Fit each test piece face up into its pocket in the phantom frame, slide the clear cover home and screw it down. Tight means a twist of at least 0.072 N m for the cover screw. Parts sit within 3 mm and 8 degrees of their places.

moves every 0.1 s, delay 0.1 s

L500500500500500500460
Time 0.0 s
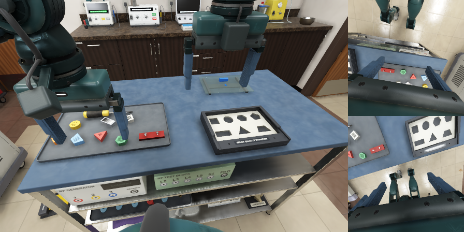C541 R521542326500600500600500508110e590500298 L459558303501600500401501490110e388516282 E495541

R505503499500501500500 L494501501500497500460
R513507497500504500500 L483503502500493500460
R523512495500507500500 L470506503500488500464
R533516492500509500500 L458509504500482500500
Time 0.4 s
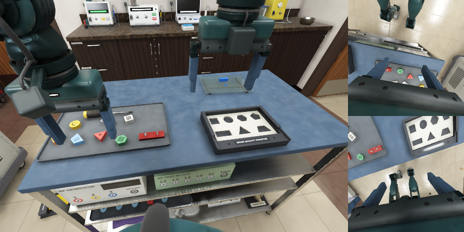C541 R527545324500600501600500503110e595502296 L452560304501600500402501480078e383518277 E495541

R541521491500512500500 L448510505500478500500
R547524490500514500500e539519474 L443511506500476500500
R549525489499514500500 L440512507500475500500
R549525489499514499500 L440512507500475500500e480514458
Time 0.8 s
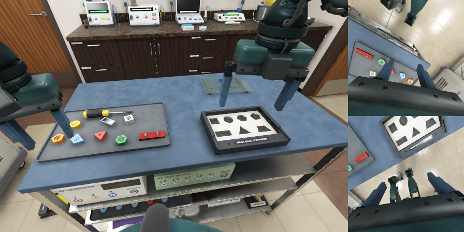C541 R546555320499600501599501483110e612511285 L428565306501600500415501447060e370527260 E495541

R550526489500514499500 L440512507500475500500
R550525489500514500500 L440511507500475501500
R545523489500513500500 L440511507500475501500
R540520491500511499500 L439511508500474501500
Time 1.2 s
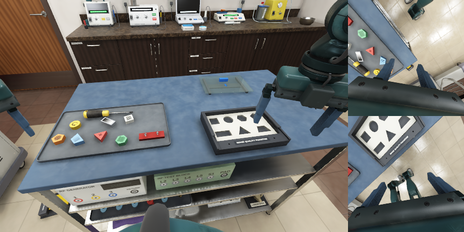C541 R567567315499600501593501463110e626525269 L401570309501600500441501419060e365533245 E495541

R531515493499509499500 L443511507500476500500
R522511496499507499500 L448510506500478500500
R513507498 L458508506500483501500
R505503499500501500500 L471506505500488501500
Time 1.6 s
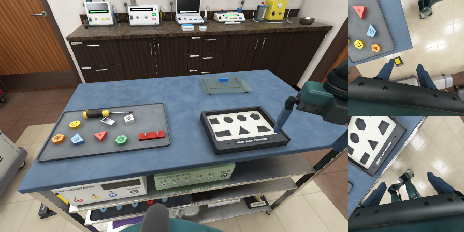C541 R578572313500600500589500454110e630532261 L378575311501600500471500404060e364535239 E495541

L484503503500493501500
hold
hold
hold
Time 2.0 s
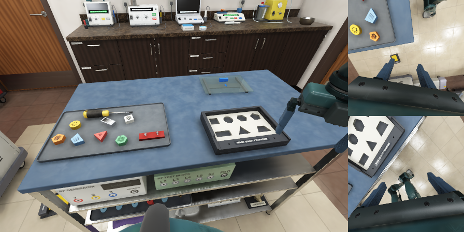C541 R578572313500600500588500453110e630532261 L374575311500600499477499403060e364536239 E495541

hold
hold
B502497497
B504492493
B507486488
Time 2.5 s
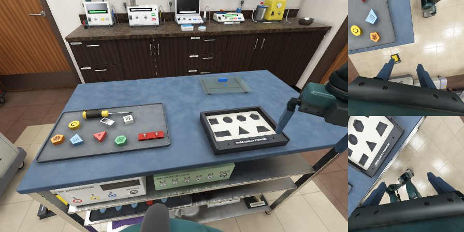C541 R578572313500600500588500453110e630532261 L374576311500600500476500403060e364536239 E495541

B509481484
B511477480
B513473477
R500500500 B515470473
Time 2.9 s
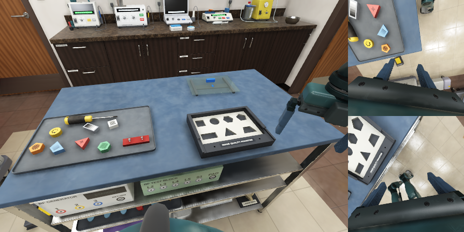C541 R578572313500600500588500453110e630532261 L374575311500600500476500403060e364536239 E495541

B516467471
B517465470
B518463468
B518463468
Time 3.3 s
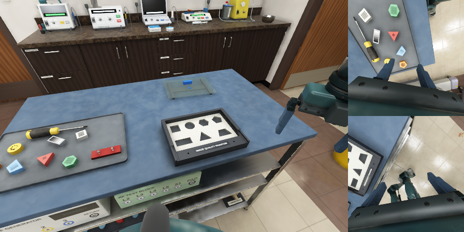C541 R578572313500600500588500453110e630532261 L374575311500600500476500403060e364536239 E495541

B517464468
B517465469
B516466470
B515469473
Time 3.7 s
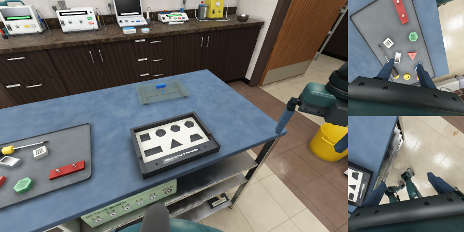C541 R578572313500600500588500453110e630532261 L374575311500600499476499403060e364536239 E495541

B513473476
B511477480
B510481483
B507486488
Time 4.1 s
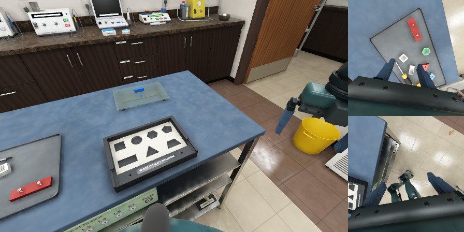C541 R578572313500600500588500453110e630532261 L374575311500600499476499403060e364536239 E495541

B505491492
hold
hold
hold
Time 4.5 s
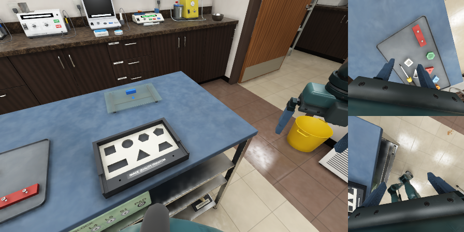C541 R578572313500600500588500453110e630532261 L374575311500600499476499403060e364536239 E495541

hold
hold
E501500
E516500
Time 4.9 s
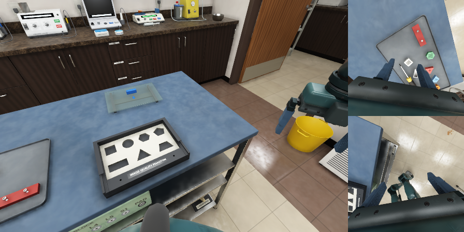C541 R578572313500600500588500453110e630532260 L374575311500600500476500403060e364536239 E495541

E544500
E578500
E607500
E623500
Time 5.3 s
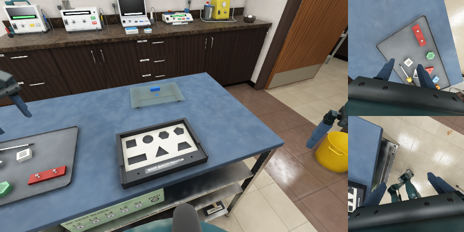C541 R597572288500600500573500431110e633532224 L401575342500600500451500413060e371536275 E510541

E623500
E607500
E576500
hold
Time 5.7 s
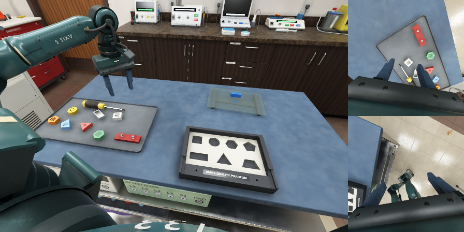C541 R613572236500600500533500405110e615532163 L463575374500600500416500445060e406536329 E538541

hold
hold
hold
hold
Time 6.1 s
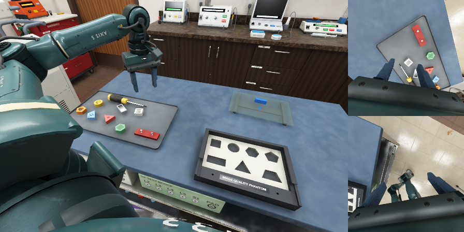C541 R613572229500600500527500404110e611532156 L472575376500600500413500451060e412536334 E541541

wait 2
L491505504500499500482
L480511509500498500500
L469517514500497500500
L460522518500496500500
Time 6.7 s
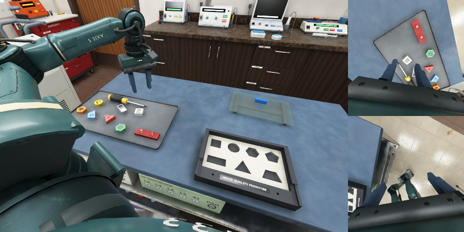C541 R613572229500600500527500404110e611532156 L464580380499600500414499448042e409537331 E541541

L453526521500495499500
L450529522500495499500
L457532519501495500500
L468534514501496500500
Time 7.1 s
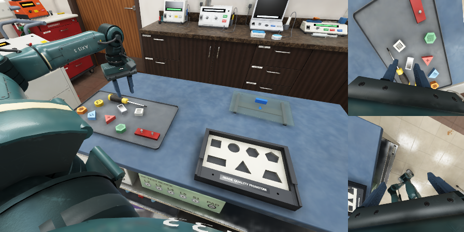C541 R613572229500600500527500404110e611532156 L444592388500600500418500442042e403539326 E541541

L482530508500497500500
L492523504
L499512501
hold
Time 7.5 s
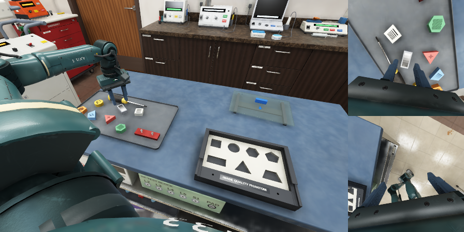C541 R613572229500600500527500404110e611532156 L439602391500600500420500440042e402540325 E541541

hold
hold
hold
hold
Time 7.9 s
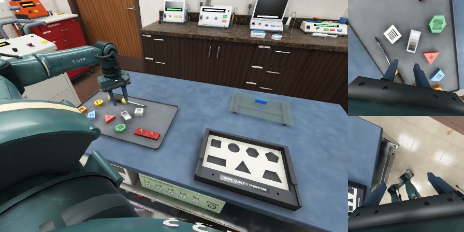C541 R613572229500600500527500404110e611532156 L439602390500600500420500440042e402540325 E541541

hold
hold
L503498493
L508496485
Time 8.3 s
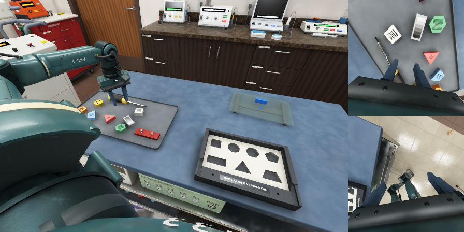C541 R613572229500600500527500404110e611532156 L439602389500600500420500440042e402540325 E541541

L512497476500499501500
L514501472
L512506478
L508509487
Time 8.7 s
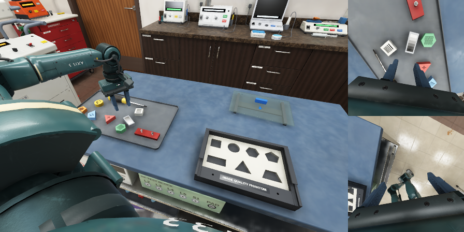C541 R613572229500600500527500404110e611532156 L445602379499600500421500439042e399540321 E541541

L503507494
hold
L500500499
hold
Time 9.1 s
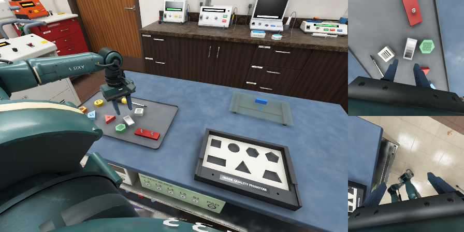C541 R613572229500600500527500404110e611532156 L446604378499600500421499439042e398540321 E541541

hold
hold
L505497492500499499491
L509495484e496503493
L509501483e497503494
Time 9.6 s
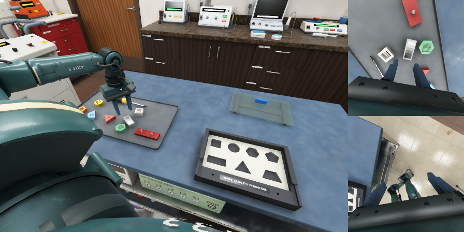C541 R613572229500600500527500404110e611532156 L447603375500600500421500439033e397540319 E541541

L507508487e499501497
L504508493e500500498
L502503497
hold
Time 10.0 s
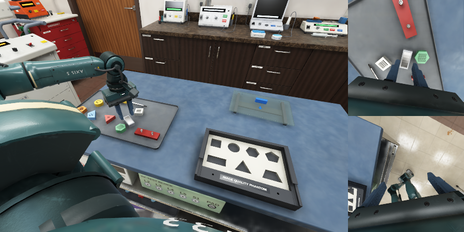C541 R613572229500600500527500404110e611532156 L450605371500600500421500439033e397540318 E541541

hold
hold
L501507499
L502513499500501500500
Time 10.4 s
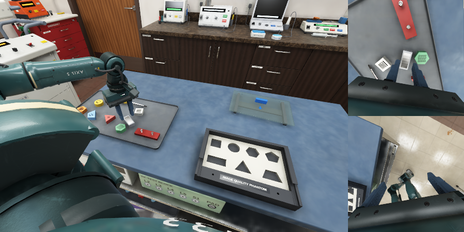C541 R613572229500600500527500404110e611532156 L450606370500600500421500439033e397540319 E541541

L502514499
L501511500
L500507500
hold
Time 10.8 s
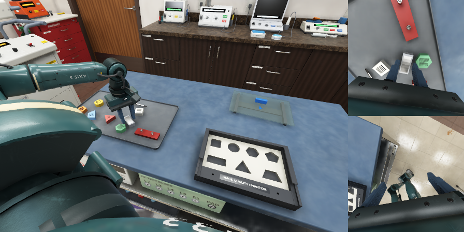C541 R613572229500600500527500404110e610532156 L450609371500600500420500439033e397540320 E541541

hold
L500506500500500500467
hold
hold
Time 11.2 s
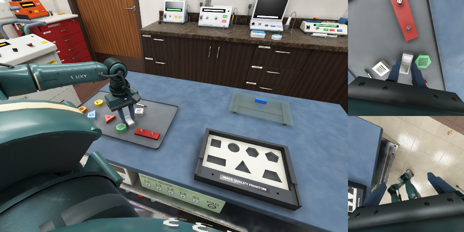C541 R613572229500600500527500404110e610532156 L451609371500600500420500439025e398540320 E541541

hold
hold
hold
L499505500
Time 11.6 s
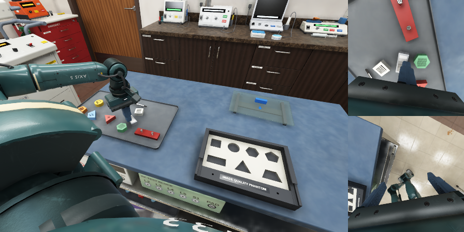C541 R613572229500600500527500404110e610532156 L451609371500600501420500439000e397540320 E541541

L499496500
L500485499
L508470495500498500500
L517463489500496500500
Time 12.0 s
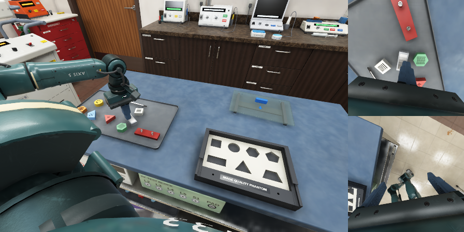C541 R613572229500600500527500404110e611532156 L452603369500600500421500438000e397540319 E541541

L532473481500493500500
L545489474500491501500
L551498471499490501500
L553500470499489500500
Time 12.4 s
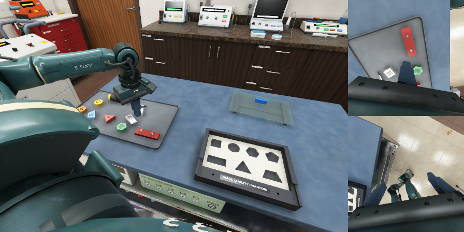C541 R613572229500600500527500404110e611532156 L470595359499600500430500429000e403539326 E541541

L552500469500488500500e531496528
Re499497499 L552500469500488500500e536494529
L552500470500489500500e541493528
L552500470500489500500
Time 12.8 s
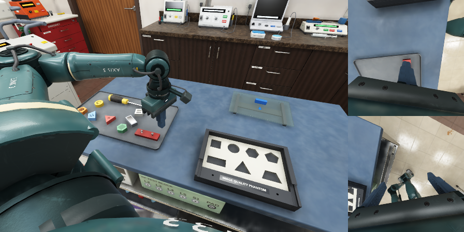C541 R613572229500600500527500404110e610532156 L493596346499600500442500418000e419537339 E541541

L552500470499489500500
L551500470499489499500
L552500470500488499500
L551501471500489500500
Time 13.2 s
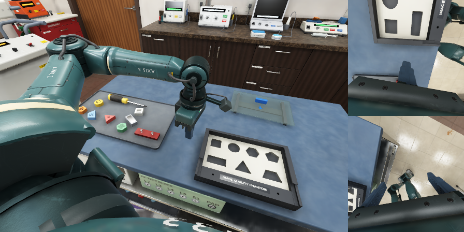C541 R613572229500600500527500404110e611532156 L516595333500600500457500410000e443536348 E541541

L544509475500490500500e554498506
L535517480500492499500e542502502
L520519489500494499500e525507500
L508518496e509510501
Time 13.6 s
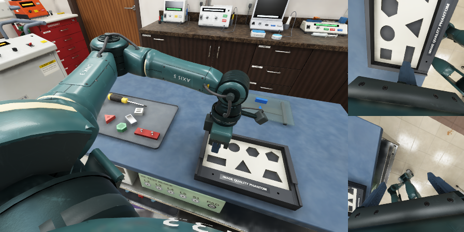C541 R613571229500600500527500404110e610532156 L531601324499600500468500405000e462536350 E541541

L502511499
L500504500
hold
hold
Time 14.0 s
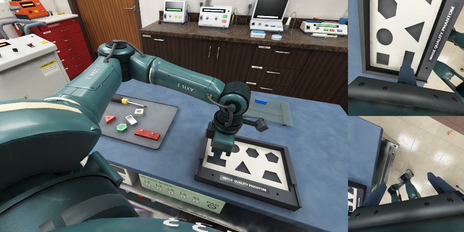C541 R613572229500600500527500404110e610532155 L532605324500600500469500405000e462539350 E541541

hold
hold
L498489501500500500540
L494478504500501500540
L481476512500504500540
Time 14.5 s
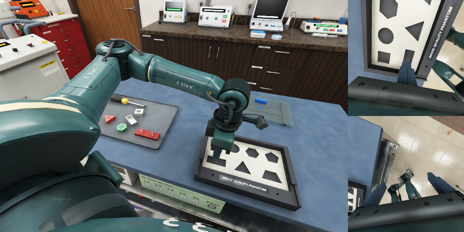C541 R613572229500600500527500404110e610532155 L531600325500600500468500405008e461537350 E541541

L466480521500507500534
L455488528500509500500
L448496533500511500500
L447500534500511500500
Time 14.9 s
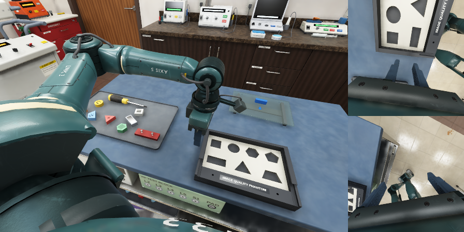C541 R613572229500600500527500404110e610532155 L513594336500600500456500410042e438536347 E541541

L446501534500511500500
L447501534500512500500
L447500534500512500500
L447500534501511500500
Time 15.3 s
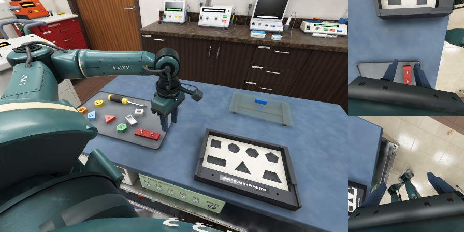C541 R613572229500600500527500404110e610532155 L489595351501600500442500419042e415538336 E541541

L447500535501511501500
L447500535500512501500
L448502533500512500500
L453508530501511500500e483504482
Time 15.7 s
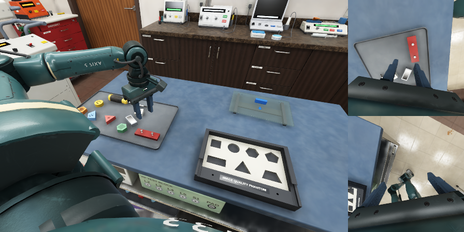C541 R613572229500600500527500404110e610532155 L465595366500600500429500430042e402539325 E541541

L461515525501509500500e489504488
L477520515500506500500e495502494
L491519506e499500499
L499512502e501501501
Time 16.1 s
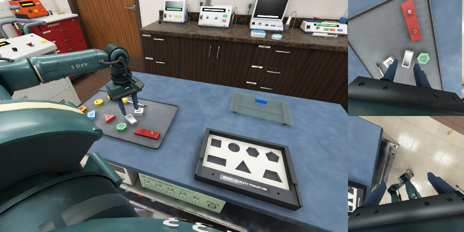C541 R613571229500600500527500404110e611532156 L453601373500600500423500437042e399539322 E541541

hold
hold
hold
L500500500500501500500
hold
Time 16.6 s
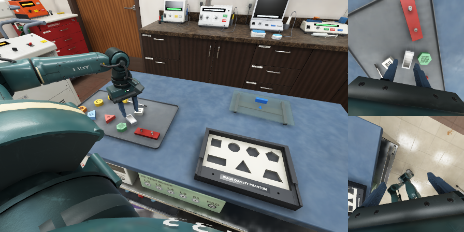C541 R613571229500600500527500404110e611531156 L454602373500600500423500437042e399539322 E541541

hold
L498509498
L497518496
L498519497
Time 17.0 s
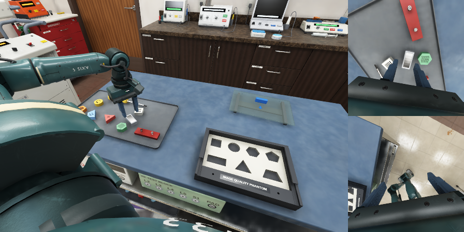C541 R613571229500600500527500404110e610531156 L453605373500600500422500437042e399539321 E541541

L499515499
L500509500
hold
hold
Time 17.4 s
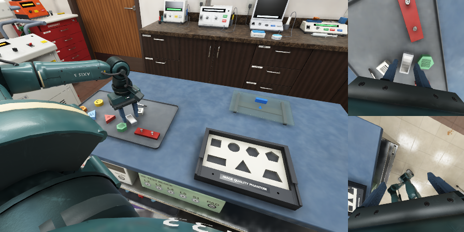C541 R613571229500600500527500404110e610532156 L452609372500600500422500437042e399539322 E541541

hold
hold
L500507500501500500460
L500507500501500500460
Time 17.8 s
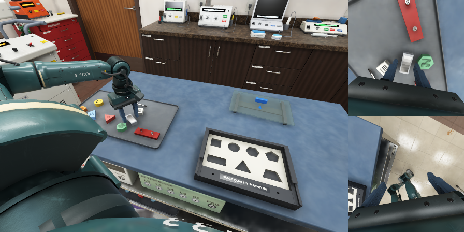C541 R613571229500600500527500404110e610532156 L453609372499600500422499437042e399539322 E541541

L501506499500500499462
L500503500
hold
hold
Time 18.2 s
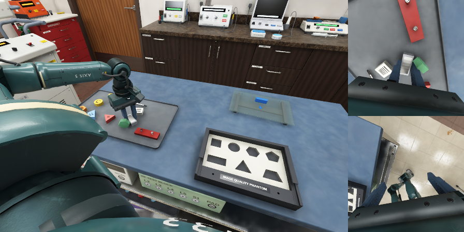C541 R613571229500600500527500404110e610531156 L452610372499600500422500437025e399539322 E541541

L500499500
L500491500
L501479499
L507468495500499500500
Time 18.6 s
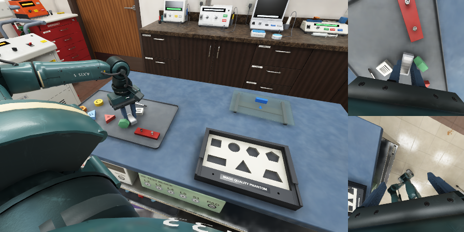C541 R613571229500600500527500404110e611531156 L453606372500600500422500437025e399539321 E541541

L517463490500497500500
L532474481500494500500
L544489472500491501500
L550497468499490501500
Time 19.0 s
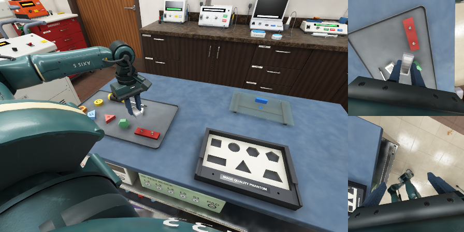C541 R613571229500600500527500404110e611531156 L466595364500600501428500431025e402539325 E541541

L551499468499489500500
L551500468500489500500
L550501468500489500500e534500527
L551500469500489499500e539499527
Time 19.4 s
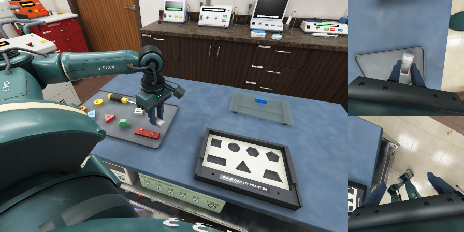C541 R613571229500600500527500404110e611532156 L488595350499600500440500420025e415540336 E541541

L551500469500489499500e545500526
L551500469500489500500e551500525
L551500469500489500500e555499521
L551499469500489500500e558500516
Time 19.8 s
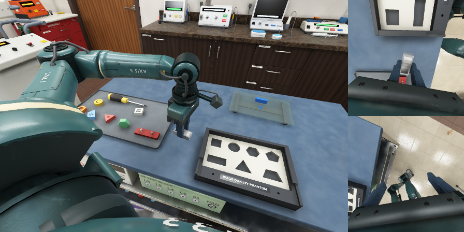C541 R613571229500600500527500404110e610531156 L511595336499600501454500411025e437539347 E541541

L549501470499490500500e558501511
L543509474499491499500e549503506
Re500501500 L534517479500492499500e540508502
L520519488500494499500
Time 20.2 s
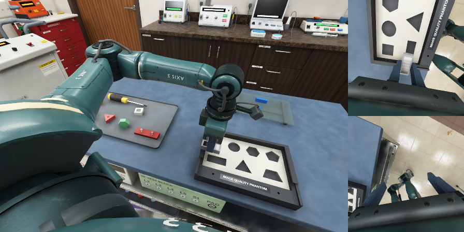C541 R613571229500600500527500404110e610531156 L530598325499600500466500406025e460541350 E541541

L508518495500497499500
L501511499
L500504500
hold
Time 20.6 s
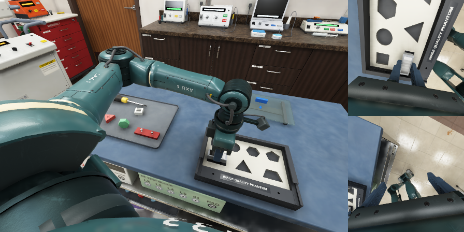C541 R613571229500600500527500404110e611531156 L532603323500600500469500405025e462543350 E541541

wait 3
L501499499
L502499498
L502500498
L501501499
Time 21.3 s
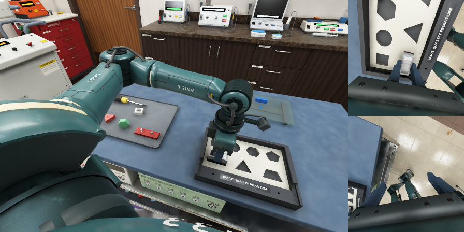C541 R613571229500600500527500404110e610531156 L533603323500600500469500405025e463543350 E541541

L500503499
L500504499
L500504500
L500504500
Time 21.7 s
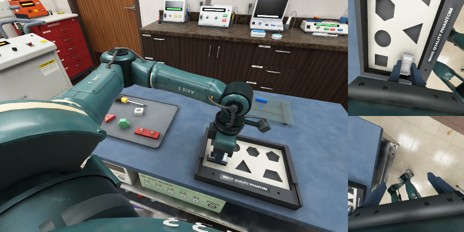C541 R613571229500600500527500404110e610531156 L533605323500600500469500405025e463544350 E541541

L500504500
hold
hold
L500500500
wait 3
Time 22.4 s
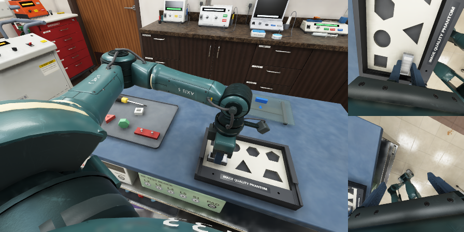C541 R613571229500600500527500404110e611531156 L533605323500600500469500405025e463544350 E541541

L500500500500500500525
hold
hold
hold
hold
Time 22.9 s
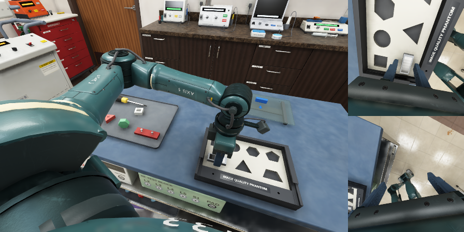C541 R613571229500600500527500404110e611531156 L533605323500600500469500405050e463544350 E541541

hold
L500497500
L499488501
L494479505
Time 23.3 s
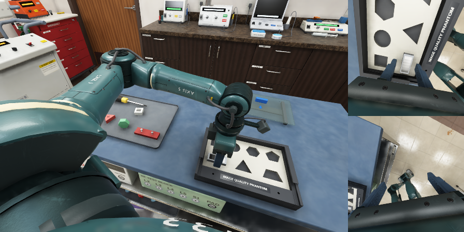C541 R613571229500600500527500404110e610531156 L533603323500600500469500405050e463543350 E541541

L483475514500498501500
L471478524500497501500
L462488532500496500500
L456497537500495500500
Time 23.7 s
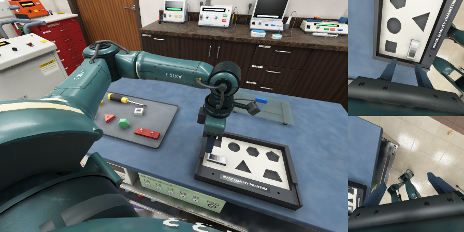C541 R613571229500600500527500404110e610531156 L521595333500600500473500404050e448540349 E541541

L454500538500495500500
L454500538500495500500
L454500539500495500500
L454501539500495500500
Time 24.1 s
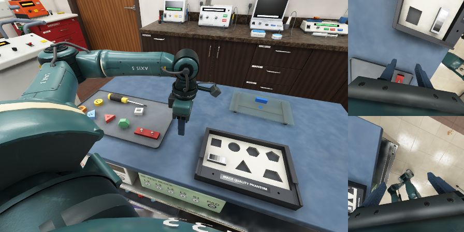C541 R613571229500600500527500404110e611531156 L501595349500600500480500402050e426540342 E541541

L455500539500495500500
L455500539500495500500
L455500538500495500500
L454500539500494500500
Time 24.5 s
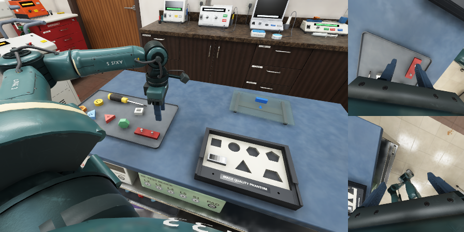C541 R613571229500600500527500404110e610531156 L480595366500600500488500401050e412540334 E541541

L454500539501494500500
L457505537501495501500
L465514530500496501500
L476521522500497500500
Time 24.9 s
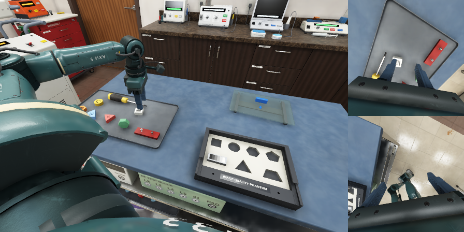C541 R613571229500600500527500404110e611531156 L462597382500600499496499400050e408540330 E541541

L487522512
L496517504501499500500
L500509500
hold
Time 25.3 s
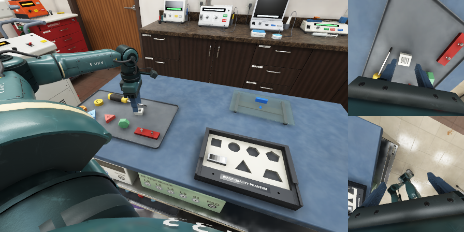C541 R613571229500600500527500404110e610531156 L458604385500600500497500400050e407540330 E541541

hold
hold
hold
L501506502
L501512504500499500500
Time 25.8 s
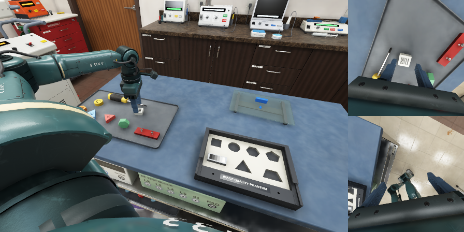C541 R613571229500600500527500404110e611531156 L458605385500600500497500400050e408541330 E541541

L500514503
L500511501
L500507500
hold
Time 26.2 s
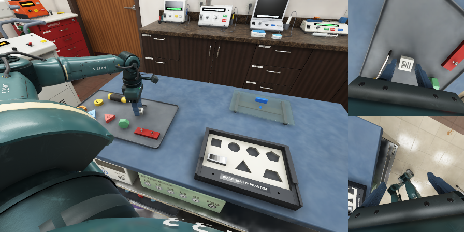C541 R613571229500600500527500404110e611531156 L458610386500600500498500400050e409541331 E541541

L500500500
hold
L500499500500500500460
L500500500500500500460
L500500500500500500460
L500500500500500500460
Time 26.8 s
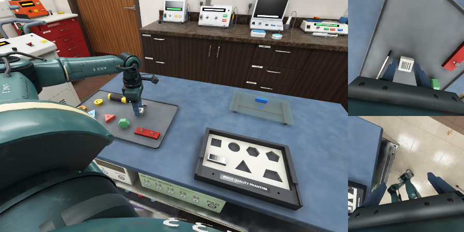C541 R613571229500600500527500404110e611531156 L458610386500600500498500400036e409541331 E541541

hold
hold
L500498500
L500488500
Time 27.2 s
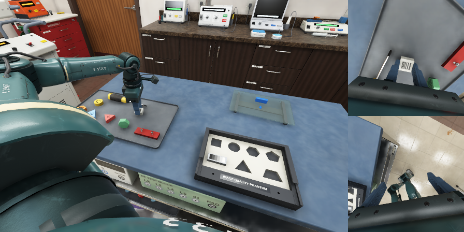C541 R613571229500600500527500404110e611531156 L458610386500600500498500400033e409541331 E541541

L501476499
L509465494499501500500
L520460487499503500500
L536472477500504501500e509496509
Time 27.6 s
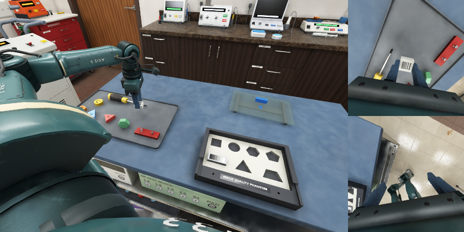C541 R613571229500600500527500404110e611531156 L463596383500600500496500400033e409540331 E541541

Re499498500 L549489470500505501500e517496513
L556498466500506500500e523499517
L557500466499506500500e528501520
L556500466499507500500e533500521
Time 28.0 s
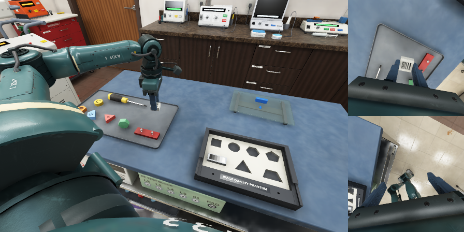C541 R613571229500600500527500404110e610531156 L486593369499600500488500401033e418539338 E541541

L556500466500507500500e537499520
L556500465500506499500e542500519
L556500466500506499500e547500518
L556500466500506500500e551500515
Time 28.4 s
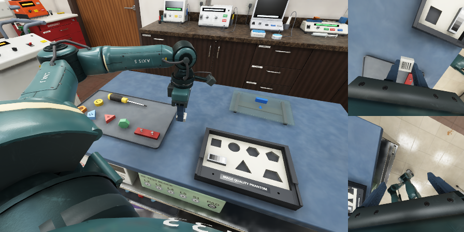C541 R613571229500600500527500404110e610531156 L511593354500600500478500402033e436539347 E541541

L555501467500506500500e554500512
L549508471500505500500e550501507
L541515476500505499500
L526519485
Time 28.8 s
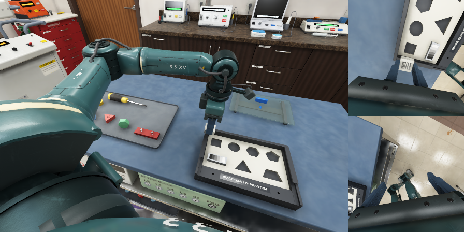C541 R613571229500600500527500404110e610531156 L533597341499600500470500405033e458540350 E541541

L511519494
L502512498499501500500
L500504500
hold
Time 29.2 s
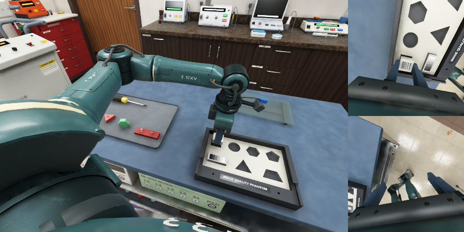C541 R613571229500600500527500404110e610531156 L536602340500600499469499405033e462542350 E541541

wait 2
L499501500
L499503501
L500504501500499500500
L500504501
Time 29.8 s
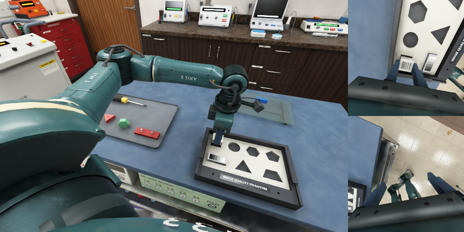C541 R613571229500600500527500404110e610531156 L535603340500600499469499405033e461543350 E541541

L500505501
L499505501
L499504500
L500504500
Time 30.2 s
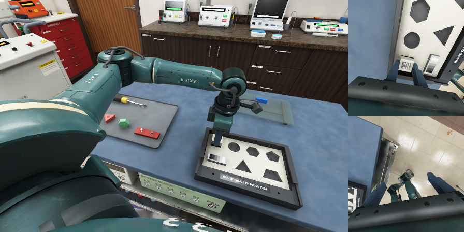C541 R613571229500600500527500404110e610531156 L535605340500600499470499405033e461544350 E541541

L500504500
L500505500
L500505500
L500504500
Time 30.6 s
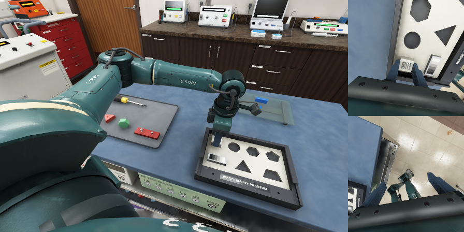C541 R613571229500600500527500404110e610531156 L535607340500600499469499405033e461545350 E541541

L500502500
hold
hold
L500501500500500500511
hold
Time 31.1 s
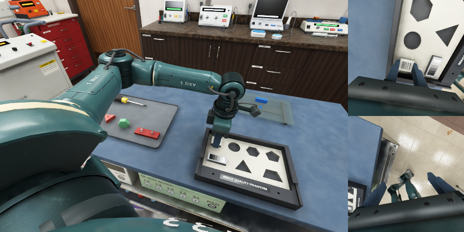C541 R613571229500600500527500404110e610531156 L535607340500600500469499405033e461545350 E541541

hold
hold
L500494500
L500484500
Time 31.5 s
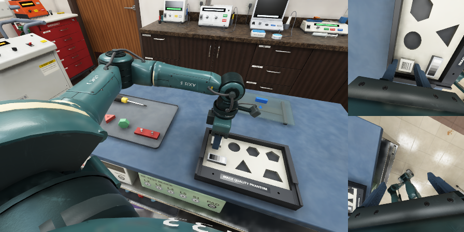C541 R613571229500600500527500404110e610531156 L535607340500600499469499405044e461545350 E541541

L492475502
L479469506501499500500
L464474512501498499500
L451488515500497500500
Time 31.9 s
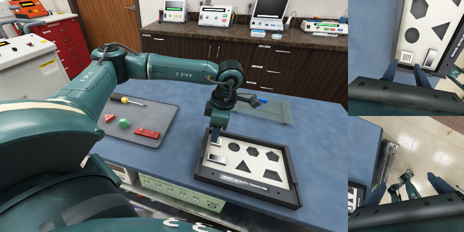C541 R613571229500600500527500404110e610531156 L529596342500600501470501405044e452540350 E541541

L443498517500496500500
L441500518500496500500
L441500518500497500500
L441501518499497501500
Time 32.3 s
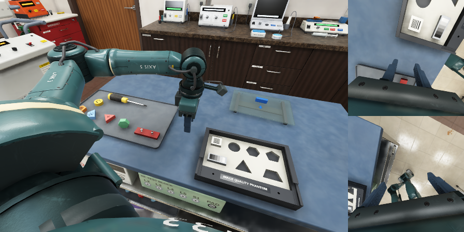C541 R613571229500600500527500404110e610531156 L504594350501600501476501403044e426540342 E541541

L442501518499496501500
L442500518500496500500
L442500517500496500500
L441500518500496501500
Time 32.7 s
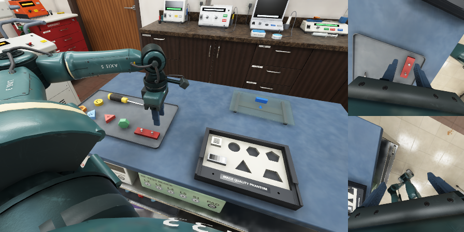C541 R613571229500600500527500404110e610531156 L478594357501600500481500402044e406539329 E541541

L442500519500497500500
L443500518500497500500e474500469
L442501518500496500500e479502472
L442501519500496500500e482501474
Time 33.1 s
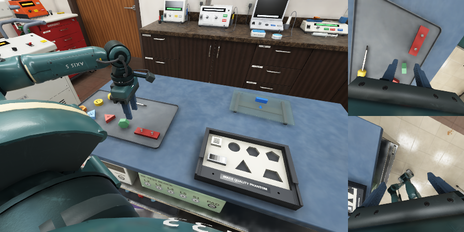C541 R613570229500600500527500404110e610531156 L452594365501600500486500401044e394538315 E541541

L447506517501497501500e487499480
L456515514501497501500e491500486
L470521510
L486522505500499500500
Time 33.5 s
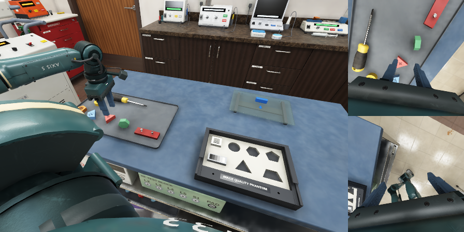C541 R613571229500600500527500404110e610531156 L431599372500600500491500400044e390539308 E541541

L496516501
L500507500
hold
hold
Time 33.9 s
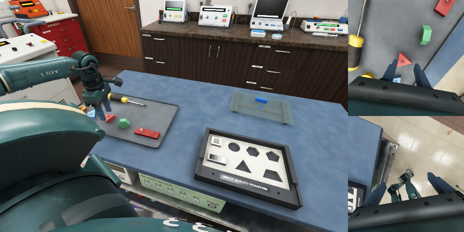C541 R613571229500600500527500404110e610531156 L428604372500600500491500400044e390539308 E541541

hold
hold
L499506501500500500513
L499512501
L499513501
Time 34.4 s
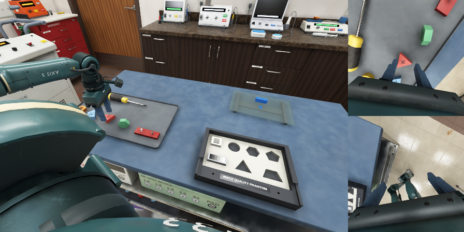C541 R613571229500600500527500404110e610531156 L428607372500600500491500400054e391538309 E541541

L500511501
L500506500
hold
hold
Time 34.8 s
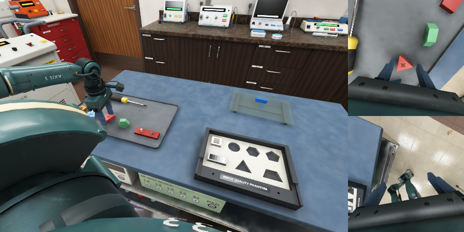C541 R613571229500600500527500404110e610531156 L428610373500600500491500400057e391538309 E541541

hold
L500500500500500500460
L500500500500500500460
L500500500500500500460
L500500500500500500460
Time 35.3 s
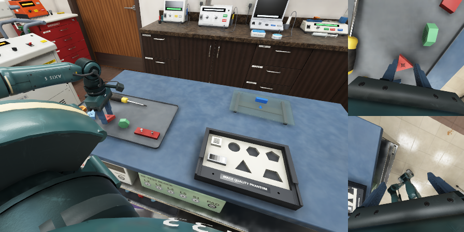C541 R613571229500600500527500404110e610531156 L428610373500600500491500400040e391538309 E541541

L500500500500500500490
L500500500500500500490
L500494500500500500490
L500484500
L504472498499499500500
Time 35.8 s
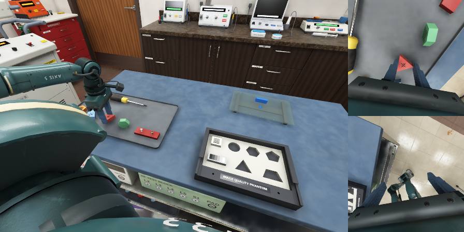C541 R613571229500600500527500404110e610531156 L428608372500600500491500400039e391538309 E541541

L511462494499498501500
L525466488500495501500e500503503
L542480480500492500500e505504508
L553492475499490500500e509502515
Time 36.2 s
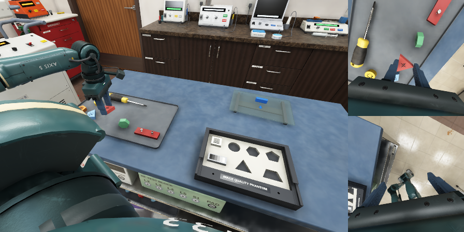C541 R613571229500600500527500404110e610531156 L436594369500600500497500400039e391539310 E541541

L555498473499490500500
L556500473499490500500
L556501474500489500500
L555500474500489500500
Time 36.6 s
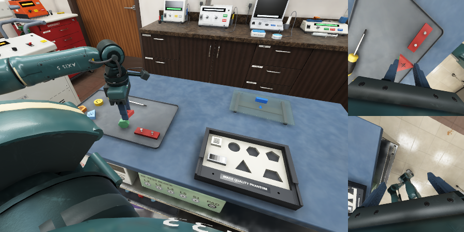C541 R613571229500600500527500404110e610531156 L461593357499600500512500401039e398539321 E541541

L556500473500489500500
L555500474499489500500
L556500474499489500500e543501536
Re500500500 L555500474500489500500e548498533
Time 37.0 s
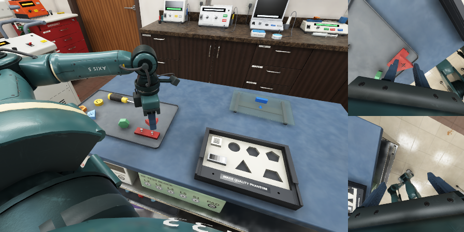C541 R613571229500600500527500404110e610531156 L486593346499600499528500404039e415540336 E541541

L555500474500489500500e553498530
L555499474500489499500e557500526
L556499474500489499500e561500521
L556500474500489500500e564500516
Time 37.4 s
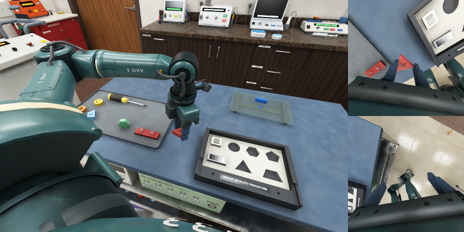C541 R613571229500600500527500404110e610531156 L510593334500600499543500410039e440539347 E541541

L556500475500489500500e564499509
L556500474500490499500
L556500474500490499500
L552504476500490500500
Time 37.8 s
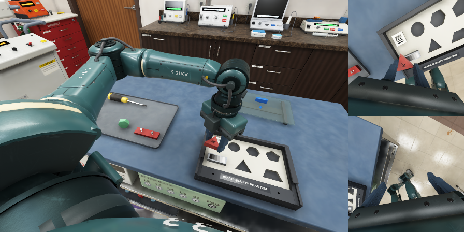C541 R613571229500600500527500404110e610531156 L535593323500600499557500418039e468539349 E541541

L544512479500491500500
L531518485500493499500
L516520493500496499500
L505516499
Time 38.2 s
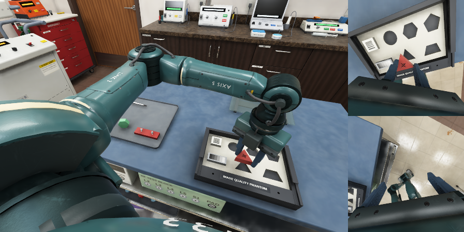C541 R613571229500600500527500404110e610531156 L552599315500600499567500425039e484542346 E541541

L501508500
hold
hold
hold
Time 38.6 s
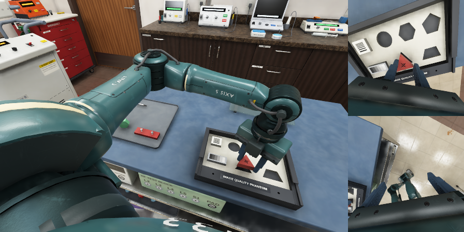C541 R613571229500600500527500404110e610531156 L552602315500600499567500426039e484544346 E541541

hold
L500501500
L500503500
L500505500
L500505500
L500505500
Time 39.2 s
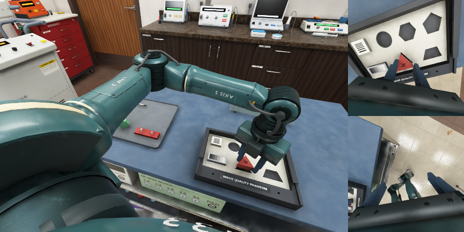C541 R613571229500600500527500404110e610531156 L552604315500600499567500426039e484544346 E541541

L500505500
L500505500
L500505500
L500504500
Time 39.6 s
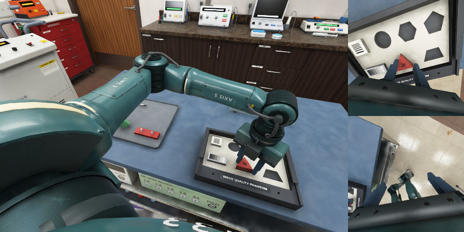C541 R613571229500600500527500404110e610531156 L552606315500600499567500426039e484546345 E541541

L500503500
L500502500
hold
hold
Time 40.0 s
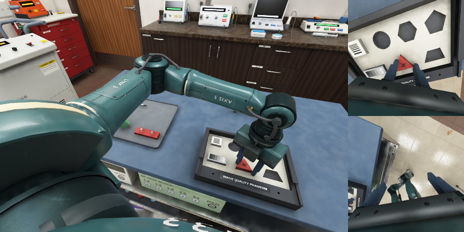C541 R613571229500600500527500404110e610531156 L552607315500600499567500426039e484546345 E541541

hold
L500500500500500500516
hold
hold
hold
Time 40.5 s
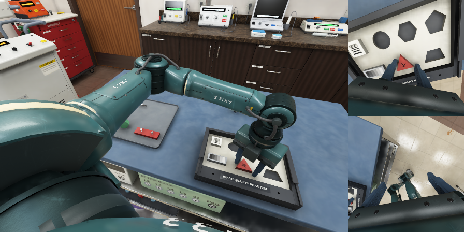C541 R613571229500600500527500404110e610531156 L552607315500600499567500426055e484546345 E541541

L499495500
L499484500
L492475504
L480469512501500500500
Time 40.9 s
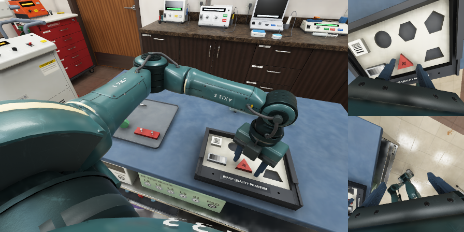C541 R613571229500600500527500404110e610531156 L552602315500600499567500426055e482543346 E541541

L466474521
L455488527
L449498531500501500500e439496507
L447500532
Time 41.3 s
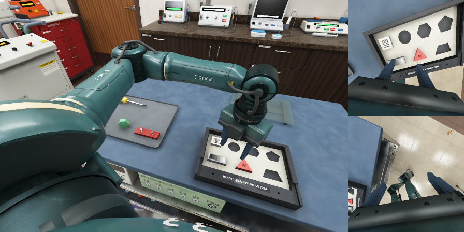C541 R613571229500600500527500404110e610531156 L536594325500600500567500426055e461539350 E541541

L446500532
L447500531
L448500532500501500500
L447501532
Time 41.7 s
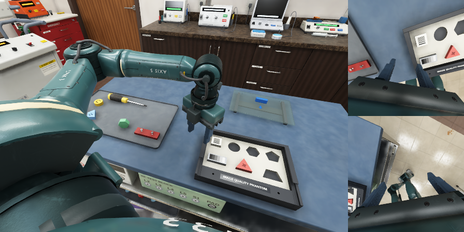C541 R613571229500600500527500404110e610531156 L512594339500600500566500425055e434540346 E541541

L447501532
L446500533
L447500532
L447500532500501500500
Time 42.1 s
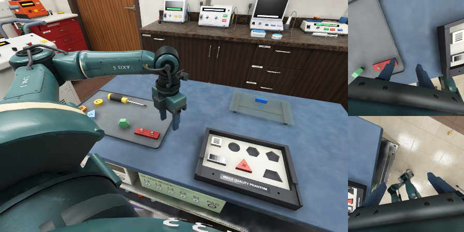C541 R613571229500600500527500404110e610531156 L488594353500600500566500425055e413540335 E541541

L448500532
L447500533
L447500533
L447500533
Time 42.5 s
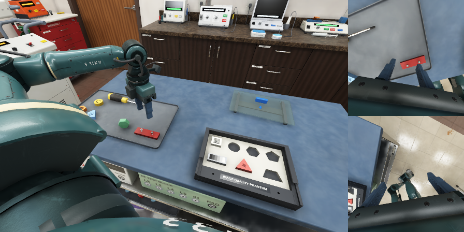C541 R613571229500600500527500404110e610531156 L465594367501600500565500424055e401539324 E541541

L447500533500501500500
Re501500500 L448500533e493503491
L447501533
L447500534501501500500
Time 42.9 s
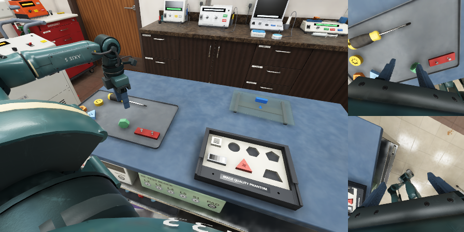C541 R613571229500600500527500404110e611531156 L441594381501600499564499424055e398539320 E541541

L446500534
L447500534
L453506530
L461516526
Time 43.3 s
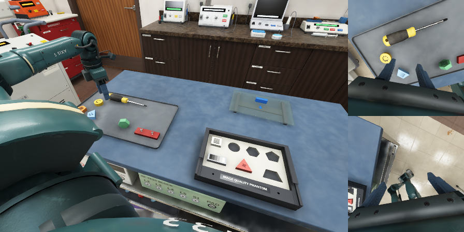C541 R613571229500600500527500404110e611531156 L417594395501600499564499423055e401539323 E541541

L473522518
L487523509
L497517504
L501508501
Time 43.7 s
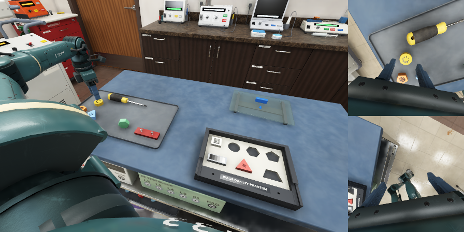C541 R613571229500600500527500404110e611531156 L407603401500600499564499423055e404540327 E541541

hold
L500500500
hold
hold
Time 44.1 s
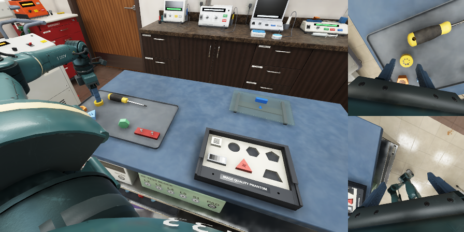C541 R613571229500600500527500404110e611531156 L407604402500600500564500423055e404540327 E541541

hold
L501507499500501500500
L502513499
L501514499
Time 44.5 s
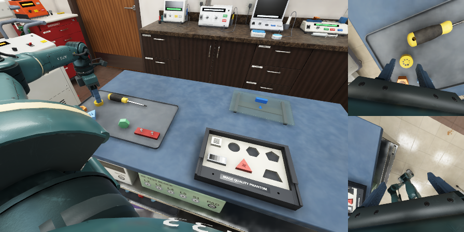C541 R613571229500600500527500404110e611531156 L407607401500600500563500422055e404540327 E541541

L500511500
L500506500
hold
hold
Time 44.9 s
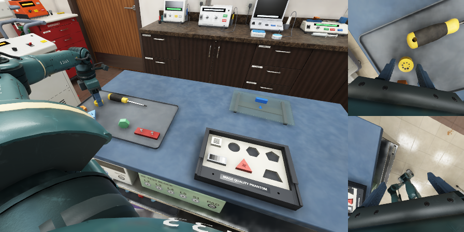C541 R613571229500600500527500404110e610531156 L408610401500600500563500422055e405540328 E541541

hold
L500500500500500500460
L500500500500500500460
L500500500500500500460
L500500500500500500460
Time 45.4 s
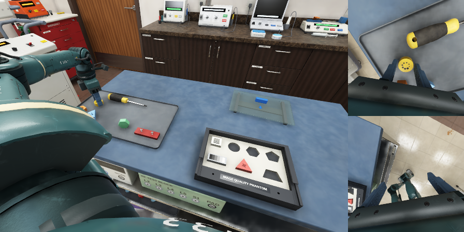C541 R613571229500600500527500404110e610531156 L408610401500600500563500422038e405540328 E541541

L500500500500500500490
L500500500500500500490
L500494500501500500490
L500483500
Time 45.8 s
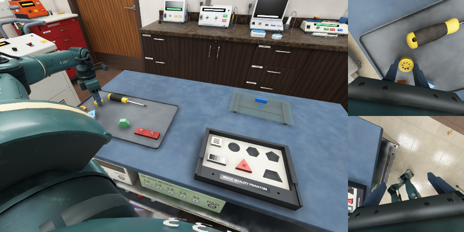C541 R613571229500600500527500404110e611531156 L408609401500600500563500422037e404540327 E541541

L504471497
L513461494
L528465487
L545481478
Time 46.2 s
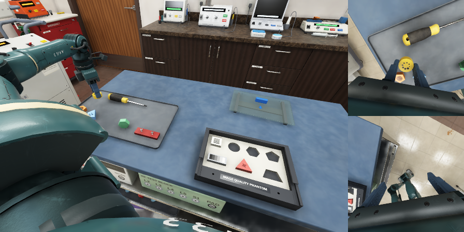C541 R613571229500600500527500404110e611531156 L414595398500600501563501422037e401539324 E541541

L554494473499499500500
L557499471499498500500
L559500471
L559501472499499500500
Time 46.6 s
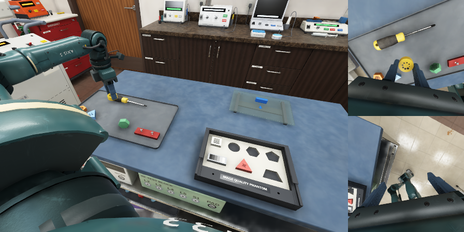C541 R613571229500600500527500404110e611531156 L438593387500600502564501424037e399538322 E541541

L559501472
L558501472499499500500
L558500472499498499500
L558500471
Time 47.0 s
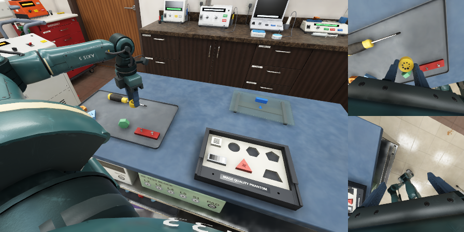C541 R613571229500600500527500404110e611531156 L464593375500600501566501425037e405539328 E541541

Re499500500 L557500472500499500500e526500522
L557500473500499500500e532499525
L558499473500499500500e537499526
L557501472499499500500e541500525
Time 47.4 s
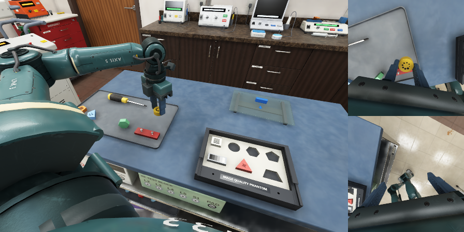C541 R613571229500600500527500404110e611531156 L490593363499600501567501426037e419539339 E541541

L557500473499498500500e545500523
L557500473e549500521
L557500473500499500500e552499517
L558499473501499499500e555499513
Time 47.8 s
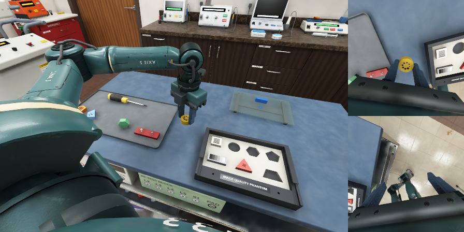C541 R613571229500600500527500404110e611531156 L515594351499600500568501427037e441539348 E541541

L558499473500499499500e558500509
L558500473500499500500e559500504
L553504475500499500500e556501499
L547512478500499499500
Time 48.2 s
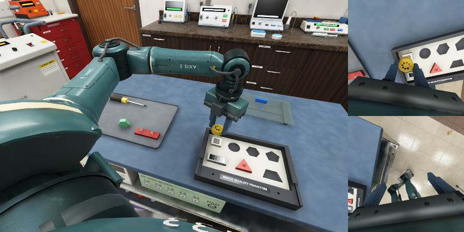C541 R613571229500600500527500404110e610531156 L540594339499600500570501428037e466539350 E541541

L534518484500499499500
L517520492
L505516498
L501508500
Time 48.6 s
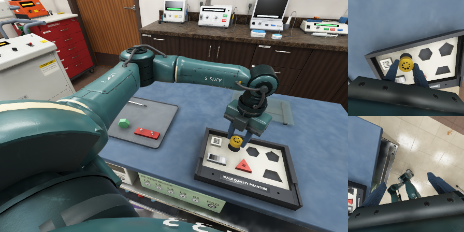C541 R613571229500600500527500404110e610531156 L550602335500600500570500429037e476543348 E541541

hold
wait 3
L499501500
L499502501
L500504501
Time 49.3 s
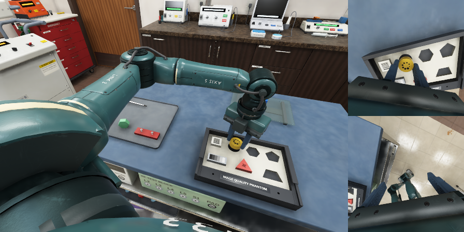C541 R613571229500600500527500404110e610531156 L550603335500600501570500429037e476543348 E541541

L500504501
L500504500
L500504500
L500504500
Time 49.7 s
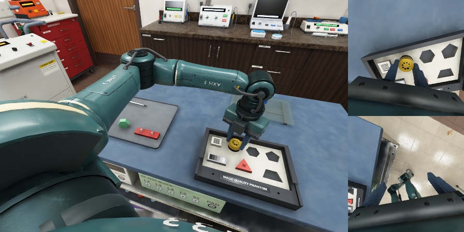C541 R613571229500600500527500404110e610531156 L549604335500600500570500429037e476544348 E541541

L500504500
L500504500
L500504500
L500504500
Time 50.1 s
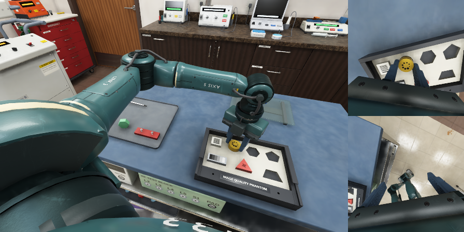C541 R613571229500600500527500404110e610531156 L549606335500600501570500429037e476545348 E541541

L500504500
L500503500
hold
hold
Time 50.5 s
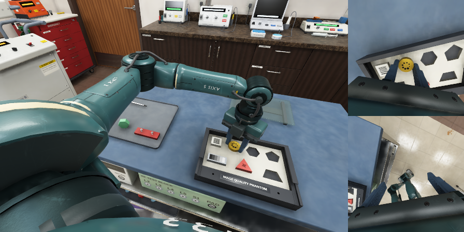C541 R613571229500600500527500404110e611531156 L550608335500600501570500429037e476546348 E541541

L500500500500500500516
hold
hold
hold
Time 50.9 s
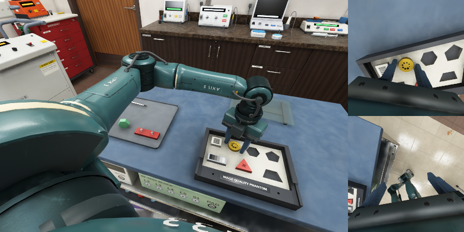C541 R613571229500600500527500404110e610531156 L549608335500600501570500429053e476546348 E541541

hold
hold
L500495500
L500485500
L492476502
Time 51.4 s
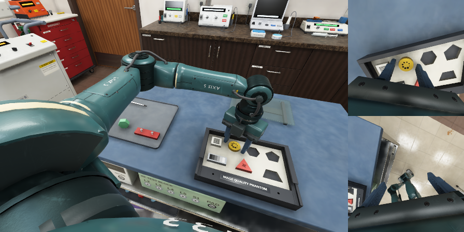C541 R613571229500600500527500404110e610531156 L549605335500600501570500429053e476544348 E541541

L480469505500499500500
L465474508
L452487511499499500500
L444497513499498500500
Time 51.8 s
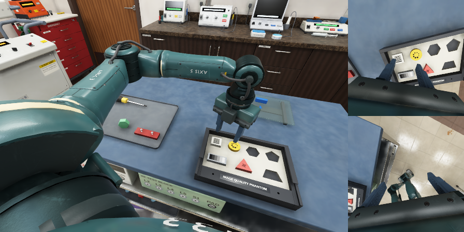C541 R613571229500600500527500404110e610531156 L535595338500600500571500430053e461540350 E541541

L441500514
L441501514500499501500
L442501514500498501500
L443500514
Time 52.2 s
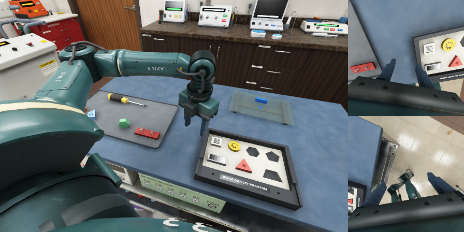C541 R613571229500600500527500404110e610531156 L509595345500600500573500432053e434540346 E541541

L443500514500499500500
L442501514500498500500
L442501514
L443500514499498501500
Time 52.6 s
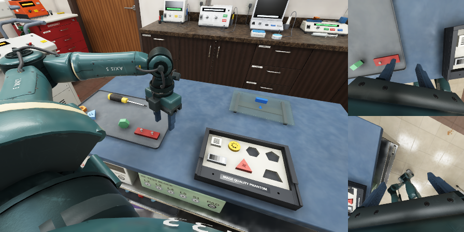C541 R613571229500600500527500404110e611531156 L484595351501600500575500434053e411540333 E541541

L443500514
L442500514500498500500e465499462
L441501514e469501461
L447506513500499500500e476501467
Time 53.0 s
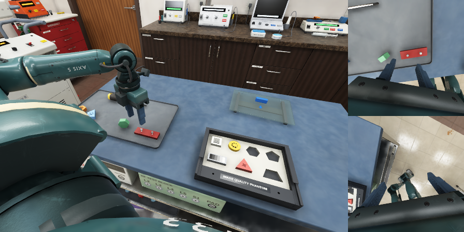C541 R613570229500600500527500404110e611531156 L458594357500600500576500435053e395538316 E541541

L458516511500499500500e484499476
L472522508e492498486
L486522504e496499494
L496515501501499501500
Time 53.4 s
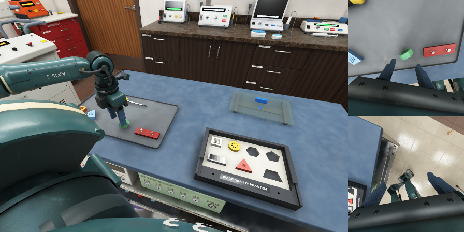C541 R613571229500600500527500404110e611531156 L445602360500600500577499436053e391538309 E541541

L499507500
L500501500500500500500
hold
hold
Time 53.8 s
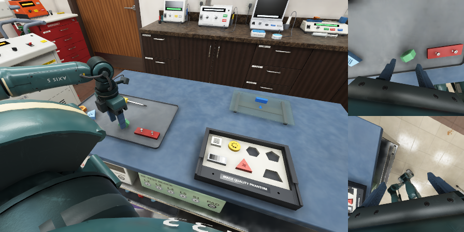C541 R613571229500600500527500404110e611531156 L444604360500600500577500436053e391538309 E541541

L501500500
hold
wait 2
L500492500500500500507
L500483500
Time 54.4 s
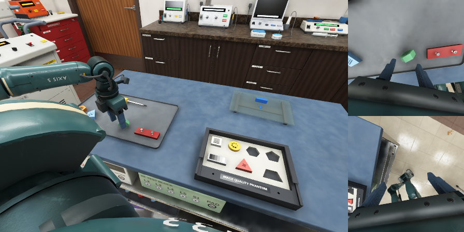C541 R613571229500600500527500404110e611531156 L444603360500600500577500436053e391538309 E541541

L499474499
L499468499
L500466500
L500468500
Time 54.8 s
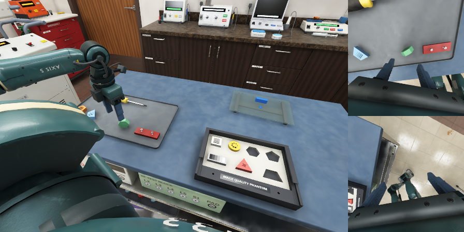C541 R613571229500600500527500404110e611531156 L444590360500600500577500437060e390538308 E541541

L500475500
L500483500e501503503
L500491501e501503504
Le501502501
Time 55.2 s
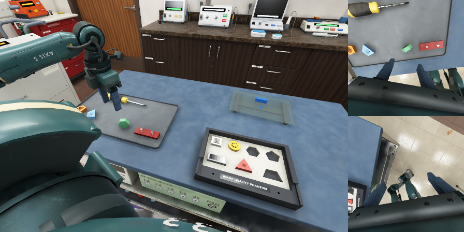C541 R613571229500600500527500404110e611531156 L444581360500600500577500437060e391539309 E541541

hold
hold
hold
L500504505495493504497
L500508511490485507500
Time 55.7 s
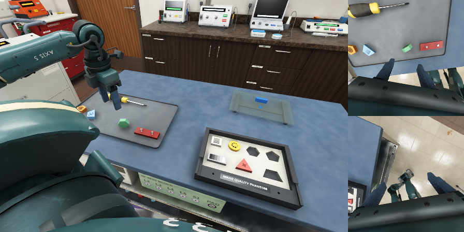C541 R613571229500600500527500404110e611531156 L444582360500600499578500438060e392539311 E541541

L500510515487481508500
L500511516486479508500
L501510515485479507500
L502510515485479505500
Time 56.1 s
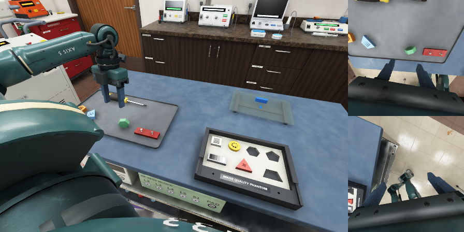C541 R613571229500600500527500404110e611531156 L444586367491597478593500463057e401539324 E541541

L503512515484479504500
L504514513484480503500
L504519508485481502500
L504523502488483501500
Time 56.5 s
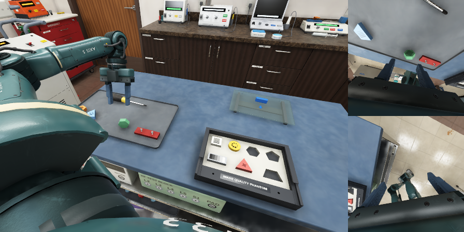C541 R613571229500600500527500404110e610531156 L446592372497588453600500494057e411541333 E541541

L503522497492489500500
L502516494497495500500
L501508495
L500503498500500500500
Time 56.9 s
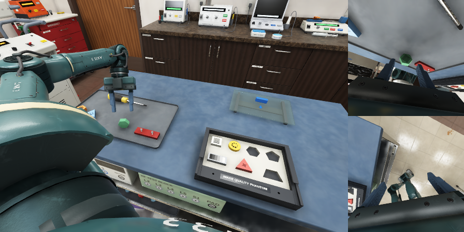C541 R613571229500600500527500404110e611531156 L447600371504583444600501509057e413542334 E541541

hold
hold
hold
L501505495500499499495
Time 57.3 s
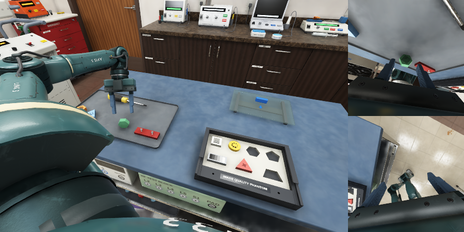C541 R613571229500600500527500404110e611531156 L447601370504583444600500508057e413542334 E541541

L502512491
L501515489500499500500
L501515489
L501514491
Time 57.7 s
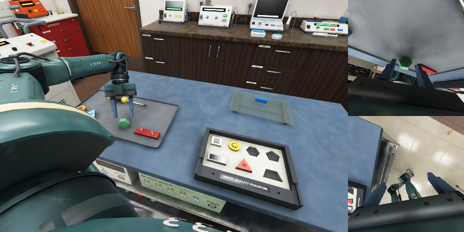C541 R613571229500600500527500404110e611531156 L447606367505583444600500510052e410543333 E541541

L501511493
L500506496
hold
hold
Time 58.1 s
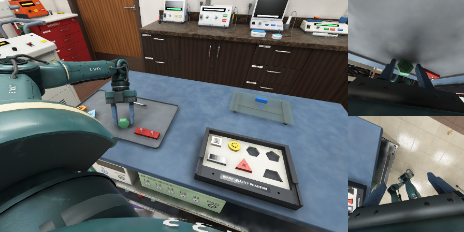C541 R613571229500600500527500404110e611531156 L448609364505583444600500510052e410543332 E541541

hold
L500500500500500500460
L500500500500500500460
L500500500500500500460
L500500500500500500490
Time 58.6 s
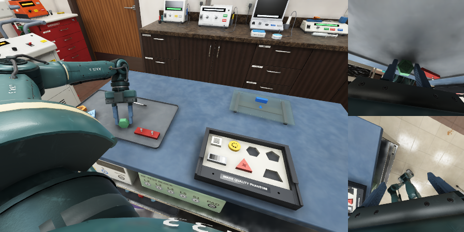C541 R613571229500600500527500404110e611531156 L448609364506583444600500510041e410543332 E541541

L500500500500500500490
L500500500500500500490
L500496500504503500490
L501488501510510500500
L501485503515516500500
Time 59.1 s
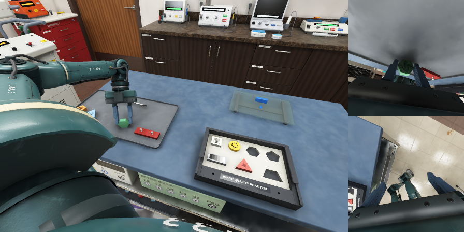C541 R613571229500600500527500404110e611531156 L448608364503585448600500506041e408542330 E541541

L501488506518521499500
L502494508518524497500
L503497508518524495500
L503499508517524494500
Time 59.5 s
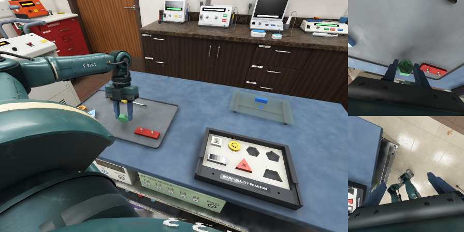C541 R613571229500600500527500404110e611531156 L448604367493596472596499473041e403539326 E541541

L503499508517524492500
L503500509517524490500
L503499509516524488500e483497479
L503499509515523487500e482500477
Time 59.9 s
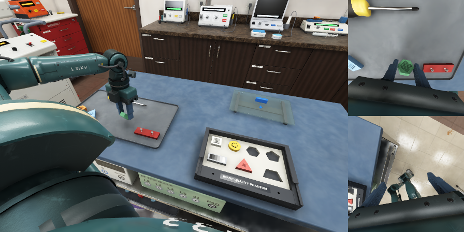C541 R613571229500600500527500404110e611531156 L450603371500600499580499440041e396537318 E541541

L504499509515522485500
L504499509515521482500
L503499510514519480500
L503498511513518478500
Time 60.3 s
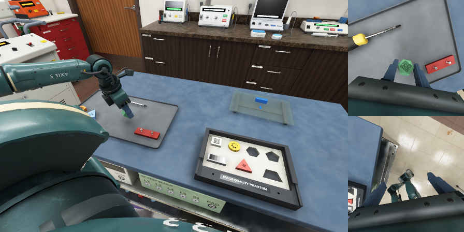C541 R613571229500600500527500404110e610531156 L451603375527595517555499417041e390537307 E541541

L503498512512516476500
L503499512511515475500e496517489
L502502511511514474500e499525495
L502506509510510476500e501526498
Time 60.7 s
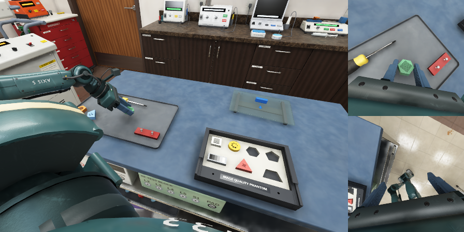C541 R613571229500600500527500404110e610531156 L452603380563575521534499406041e388544302 E541541

L501511506507505481500e503523501
L501511502504502488500
L501506500
hold
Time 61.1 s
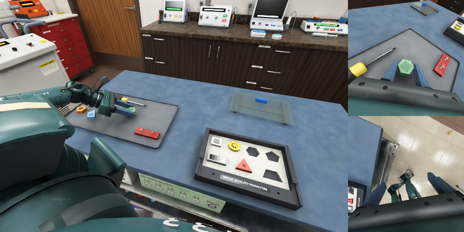C541 R613571229500600500527500404110e611531156 L453608382580555522527500404041e389551302 E541541

hold
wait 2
L500501500
L500503500
L500504500
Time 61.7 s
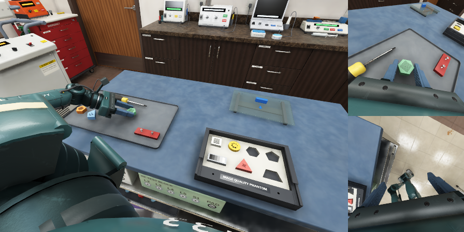C541 R613571229500600500527500404110e610531156 L453608382580556522527500404041e389551302 E541541

L500503500
L500502500
L500502500
L500502500
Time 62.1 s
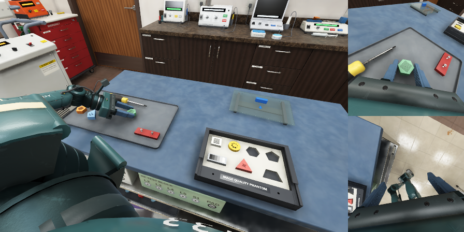C541 R613571229500600500527500404110e610531156 L453610382580556522527500404041e389552303 E541541

L500502500
L500502500
L500502500
L500502500
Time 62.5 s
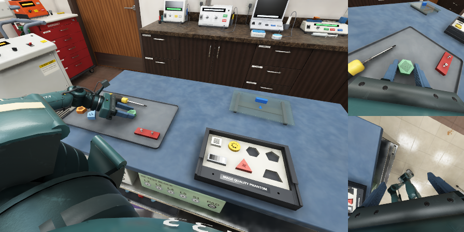C541 R613571229500600500527500404110e610531156 L453611382580556522527500404041e389552303 E541541

L500500500
hold
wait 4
L500500500500500500512
hold
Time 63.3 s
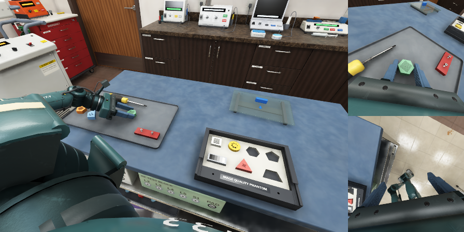C541 R613571229500600500527500404110e610531156 L453610382580556522527500404045e389552303 E541541

hold
hold
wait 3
L500494500500501501500
L500484499499500504500
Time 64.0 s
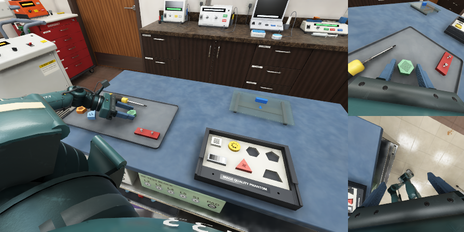C541 R613571229500600500527500404110e611531156 L453610381580556522527500404053e389551303 E541541

L500481499497498511500
L499484499494495520500
L499491498491492525500
L499496498489490526500e505481514
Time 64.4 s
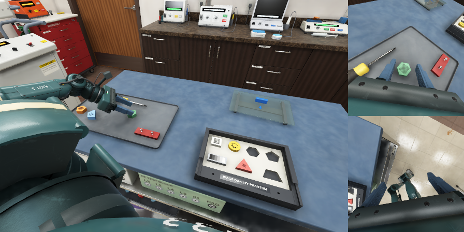C541 R613571229500600500527500404110e611531156 L452603381565573521531500405053e388541304 E541541

L498499499489487526500
L497500500489484524500
L498502500488482522500
L498502500486481521500
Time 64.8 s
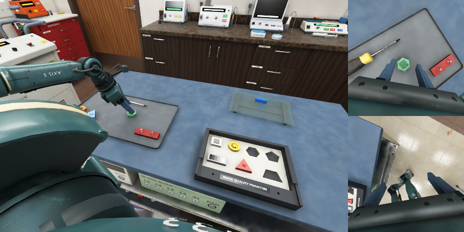C541 R613571229500600500527500404110e610531156 L452602381530594517550499414053e393537313 E541541

L498502500486482519500
L499501500487484516500
L499500499491489510500
L499500499496495504500
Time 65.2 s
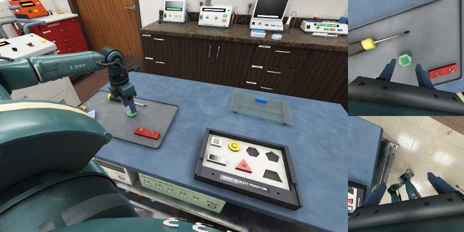C541 R613571229500600500527500404110e610531156 L451603381502600502570500429053e401539324 E541541

hold
hold
hold
L500509502
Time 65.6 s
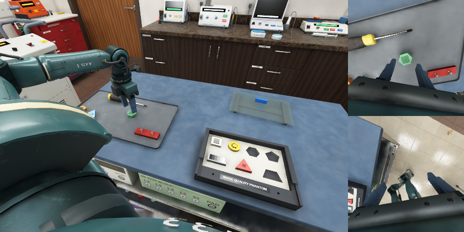C541 R613571229500600500527500404110e610531156 L451603381500600500572500431053e402539325 E541541

L500518502500499501500
L500519502
L501515501
L501508500
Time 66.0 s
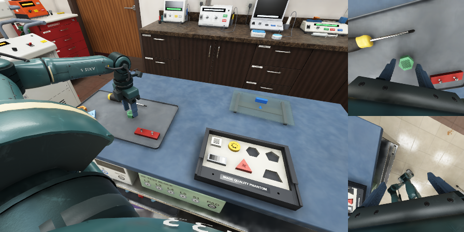C541 R613571229500600500527500404110e610531156 L451610381499600500573500431053e403540326 E541541

hold
hold
L499500500500500500460
L499500500500500500460
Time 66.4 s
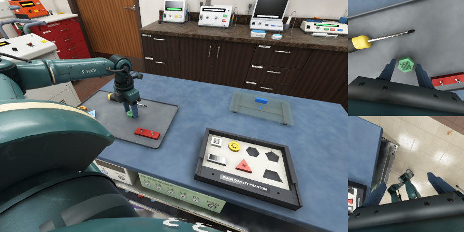C541 R613571229500600500527500404110e610531156 L451611381499600500573500431048e403540326 E541541

L500500500500500500460
L500500500500500500461
hold
hold
L500498500
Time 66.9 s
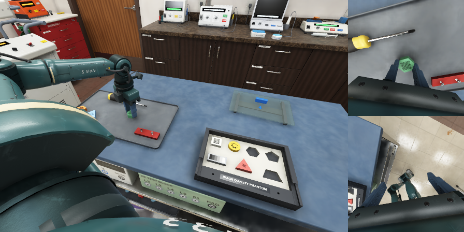C541 R613571229500600500527500404110e610531156 L451611381499600500573500431036e403540326 E541541

L500489500
L502478499
L508466496500500499500
L517461492
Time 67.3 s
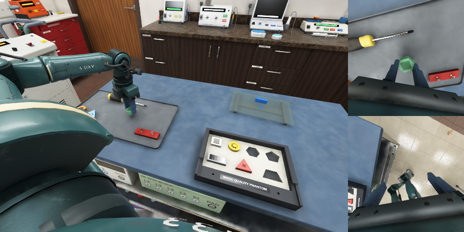C541 R613571229500600500527500404110e611531156 L453602381500600500573500431036e402539325 E541541

L533472484500501500500
L549487477
L555496475499501501500
L556499474499501500500
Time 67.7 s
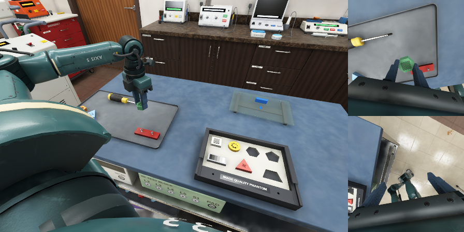C541 R613571229500600500527500404110e610531156 L471594372500600500572500431036e409540331 E541541

L556501474500501500500e530502524
L556500474500502500500e534502523
L556499474e540502523
L556500474e545502522
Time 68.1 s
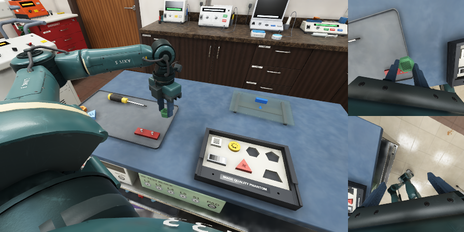C541 R613571229500600500527500404110e610531156 L497594361500600500571500429036e424541342 E541541

L556500475500501500500
L556500475
L556500475500501499500
L556500474500502499500
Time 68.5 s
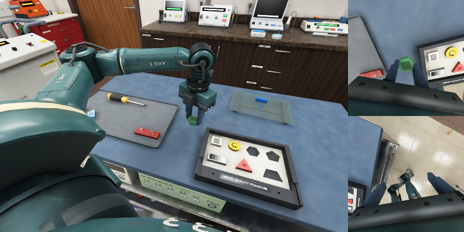C541 R613570229500600500527500404110e611531156 L521593350500600500570500428036e447542349 E541541

L556499474
L556499474500501500500
L556500475500501500500
L556502475
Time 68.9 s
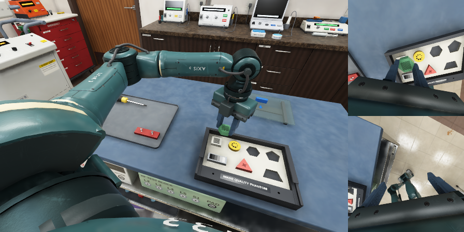C541 R613570229500600500527500404110e611531156 L546593338499600500568500427036e473543349 E541541

L549508478500501499500
L539515482500502499500
L523520490
L510519496
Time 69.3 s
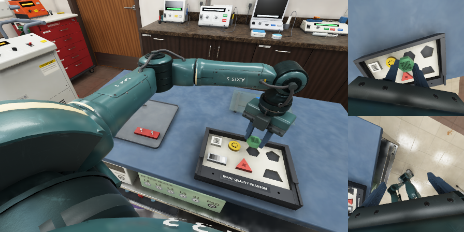C541 R613571229500600500527500404110e610531156 L563599330500600500567500426036e490545343 E541541

L502512500
hold
hold
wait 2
L500501500
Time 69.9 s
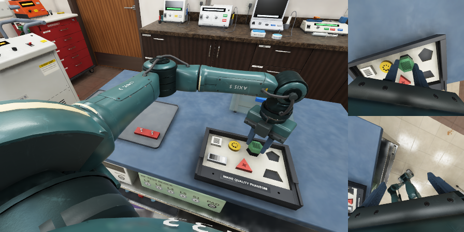C541 R613571229500600500527500404110e611531156 L564602330500600500567500426036e490547343 E541541

L499502500
L499504500
L499504500
L500504500
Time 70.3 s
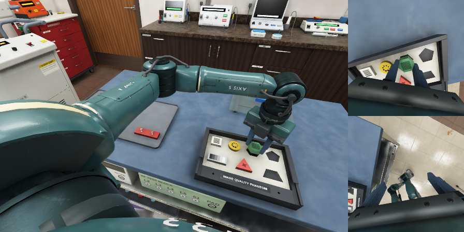C541 R613571229500600500527500404110e611531156 L564603330500600500567500426036e490547343 E541541

L500504500
L500505500
L500505500
L500504500
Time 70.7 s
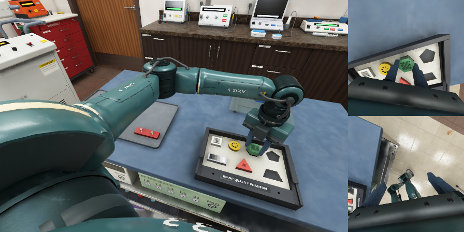C541 R613571229500600500527500404110e611531156 L564606330500600500567500426036e490548343 E541541

L500504500
L500504500
L500503500
L500502500
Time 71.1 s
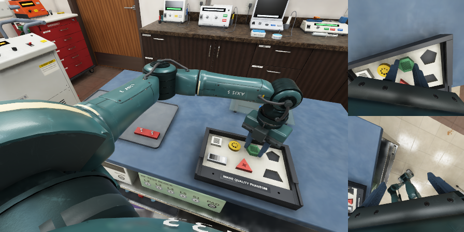C541 R613571229500600500527500404110e611531156 L564607330500600500567500426036e490549343 E541541

hold
hold
L500500500500500500510
hold
hold
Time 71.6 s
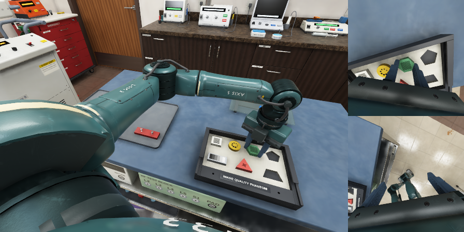C541 R613571229500600500527500404110e611531156 L564607330500600500567500426041e490549343 E541541

hold
L500498500
L500489500
L497478501500499500500e496485503
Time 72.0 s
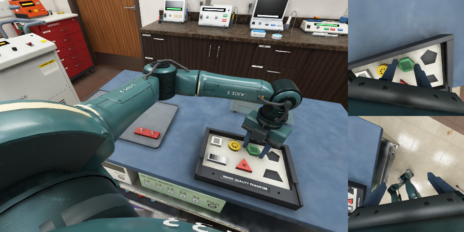C541 R613571229500600500527500404110e611531156 L564607330500600500567500426046e490548343 E541541

L484470505501496500500e487483507
L469468509501493501500e470483512
L453480514500490500500e455491514
L443493518499488500500
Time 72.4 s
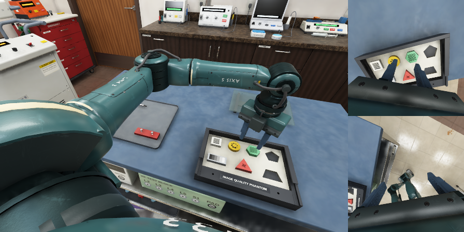C541 R613571229500600500527500404110e610531156 L554594333500600501572500431046e477542348 E541541

L438499520499487500500
L437502520500486501500
L437501520500486501500
L437501520499487501500
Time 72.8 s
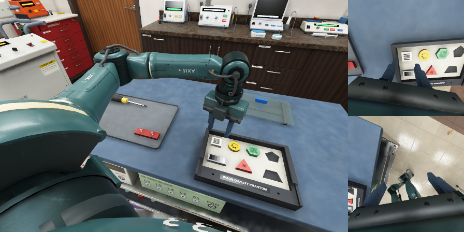C541 R613571229500600500527500404110e610531156 L528594342500600501585500447046e449543349 E541541

L437501520499486501500
L438501519500486500500
L438500519500486500500
L438500520500487500500
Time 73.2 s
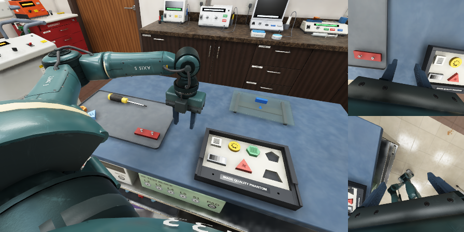C541 R613571229500600500527500404110e610531156 L500594350501600500594499466046e422542340 E541541

L439500520500487501500
L439500520500486501500
L439501520500486500500
L438501520500487500500
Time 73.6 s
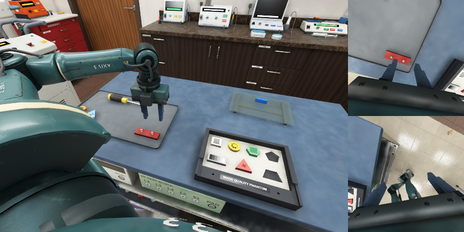C541 R613571229500600500527500404110e610531156 L473594359500600500599500486046e402539325 E541541

L439500520500487500500e473497469
L439500520500486500500e479499471
L439500520500486500500e483499474
L438500520500487501500
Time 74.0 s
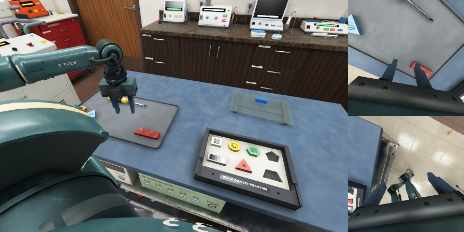C541 R613571229500600500527500404110e610531156 L445594367501600500600499506046e392537312 E541541

L438501521500487501500
L440502520500486500500
L446508518500487500500
L455515515500489501500e499501498
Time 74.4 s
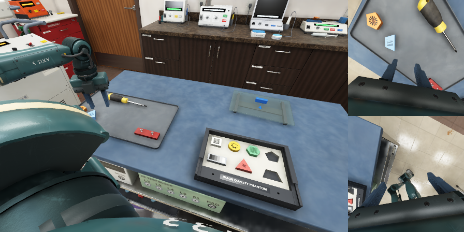C541 R613571229500600500527500404110e610531156 L418595376501600500596499527046e389536307 E541541

L473519510500493501500e500505500
L490519505501497500500e501504503
L498512501e500500500
L500505500
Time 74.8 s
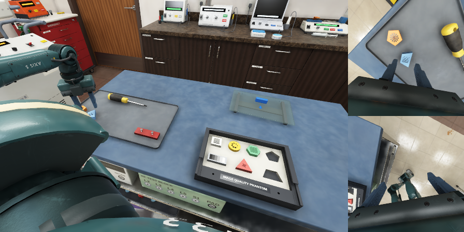C541 R613571229500600500527500404110e611531156 L408602379500600500594500535046e390537307 E541541

hold
hold
hold
L501508499
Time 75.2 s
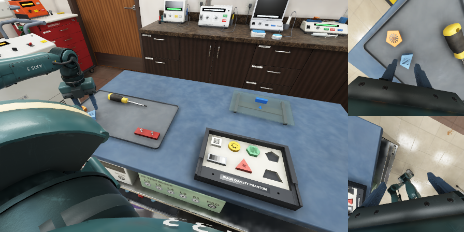C541 R613571229500600500527500404110e610531156 L408603379500600500594500535046e390537307 E541541

L501516499
L501517500
L500513500
L500507500
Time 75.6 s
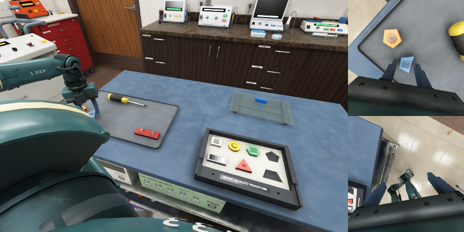C541 R613571229500600500527500404110e610531156 L408610379500600500594500535046e390537308 E541541

hold
hold
hold
L500500500500500501460
L500500500500500501460
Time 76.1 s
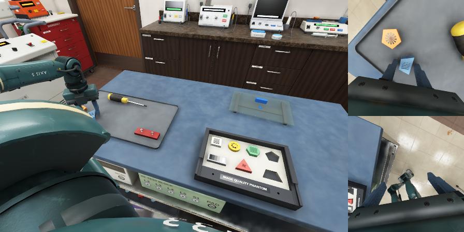C541 R613571229500600500527500404110e611531156 L408610379500600500594500535040e390537308 E541541

L500500500499500500460
hold
hold
hold
L500494500
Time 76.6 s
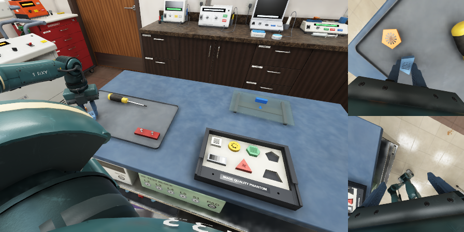C541 R613571229500600500527500404110e610531156 L408610379500600499594501535029e391537309 E541541

L500483500
L505471497500502500500
L515461493500506500500
L530465486500512500500e497501494
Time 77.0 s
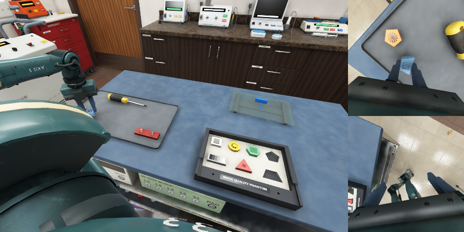C541 R613571229500600500527500404110e611531156 L410601378500600500595501532029e390536306 E541541

L547481479500519500500e499502498
L557494475500523500500e502501504
L560500473499524500500e505501510
L560501473499524500500e508503516
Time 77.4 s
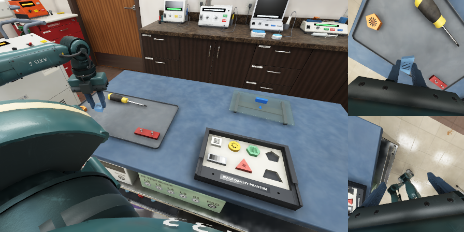C541 R613571229500600500527500404110e611531156 L431593369499600500600501504029e390536308 E541541

L561500473500524500500
L561500474500524499500
L560501474499524499500
L559500474499523500500
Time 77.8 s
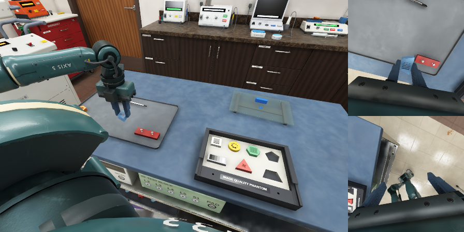C541 R613571229500600500527500404110e610531156 L458594358499600500595501468029e397538319 E541541

L560500473500523500500
L559500474500524499500
L560500474500524499500
L560500474500524500500e553504538
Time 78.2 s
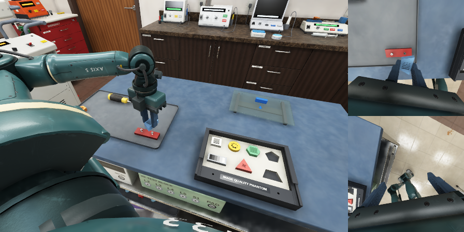C541 R613571229500600500527500404110e611531156 L484594346499600500577501437029e414541335 E541541

L559500475500523500500e559502533
L559499475500523500500e562503528
L560500474500524500500e565506522
L560499474500524499500e566504515
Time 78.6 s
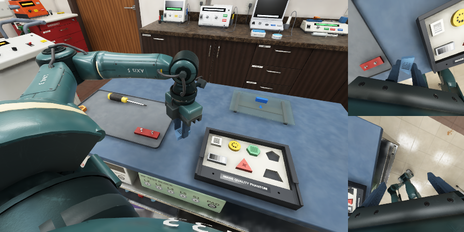C541 R613570229500600500527500404110e611531156 L511593335499600500550501414029e441541348 E541541

L560500474500523499500
L560500475500523499500
L560499475500524499500
L560500474500524499500
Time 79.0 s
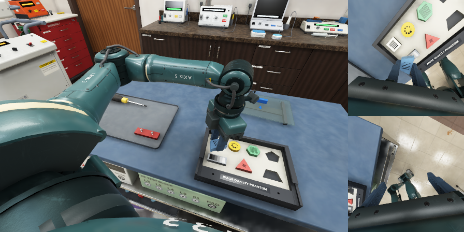C541 R613571229500600500527500404110e610531156 L537594324499600500517501401029e471543349 E541541

L561500474500524500500
L557504476500523500500
L550511480500521499500
L536517486500515499500
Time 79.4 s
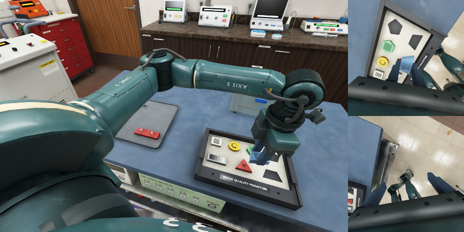C541 R613571229500600500527500404110e610531156 L562595313499600500481500402029e496544340 E541541

L519520493500509499500
L506517499500504499500
L501509501
hold
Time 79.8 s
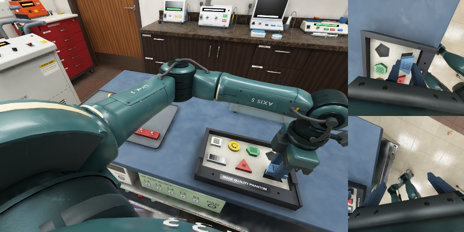C541 R613571229500600500527500404110e611531156 L570602310499600501469500405029e501547337 E541541

hold
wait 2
L500500500
L501502500
L501504500500501500500
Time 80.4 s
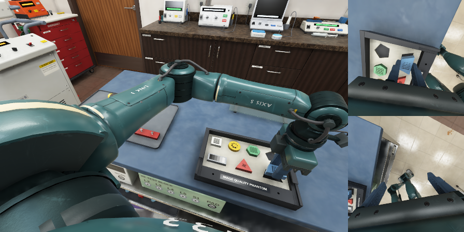C541 R613571229500600500527500404110e611531156 L570603310500600501470500405029e501547337 E541541

L501504500
L501504500
L500504500
L500504500
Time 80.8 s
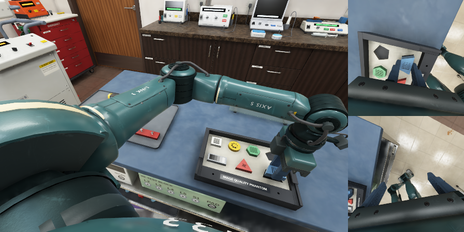C541 R613571229500600500527500404110e610531156 L570605310500600501469501405029e501548337 E541541

L500504500
L500505500
L500505500
L500504500
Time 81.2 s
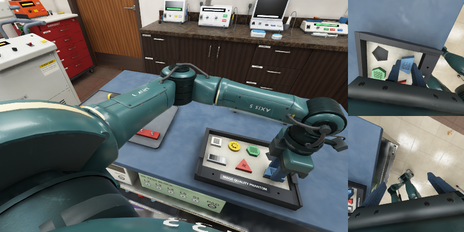C541 R613571229500600500527500404110e611531156 L570606310499600500469500405029e501549337 E541541

L500504500
L500503500
hold
hold
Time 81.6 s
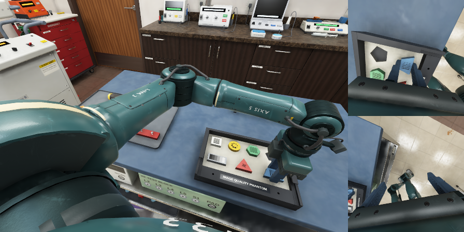C541 R613571229500600500527500404110e611531156 L570608310500600501469500405029e501550337 E541541

L500500500500500500522
hold
hold
hold
hold
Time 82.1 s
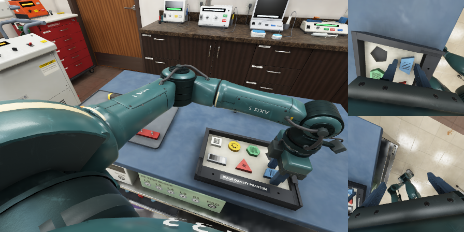C541 R613571229500600500527500404110e610531156 L570608310500600501469500405051e501550337 E541541

hold
L500494500
L500483500
L491473504
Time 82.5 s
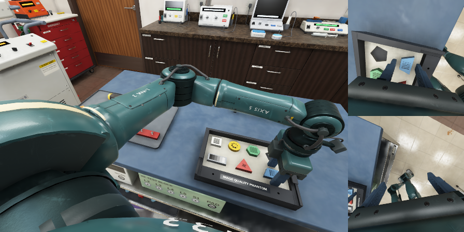C541 R613571229500600500527500404110e610531156 L570606310500600501469500405051e501548337 E541541

L477468510499501499500
L461473517499502499500
L448487523500503500500
L442498526500503501500
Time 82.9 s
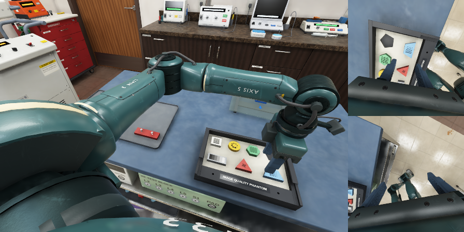C541 R613571229500600500527500404110e610531156 L558594315501600500467500406051e485543345 E541541

L440501526499503501500
L439501526499503501500e433497510
L439501526500503501500
L439501527500503500500
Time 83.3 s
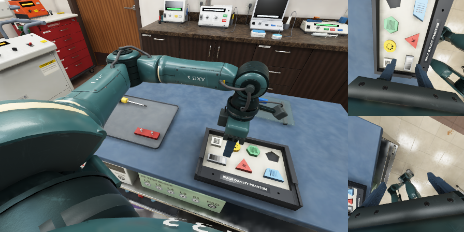C541 R613571229500600500527500404110e610531156 L532594327501600500463500407051e456542350 E541541

L440501527500503500500
L440501526500503501500
L440501526500503501500
L440501527500503501500
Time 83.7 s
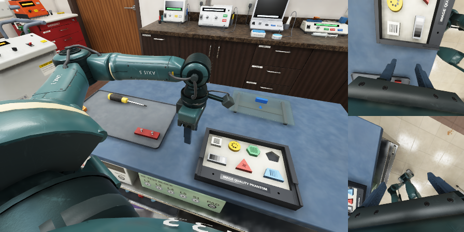C541 R613571229500600500527500404110e610531156 L505594338501600500458500409051e427542343 E541541

L441500527500503500500
L441500526500503500500
L441501526500503500500
L440501527500503500500
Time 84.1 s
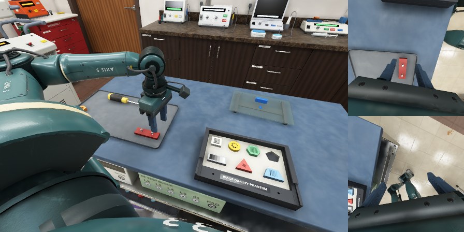C541 R613571229500600500527500404110e610531156 L479594350501600500454500411051e404539327 E541541

L441500527500503501500
L441500528500503501500e476497470
L441500527500503500500e482500474
L441500527500503500500
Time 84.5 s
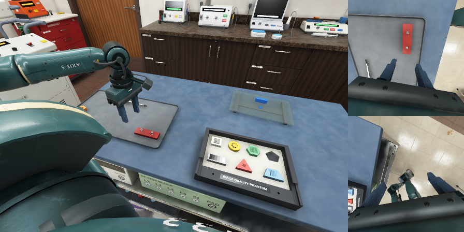C541 R613571229500600500527500404110e610531156 L452594362501600499451500413051e393537313 E541541

L440500527501504500500
L440501528501504500500
L441500528501503501500
L440500528500503501500e500503501
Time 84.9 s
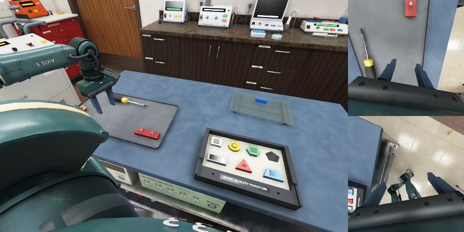C541 R613571229500600500527500404110e610531156 L426594373501600500446500416051e390536307 E541541

L441500528500503500500
L445505526501503500500
L451512523501503501500
L465518517
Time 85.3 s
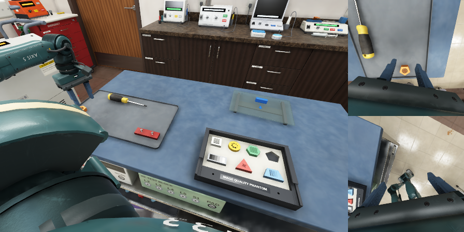C541 R613571229500600500527500404110e610531156 L400595384501600499443500418051e392537311 E541541

L483521510501502501500
L495517504
L499508501
hold
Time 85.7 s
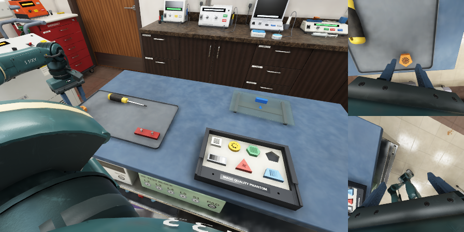C541 R613571229500600500527500404110e610531156 L393603387500600500441500419051e393537313 E541541

hold
hold
hold
L500508500500500500505
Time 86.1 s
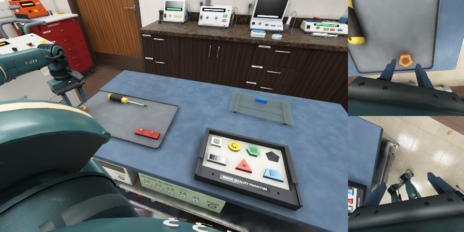C541 R613571229500600500527500404110e610531156 L393603388500600500441500419051e393537313 E541541

L499516500
L499517500
L500514500
L501508500
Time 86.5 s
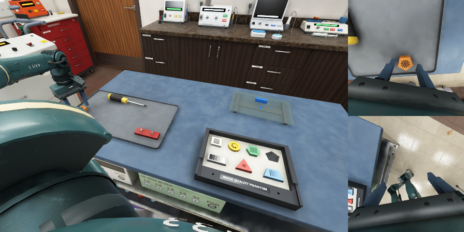C541 R613571229500600500527500404110e611531156 L393609388500600500441500419056e394538314 E541541

hold
hold
L500500500500500500460
L500500500500500500460
L500500500500500500460
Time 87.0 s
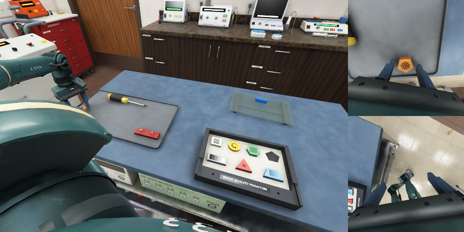C541 R613571229500600500527500404110e610531156 L393610388500600500441500419048e394538315 E541541

L500500500500500500460
L500499500500500500490
L500499500500500500490
L500498500500500500490
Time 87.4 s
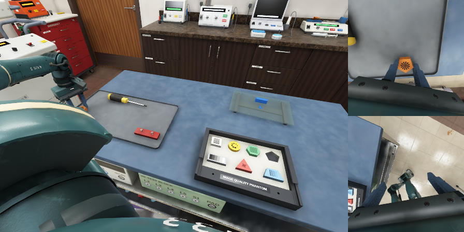C541 R613571229500600500527500404110e610531156 L393610388500600500441500419038e394538315 E541541

L500490500
L501478499
L509466496e495500494
L520461493499501500500e495501491
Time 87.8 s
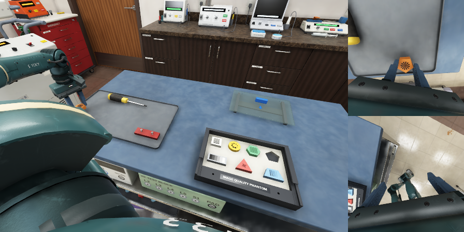C541 R613571229500600500527500404110e611531156 L393603387500600500441500419038e393537312 E541541

L537472487499502500500e495500491
L551488481499503500500e496498493
L558497479500503500500e497499495
L560500479500503500500e500501500
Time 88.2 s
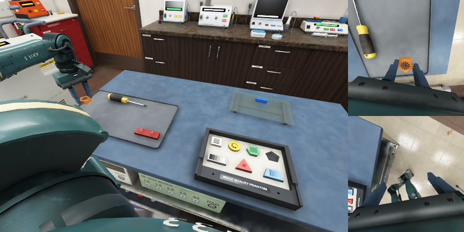C541 R613571229500600500527500404110e610531156 L411593381500600500438500421038e391537309 E541541

L561501479499503500500
L561501479499503499500
L561501479499503499500
L560500479500503500500
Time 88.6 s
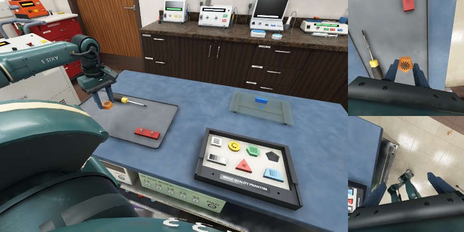C541 R613571229500600500527500404110e610531156 L437593373500600500435500424038e393537314 E541541

L559500479500503500500
L559500479
L560500479499503500500
L559501479499503500500
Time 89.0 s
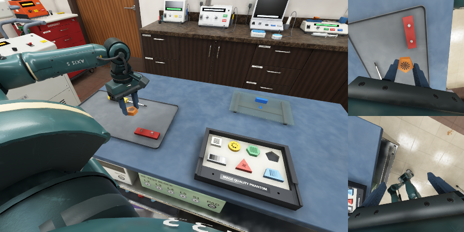C541 R613571229500600500527500404110e611531156 L464593364499600500432500426038e402539325 E541541

L559500480500503499500
L558500480500503499500e539504532
L559500480500503500500e546503531
L559499480500503500500e549503528
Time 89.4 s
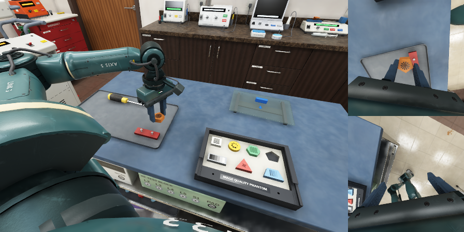C541 R613571229500600500527500404110e611531156 L490594355500600500429500430038e420541339 E541541

L559499480500503500500e555502525
L559500480500503500500
L559500480500503500500
L559499480500503499500
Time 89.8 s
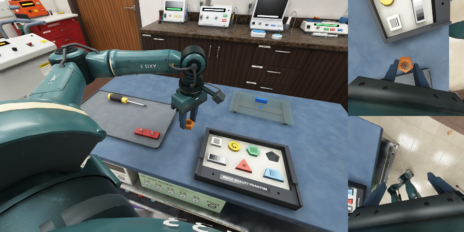C541 R613571229500600500527500404110e610531156 L516593346499600499426499433038e445542349 E541541

L559499480500503499500
L559500480
L560500480500503499500
L560499480500503499500
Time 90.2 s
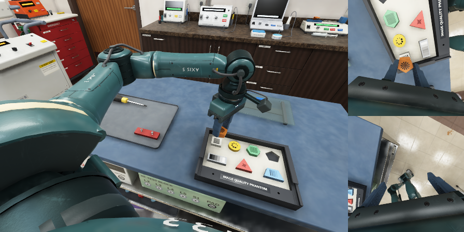C541 R613571229500600500527500404110e611531156 L542594337499600499423499436038e472543349 E541541

L560499480500503499500
L558501481501503499500
L552508483501503499500
L543516486500502499500
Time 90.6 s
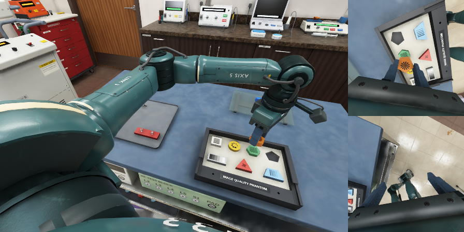C541 R613571229500600500527500404110e610531156 L568594328499600500421499439038e497543340 E541541

L525521492500502500500
L510520498
L502512501
L500504501
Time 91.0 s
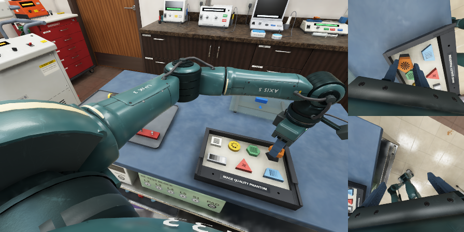C541 R613571229500600500527500404110e610531156 L578602325499600500419499441038e504546335 E541541

hold
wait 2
L500501500
L500503500
L500505500
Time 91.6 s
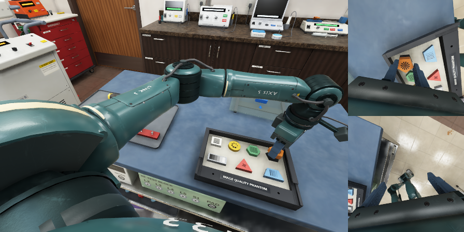C541 R613571229500600500527500404110e611531156 L578602325499600500419499441038e504546335 E541541

L500505501
L500504501500499500500
L500504500
L500505500
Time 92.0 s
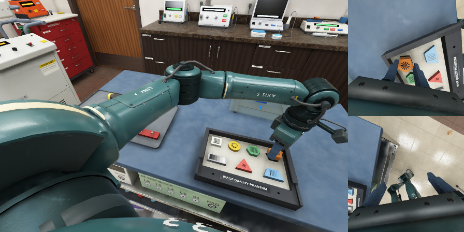C541 R613571229500600500527500404110e610531156 L578604326499600500420499440038e504547335 E541541

L500505500
L500504500
L500504500
L500504500
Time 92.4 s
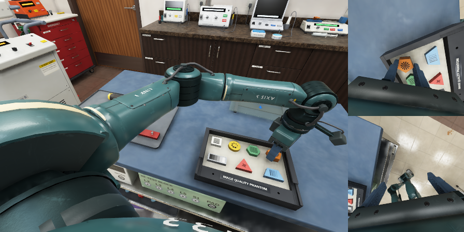C541 R613571229500600500527500404110e610531156 L578606326499600500420499440038e504548335 E541541

L500504500
hold
L500501500
hold
hold
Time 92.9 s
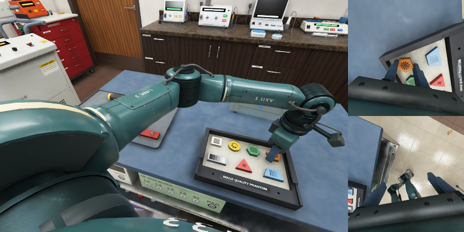C541 R613571229500600500527500404110e611531156 L578608326500600500420500440038e504549335 E541541

L500501500500500500510
hold
hold
hold
L500495500
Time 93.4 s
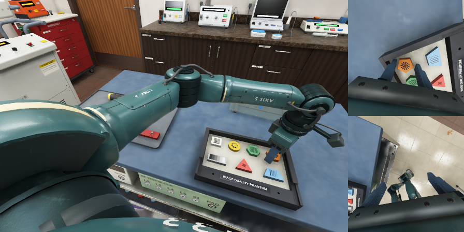C541 R613571229500600500527500404110e610531156 L578608326500600500420500440048e504549335 E541541

L500485500
L497474502500497500500
L490465505500492499500
L480468512500485499500
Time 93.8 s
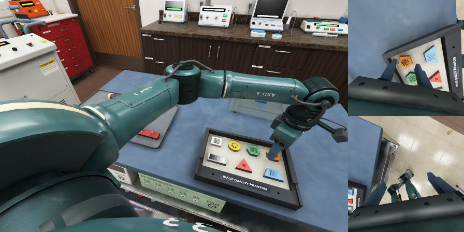C541 R613571229500600500527500404110e610531156 L577600326500600500422500438048e501544337 E541541

L469481518500475500500
L464493521499470501500
L464498521499470501500
L469500518500474500500
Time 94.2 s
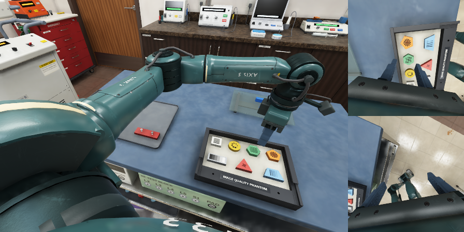C541 R613571229500600500527500404110e611531156 L563592334501600500450500413048e487542345 E541541

L476501514500480500500
L486501509500488501500
L494501503500495501500
L499500500
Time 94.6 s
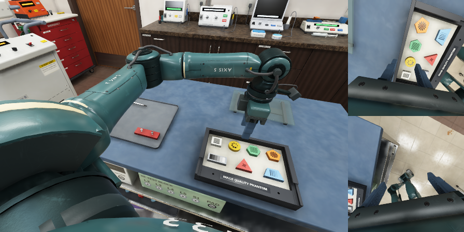C541 R613571229500600500527500404110e611531156 L555592339500600500474500403048e480543347 E541541

hold
hold
B500499496
B502498485
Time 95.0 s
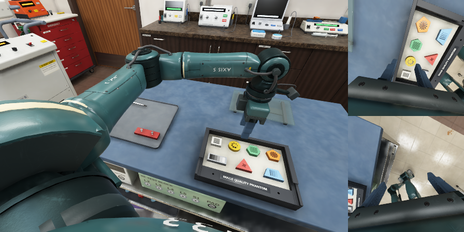C541 R613571229500600500527500404110e611531156 L554592339500600500474500403048e480543347 E541541

B503496468
B505493453
B506491441
B506490435
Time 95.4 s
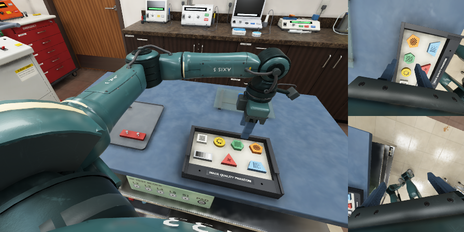C541 R613571229500600500527500404110e610531156 L554592339500600500474500403048e480543347 E541541

B506490432
B506490434
B506491441
B505493452
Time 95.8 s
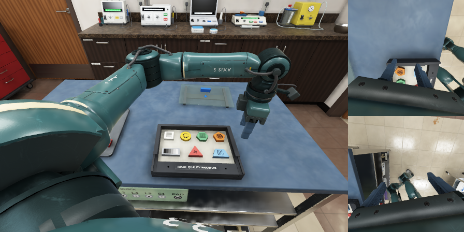C541 R613571229500600500527500404110e610531156 L554592339500600500474500403048e480543347 E541541

B503495466
B501498482
B501499491
B502499484
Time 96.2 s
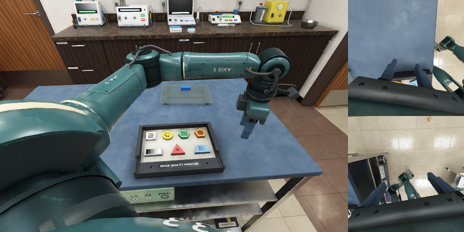C541 R613571229500600500527500404110e611531156 L554592339500600500474500403048e480543347 E541541

B505497467
B507495451
B509494440
B510493434
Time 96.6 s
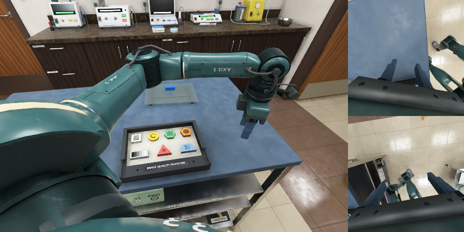C541 R613571229500600500527500404110e610531156 L554592339500600500474500403048e480543347 E541541

B510493432
B509493434
B508494442
B507496454
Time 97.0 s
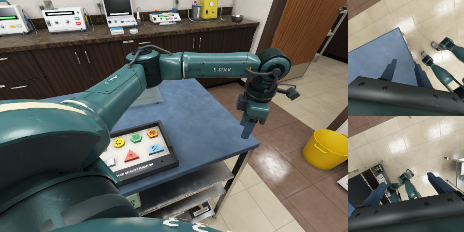C541 R613571229500600500527500404110e610531156 L554592339500600500474500403048e480543347 E541541

B505497467
B502499484
hold
hold
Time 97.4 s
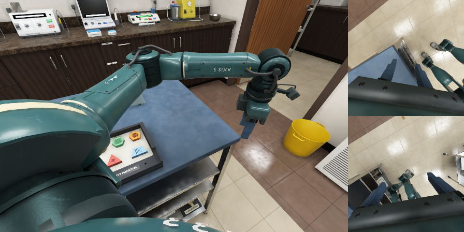C541 R613571229500600500527500404110e610531156 L554592339500600500474500403048e480543347 E541541

hold
hold
hold
hold
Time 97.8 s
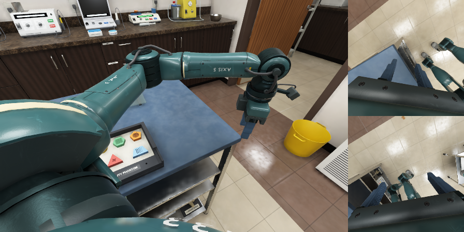C541 R613571229500600500527500404110e610531156 L554592339500600500474500403048e480543347 E541541

hold
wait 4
L490500506500492500486
L479500513500482500500
L469501519500474500500
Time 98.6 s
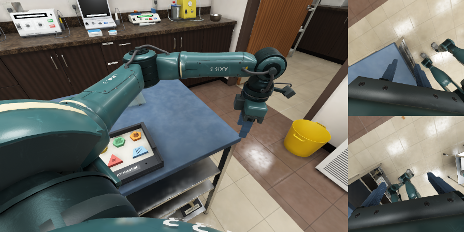C541 R613571229500600500527500404110e610531156 L550592342500600500487500401036e475543348 E541541

L462501523500468500500
L458500525500465500500
L457500526499464500500
L457501526499464500500
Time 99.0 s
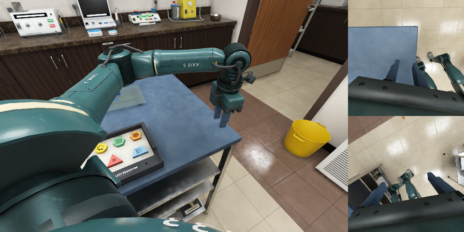C541 R613571229500600500527500404110e611531156 L532592352501600500537500407034e457543350 E541541

L457501526500463501500
L457501526500463501500
L458501526500464500500
L457501526500464500500
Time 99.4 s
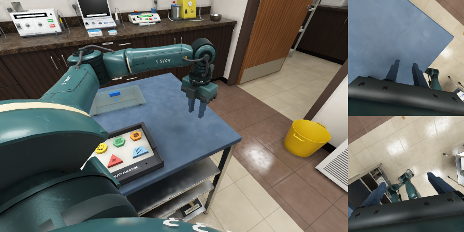C541 R613571229500600500527500404110e610531156 L513593364500600500580500440034e440544347 E541541

L457501526500464501500
L457501526499464501500
L458501526499464500500
L458501526500464500500
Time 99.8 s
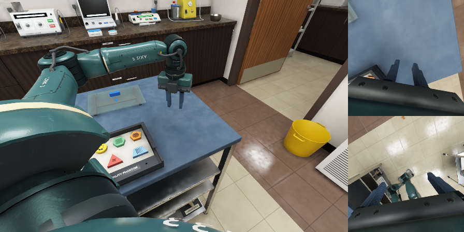C541 R613571229500600500527500404110e610531156 L494593375500600499600500491034e427543343 E541541

L458501526500464500500
L458500526500464500500
L457500526500464501500
L457501526500464501500
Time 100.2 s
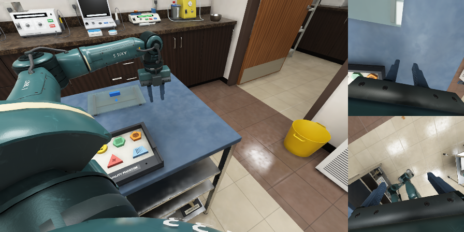C541 R613571229500600500527500404110e611531156 L475593386500600500589500545034e418542338 E541541

L457501527500464500500
L458501526500464500500
L458501526500464500500
L458501526500464500500
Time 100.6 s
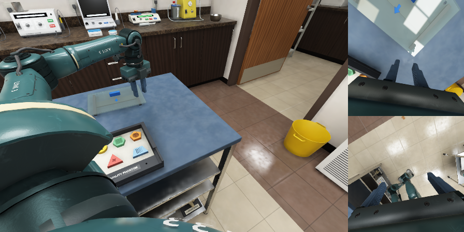C541 R613571229500600500527500404110e611531156 L456594398500600500552500585034e414542336 E541541

L457501527500464500500
L458501527500464501500e505497504
L458501527500464501500
L460503526500466500500
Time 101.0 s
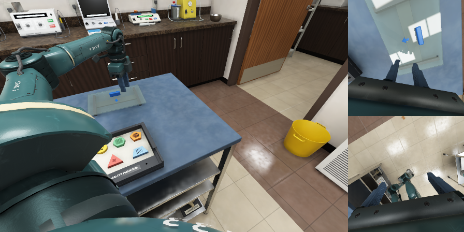C541 R613571229500600500527500404110e610531156 L437595409500600500500500600034e417542337 E541541

L462507524500467500500
L474512517500476500500
L487515509500486501500
L495510504501494501500
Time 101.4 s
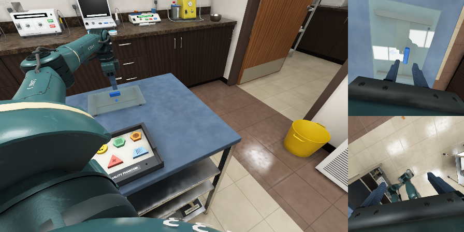C541 R613571229500600500527500404110e610532156 L425600416500600499463501593034e424543341 E541541

hold
L500500500500500500500
hold
hold
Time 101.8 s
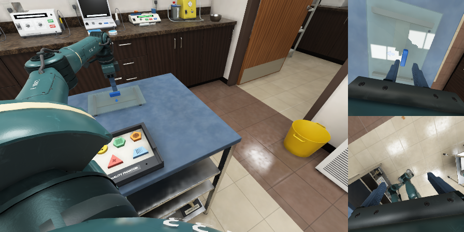C541 R613571229500600500527500404110e610532156 L425600416500600500461500592034e424543342 E541541

hold
L499505496500500500494
L498511493
L498514494501500500500
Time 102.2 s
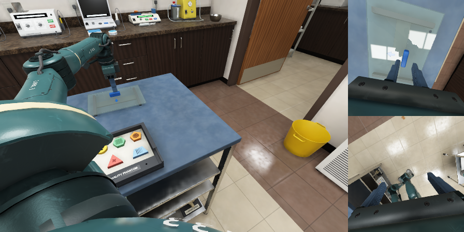C541 R613571229500600500527500404110e610531156 L425603415500600500461500592028e422544340 E541541

L499514497
L500513499
L500511500
L500506500
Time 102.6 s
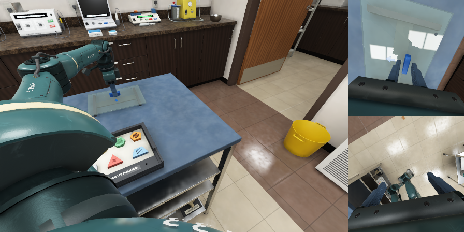C541 R613571229500600500527500404110e610531156 L424608414500600501461499592028e420546339 E541541

hold
hold
L500500500500500500472
hold
hold
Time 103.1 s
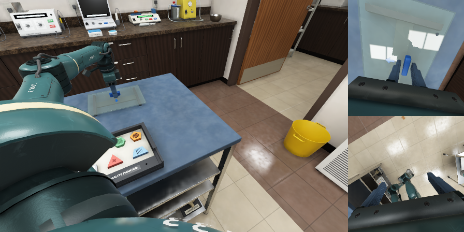C541 R613571229500600500527500404110e610531156 L424609414500600501461499592018e420546339 E541541

hold
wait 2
L500498500
L501489498
L502477496500501500500
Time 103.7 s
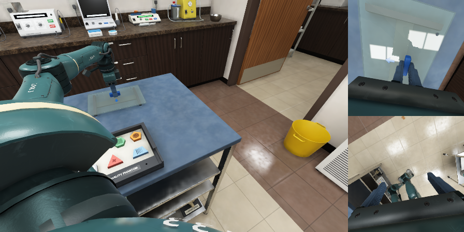C541 R613571229500600500527500404110e611531155 L424608414500600501461499592013e420545339 E541541

L508465492499506500500
L517460487499512500500
L527471483500520500500
L535486481500527500500
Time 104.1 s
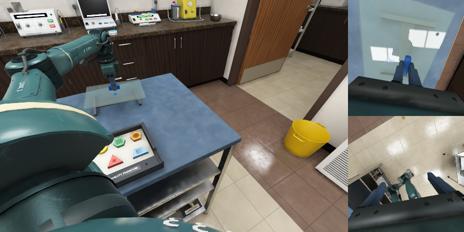C541 R613571229500600500527500404110e610531156 L430594410500600500474500596013e415541336 E541541

L539496481500530500500
L539499481500530500500
L539499480500530500500
L539499480499530500500
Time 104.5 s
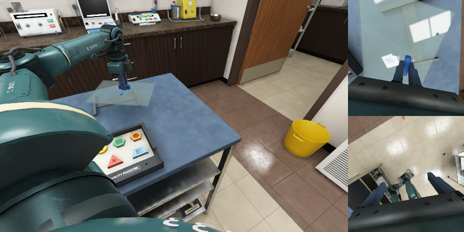C541 R613571229500600500527500404110e611531156 L446592402499600501518499598013e413541335 E541541

L540499481499531500500
L539499482500530500500
L538499481500529499500
L537499481500528499500e509499507
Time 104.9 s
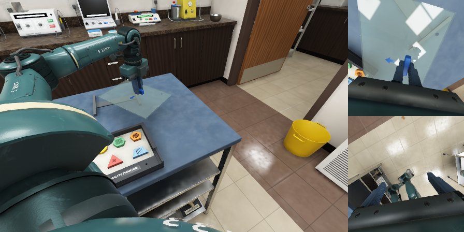C541 R613571229500600500527500404110e610531156 L464592394499600501561500579013e416542337 E541541

L529499485500523500500e509497507
L521498490500517500500
L511499494500509500500
hold
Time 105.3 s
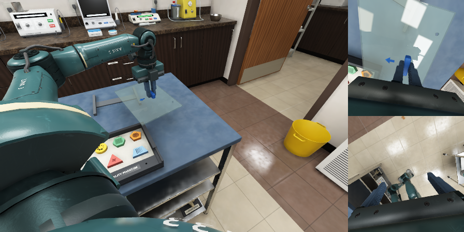C541 R613571229500600500527500404110e610531156 L476592388500600500583500556013e419541339 E541541

hold
hold
L500499500
B495500500
B486501500
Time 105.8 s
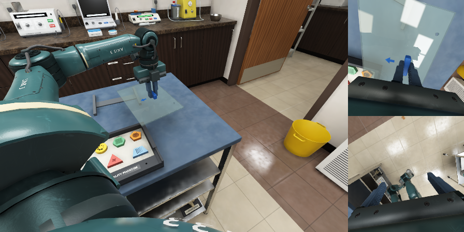C541 R613571229500600500527500404110e610531155 L476592388500600501583500556013e419541338 E541541

B475502500
L498498499500500500500 B466503500
L499498499 B458503499
B450504499
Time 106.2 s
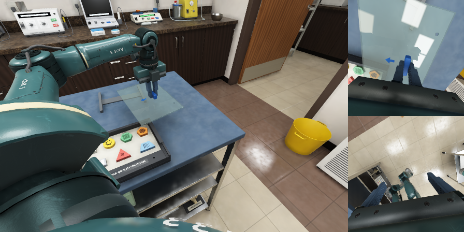C541 R613571229500600500527500404110e609531154 L476592388500600500583500556013e417541337 E541541

L500498499 B443504499
B438505499
B435505499
B434505499
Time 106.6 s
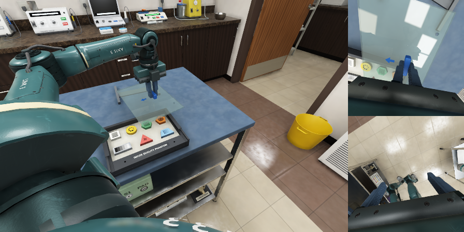C541 R613571229500600500527500404110e608531153 L476592388500600500583500556013e417541336 E541541

B433505500
B433505500
B436505499
B440505499
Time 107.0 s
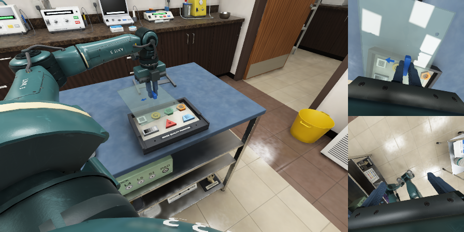C541 R613571229500600500527500404110e608531153 L476592388500600500583500556013e417541337 E541541

B445505499
B452504499
B460503499
B468502500
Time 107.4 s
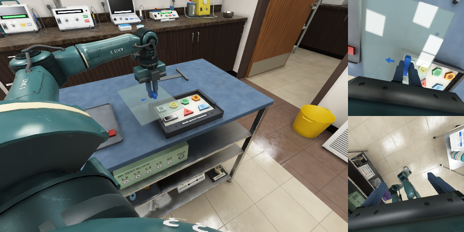C541 R613571229500600500527500404110e609531154 L476592388500600500583500556013e418541338 E541541

B477501500
B487501500
hold
hold
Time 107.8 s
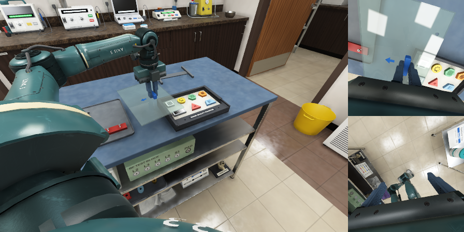C541 R613571229500600500527500404110e611531156 L476592388500600501583500556013e419541339 E541541

hold
hold
hold
hold
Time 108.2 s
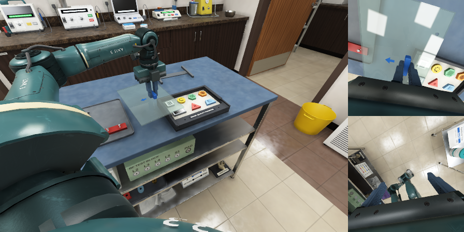C541 R613571229500600500527500404110e611531156 L476592388500600500583500556013e419541339 E541541

hold
hold
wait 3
L509499495500507500500
L519499490500514500500
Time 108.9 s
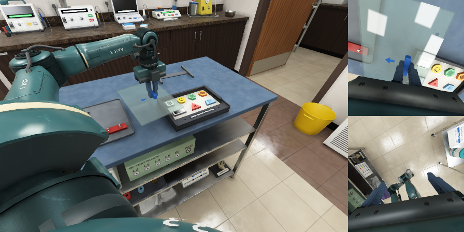C541 R613571229500600500527500404110e611531156 L477592387500600500585500553013e420541339 E541541

L529499485500521501500
L535499482500526501500
L538499481500528500500
L538498481500528499500
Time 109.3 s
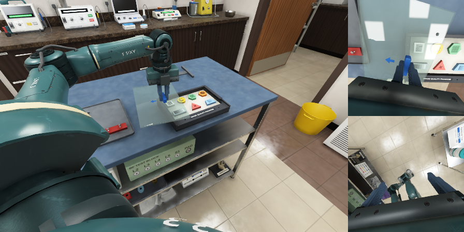C541 R613571229500600500527500404110e610531156 L492592380500600500598500519013e427542343 E541541

L538498480500528500500
L538499480500529500500
L539499481500529500500
L539499481500528500500
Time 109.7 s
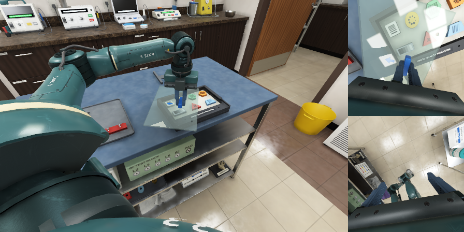C541 R613571229500600500527500404110e611531156 L509592372500600500597500475013e438543347 E541541

L538499481500528500500e530497507
L538499481500528500500
L538498481500528500500
L537500480500528500500
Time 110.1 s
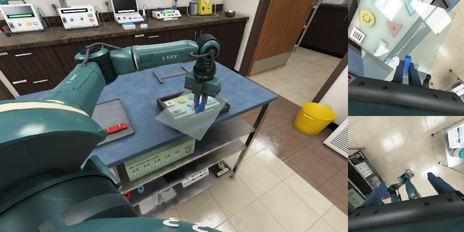C541 R613571229500600500527500404110e611531156 L526592363500600499577500436013e453543349 E541541

L535505482500527499500
L530512485500525499500
L518516491500517500500
L507516496500508500500
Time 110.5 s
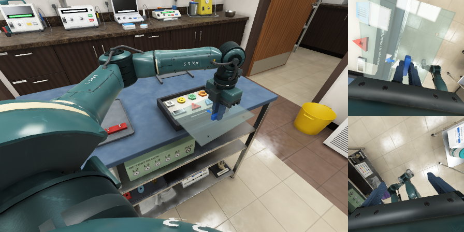C541 R613571229500600500527500404110e610531156 L538596357500600499550499413013e464545349 E541541

L501510499
L500503500
hold
hold
hold
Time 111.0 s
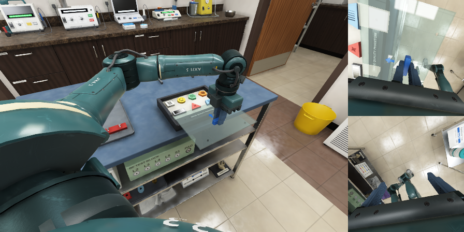C541 R613571229500600500527500404110e610531156 L539599357500600499548499412013e464546349 E541541

L500499500500501500500
hold
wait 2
L500501500501500499500
L499502501501501498500
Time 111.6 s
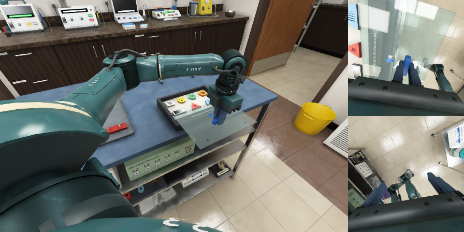C541 R613571229500600500527500404110e610531156 L539599357500600499547499412013e464546349 E541541

L499503501
L500502501
L500503500
L500503500
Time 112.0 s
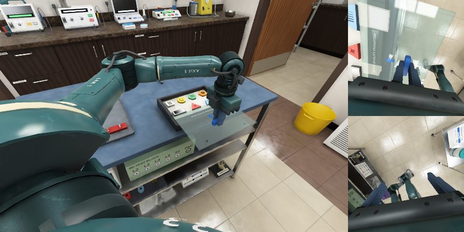C541 R613571229500600500527500404110e610531156 L538601357502600499547499412013e463547349 E541541

L498502499
L498501499
L498502499500500501500
L499502500
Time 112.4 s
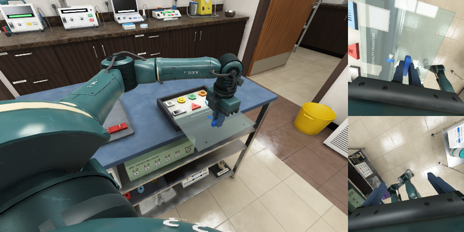C541 R613571229500600500527500404110e611531156 L538602357502600500547499412013e463548349 E541541

L500502501499500502500
L499502502
L499501503
L498500505
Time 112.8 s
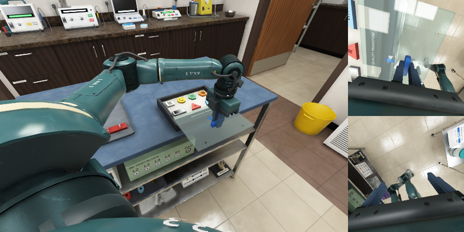C541 R613571229500600500527500404110e610531156 L537603357499600498547499412013e464548349 E541541

L498500505
L498500505
L498499505
L498499505
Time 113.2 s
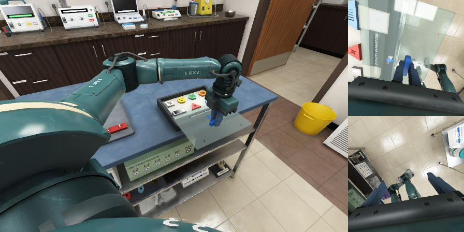C541 R613571229500600500527500404110e610531156 L536603360498600499547499412013e463548349 E541541

L498499505
L498500505
hold
hold
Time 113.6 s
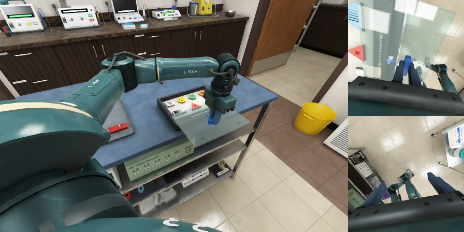C541 R613571229500600500527500404110e611531156 L536603362499600498547499412013e463548349 E541541

L500499501
hold
hold
L500500502501501500500
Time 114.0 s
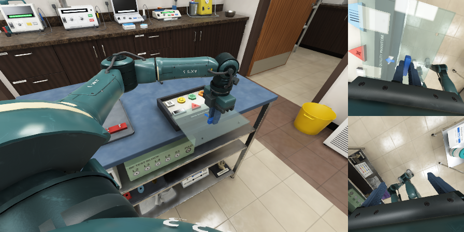C541 R613571229500600500527500404110e611531156 L535603362499600498547499412013e462548349 E541541

L499500504
L497499507
L495499512
L493499516
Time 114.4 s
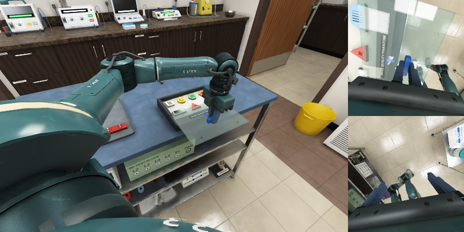C541 R613571229500600500527500404110e611531156 L534604364498600499546500411013e462547349 E541541

L491499519
L489499522
L489499524501500500500
L489499525
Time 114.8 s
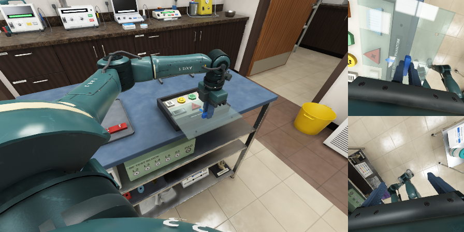C541 R613571229500600500527500404110e611531156 L530604373498600499546500411013e459547349 E541541

L489499524
L490499522
L492499518
L495499514
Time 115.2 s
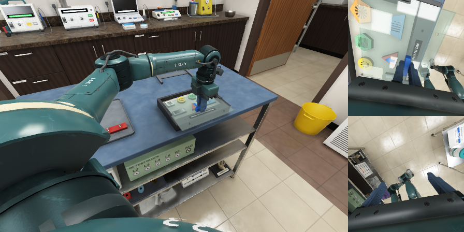C541 R613571229500600500527500404110e611531156 L524604382498600499547500412014e459547349 E541541

L497499509
L499499505
hold
hold
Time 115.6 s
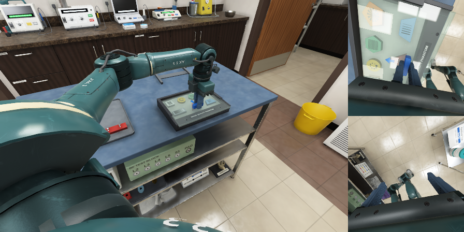C541 R613571229500600500527500404110e611531156 L523604386498600499547500412013e459547350 E541541

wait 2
L501499502
L500499504
L500498504
L500498503
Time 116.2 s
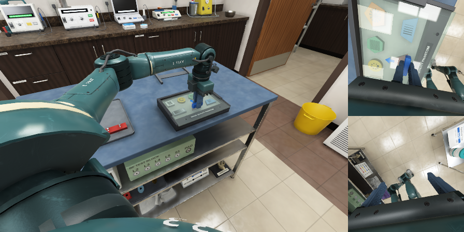C541 R613571229500600500527500404110e611531156 L522604387498600499547500412013e459547350 E541541

L501499503
L501499502
L501499500
hold
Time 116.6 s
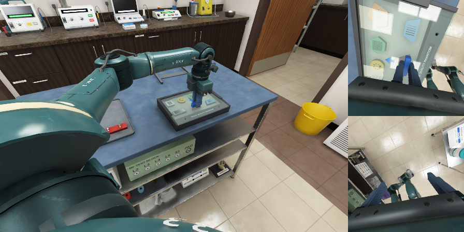C541 R613571229500600500527500404110e611531156 L522604388498600499547500412013e459547349 E541541

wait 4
L502500500501500499510
L502500500501501499509
L501500500
hold
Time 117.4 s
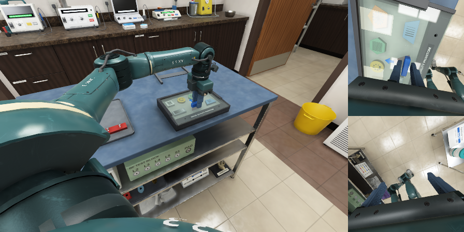C541 R613571229500600500527500404110e611531156 L522603388499600500546501411022e458547350 E541541

L499499500
L497489499500499500500
L493479497500496499500
L477477492501488498500
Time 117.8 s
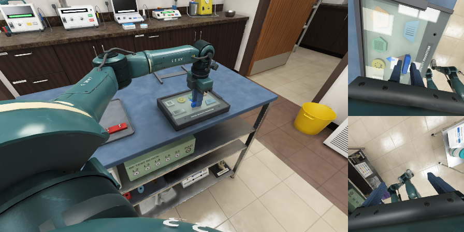C541 R613571229500600500527500404110e610531156 L521599387499600500548501412022e456545350 E541541

L458482486500479499500
L445490482500472499500
L440497479499469500500
L437501478499468501500
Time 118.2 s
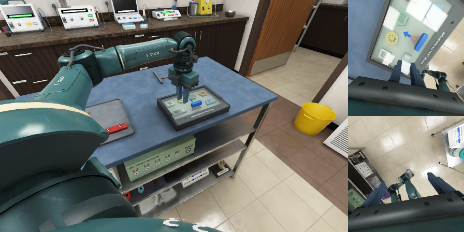C541 R613571229500600500527500404110e611531156 L500593380501600501577500436022e433543345 E541541

L436502478499467501500
L436502478499467500500
L436502478499467500500
L436501478499467500500
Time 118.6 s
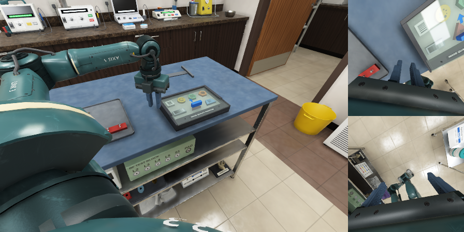C541 R613571229500600500527500404110e611531156 L472594371500600502598500481022e408540331 E541541

L439502479499469500500
L445508480499471500500e466491457
L454514484499474501500
L472519491499483500500
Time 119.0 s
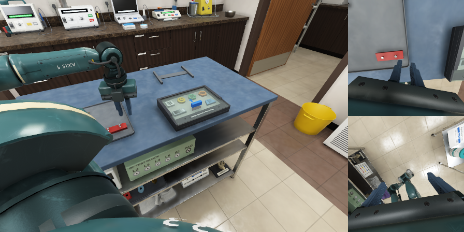C541 R613571229500600500527500404110e611531156 L448597362500600501597500525022e392536312 E541541

L487520496499492500500
L496512499
L499504500500499501500
hold
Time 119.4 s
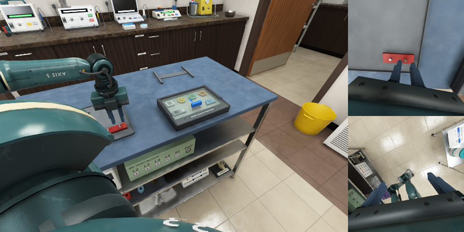C541 R613571229500600500527500404110e611531156 L444602361499600501595500532022e391535310 E541541

hold
hold
L500506501500500499495
L500512501
L500514501
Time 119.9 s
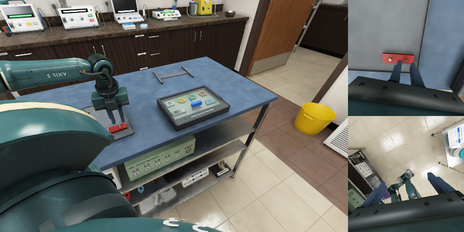C541 R613571229500600500527500404110e610531156 L444604361500600501595500532022e391535310 E541541

L500511501
L499506500
hold
L500500500
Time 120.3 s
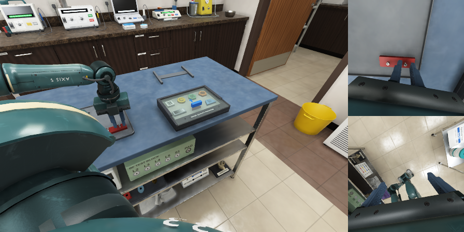C541 R613571229500600500527500404110e611531156 L444608362500600501595500532017e392535311 E541541

hold
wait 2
L500500500499500500483
hold
hold
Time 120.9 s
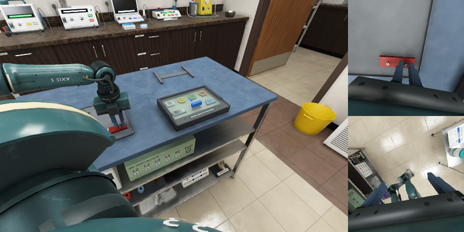C541 R613571229500600500527500404110e611531156 L444608362500600500595500532009e392535311 E541541

hold
hold
hold
L500495500
L500485500
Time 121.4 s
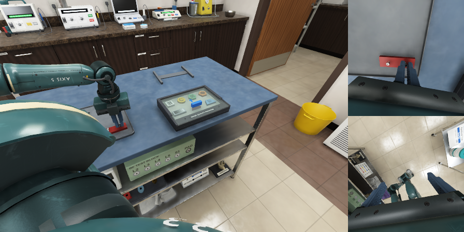C541 R613571229500600500527500404110e611531156 L444607362500600500595500532008e392535311 E541541

L503473500500499500500
L509462500500496500500
L523464501499489500500
L542478503499480500500
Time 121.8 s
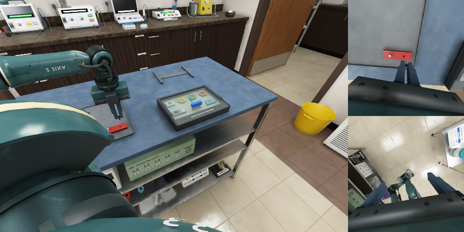C541 R613571229500600500527500404110e611531156 L449593362500600500592500540008e393535313 E541541

L555491505499473500500
L560497505500471500500
L560499504500470500500
L560500504500470500500
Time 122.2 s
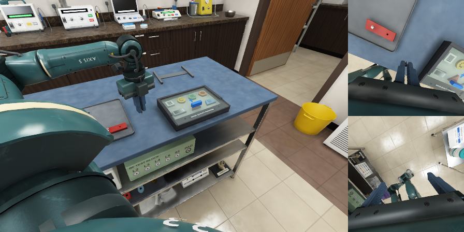C541 R613571229500600500527500404110e611531156 L474591364500600500567500574008e407540330 E541541

L560500504500470500500e547509535
L560500504500470500500e551506531
L555503504500472500500e547505524
L548509504500475500500e543506518
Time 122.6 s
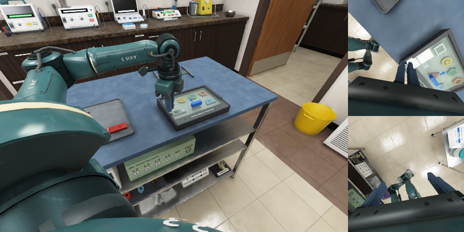C541 R613571229500600500527500404110e610531156 L500592366500600500529500596008e429543344 E541541

L534515503500481500500e531506511
L518518501500489499500
L506514500500495499500
L501507500
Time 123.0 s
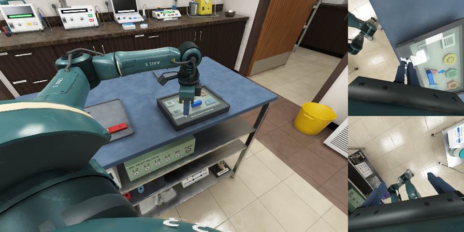C541 R613571229500600500527500404110e611531156 L510598366500600500510500599008e437545347 E541541

hold
hold
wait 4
L499500501
L498501502
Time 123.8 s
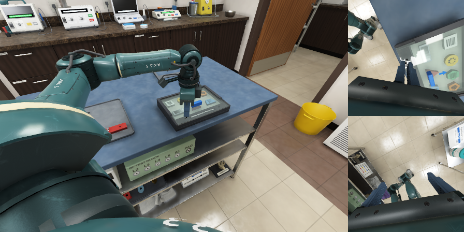C541 R613571229500600500527500404110e611531156 L510598367501600500510500599008e437546347 E541541

L498503502
L498505502
L499505501
L499505500
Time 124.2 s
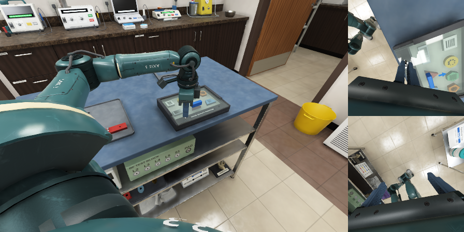C541 R613571229500600500527500404110e611531156 L509600367500600500510500599008e437546346 E541541

L500505500
L500505500
L501504500
L501504500
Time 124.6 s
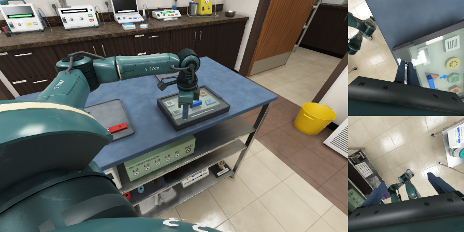C541 R613571229500600500527500404110e611531156 L509602367500600500510500599008e437547346 E541541

L500504500
L500504499
L500500500500500500500
hold
hold
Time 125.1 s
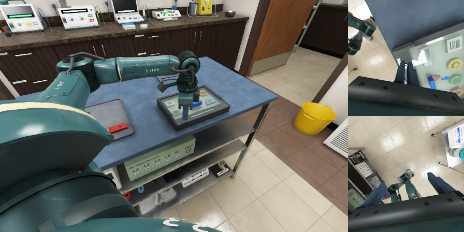C541 R613571229500600500527500404110e611531156 L509603367500600499510500599008e437547346 E541541

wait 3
L501500501501504500500
L501500500501522499500
L501500500501542499500
L501500500500552499500
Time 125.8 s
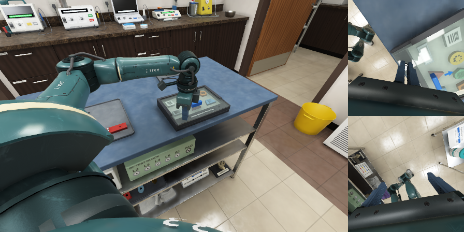C541 R613571229500600500527500404110e611531156 L509603367501600500542500591008e437547346 E541541

L501500500500554500500
L501500499501555500500
L500500499501554499500
L500500499500554499500e499497500
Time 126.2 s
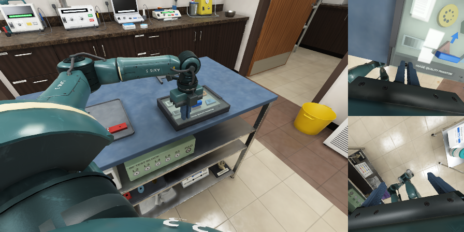C541 R613571229500600500527500404110e611531156 L509603367500600500595500532008e437547346 E541541

L500500499500555500500
L500500499500554500500
L499500499500554500500
L499500499500554500500
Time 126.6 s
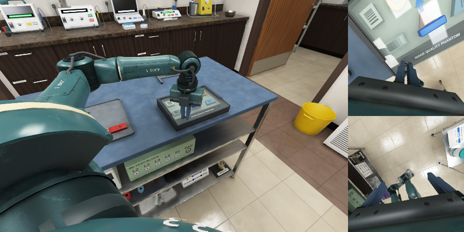C541 R613571229500600500527500404110e610531156 L509603367500600500588500453008e437547346 E541541

L499500499500554500500
L499500499500554500500e499497500
L499500500500554500500
L498500500500554500500
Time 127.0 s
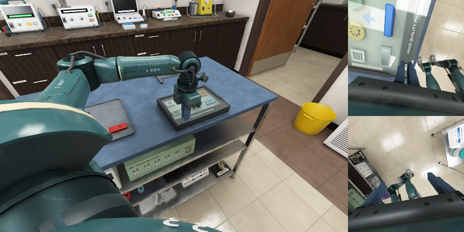C541 R613571229500600500527500404110e610531156 L509603367499600500527500404008e437546346 E541541

L498500500500554500500
L498500500500554500500
L498500501500554500500e499497500
L498500501500554500500
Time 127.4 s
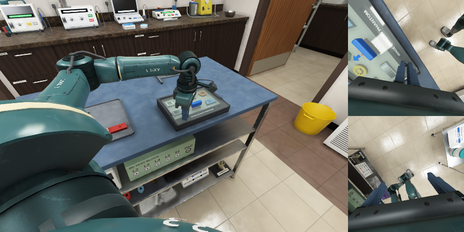C541 R613571229500600500527500404110e610531156 L509603367500600500448500415008e437546346 E541541

L499500501501554500500
L499500501501554500500
L499500501501554500500
L499500502501554500500
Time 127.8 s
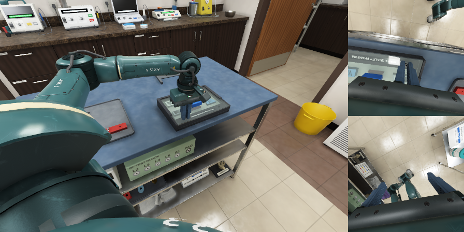C541 R613571229500600500527500404110e610531156 L509603367500600500402500480008e437546346 E541541

L499500502501554500500e499496500
L500500502501553500500
L500500502501554500500
L500500501500554499500
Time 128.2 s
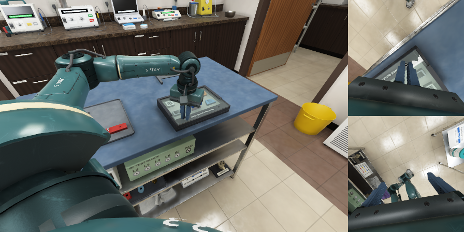C541 R613571229500600500527500404110e611531156 L509604367500600500418500557008e437545347 E541541

L500500501500550499500
L500500501501531500500
hold
hold
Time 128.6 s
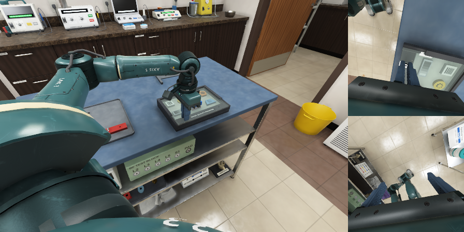C541 R613571229500600500527500404110e611531156 L509604367500600500454500589008e437545346 E541541

hold
L500500501500492500510
L500501501500482500507
L500502500500467500500
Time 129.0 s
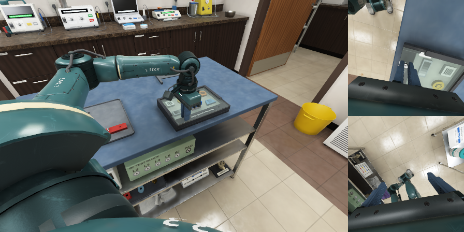C541 R613571229500600500527500404110e610531156 L509604367500600500443500582017e437545346 E541541

L500501499500454500500
L500500500500448500500e499497500
L500500500500447500500
L500499500500447500500
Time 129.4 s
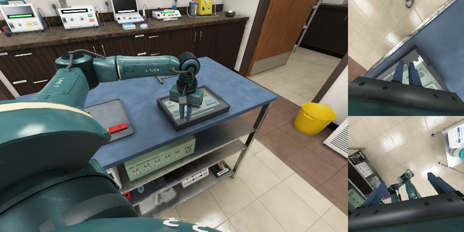C541 R613571229500600500527500404110e610531156 L509604367500600501403500522015e437545346 E541541

L500500500499447500500
L500500500499447500500
L500500500499447501500
L500500500500447501500
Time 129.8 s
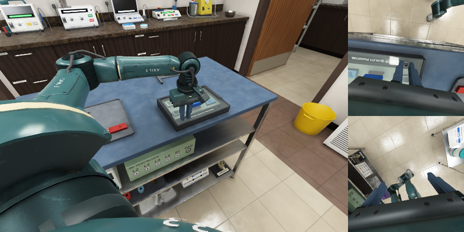C541 R613571229500600500527500404110e611531156 L509604367499600500416500446015e437546346 E541541

L500500499500446500500
L500500499500447500500
L500500500500447500500e499498500
L500500500500447500500
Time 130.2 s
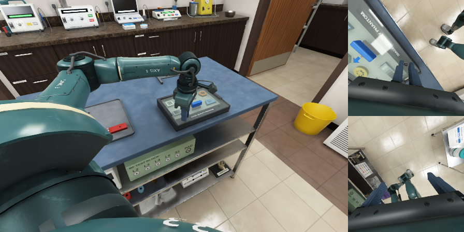C541 R613571229500600500527500404110e611531156 L509604367499600500481500402015e437546346 E541541

L500500500499446500500
L500500500499447500500
L500500500500447500500
L500500500500447500500
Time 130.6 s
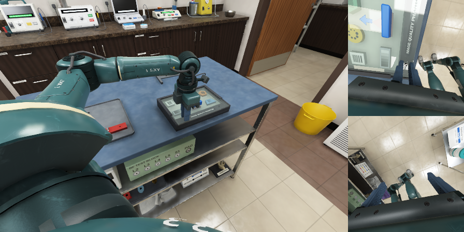C541 R613571229500600500527500404110e611531156 L509604367500600500557500418015e437546346 E541541

L500500500500447501500
L500500500499447501500e500499500
L500500500499447500500
L500500500500447500500
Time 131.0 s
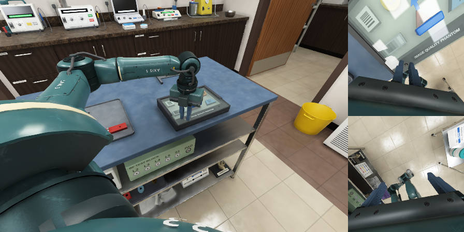C541 R613571229500600500527500404110e610531156 L509604367500600499599500484015e437547346 E541541

L500501500500447500500
L500500500500447500500
L500500500500447501500
L500500500499447501500e502497501
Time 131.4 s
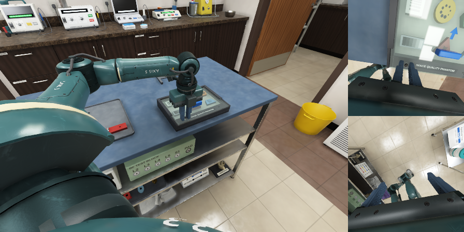C541 R613571229500600500527500404110e611531156 L509604367500600500580500560015e437548346 E541541

L500500500499447500500
L500499501500447500500
L500500500500450500500
L501500500500469500500
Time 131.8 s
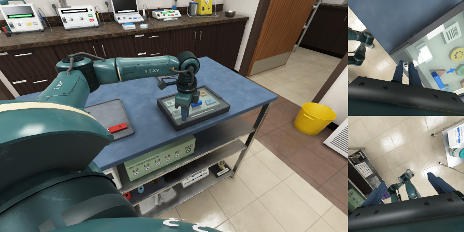C541 R613571229500600500527500404110e611531156 L509604367501600500515500599015e437547346 E541541

L500500500500489500500
hold
hold
L500500500500523500485
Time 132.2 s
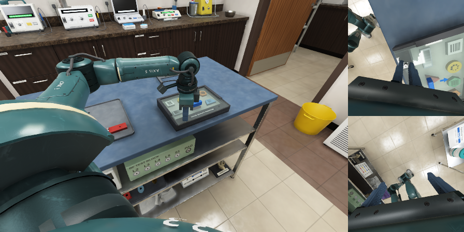C541 R613571229500600500527500404110e611531156 L509604367501600500505500600015e437548346 E541541

L500500500500546500500
L500500500500554500500
L500500500500554500500
L500500500501555500500
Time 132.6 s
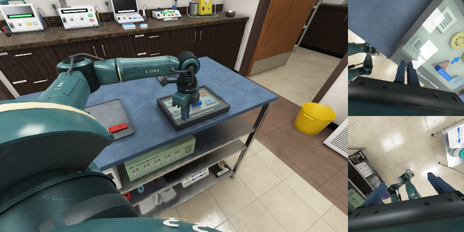C541 R613571229500600500527500404110e611531156 L509604367500600499571500570008e437548346 E541541

L500500500501555499500e499497500
L500500500500555499500
L500500500500554500500
L500500500501555500500
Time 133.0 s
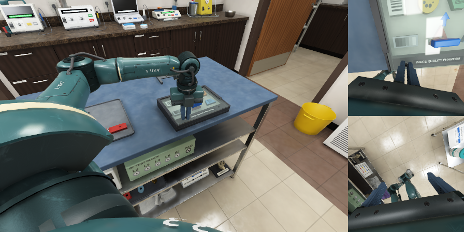C541 R613571229500600500527500404110e610531156 L509604367500600499600500496008e437547346 E541541

L500500500501555499500
L499500500500555500500e499497500
L499500500500554500500
L499500500500554500500
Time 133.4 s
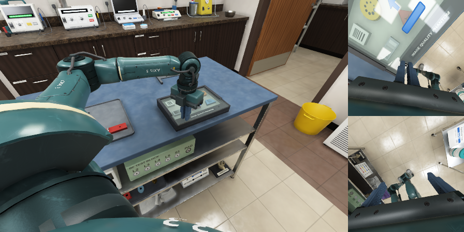C541 R613571229500600500527500404110e610531156 L509604367500600500565500424008e437547346 E541541

L499500500500555500500
L499500500500555500500
L499500500501554500500
L499500500501554499500e499497500
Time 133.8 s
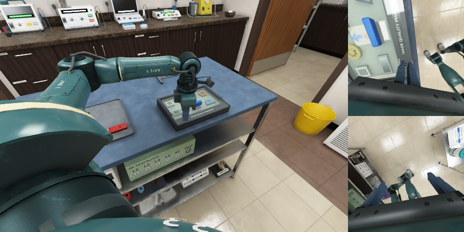C541 R613571229500600500527500404110e610531156 L509604367499600500488500401008e437547346 E541541

L499500500500554500500
L499500501500554500500
L499500501500555500500
L499500501501555500500
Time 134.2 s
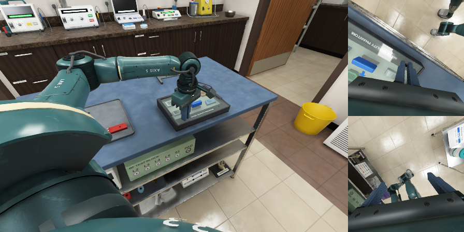C541 R613571229500600500527500404110e610531156 L509604367500600500419500441008e437546346 E541541

L499500501501554500500e499497500
L499500501501555500500
L499500501500555500500
L500500501500554500500
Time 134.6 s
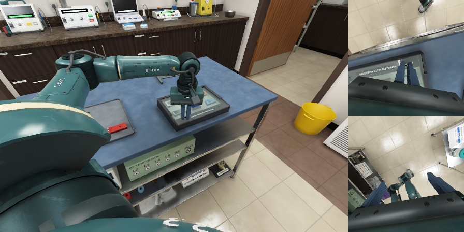C541 R613571229500600500527500404110e610531156 L509604367500600500402500519008e437545346 E541541

L500500501501554500500
L500500501501555499500
L500500501501551499500e499496500
L500500501500532500500
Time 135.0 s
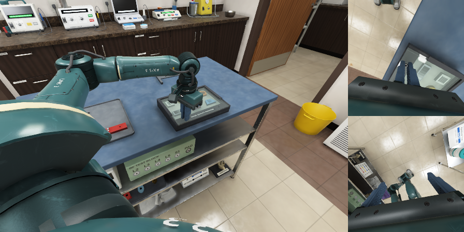C541 R613571229500600500527500404110e610531156 L509604367501600500445500584008e437545346 E541541

L500500501500511500500
hold
hold
L500500501500477500510
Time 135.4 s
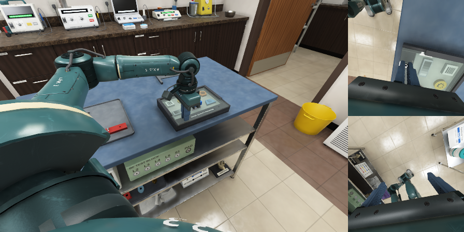C541 R613571229500600500527500404110e611531156 L509604367500600500454500589008e437545346 E541541

L500500501500454500507
L500500500500445500500
L500500499500445501500
L500500500500446501500
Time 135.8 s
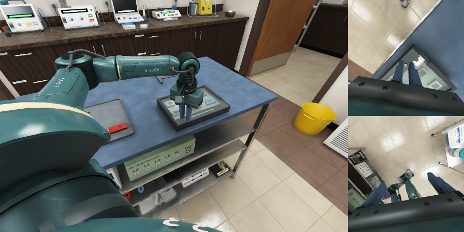C541 R613571229500600500527500404110e611531156 L509604367500600501406500534015e437545346 E541541

L500500500500445500500
L500500500499445500500e499498500
L500500500499445500500
L500499500500446500500
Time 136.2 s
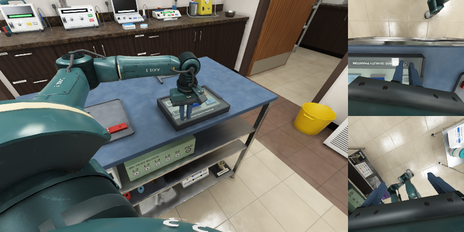C541 R613571229500600500527500404110e611531156 L509604367500600500411500454015e437545347 E541541

L500500499500446500500
L500500500500445500500
L500500500500445500500
L500500500499446500500
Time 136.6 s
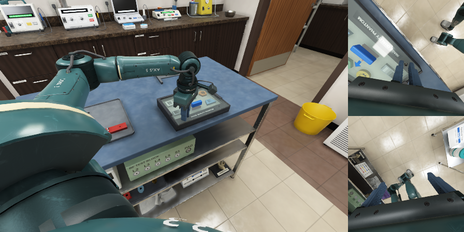C541 R613571229500600500527500404110e611531156 L509604367500600500473500404015e437546346 E541541

L500500500499445500500
L500500500500445500500e500499500
L500500500500445501500
L500500500499446500500
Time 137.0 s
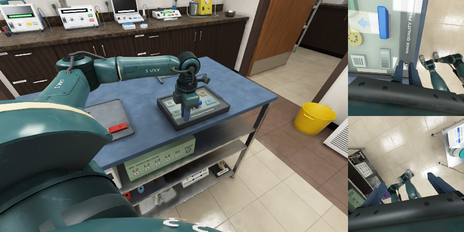C541 R613571229500600500527500404110e611531156 L509604367499600500552500415015e437546346 E541541

L501500500499446500500
L500500500500445500500
L500500500500446501500
L500500500500445501500e499498500
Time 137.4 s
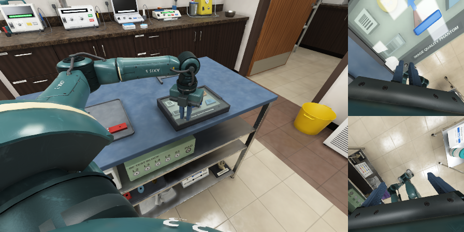C541 R613571229500600500527500404110e611531156 L509604367500600499598500480015e437547346 E541541

L500500500500445500500
L500500500499445500500
L500500500499445500500
L500500500500446500500
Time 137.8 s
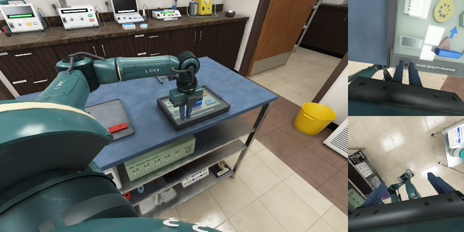C541 R613571229500600500527500404110e611531156 L509604367501600499581500559015e437547346 E541541

L500500500500446500500
L500500500499445501500
L500500500499449501500e500499500
L500500500500468500500
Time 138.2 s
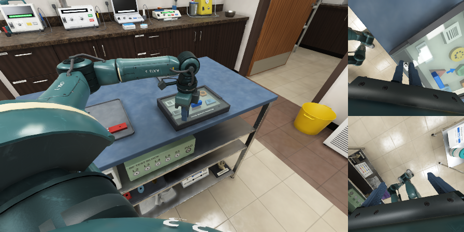C541 R613571229500600500527500404110e610531156 L509604367500600500515500599015e437548346 E541541

L500500500
hold
L500500500500500500500
hold
L500500500500504500485
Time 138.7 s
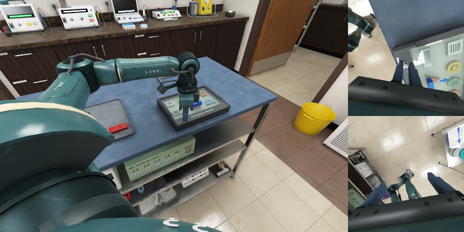C541 R613571229500600500527500404110e610531156 L509604367501600500504500600015e437548346 E541541

L500500500500523500500
L500500500500543500500
L500500500500552500500
L500500500500554500500
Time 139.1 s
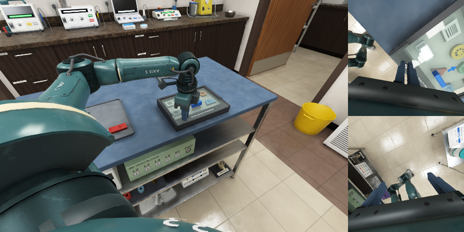C541 R613571229500600500527500404110e610531156 L509604367500600500555500584008e437548346 E541541

L500500500501555500500
L500500500501555499500e501496501
L500500500500555499500
L500500500500555500500
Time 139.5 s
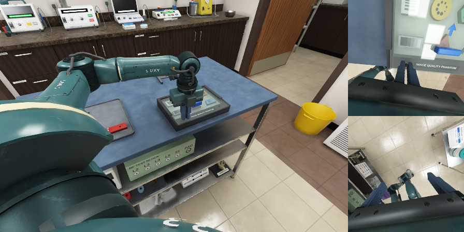C541 R613570229500600500527500404110e610531156 L509603367500600499599500517008e437546346 E541541

L500500500501555500500
L500500500501554499500
L499500500500554499500
L499500500500554500500e499496500
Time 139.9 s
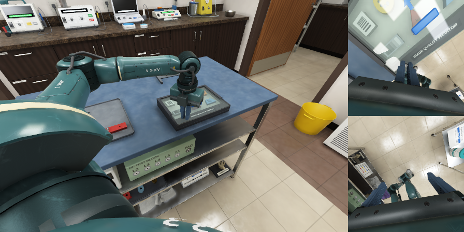C541 R613570229500600500527500404110e610531156 L509603367500600500579500439008e437547346 E541541

L499500500500555500500
L499500500500555500500
L499500500501554500500
L499500500501554500500
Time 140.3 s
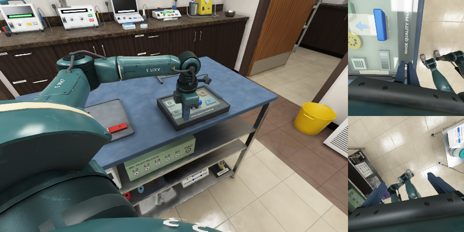C541 R613571229500600500527500404110e610531156 L509604367500600500509500400008e437546346 E541541

L499500500500555500500
L499500500500555500500
L499500501500554500500e499496500
L499500501501554500500
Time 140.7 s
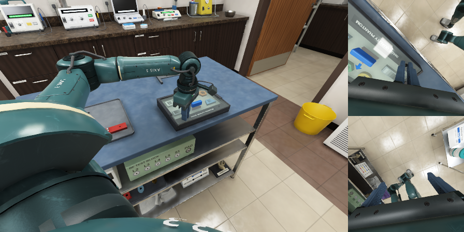C541 R613571229500600500527500404110e610531156 L509604367500600500433500426008e437546346 E541541

L499500501501554500500
L499500501501555500500
L499500501500555500500
L499500501500555500500
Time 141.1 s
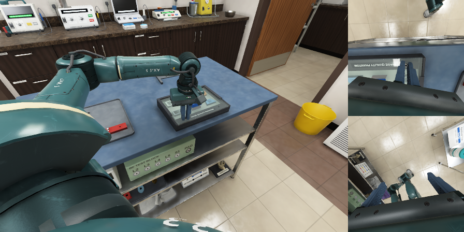C541 R613571229500600500527500404110e610531156 L509604367500600500400500499008e437546346 E541541

L500500501501554500500
L500500501501554499500e499496500
L500500501500555499500
L500500501500551500500
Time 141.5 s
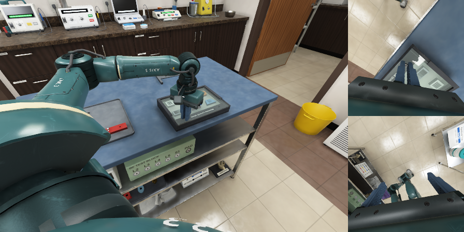C541 R613571229500600500527500404110e610531156 L509604367500600500431500572008e437545346 E541541

L500500501501532500500
hold
hold
L500500501500500500500
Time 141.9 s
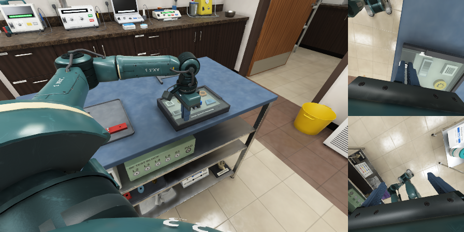C541 R613571229500600500527500404110e610531156 L509604367500600500454500589008e437545346 E541541

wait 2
L500500501500477500510
L500500501500454500507
L500500501500445500500
L500500500500445500500
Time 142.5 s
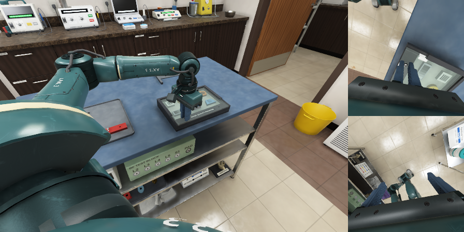C541 R613571229500600500527500404110e610531156 L509604367500600500421500561015e437545346 E541541

L500500499500445500500
L500500499499445500500e502497501
L500500499499445500500
L500499500500446500500
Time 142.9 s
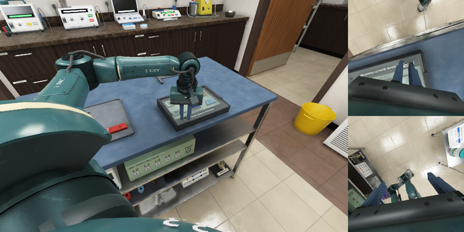C541 R613570229500600500527500404110e611531156 L509604367500600500401500483015e437545346 E541541

L500500500500446501500
L500500500499446500500
L500500500499445500500
L500500500500445500500
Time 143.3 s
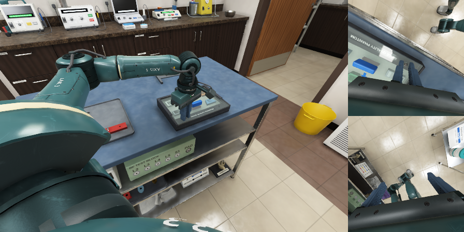C541 R613570229500600500527500404110e611531156 L509603367500600500445500416015e437545346 E541541

L500500500500446500500
L500500500500446500500
L500500500499445500500e500498500
L500500500499445500500
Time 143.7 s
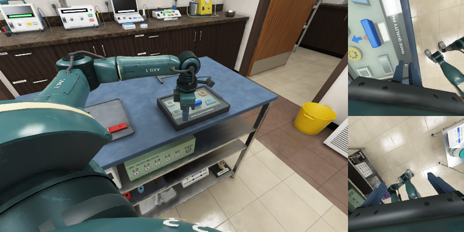C541 R613570229500600500527500404110e611531156 L509604367500600500524500403015e437546346 E541541

L500500500500446501500
L500501500500446501500
L501500500500445500500
L500500500500445500500
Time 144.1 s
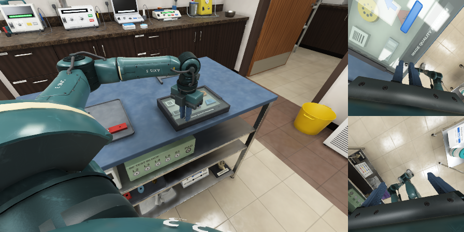C541 R613571229500600500527500404110e610531156 L509604367500600500587500451015e437547346 E541541

L500500500499445500500
L500500500499446500500
L500500500500446500500e499498500
L500500500500445501500
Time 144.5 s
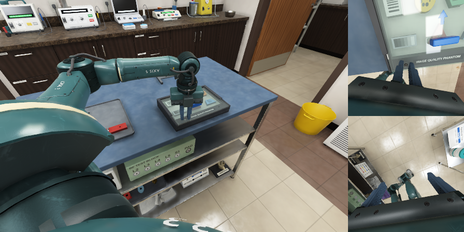C541 R613571229500600500527500404110e610531156 L509604367500600499595500531015e437547346 E541541

L500499500499445500500
L500500500499445500500
L500500500500446500500
L500500500500450501500
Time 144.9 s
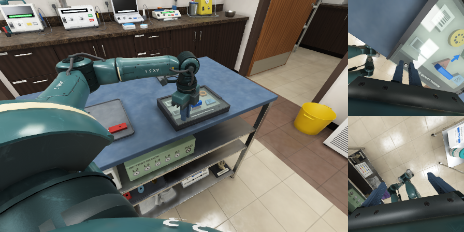C541 R613571229500600500527500404110e611531156 L509604367501600500542500591015e437548346 E541541

L500500500500468500500
L500500500500489500500
hold
hold
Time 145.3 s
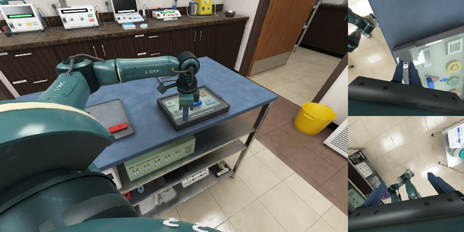C541 R613571229500600500527500404110e611531156 L509604367501600500505500600015e437548346 E541541

L500500500500523500485
L500500500500545500500e501495501
L500500500500554500500
L500500500500554500500
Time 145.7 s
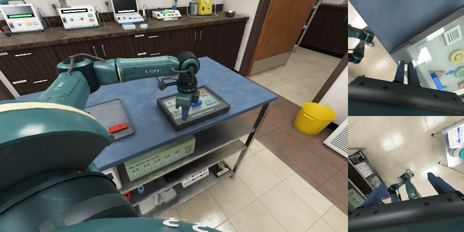C541 R613570229500600500527500404110e611531156 L509603367500600500546500589008e437547346 E541541

L500500500500555499500
L500500500500555499500
L500500500501555500500
L500500500501554500500
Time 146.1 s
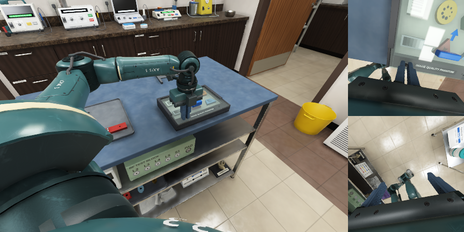C541 R613570229500600500527500404110e611531156 L509603367500600499597500526008e437547346 E541541

L500500500501554499500
L500500500500555499500e499496500
L499500500500555500500
L499500500500554500500
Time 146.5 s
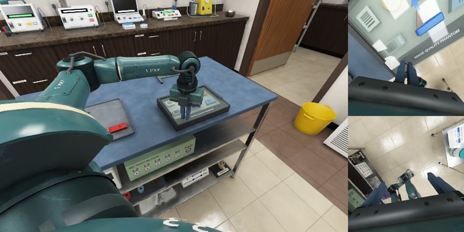C541 R613571229500600500527500404110e610531156 L509604367500600499585500447008e437546346 E541541

L499500500501554500500
L499500500501555500500
L499500500500555500500
L499500500500554500500
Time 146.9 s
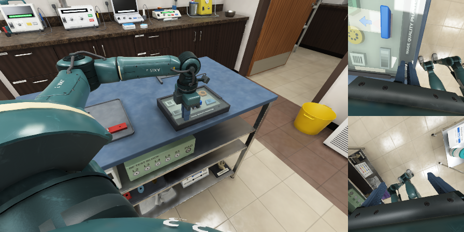C541 R613571229500600500527500404110e610531156 L509604367500600500519500402008e437546346 E541541

L499500500500555500500e499496500
L499500500500554500500
L499500501501555500500
L499500501501555500500
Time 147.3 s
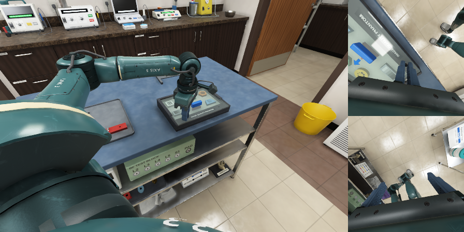C541 R613571229500600500527500404110e610531156 L509604367499600500441500419008e437546347 E541541

L499500501500555500500
L499500501500554500500
L499500501501554499500
L499500501501554499500e499497500
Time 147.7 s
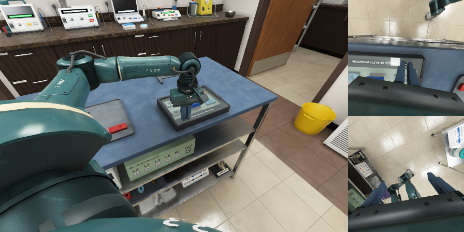C541 R613571229500600500527500404110e610531156 L509604367500600500401500489008e437546346 E541541

L500500501501554500500
L500500501501554500500
L500500501501555500500
L500500501501551500500
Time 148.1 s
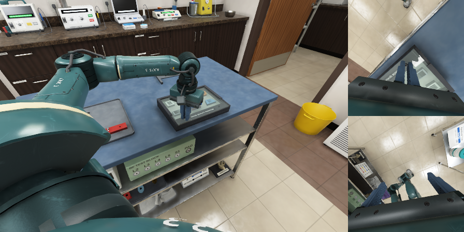C541 R613571229500600500527500404110e611531156 L509604367500600500424500565008e437545346 E541541

L500499501500531500500
L500499501500512500500
hold
hold
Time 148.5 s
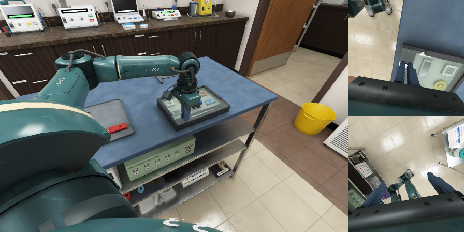C541 R613571229500600500527500404110e610531156 L509604367500600500455500589008e437545346 E541541

L500499501500477500510
L500499501500454500507e499497500
L500500501500446500500
L500500499500446500500
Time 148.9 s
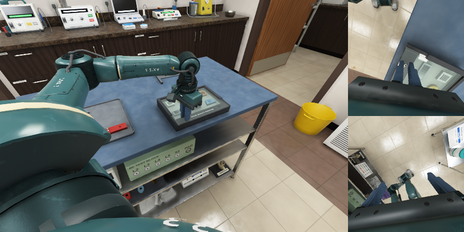C541 R613571229500600500527500404110e611531156 L509604367500600500421500562015e437545346 E541541

L500500499500447500500
L500500500500447501500
L500500500499446501500
L500500500499447500500
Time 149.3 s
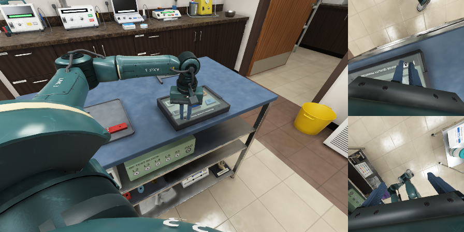C541 R613571229500600500527500404110e611531156 L509604367499600501401499486015e437545347 E541541

L500500500500447500500
L500500500500446500500e500499500
L500500499500447500500
L500500500500447500500
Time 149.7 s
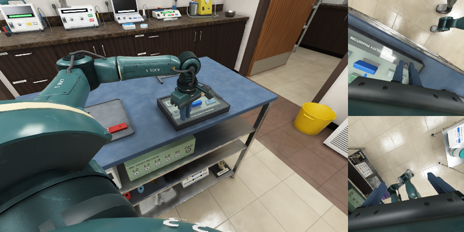C541 R613571229500600500527500404110e611531156 L509604367499600500442500419015e437546346 E541541

L500501500500446500500
L500500500499446500500
L500500500499447500500
L500500500500447500500e499498500
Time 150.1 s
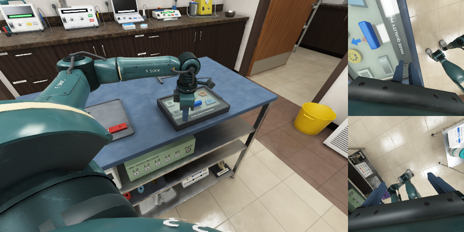C541 R613571229500600500527500404110e611531156 L509604367500600500519500402015e437547346 E541541

L500500500500447501500
L500499500500447500500
L501500500500447500500
L500500500499450500500
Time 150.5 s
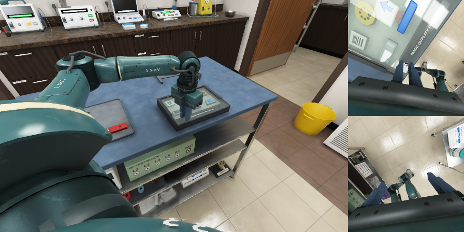C541 R613571229500600500527500404110e610531156 L509604367500600500584500445015e437547346 E541541

L500500500499469500500
L500500500500488500500
hold
hold
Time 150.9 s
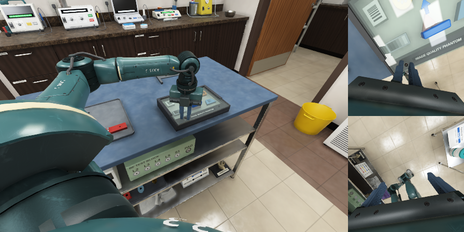C541 R613571229500600500527500404110e611531156 L509604367500600499598500481015e437547346 E541541

L500500500500523500485
L500500500500545500500
L500500500500553500500e502496501
L499501500501554500500
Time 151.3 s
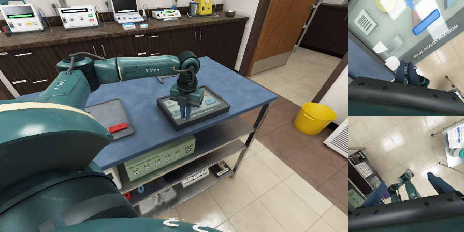C541 R613571229500600500527500404110e610531156 L509604367500600499581500442008e437546346 E541541

L499501500501554500500
L499501500500554500500
L499500500500553500500
L499500500500553500500
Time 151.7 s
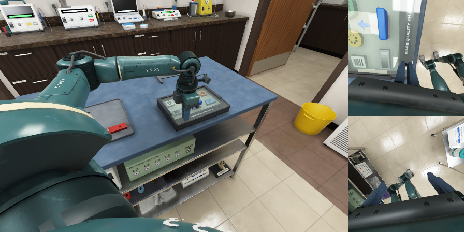C541 R613571229500600500527500404110e610531156 L509604367500600500513500401007e437546346 E541541

L499500500501553500500
L499500500501554500500e499496500
L499500501500553500500
L499500501500553500500
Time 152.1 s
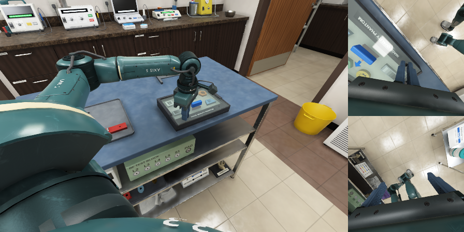C541 R613571229500600500527500404110e610531156 L509604367500600500438500422007e437545347 E541541

L499500501500554500500
L499500501501553500500
L499500501501554500500
L499500501500554500500
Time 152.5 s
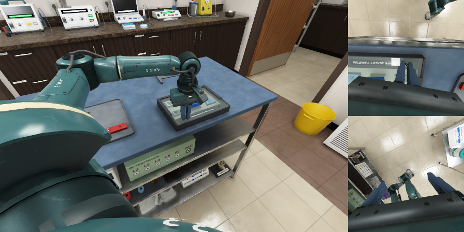C541 R613571229500600500527500404110e610531156 L509604367500600501400500491007e437546346 E541541

L500500501500553500500e499497500
L500500501501553500500
L500500501501553499500
L500500501500550499500
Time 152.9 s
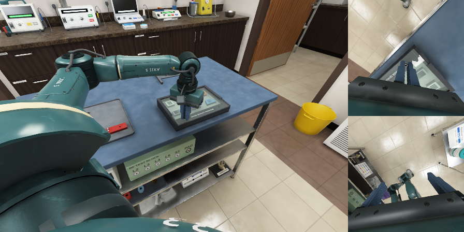C541 R613571229500600500527500404110e610531156 L509604367500600501424500565007e437545346 E541541

L500500500500532500500
hold
L499500500500502500500
hold
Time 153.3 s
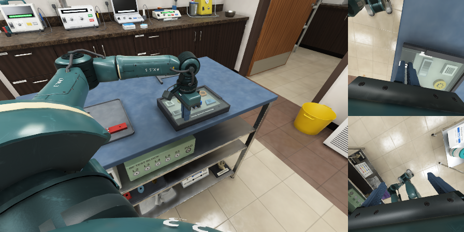C541 R613571229500600500527500404110e610531156 L509604367501600500454500589007e437545346 E541541

hold
L500500500500500500515
hold
hold
L500500500
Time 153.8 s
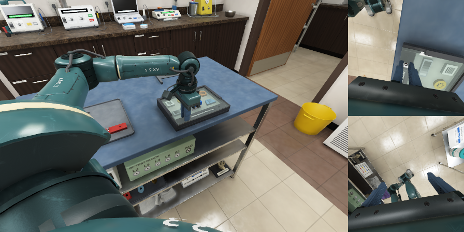C541 R613571229500600500527500404110e611531156 L509604367501600500454500589022e437545346 E541541

L500499500
L498491500500499501500
L494481499500495501500
L481477497500483500500
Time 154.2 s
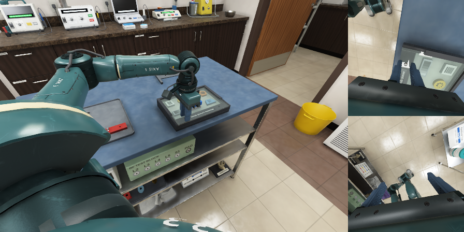C541 R613571229500600500527500404110e611531156 L508601367500600500452500588022e436544346 E541541

L467479495500471500500
L456488494500462501500
L451496493499458501500
L450500493499455500500
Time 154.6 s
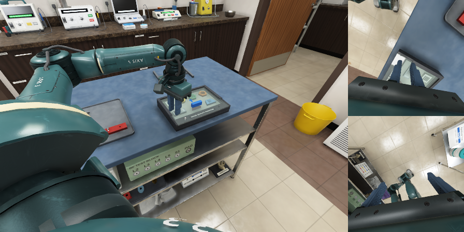C541 R613571229500600500527500404110e611531156 L493594365499600501418499557022e420541339 E541541

L449501492499454500500
L449501492499454500500
L450501493500455500500
L450501493500455500500
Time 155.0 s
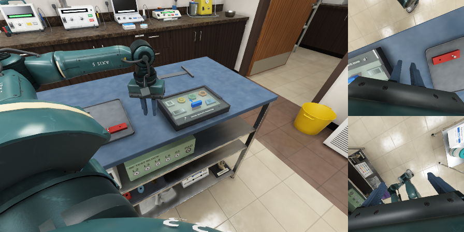C541 R613571229500600500527500404110e611531156 L471594361500600500400500492022e402539325 E541541

L449501493499455500500e469496462
L449501493499455500500e474499461
L451502493499455500500e477499461
L455507494499458501500
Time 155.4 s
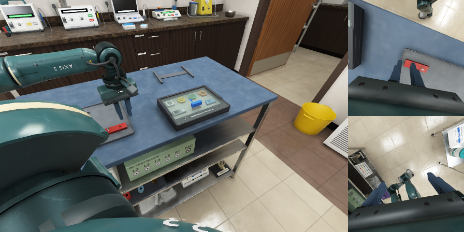C541 R613570229500600500527500404110e611531156 L448594358500600500428500431022e390537307 E541541

L462513495499463501500
L476518497500475500500
L489517499500487500500
L497510500500495500500
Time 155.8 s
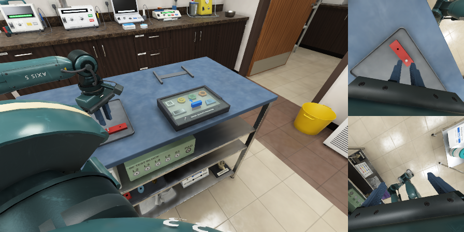C541 R613571229500600500527500404110e611531156 L434600356500600500467500405022e386536299 E541541

hold
hold
L500500500
hold
hold
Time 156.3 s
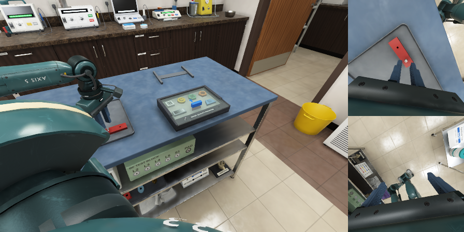C541 R613571229500600500527500404110e611531156 L434602356500600500470500405022e386535299 E541541

hold
L501507500500500501495
L501514500
L500515500
L500512499
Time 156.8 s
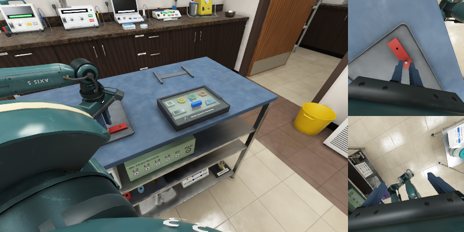C541 R613571229500600500527500404110e610531156 L434606356499600500470500405017e387535300 E541541

L500507499
L500502500
hold
hold
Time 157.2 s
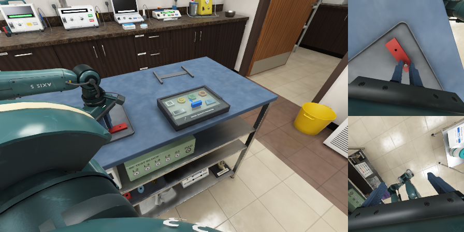C541 R613571229500600500527500404110e611531156 L434608356499600500470500405017e387535301 E541541

L500500500500500500483
hold
hold
hold
L500498500
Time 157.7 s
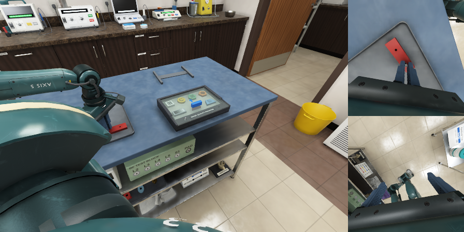C541 R613571229500600500527500404110e611531156 L434608356499600500470500405008e387535301 E541541

L500489500
L501479500500499500500e499503497
L507467502500494500500e499505499
L515461504500486499500
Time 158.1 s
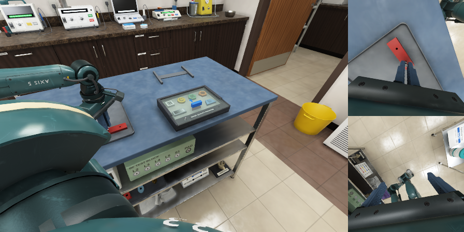C541 R613571229500600500527500404110e611531156 L434602356500600500471500404008e387536300 E541541

L530471508499473500500
L543485512499461500500
L550495514499455501500
L550499513500453500500
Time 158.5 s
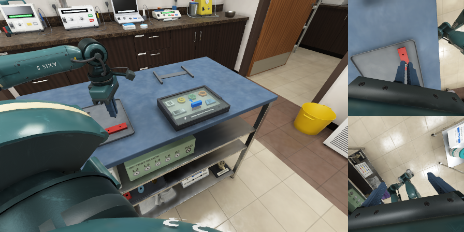C541 R613571229500600500527500404110e610531156 L449591360500600500517500401008e394537314 E541541

L550500513500453500500
L551500513500453500500
L551500514500453500500
L551500514500453500500
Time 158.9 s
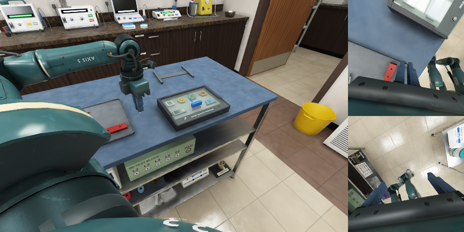C541 R613571229500600500527500404110e611531156 L472591366500600500577500436008e409540331 E541541

L550500513500453500500e542503531
L550499513500453500500e544501527
L550499514500453500500e546500524
L551500514500453500500
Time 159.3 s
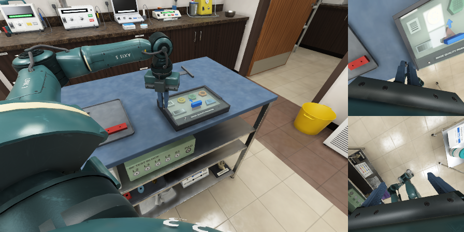C541 R613571229500600500527500404110e611531156 L494591372500600500600500500008e428541343 E541541

L551499514500453500500
L550499514500453500500
L550499514501453500500
L551500513501453500500
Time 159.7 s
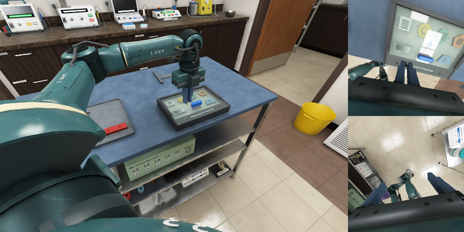C541 R613571229500600500527500404110e611531156 L516591378500600499576501565008e451542349 E541541

L551500513500453500500
L550501514500454500500
L546506513500457500500
L540512511501461500500
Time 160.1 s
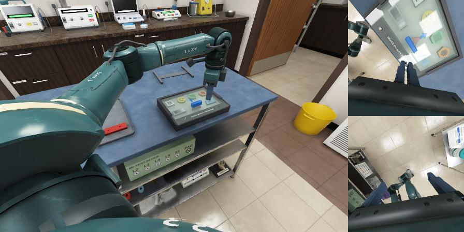C541 R613571229500600500527500404110e611531156 L538591384499600499516501599008e476541348 E541541

L524517507501473500500
L511517504501485499500
L502511502500494499500
L500504501
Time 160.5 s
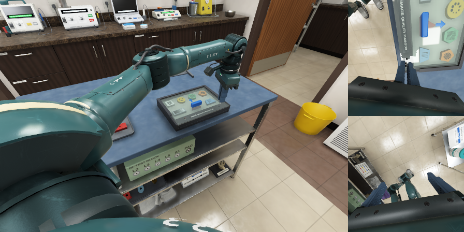C541 R613571229500600500527500404110e611531156 L547598387500600500481500598008e485544345 E541541

hold
L500500500500500500500
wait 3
L499501500
L498502500
L497503500
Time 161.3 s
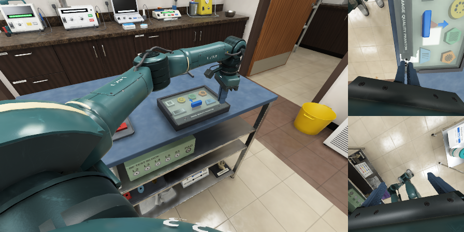C541 R613571229500600500527500404110e611531156 L547599387500600500481500598008e484544345 E541541

L497504500
L498505500
L499506500
L500505500
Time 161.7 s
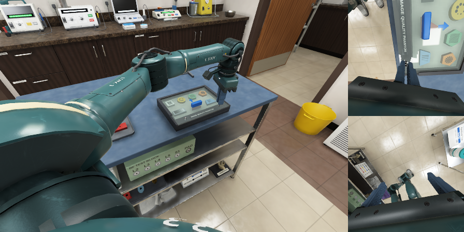C541 R613571229500600500527500404110e611531156 L546600387500600500481500598008e483545346 E541541

L500505500
L500504500
L501504500
L501504500
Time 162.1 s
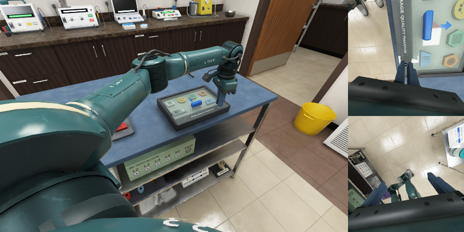C541 R613571229500600500527500404110e611531156 L546603387500600500481500598008e484546346 E541541

L500504500
L500503500
L500502500
L500503500
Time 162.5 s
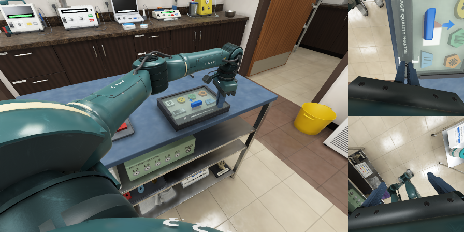C541 R613571229500600500527500404110e611531156 L546604387500600500481500598008e484546346 E541541

L500504500
L500500500
hold
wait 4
L500500500500522500500
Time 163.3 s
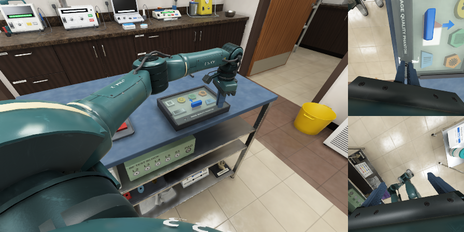C541 R613571229500600500527500404110e611531156 L546604387500600500481500598008e484546346 E541541

L500500500500545500500
L500500500501554500500
L500500500501554500500
L500500500500553500500
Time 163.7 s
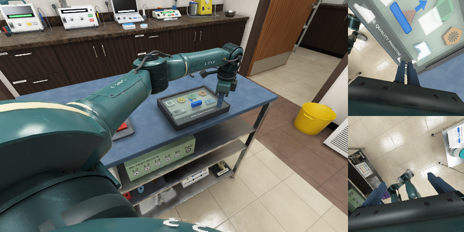C541 R613571229500600500527500404110e611531156 L546604387499600500552500586008e484546346 E541541

L500500500500554500500
L500500500501554499500
L500500500501555499500
L500500500501554500500
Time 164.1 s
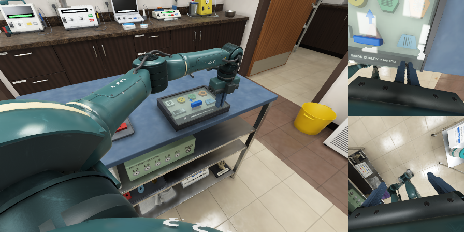C541 R613571229500600500527500404110e611531156 L546604387500600500598500521008e483546346 E541541

L500500500501554500500
L500500500500554500500
L500500500500554500500
L499500500500554500500
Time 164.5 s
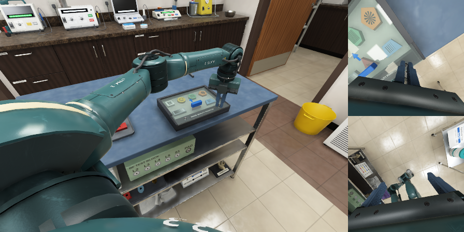C541 R613571229500600500527500404110e611531156 L546604387500600500582500443008e484545346 E541541

L499500500501554499500
L499500500501554499500
L499500500500554500500
L499500500500554501500
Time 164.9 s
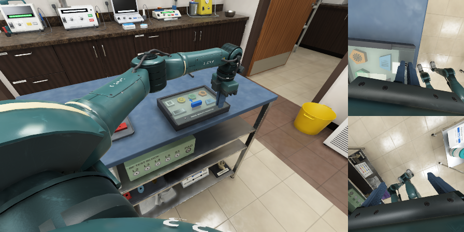C541 R613571229500600500527500404110e610531156 L546604387501600500516500401008e483545346 E541541

L499500500501554500500
L499500500501554500500
L499500500501554500500
L499500500501554500500
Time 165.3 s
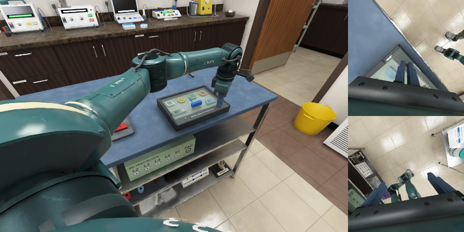C541 R613571229500600500527500404110e610531156 L546604387501600500439500421008e483545346 E541541

L499500500501554500500
L499500500501554500500
L499500500500554500500
L499500500500554500500
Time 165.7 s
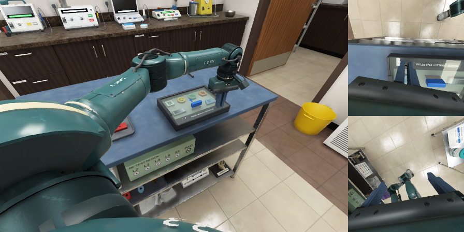C541 R613571229500600500527500404110e610531156 L546604387500600500401500490008e483545346 E541541

L499500500501554500500
L500500500501554500500
L500500500501550500500
L500500500500532500500
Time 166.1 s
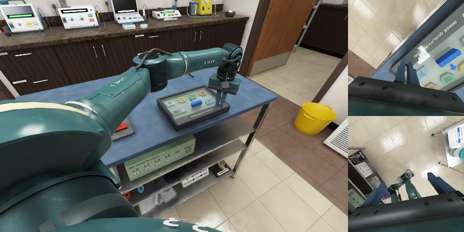C541 R613571229500600500527500404110e610531156 L546604387500600500423500564008e483545346 E541541

hold
L500500500500502500500
hold
L500500500500499500510
L500500500500492500507
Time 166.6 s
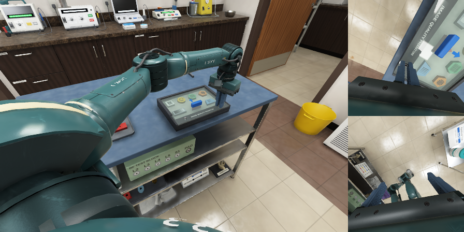C541 R613571229500600500527500404110e611531156 L546604387500600500430500571008e484545346 E541541

L500501500500483500500
L500501500500467500500
L500500500500454500500
L500500500499448500500
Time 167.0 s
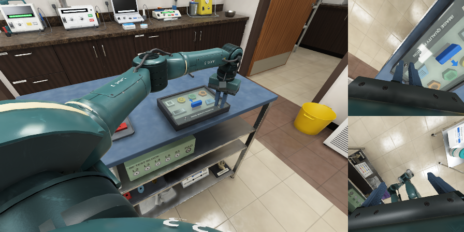C541 R613571229500600500527500404110e611531156 L546604387500600500409500541015e483545346 E541541

L500500500499447500500
L500500500499447500500
L500500500499447500500
L500500500500446501500
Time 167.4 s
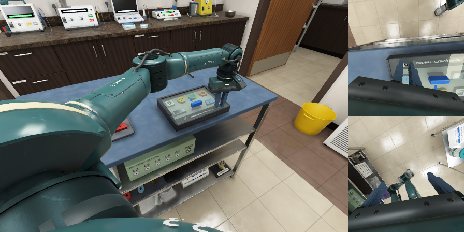C541 R613571229500600500527500404110e611531156 L546604387501600500407500464015e483545346 E541541

L500500500500447501500
L500500500500447500500
L500500500499446500500
L500500500499447500500
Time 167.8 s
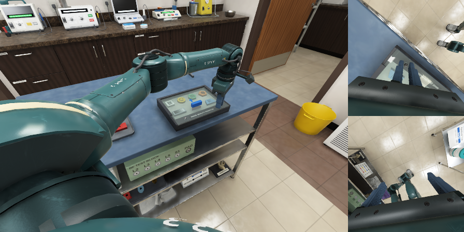C541 R613571229500600500527500404110e611531156 L546604387500600500461500408015e483546346 E541541

L500500500500447500500
L500500500500447500500
L500500500499447500500
L500500500499447500500
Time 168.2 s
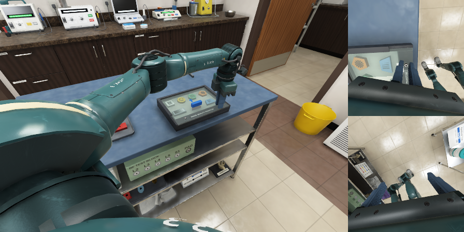C541 R613571229500600500527500404110e611531156 L546604387500600500539500408015e483546346 E541541

L500500500500446500500
L500500500500447501500
L500500500499447501500
L501500500499447500500
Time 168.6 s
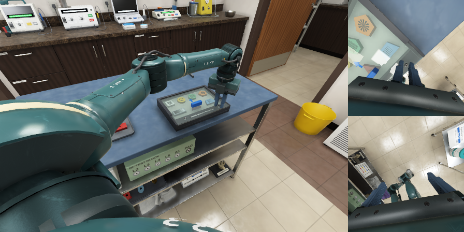C541 R613571229500600500527500404110e611531156 L546604387500600500593500464015e484546346 E541541

L500500500500446500500
L499500500500446500500
L499500500500446500500
L500500500499447500500
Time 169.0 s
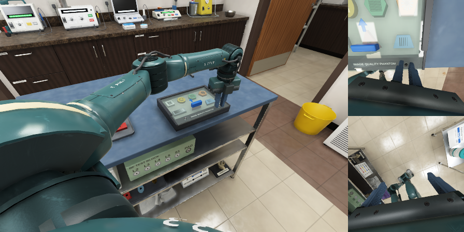C541 R613571229500600500527500404110e611531156 L546604387500600500590500543015e483547346 E541541

L501500500499447500500
L501500500499447501500
L500500500499447501500
L499500500500447500500
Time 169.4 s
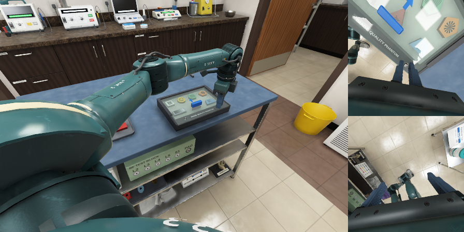C541 R613571229500600500527500404110e611531156 L546604387500600500533500595015e484547345 E541541

L499500500500450500500
L500500500500469500500
L501500500500489500500
L500500500
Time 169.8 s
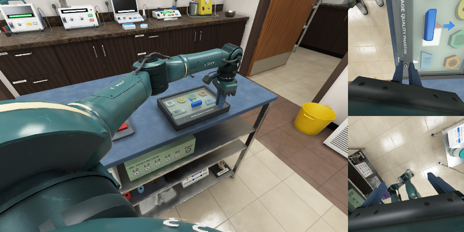C541 R613571229500600500527500404110e611531156 L546604387500600500476500597015e484547345 E541541

hold
L500500500499504500485
L500500500500523500500
L500500500501543500500
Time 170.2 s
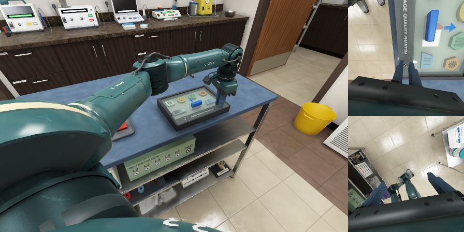C541 R613571229500600500527500404110e611531156 L546604387500600500482500598010e484547345 E541541

L500500500501553500500
L500500500500555500500
L500500500500555500500
L500500500501554500500
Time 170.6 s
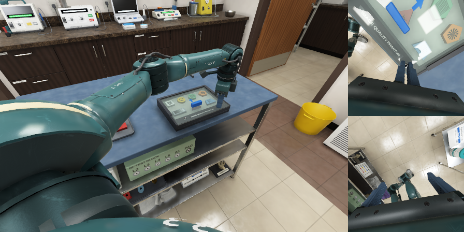C541 R613571229500600500527500404110e611531156 L546604387500600500557500583008e484547345 E541541

L500500500501554500500
L500500500501555499500
L500500500500555499500
L500500500500555500500
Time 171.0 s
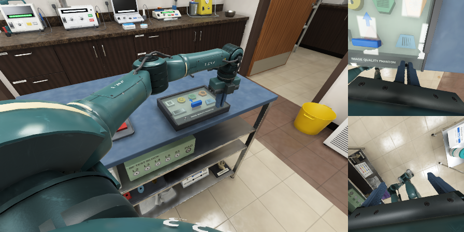C541 R613571229500600500527500404110e610531156 L546604387500600500599500515008e483546346 E541541

L500500500501555500500
L500500500501555500500
L499500500501555500500
L499500500500554500500
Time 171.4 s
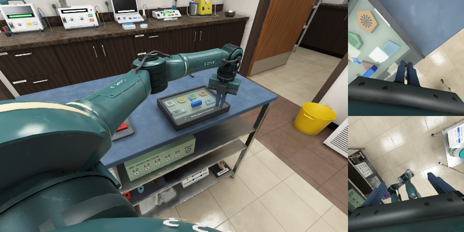C541 R613571229500600500527500404110e611531156 L546604387500600500578500438008e483546346 E541541

L500500500500554500500
L500499500501555500500
L500499500501555500500
L499499500501555500500
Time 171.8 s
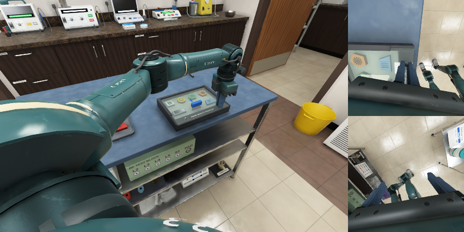C541 R613571229500600500527500404110e610531156 L546604387500600500507500400008e483546346 E541541

L499499500500554500500
L499499500500555500500
L499499500501555500500
L500499500501555499500
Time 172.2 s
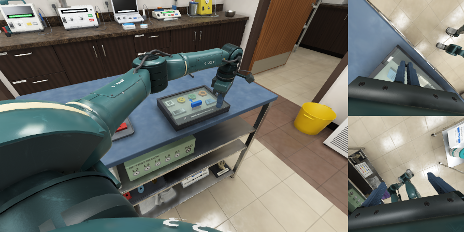C541 R613571229500600500527500404110e610531156 L546604387500600500432500427008e483545346 E541541

L500499500500555499500
L500499500500555500500
L499499500501554500500
L499499500501555499500
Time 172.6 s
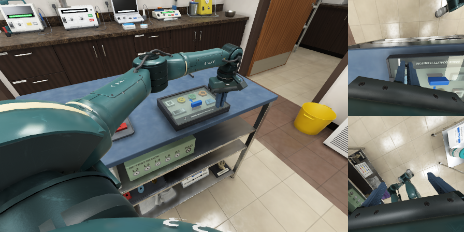C541 R613571229500600500527500404110e610531156 L546604387500600500400500500008e484545346 E541541

L499499500500555500500
L500499500500551500500
L500499500500532500500
hold
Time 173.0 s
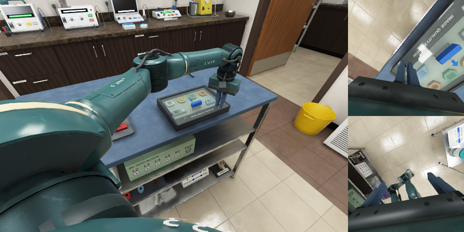C541 R613571229500600500527500404110e610531156 L546604387500600499427500569008e484545346 E541541

hold
hold
hold
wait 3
L500498500500477500510
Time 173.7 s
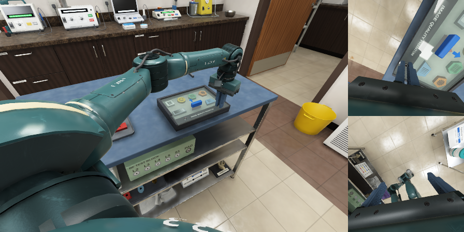C541 R613571229500600500527500404110e610531156 L546604387500600499430500571008e484545346 E541541

L500498500500455500507
L499499500500446500500
L499501500499446500500
L500501500499445500500
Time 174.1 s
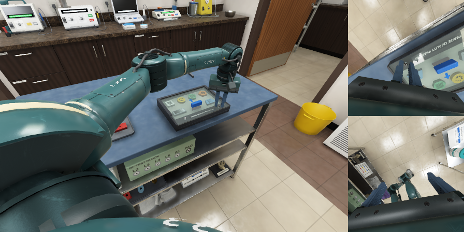C541 R613571229500600500527500404110e611531156 L546604387500600500400500505015e483545346 E541541

L501500500499445500500
L501500500499446501500
L500500500499446501500
L500500500500445500500
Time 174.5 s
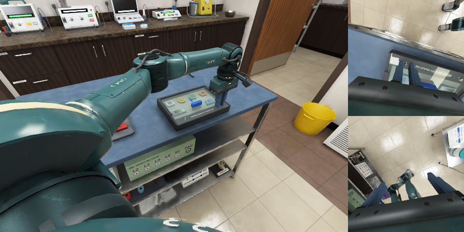C541 R613571229500600500527500404110e610531156 L546604387500600499428499430015e484545346 E541541

L499500500500445500500
L500500500500445500500
L500500500500446500500
L500500500499446500500
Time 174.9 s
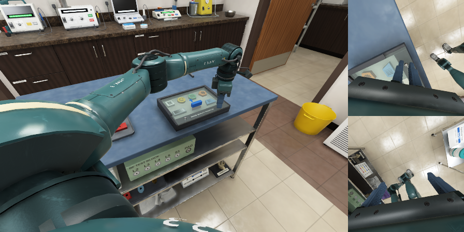C541 R613571229500600500527500404110e610531156 L546604387500600500502500400015e483546346 E541541

L500500500499445500500
L501500499500445500500
L500500500500445500500
L500500500499445500500
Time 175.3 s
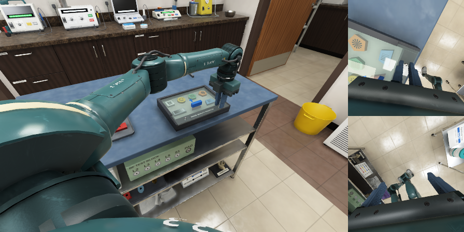C541 R613571229500600500527500404110e610531156 L546604387500600501575500434015e483546346 E541541

L500500500499446500500
L500500500499445501500
L500500500499445501500
L500500500500445500500e500496501
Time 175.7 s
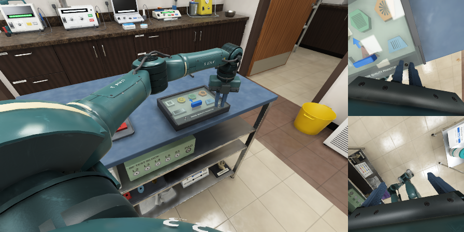C541 R613571229500600500527500404110e611531156 L546604387500600500599500510015e484546346 E541541

L500500500500446500500
L500500500500446500500
L500500499499445500500
L500500500499445500500
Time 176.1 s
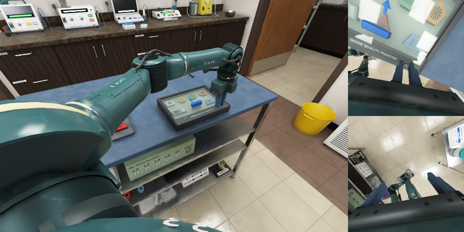C541 R613571229500600500527500404110e610531156 L546604387500600500561500580015e483546346 E541541

L500500501499445500500
L500500500499446500500
L500500500500449500500
L500500500500468501500
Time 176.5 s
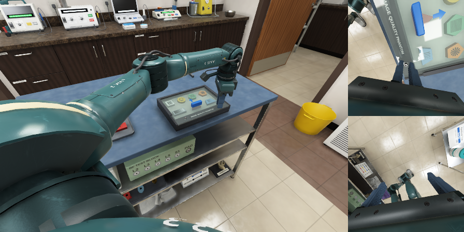C541 R613570229500600500527500404110e611531156 L546604387500600500485500599015e483546346 E541541

L500500500500489500500
L500500500500498500500
hold
hold
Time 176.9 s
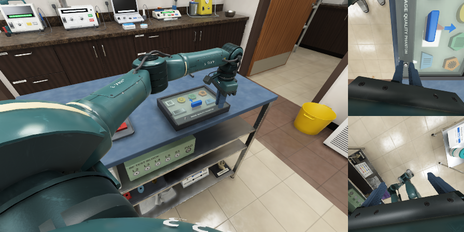C541 R613570229500600500527500404110e611531156 L546604387500600500475500597015e484546346 E541541

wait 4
L500501500
hold
hold
hold
L500500500500523500485
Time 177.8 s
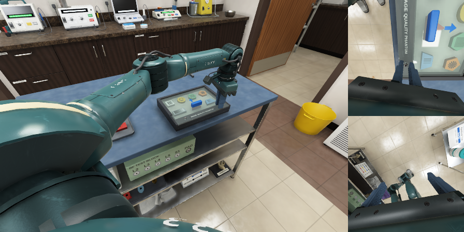C541 R613570229500600500527500404110e611531156 L546604387500600500475500597015e484546346 E541541

L500500500500546500500
L500499500500553500500
L500499500501554500500
L500499500501555499500
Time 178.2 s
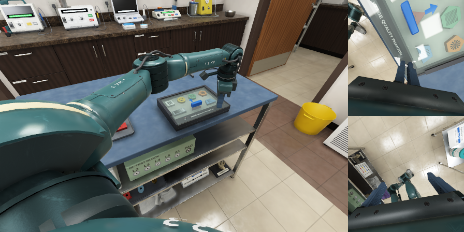C541 R613571229500600500527500404110e610531156 L546604387499600500538500593008e484546346 E541541

L500499500500555499500
L500499500500555500500
L500499500501554500500
L500499500501554500500
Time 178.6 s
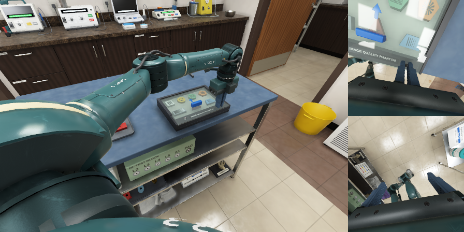C541 R613570229500600500527500404110e610531156 L546604387500600500594500535008e484546346 E541541

L500499500501555500500
L500499500501554500500
L499499500500555500500
L499499500500555499500
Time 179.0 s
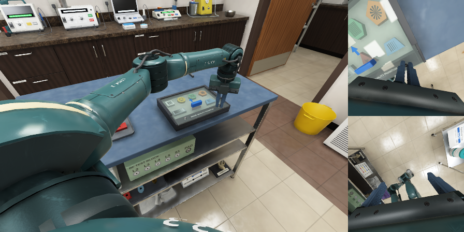C541 R613570229500600500527500404110e610531156 L546604387500600500590500456008e484545346 E541541

L499499500500555499500
L499499500501554500500
L499499500501555500500
L499499500500555500500
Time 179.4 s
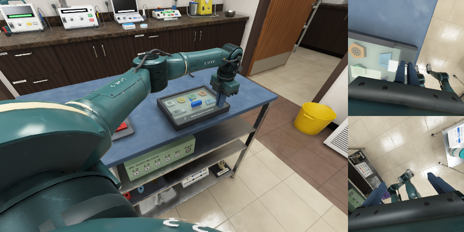C541 R613571229500600500527500404110e610531156 L546604387500600500528500404008e483545346 E541541

L499499500500554500500
L499499500500555500500
L499499500501555500500
L499499500501555499500
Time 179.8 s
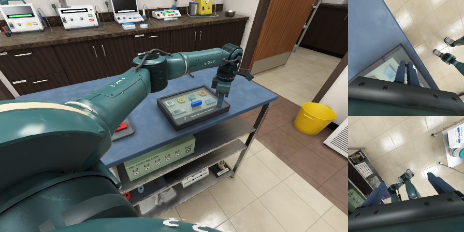C541 R613571229500600500527500404110e610531156 L546604387500600500448500414008e483545346 E541541

L499499500500554500500
L499499501500555500500
L499499501501555500500
L499499501501555499500
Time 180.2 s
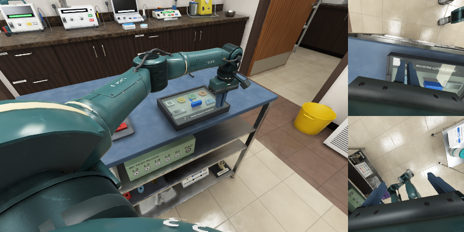C541 R613571229500600500527500404110e610531156 L546604387500600499402500479008e484545346 E541541

L499499501501555499500
L499499501501555500500
L500499501501550500500
L500499501500531500500
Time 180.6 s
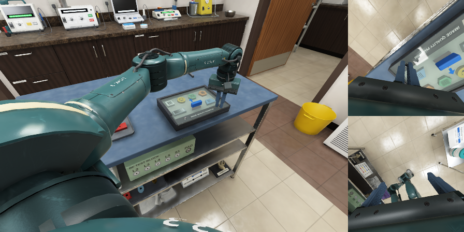C541 R613571229500600500527500404110e610531156 L546604387500600500418500557008e483545346 E541541

L500499501500512500500
hold
hold
L500499501500476500510
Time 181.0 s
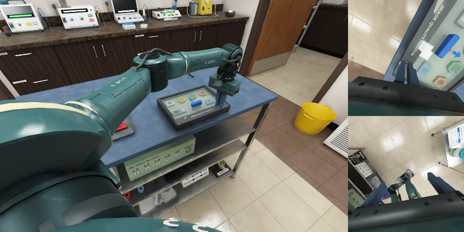C541 R613571229500600500527500404110e610531156 L546604387500600499431500572008e484545346 E541541

L500499501500453500507
L500499500500445500500
L500501499499445500500
L500501500499445500500
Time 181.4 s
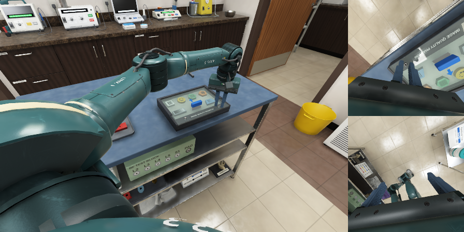C541 R613571229500600500527500404110e611531156 L546604387500600500401500515015e483545346 E541541

L500501500499446500500
L500500499500446500500
L500500500500445501500
L500500500499445500500
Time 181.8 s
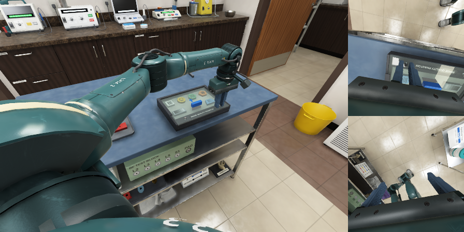C541 R613571229500600500527500404110e611531156 L546604387500600500422500438015e483545346 E541541

L501500500499446500500
L500500500499445500500
L500500500500445500500
L499500500500445501500
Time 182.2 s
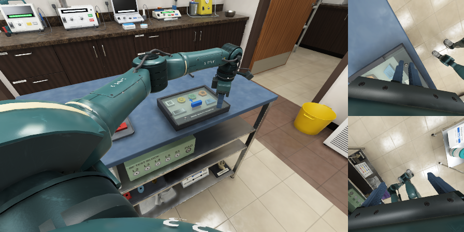C541 R613571229500600500527500404110e610531156 L546604387501600500492500400015e483545346 E541541

L500500500499445500500
L501500500499446500500
L500500500500445500500
L500500500500446500500
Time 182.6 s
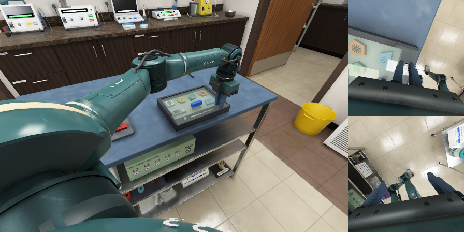C541 R613570229500600500527500404110e611531156 L546604387500600500568500427015e483546346 E541541

L500500500499445500500
L500500500499445501500
L500500500499445501500
L500500500500445500500
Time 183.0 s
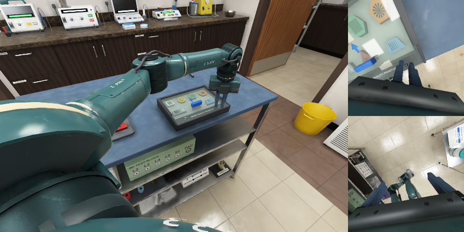C541 R613571229500600500527500404110e610531156 L546604387500600500600500500015e484546346 E541541

L500500500500446500500
L500500500499446500500
L500500500499445500500
L500500500500445501500
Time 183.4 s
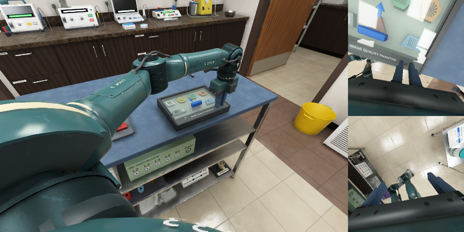C541 R613571229500600500527500404110e611531156 L546604387500600500568500573015e483547346 E541541

L500500500500445501500
L500500500499445500500
L499500500499449500500
L499500500500468500500
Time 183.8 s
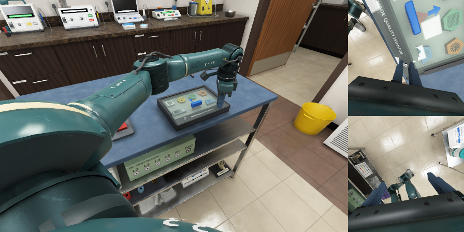C541 R613571229500600500527500404110e611531156 L546604387500600500493500600015e484547345 E541541

L500500500500488500500
hold
hold
L500500500500524500485
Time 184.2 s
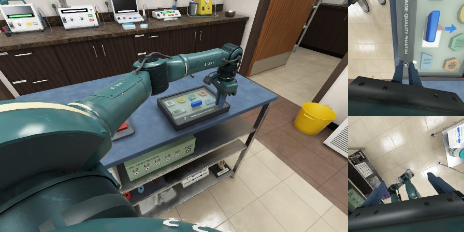C541 R613571229500600500527500404110e611531156 L546604387500600500474500597015e484547345 E541541

L500500500501546500500
L500500500501554500500
L500500500500554500500
L500500500500555500500
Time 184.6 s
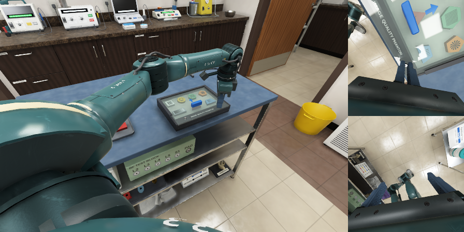C541 R613571229500600500527500404110e611531156 L546604387499600500537500593008e484547345 E541541

L500500500501555499500
L500500500501555499500
L500500500501555500500
L500500500501554500500
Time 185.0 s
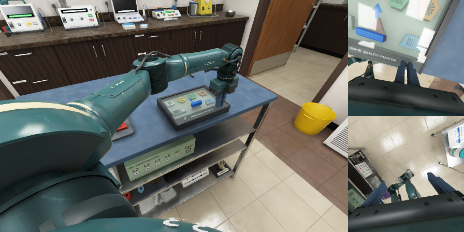C541 R613571229500600500527500404110e610531156 L546604387500600500593500536008e483546346 E541541

L500500500501555500500
L500500500500555500500
L499500500500555500500
L499500500500554500500
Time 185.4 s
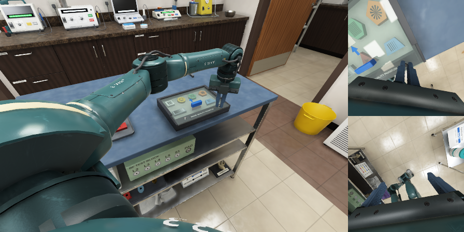C541 R613571229500600500527500404110e610531156 L546604387500600500589500455008e484546346 E541541

L499500500501554500500
L499500500501555499500
L499500500500555500500
L499500500500555500500
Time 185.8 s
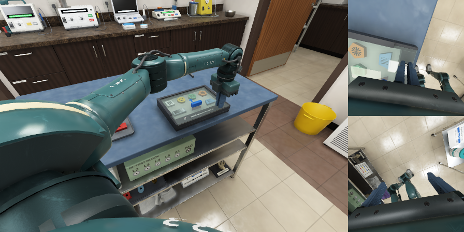C541 R613571229500600500527500404110e610531156 L546604387501600500528500404008e483546346 E541541

L499500500501554500500
L499499500501555500500
L499499500501555500500
L499499500501555500500
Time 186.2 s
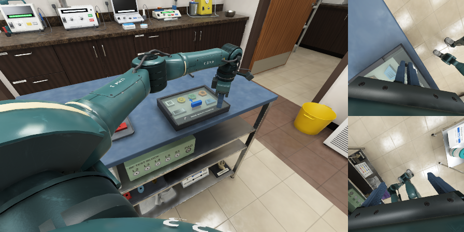C541 R613571229500600500527500404110e610531156 L546604387501600500449500414008e483545346 E541541

L499499500501555500500
L499499500501555500500
L499499501501555500500
L499499501501555500500
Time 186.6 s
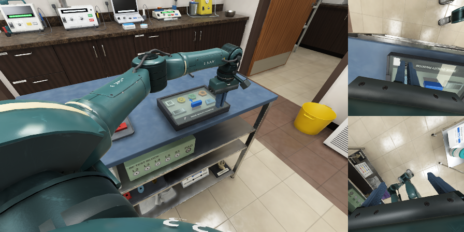C541 R613571229500600500527500404110e610531156 L546604386500600500402500479008e483545346 E541541

L499499501501555500500
L499499501501554500500
L500499501501550500500
L500499501500532500500
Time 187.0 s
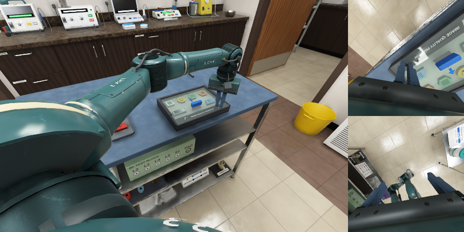C541 R613571229500600500527500404110e610531156 L546604387500600500418500557008e483545346 E541541

L500499500500512500500
hold
hold
hold
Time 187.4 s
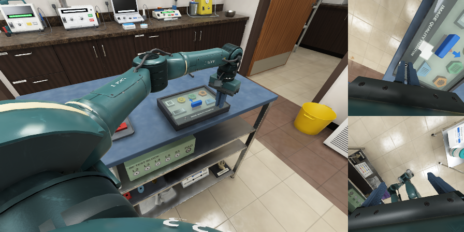C541 R613570229500600500527500404110e611531156 L546604387500600499430500572008e484545346 E541541

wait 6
L500498500500478500510
L500498500500455500507
L500499500500447500500
L500501500499447501500
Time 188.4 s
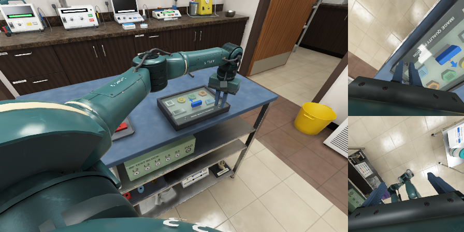C541 R613570229500600500527500404110e611531156 L546603387500600500407500536015e483545346 E541541

L500501500499447500500
L500500500499446500500
L499500500500446500500
L500500500500447500500
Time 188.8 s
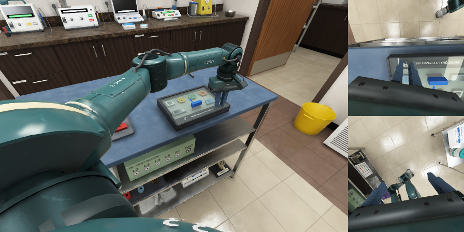C541 R613571229500600500527500404110e611531156 L546604387500600500409500458015e483545346 E541541

L500500500499447500500
L500500500499447500500
L501501500499447501500
L500500500499447500500
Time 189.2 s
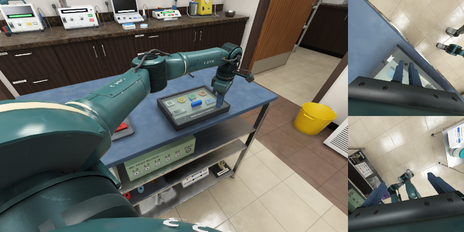C541 R613571229500600500527500404110e611531156 L546604387500600500467500406015e484546346 E541541

L500500500500447500500
L500500500500446500500
L501500499500447500500
L500500500499447500500
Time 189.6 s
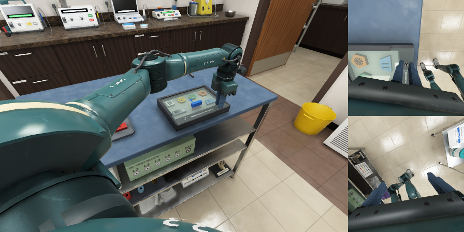C541 R613570229500600500527500404110e611531156 L546604387501600500545500411015e483546346 E541541

L500500500499447500500
L500500500499447501500
L500500500500447501500
L500500500500450500500
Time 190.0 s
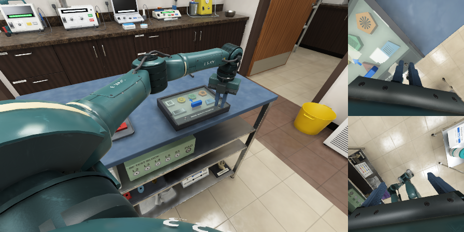C541 R613570229500600500527500404110e611531156 L546604387500600500595500470015e484546346 E541541

L499500500500469500500
L500500500500489500500
hold
hold
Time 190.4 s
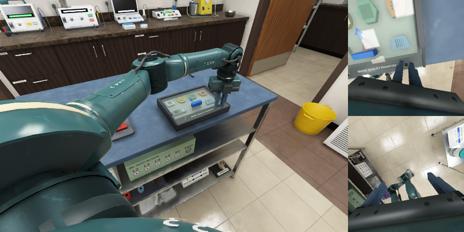C541 R613570229500600500527500404110e611531156 L546604387500600501600500507015e483546346 E541541

hold
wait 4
L500501501500522500485
L500501501500544500500
L500500500500553500500
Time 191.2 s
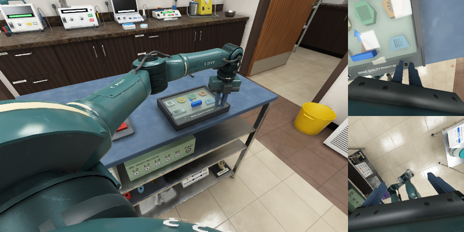C541 R613570229500600500527500404110e611531156 L546604387500600500599500484010e484546346 E541541

L499499500501553500500
L499499500501553500500
L499499500500553500500
L499499500500553500500
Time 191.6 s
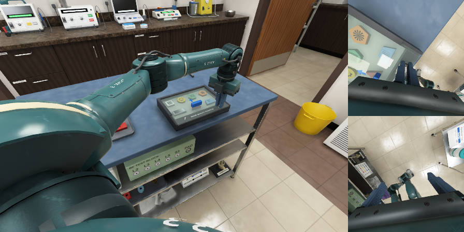C541 R613571229500600500527500404110e610531156 L546604387500600500558500418008e483546346 E541541

L499499500500553500500
L499499500501554500500
L499499500501553500500
L499499500500553500500
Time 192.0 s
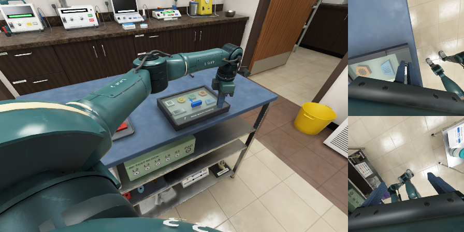C541 R613571229500600500527500404110e610531156 L546604387500600500481500402008e483546346 E541541

L499499500500553500500
L499499501501553500500
L499499501501554500500
L499499501501553499500
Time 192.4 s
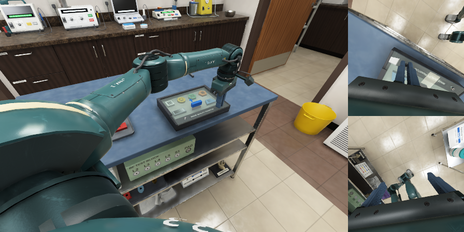C541 R613571229500600500527500404110e610531156 L546604386500600500416500445008e484545346 E541541

L499499501501553499500
L499499501501553500500
L499499501500553500500
L500499501500554500500
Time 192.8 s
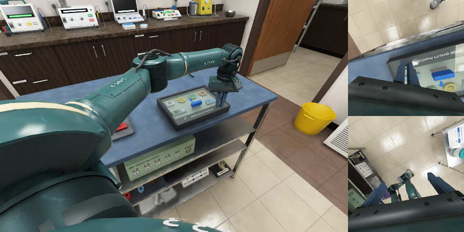C541 R613571229500600500527500404110e610531156 L546604387500600500402500522008e484545346 E541541

L500499500501550500500
L499499500501532500500
hold
hold
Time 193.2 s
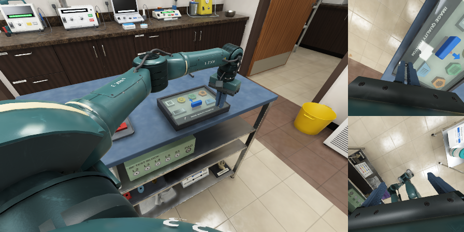C541 R613571229500600500527500404110e610531156 L546604387500600500430500571008e484545346 E541541

L499500500500500500500
hold
hold
L499500500500500500540
hold
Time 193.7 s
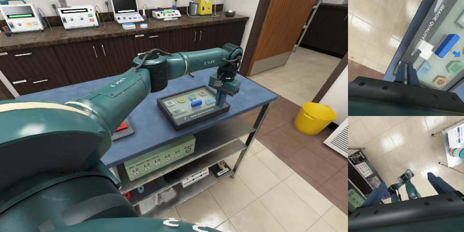C541 R613571229500600500527500404110e610531156 L546604387500600500430500572014e483545346 E541541

hold
hold
hold
hold
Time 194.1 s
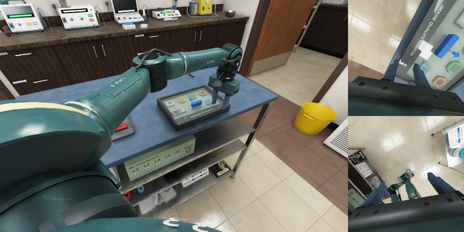C541 R613571229500600500527500404110e611531156 L546604387500600500430500572048e483545346 E541541

hold
hold
L500494500
L500483500
L491473499500492500500
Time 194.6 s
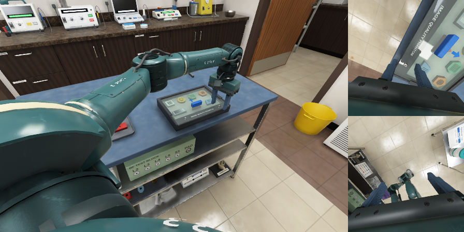C541 R613571229500600500527500404110e611531156 L546602387500600500430500572047e483544346 E541541

L477467497501480499500
Re500500500 L461474495502467498500e448487511
L449487494503457498500
L443498493504452499500
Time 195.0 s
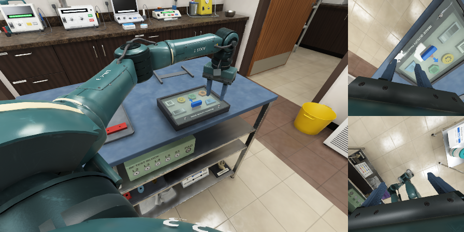C541 R613571229500600500527500404110e611531156 L534590385502600503409500542047e463539350 E541541

L442501493504451500500
L441502492504450501500
L441502492503451501500
L440501492503450502500
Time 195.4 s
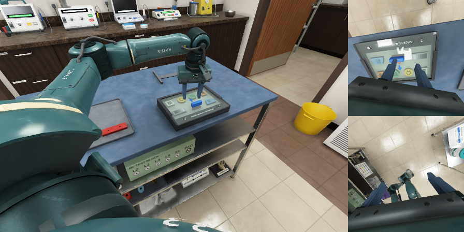C541 R613571229500600500527500404110e611531156 L509590382497599510405500470047e439539347 E541541

L440500492503450503500
L441500491503450504500
L441501491502450505500
L442501490501451505500
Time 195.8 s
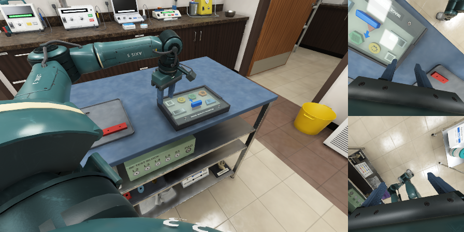C541 R613571229500600500527500404110e611531156 L483590378485598509451501413047e421540340 E541541

L442500490500451505500
L442500489499451505500
L442500489499450505500
L443500489498450505500
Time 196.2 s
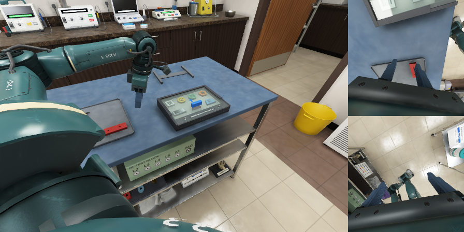C541 R613571229500600500527500404110e611531156 L457590373476597494522500403047e408539331 E541541

L444500489497451504500
L446500489496451504500
L446500489496451504500e479500475
L447500489495452503500e480501475
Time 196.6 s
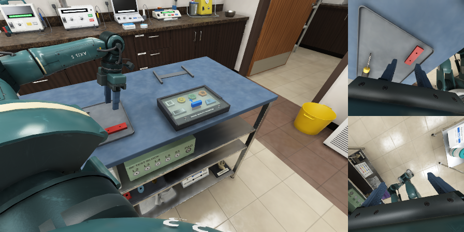C541 R613570229500600500527500404110e611532156 L433590368483595474583500444047e398538320 E541541

L448500490495451501500e482501476
L448500491495451500500e485496476
L449500491495452500500e488488478
L449500492495452499500e490484481
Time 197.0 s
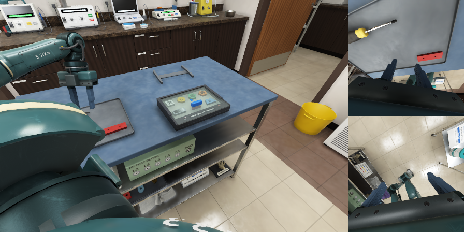C541 R613571229500600500527500404110e611531156 L409590363507592462599499516047e391536309 E541541

L449500494495452498500e493489485
L448500496496451497500e494496488
L447499496496451497500e495502491
L448500497497452497500
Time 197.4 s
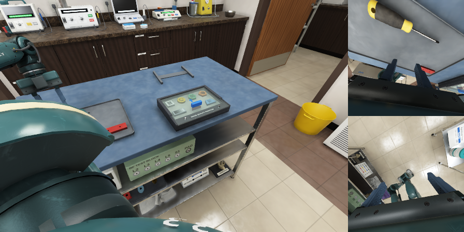C541 R613571229500600500527500404110e610531156 L387590361536589472561500579047e388534304 E541541

L450501498498453496500
L459506502499454496500
L473516506499453497500
L488522508499458498500e488511467
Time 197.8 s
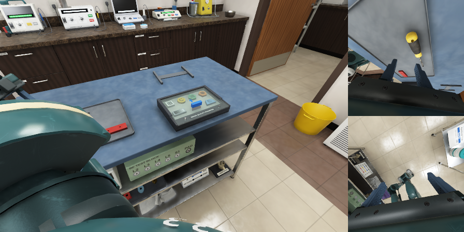C541 R613571229500600500527500404110e610531156 L367592360550586503494500600047e386537299 E541541

L500521508500469499500
L505515507500481500500
hold
hold
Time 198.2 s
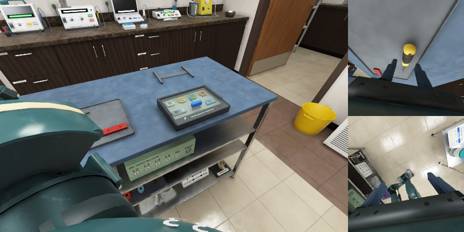C541 R613571229500600500527500404110e610531156 L367600363546586523454501589047e383540290 E541541

hold
L500500500500500500500
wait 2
L500508500500500501500
L500516501
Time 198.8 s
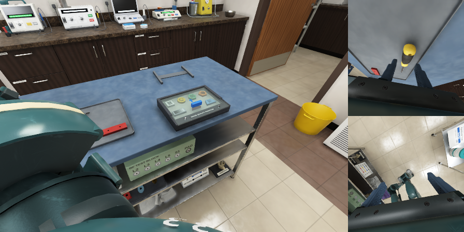C541 R613571229500600500527500404110e611531156 L366600363546586523454500589047e383540290 E541541

L503518502
L505516503
L506513503
L506511504
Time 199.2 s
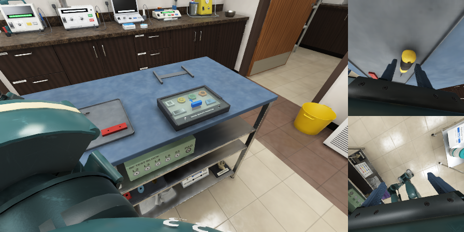C541 R613571229500600500527500404110e611531156 L368607364545586523454500589047e384543291 E541541

L504506502
hold
hold
L500500500
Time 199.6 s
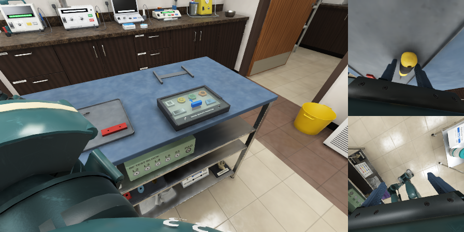C541 R613571229500600500527500404110e611531156 L369610365545586523454500589047e384543291 E541541

L500500500500500500460
L500500500500500500460
L500500500500500500460
hold
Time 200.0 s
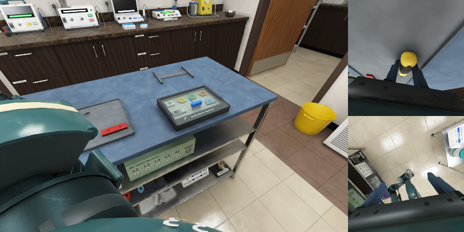C541 R613571229500600500527500404110e611531156 L369610365545586523454500589033e384543291 E541541

L500498500
L500489500
L500476500
Re500500501 L503461503499502501500e499484496
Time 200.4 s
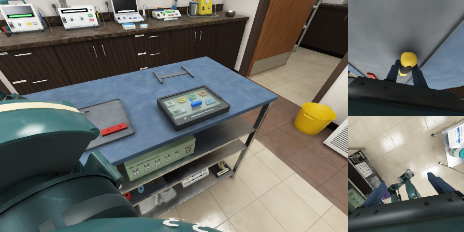C541 R613571229500600500527500404110e611531156 L369604365545586523454500589033e384540290 E541541

L508452508499505503500
L520457520497511507500
L532468532496516511500
L540477539496519513500
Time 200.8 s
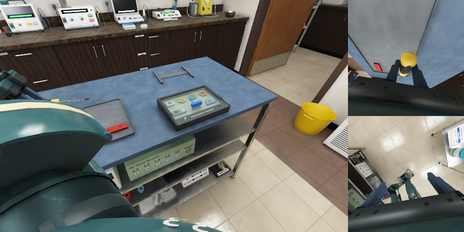C541 R613571229500600500527500404110e611531156 L377586374538591513468500595033e386531298 E541541

L543480539497520514500e519496541
L545482538498520514500e521505542
L546482537500519514500e523511542
L548482537501518513500
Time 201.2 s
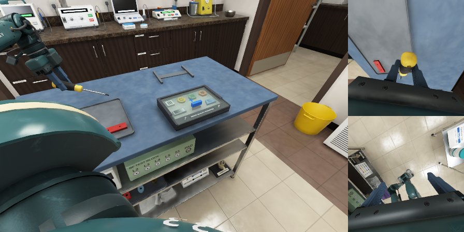C541 R613571229500600500527500404110e611531156 L397578390520598500498500600033e396532316 E541541

L549483535502518513500
L550484533503518513500
L552484532504517513500
L554484529504517513500
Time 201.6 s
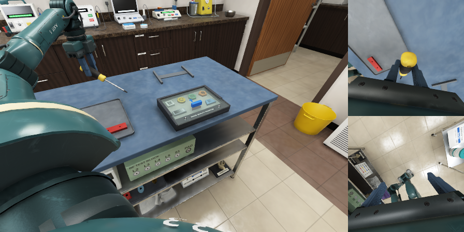C541 R613571229500600500527500404110e611531156 L419572405500600500525500597033e412541334 E541541

L556484524505517514500
L557484518506517514500
L559485511507516514500
L560486502509514514500
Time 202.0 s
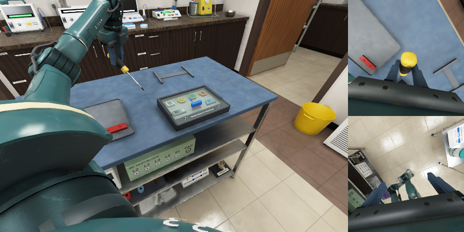C541 R613571229500600500527500404110e611531156 L444565413480598510549500587033e430542344 E541541

L559486493509513514500e517495507
Re500501499 L557486483510511513500e511484504
L554487474510509513500e508476501
L547490466509506512500e506469500
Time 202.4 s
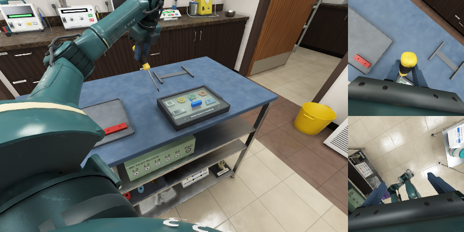C541 R613570229500600500527500404110e611532156 L470559407464588530563499578033e435536346 E541541

L539493462508503511500e508465499
L535494458508501510500e513458497
L534495454508500510500e522455496
L534495451509499511500e532453493
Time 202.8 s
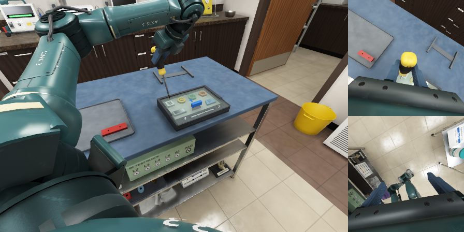C541 R613571229500600500527500404110e611532156 L487556389452576543566499575033e441519345 E541541

L535495449509499511500e544453490
L532501454509499511500e548462489
L527511462508500510500e547478492
L519519475506501507500e538490494
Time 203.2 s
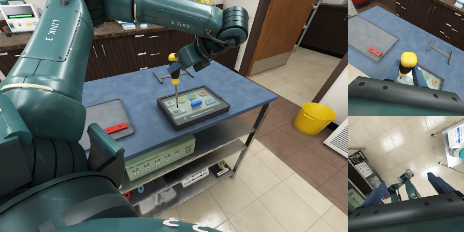C541 R613571229500600500527500404110e611532156 L501557370441560553566499575033e461503341 E541541

L510521488503502504500e525494495
L503516496501502502500e512497497
Le504499499
hold
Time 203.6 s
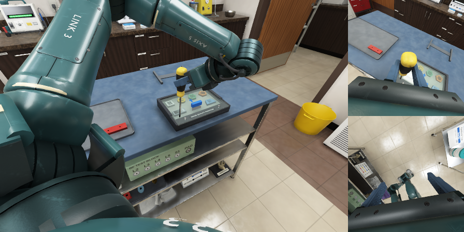C541 R613571229500600500527500404110e611532156 L504563366440556557568500573032e468502340 E541541

hold
hold
L498500499
L497500498500500499500
hold
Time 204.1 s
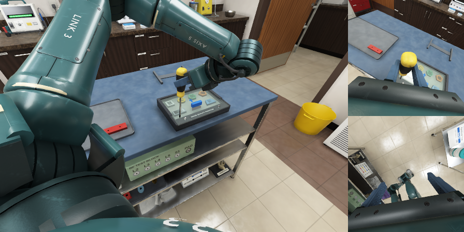C541 R613571229500600500527500404110e611532156 L503563366440556557568500573032e467502340 E541541

L499500500
hold
hold
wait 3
L497499498
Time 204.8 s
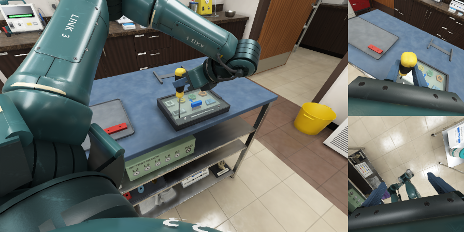C541 R613571229500600500527500404110e611532156 L503563366440557557568499573032e467502340 E541541

L495499496499499501500
hold
hold
L500500500
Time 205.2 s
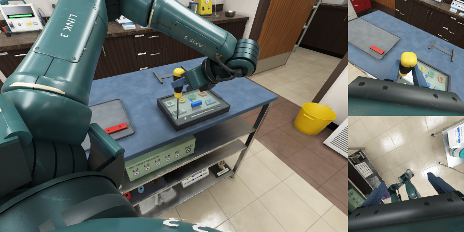C541 R613571229500600500527500404110e611532156 L501563365439557555568501574032e466501340 E541541

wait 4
L501500500
L503500500
L505500501
L505500501
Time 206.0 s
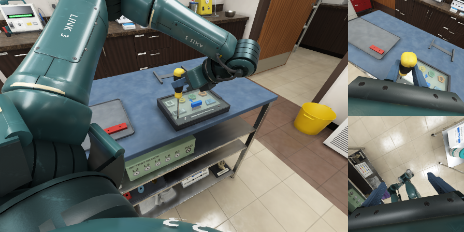C541 R613571229500600500527500404110e611532156 L502563365439557555568501574032e467502340 E541541

L505500501
L505500501
L505500502
L505500502
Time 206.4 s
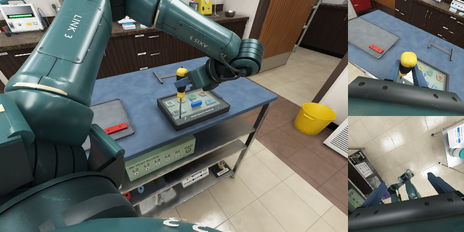C541 R613571229500600500527500404110e611532156 L504563366439557555568501574032e469502340 E541541

L505500501
L505500501
L505500501
L505500501
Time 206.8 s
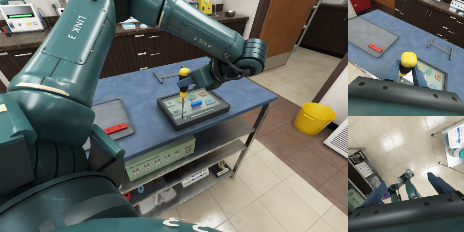C541 R613571229500600500527500404110e611532156 L506563367439557555568501574032e471502339 E541541

L505500501
L505500501
L504502501
L502504501
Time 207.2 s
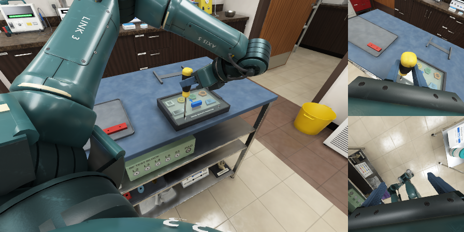C541 R613571229500600500527500404110e611532156 L509563367439557555568501574032e473503339 E541541

L500505501
L499505501
L500500500
hold
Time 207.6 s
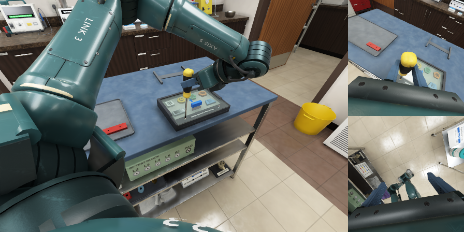C541 R613571229500600500527500404110e611532156 L509564367439556556568500574032e473503340 E541541

hold
L499500500
hold
L500500500500500500500
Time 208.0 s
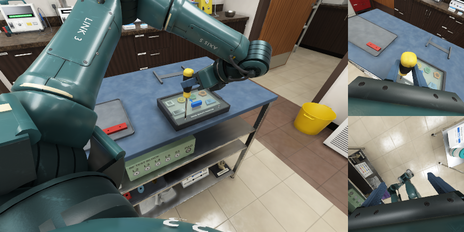C541 R613571229500600500527500404110e611532156 L509564367439557556568500574032e473503340 E541541

L499500500500505500500
L499501501500512500500
L499502501500517500500
L501502501500518501500
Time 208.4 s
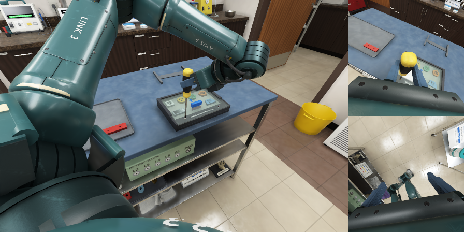C541 R613571229500600500527500404110e611532156 L509564367447557563576500565032e469502340 E541541

L501502501500518501500
L499503501500518500500
L499503501500518500500
L499503502499519500500
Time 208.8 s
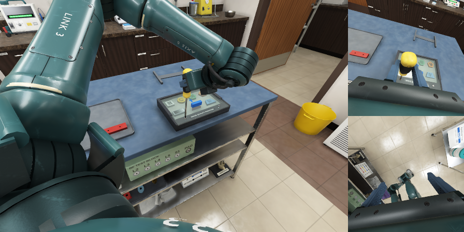C541 R613571229500600500527500404110e611532156 L509564367466556575591499542032e460501340 E541541

L501503502499519501500
L501503502499518501500
L500503502499518500500
L500503502499519500500
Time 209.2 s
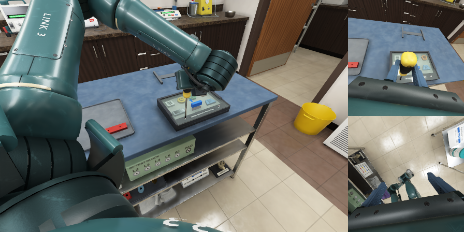C541 R613571229500600500527500404110e611532156 L510564368488556582599500515032e448502340 E541541

L500503500500519500500
L500503500500519500500
L501503501499518500500
L501502501499518500500
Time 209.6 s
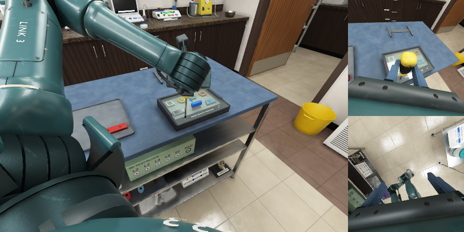C541 R613571229500600500527500404110e611532156 L510564368511556582599500486032e433508338 E541541

L501502501499519500500
L502502501499519500500
L500500500500500500500
hold
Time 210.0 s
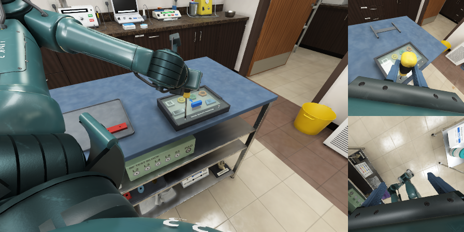C541 R613571229500600500527500404110e611532156 L510564368530556577593500463032e423515336 E541541

hold
hold
hold
hold
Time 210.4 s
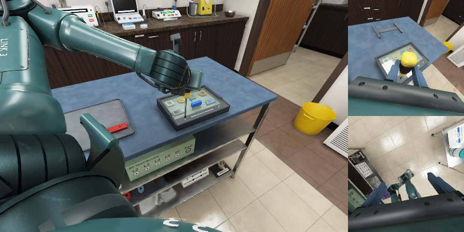C541 R613571229500600500527500404110e611532156 L510564368525556579595500470032e424514337 E541541

L500501500500504500500
L501501500500509500500
L501502500500512500500
L501503500500513500500
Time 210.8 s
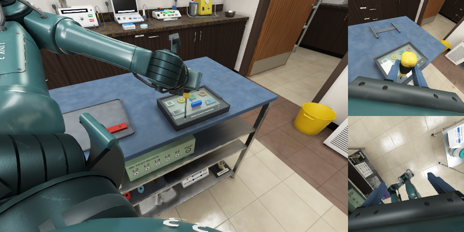C541 R613571229500600500527500404110e611532156 L510564368531556577592501462032e419519335 E541541

L501503500500511500500
hold
hold
L501503500500500500500
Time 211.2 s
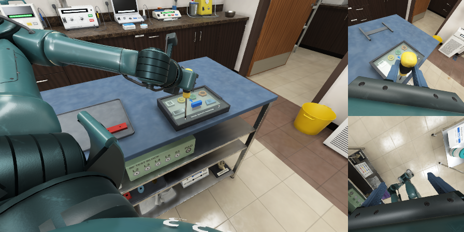C541 R613571229500600500527500404110e611532156 L510564368540556573588501452032e414524334 E541541

L501503500500495500500
L499502502499490499500e517490508
L499501501499491499500
L501500500500494500500e510496506
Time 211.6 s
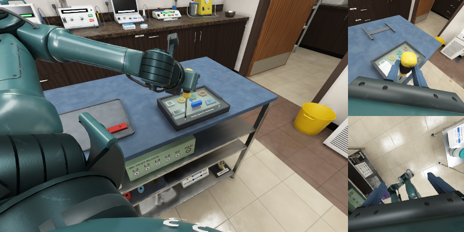C541 R613571229500600500527500404110e610532156 L510564368533556576591501459032e418521336 E541541

L501497500500497500500
L500494500
L500491500e498504500
L501490501500499500500e501503502
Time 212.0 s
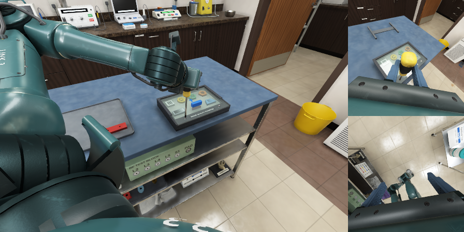C541 R613570229500600500527500404110e611531156 L510562368531556577593501463032e419521336 E541541

L505489504500495500500e513491505
L511488507500490500500e529476508
L521492511500482500500
L529497517499475500500
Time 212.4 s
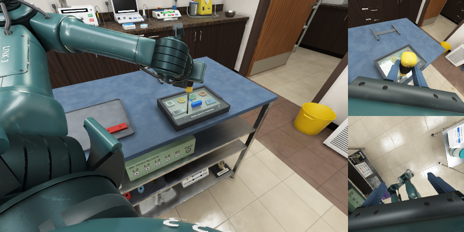C541 R613571229500600500527500404110e611532156 L513558370522556580596500473032e432512340 E541541

L533499519499472500500
L534499517500471500500
L534499517500471500500e575495497
L533499517500472499500e570502492
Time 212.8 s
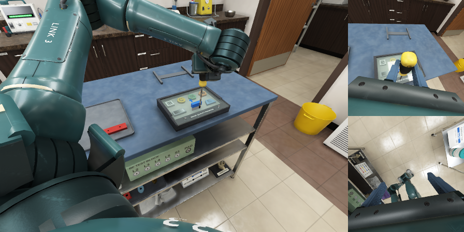C541 R613571229500600500527500404110e611532156 L528558378487558581599500516032e467506342 E541541

L531500516500474499500e565509489
L528502515500476499500
L521506512500481499500
L512511508500487499500
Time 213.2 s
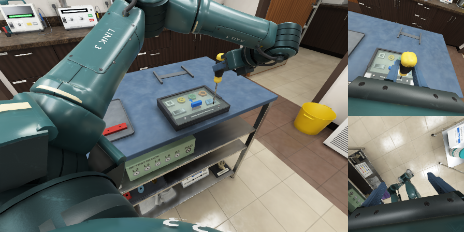C541 R613571229500600500527500404110e611532156 L540559384457559569585500553032e492512337 E541541

L505509505500493500500
hold
L500500501
hold
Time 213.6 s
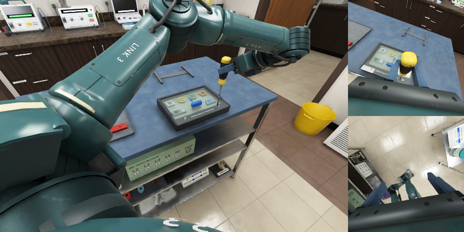C541 R613571229500600500527500404110e611532156 L543562386451559565580500560032e497515336 E541541

hold
hold
L502500501
L504500503
L505501503
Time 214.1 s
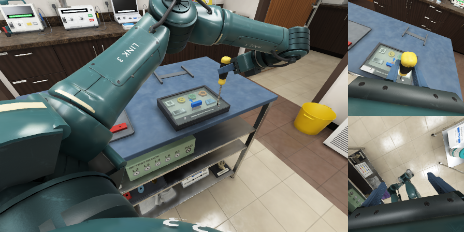C541 R613571229500600500527500404110e611532156 L543562386451559565580500560032e498515335 E541541

L505501503
L505500503
L504501503
L502503502
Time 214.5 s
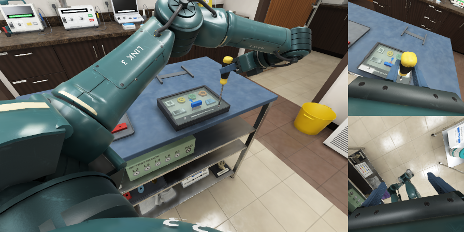C541 R613571229500600500527500404110e611532156 L545562388451559565580500560032e500517334 E541541

L501504501
L500505501
L500505501
L500504501
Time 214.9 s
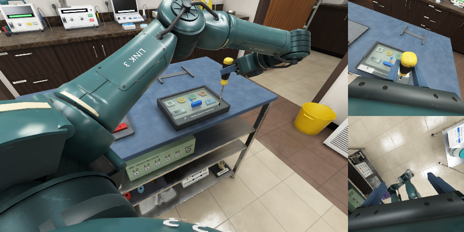C541 R613571229500600500527500404110e611532156 L545564388451559565580500560032e500518334 E541541

L500500500
hold
hold
hold
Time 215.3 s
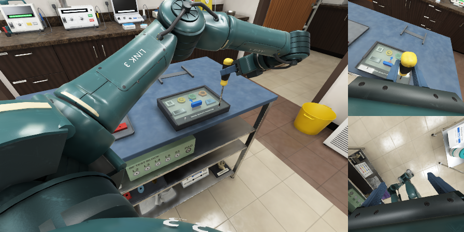C541 R613571229500600500527500404110e611532156 L545564388452559565580500560032e500518335 E541541

hold
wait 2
L498501500501504499500
L499501500501512499500
L500502502500516500500
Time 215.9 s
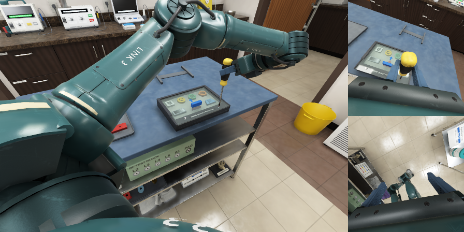C541 R613571229500600500527500404110e611532156 L545564388458559569585499553032e496516336 E541541

L501502502500517501500
L501502502500518501500
L500502502500518500500
L500503501500518500500
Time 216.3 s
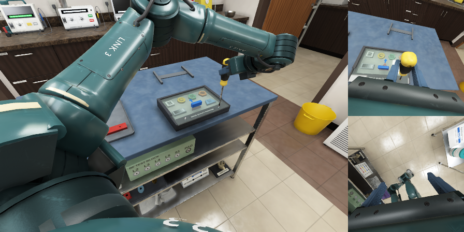C541 R613571229500600500527500404110e611532156 L546564389477559578596499529032e486512340 E541541

L501503501500518501500
L500500500500496500500
hold
hold
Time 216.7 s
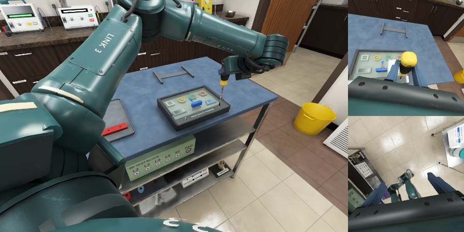C541 R613571229500600500527500404110e610532156 L546564389480559578597499526032e484512340 E541541

hold
hold
L500501501500502500500
L500502501500506500500
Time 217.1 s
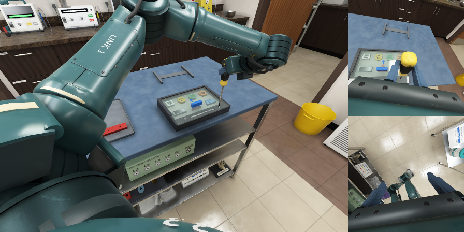C541 R613571229500600500527500404110e611532156 L546564389481559579597499525032e484512341 E541541

L500503501500511500500
L501503501500513500500
L500503501500512500500
L501503501500508501500
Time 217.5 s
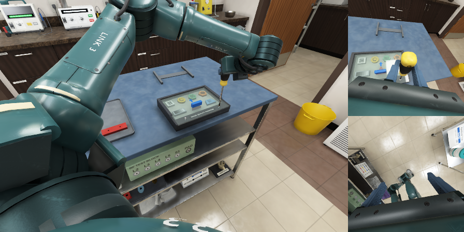C541 R613571229500600500527500404110e611532156 L546564389494558581600498509032e477511343 E541541

hold
L501503500
hold
L500503502499500500500
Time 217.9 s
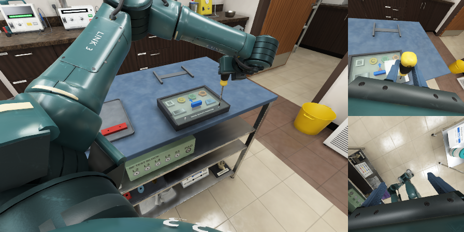C541 R613571229500600500527500404110e611532156 L546564389495558581600499507032e476511343 E541541

L499503501499495500500
L499503500500490500500
L501501500500491501500
L500500500500495500500
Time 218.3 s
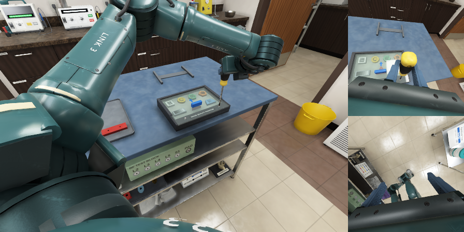C541 R613571229500600500527500404110e611532156 L546564389487559580599499517032e481512342 E541541

L499497500
L500494500500499500500
L501491500
L500489500
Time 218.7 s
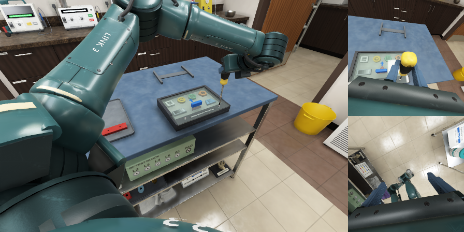C541 R613571229500600500527500404110e611532156 L546562389485559580598499519032e481511341 E541541

L498483501499499500500
L490479502498497499500
L474480507494492498500
L457487513489487497500
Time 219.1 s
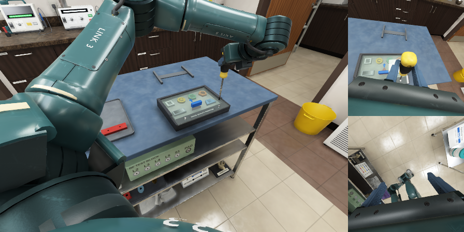C541 R613571229500600500527500404110e610532156 L540554390482562576597498525032e476508341 E541541

L445495515487484496500e464498506
L439502513487482495500e460502506
L438505512487482494500e457506505
L437506511487482493500e455509503
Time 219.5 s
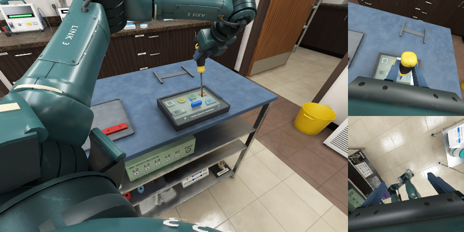C541 R613571229500600500527500404110e611532156 L515554396470578555587498549032e459509344 E541541

L436506509488483492500e454510500
L437507507489484492500
L438508504490484492500
L438508501491484491500
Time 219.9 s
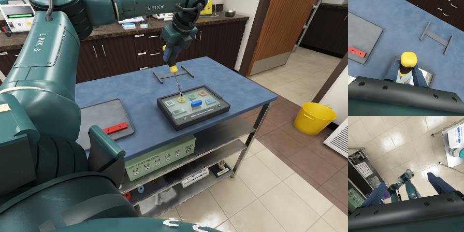C541 R613570229500600500527500404110e611532156 L487557399470589533572498569032e439514343 E541541

L439509499492484491500
L438510497492484490500
L439510497492485490500
L440510495493485490500
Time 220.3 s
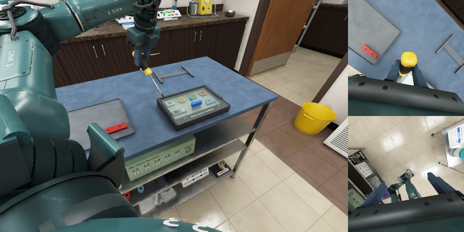C541 R613570229500600500527500404110e611532156 L460562398478596516553498585032e420524337 E541541

L442511493494485490500
L441512491495485489500
L441514489495485488500
L442513486496484488500
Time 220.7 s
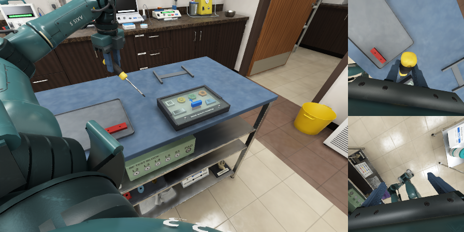C541 R613570229500600500527500404110e611532156 L433567394493600504532498595032e405536328 E541541

L443514485497484488500
L444514485497485488500
L445516483498485487500
L446517480499484487500e483519472
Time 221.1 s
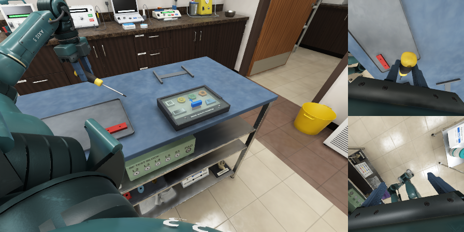C541 R613570229500600500527500404110e611532156 L409574387512599500508499600032e397548317 E541541

L448517478499483487500e482509468
L448518477500483486500e482502467
L449519477502483486500e483499467
L451520476503482486500e484495468
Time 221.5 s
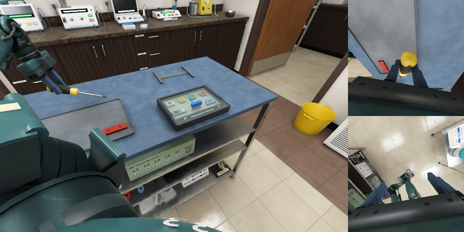C541 R613571229500600500527500404110e611532156 L386582376532594507482499598032e389550303 E541541

L454525476504482486500e488500470
L461531478504483487500e494512476
L477540484503487490500
L491543491502492494500
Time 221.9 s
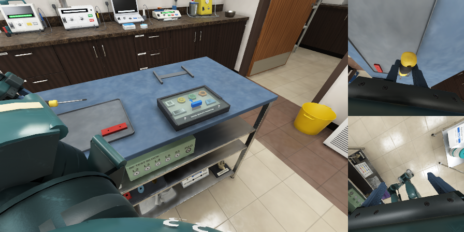C541 R613571229500600500527500404110e611532156 L370596367546586522458499591032e386554293 E541541

L499536495502496497500
L501527498501498498500
L500519499
L500512501
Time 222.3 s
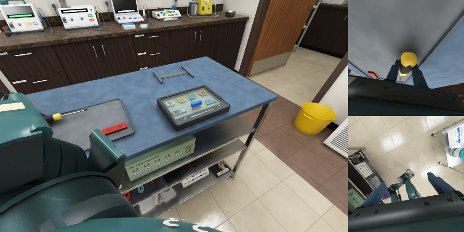C541 R613570229500600500527500404110e611532156 L369609365548584525455499589032e387560291 E541541

hold
L501501500
hold
hold
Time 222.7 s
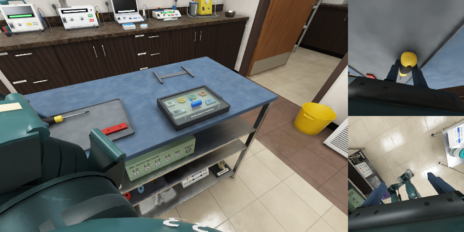C541 R613571229500600500527500404110e611531156 L369610365547584525455499589032e387560291 E541541

L500500500500500500500
hold
hold
hold
L500500500500500500518
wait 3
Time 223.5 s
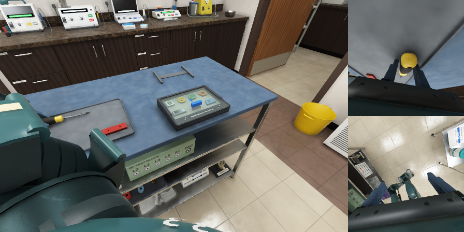C541 R613571229500600500527500404110e611532156 L369610365547585525455499589048e387560291 E541541

L500499500
L496492497
L491483494
L486471491499499501500
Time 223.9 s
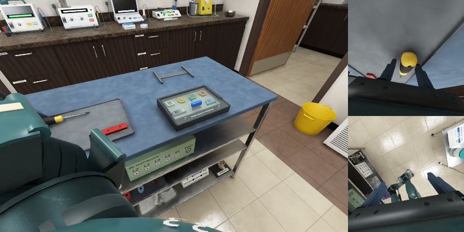C541 R613571229500600500527500404110e611532156 L368607364547584525455499589050e386558290 E541541

L483462490497499504500
L487457491494500511500
L492455494491500517500e495471495
L495463497491500516500e498477500
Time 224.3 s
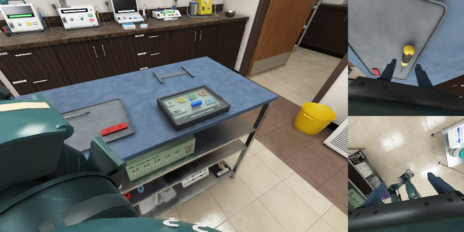C541 R613571229500600500527500404110e611531156 L362590361537591520454500589050e384547288 E541541

L497475499494500512500
L498488499496500507500
L499496499
L500500500500500500500
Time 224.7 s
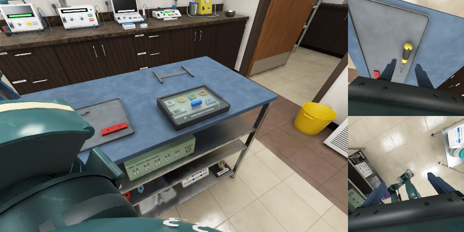C541 R613570229500600500527500404110e611531156 L360580360522597512454500589050e383542289 E541541

hold
hold
L500500500
hold
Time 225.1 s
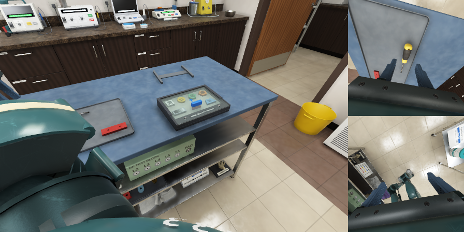C541 R613570229500600500527500404110e611531156 L361580360523597512454500589050e383542289 E541541

hold
hold
hold
hold
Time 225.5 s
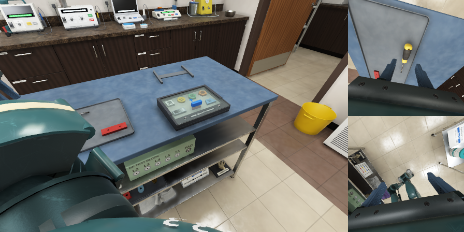C541 R613570229500600500527500404110e611531156 L361580360523597512454500589050e383542289 E541541

done
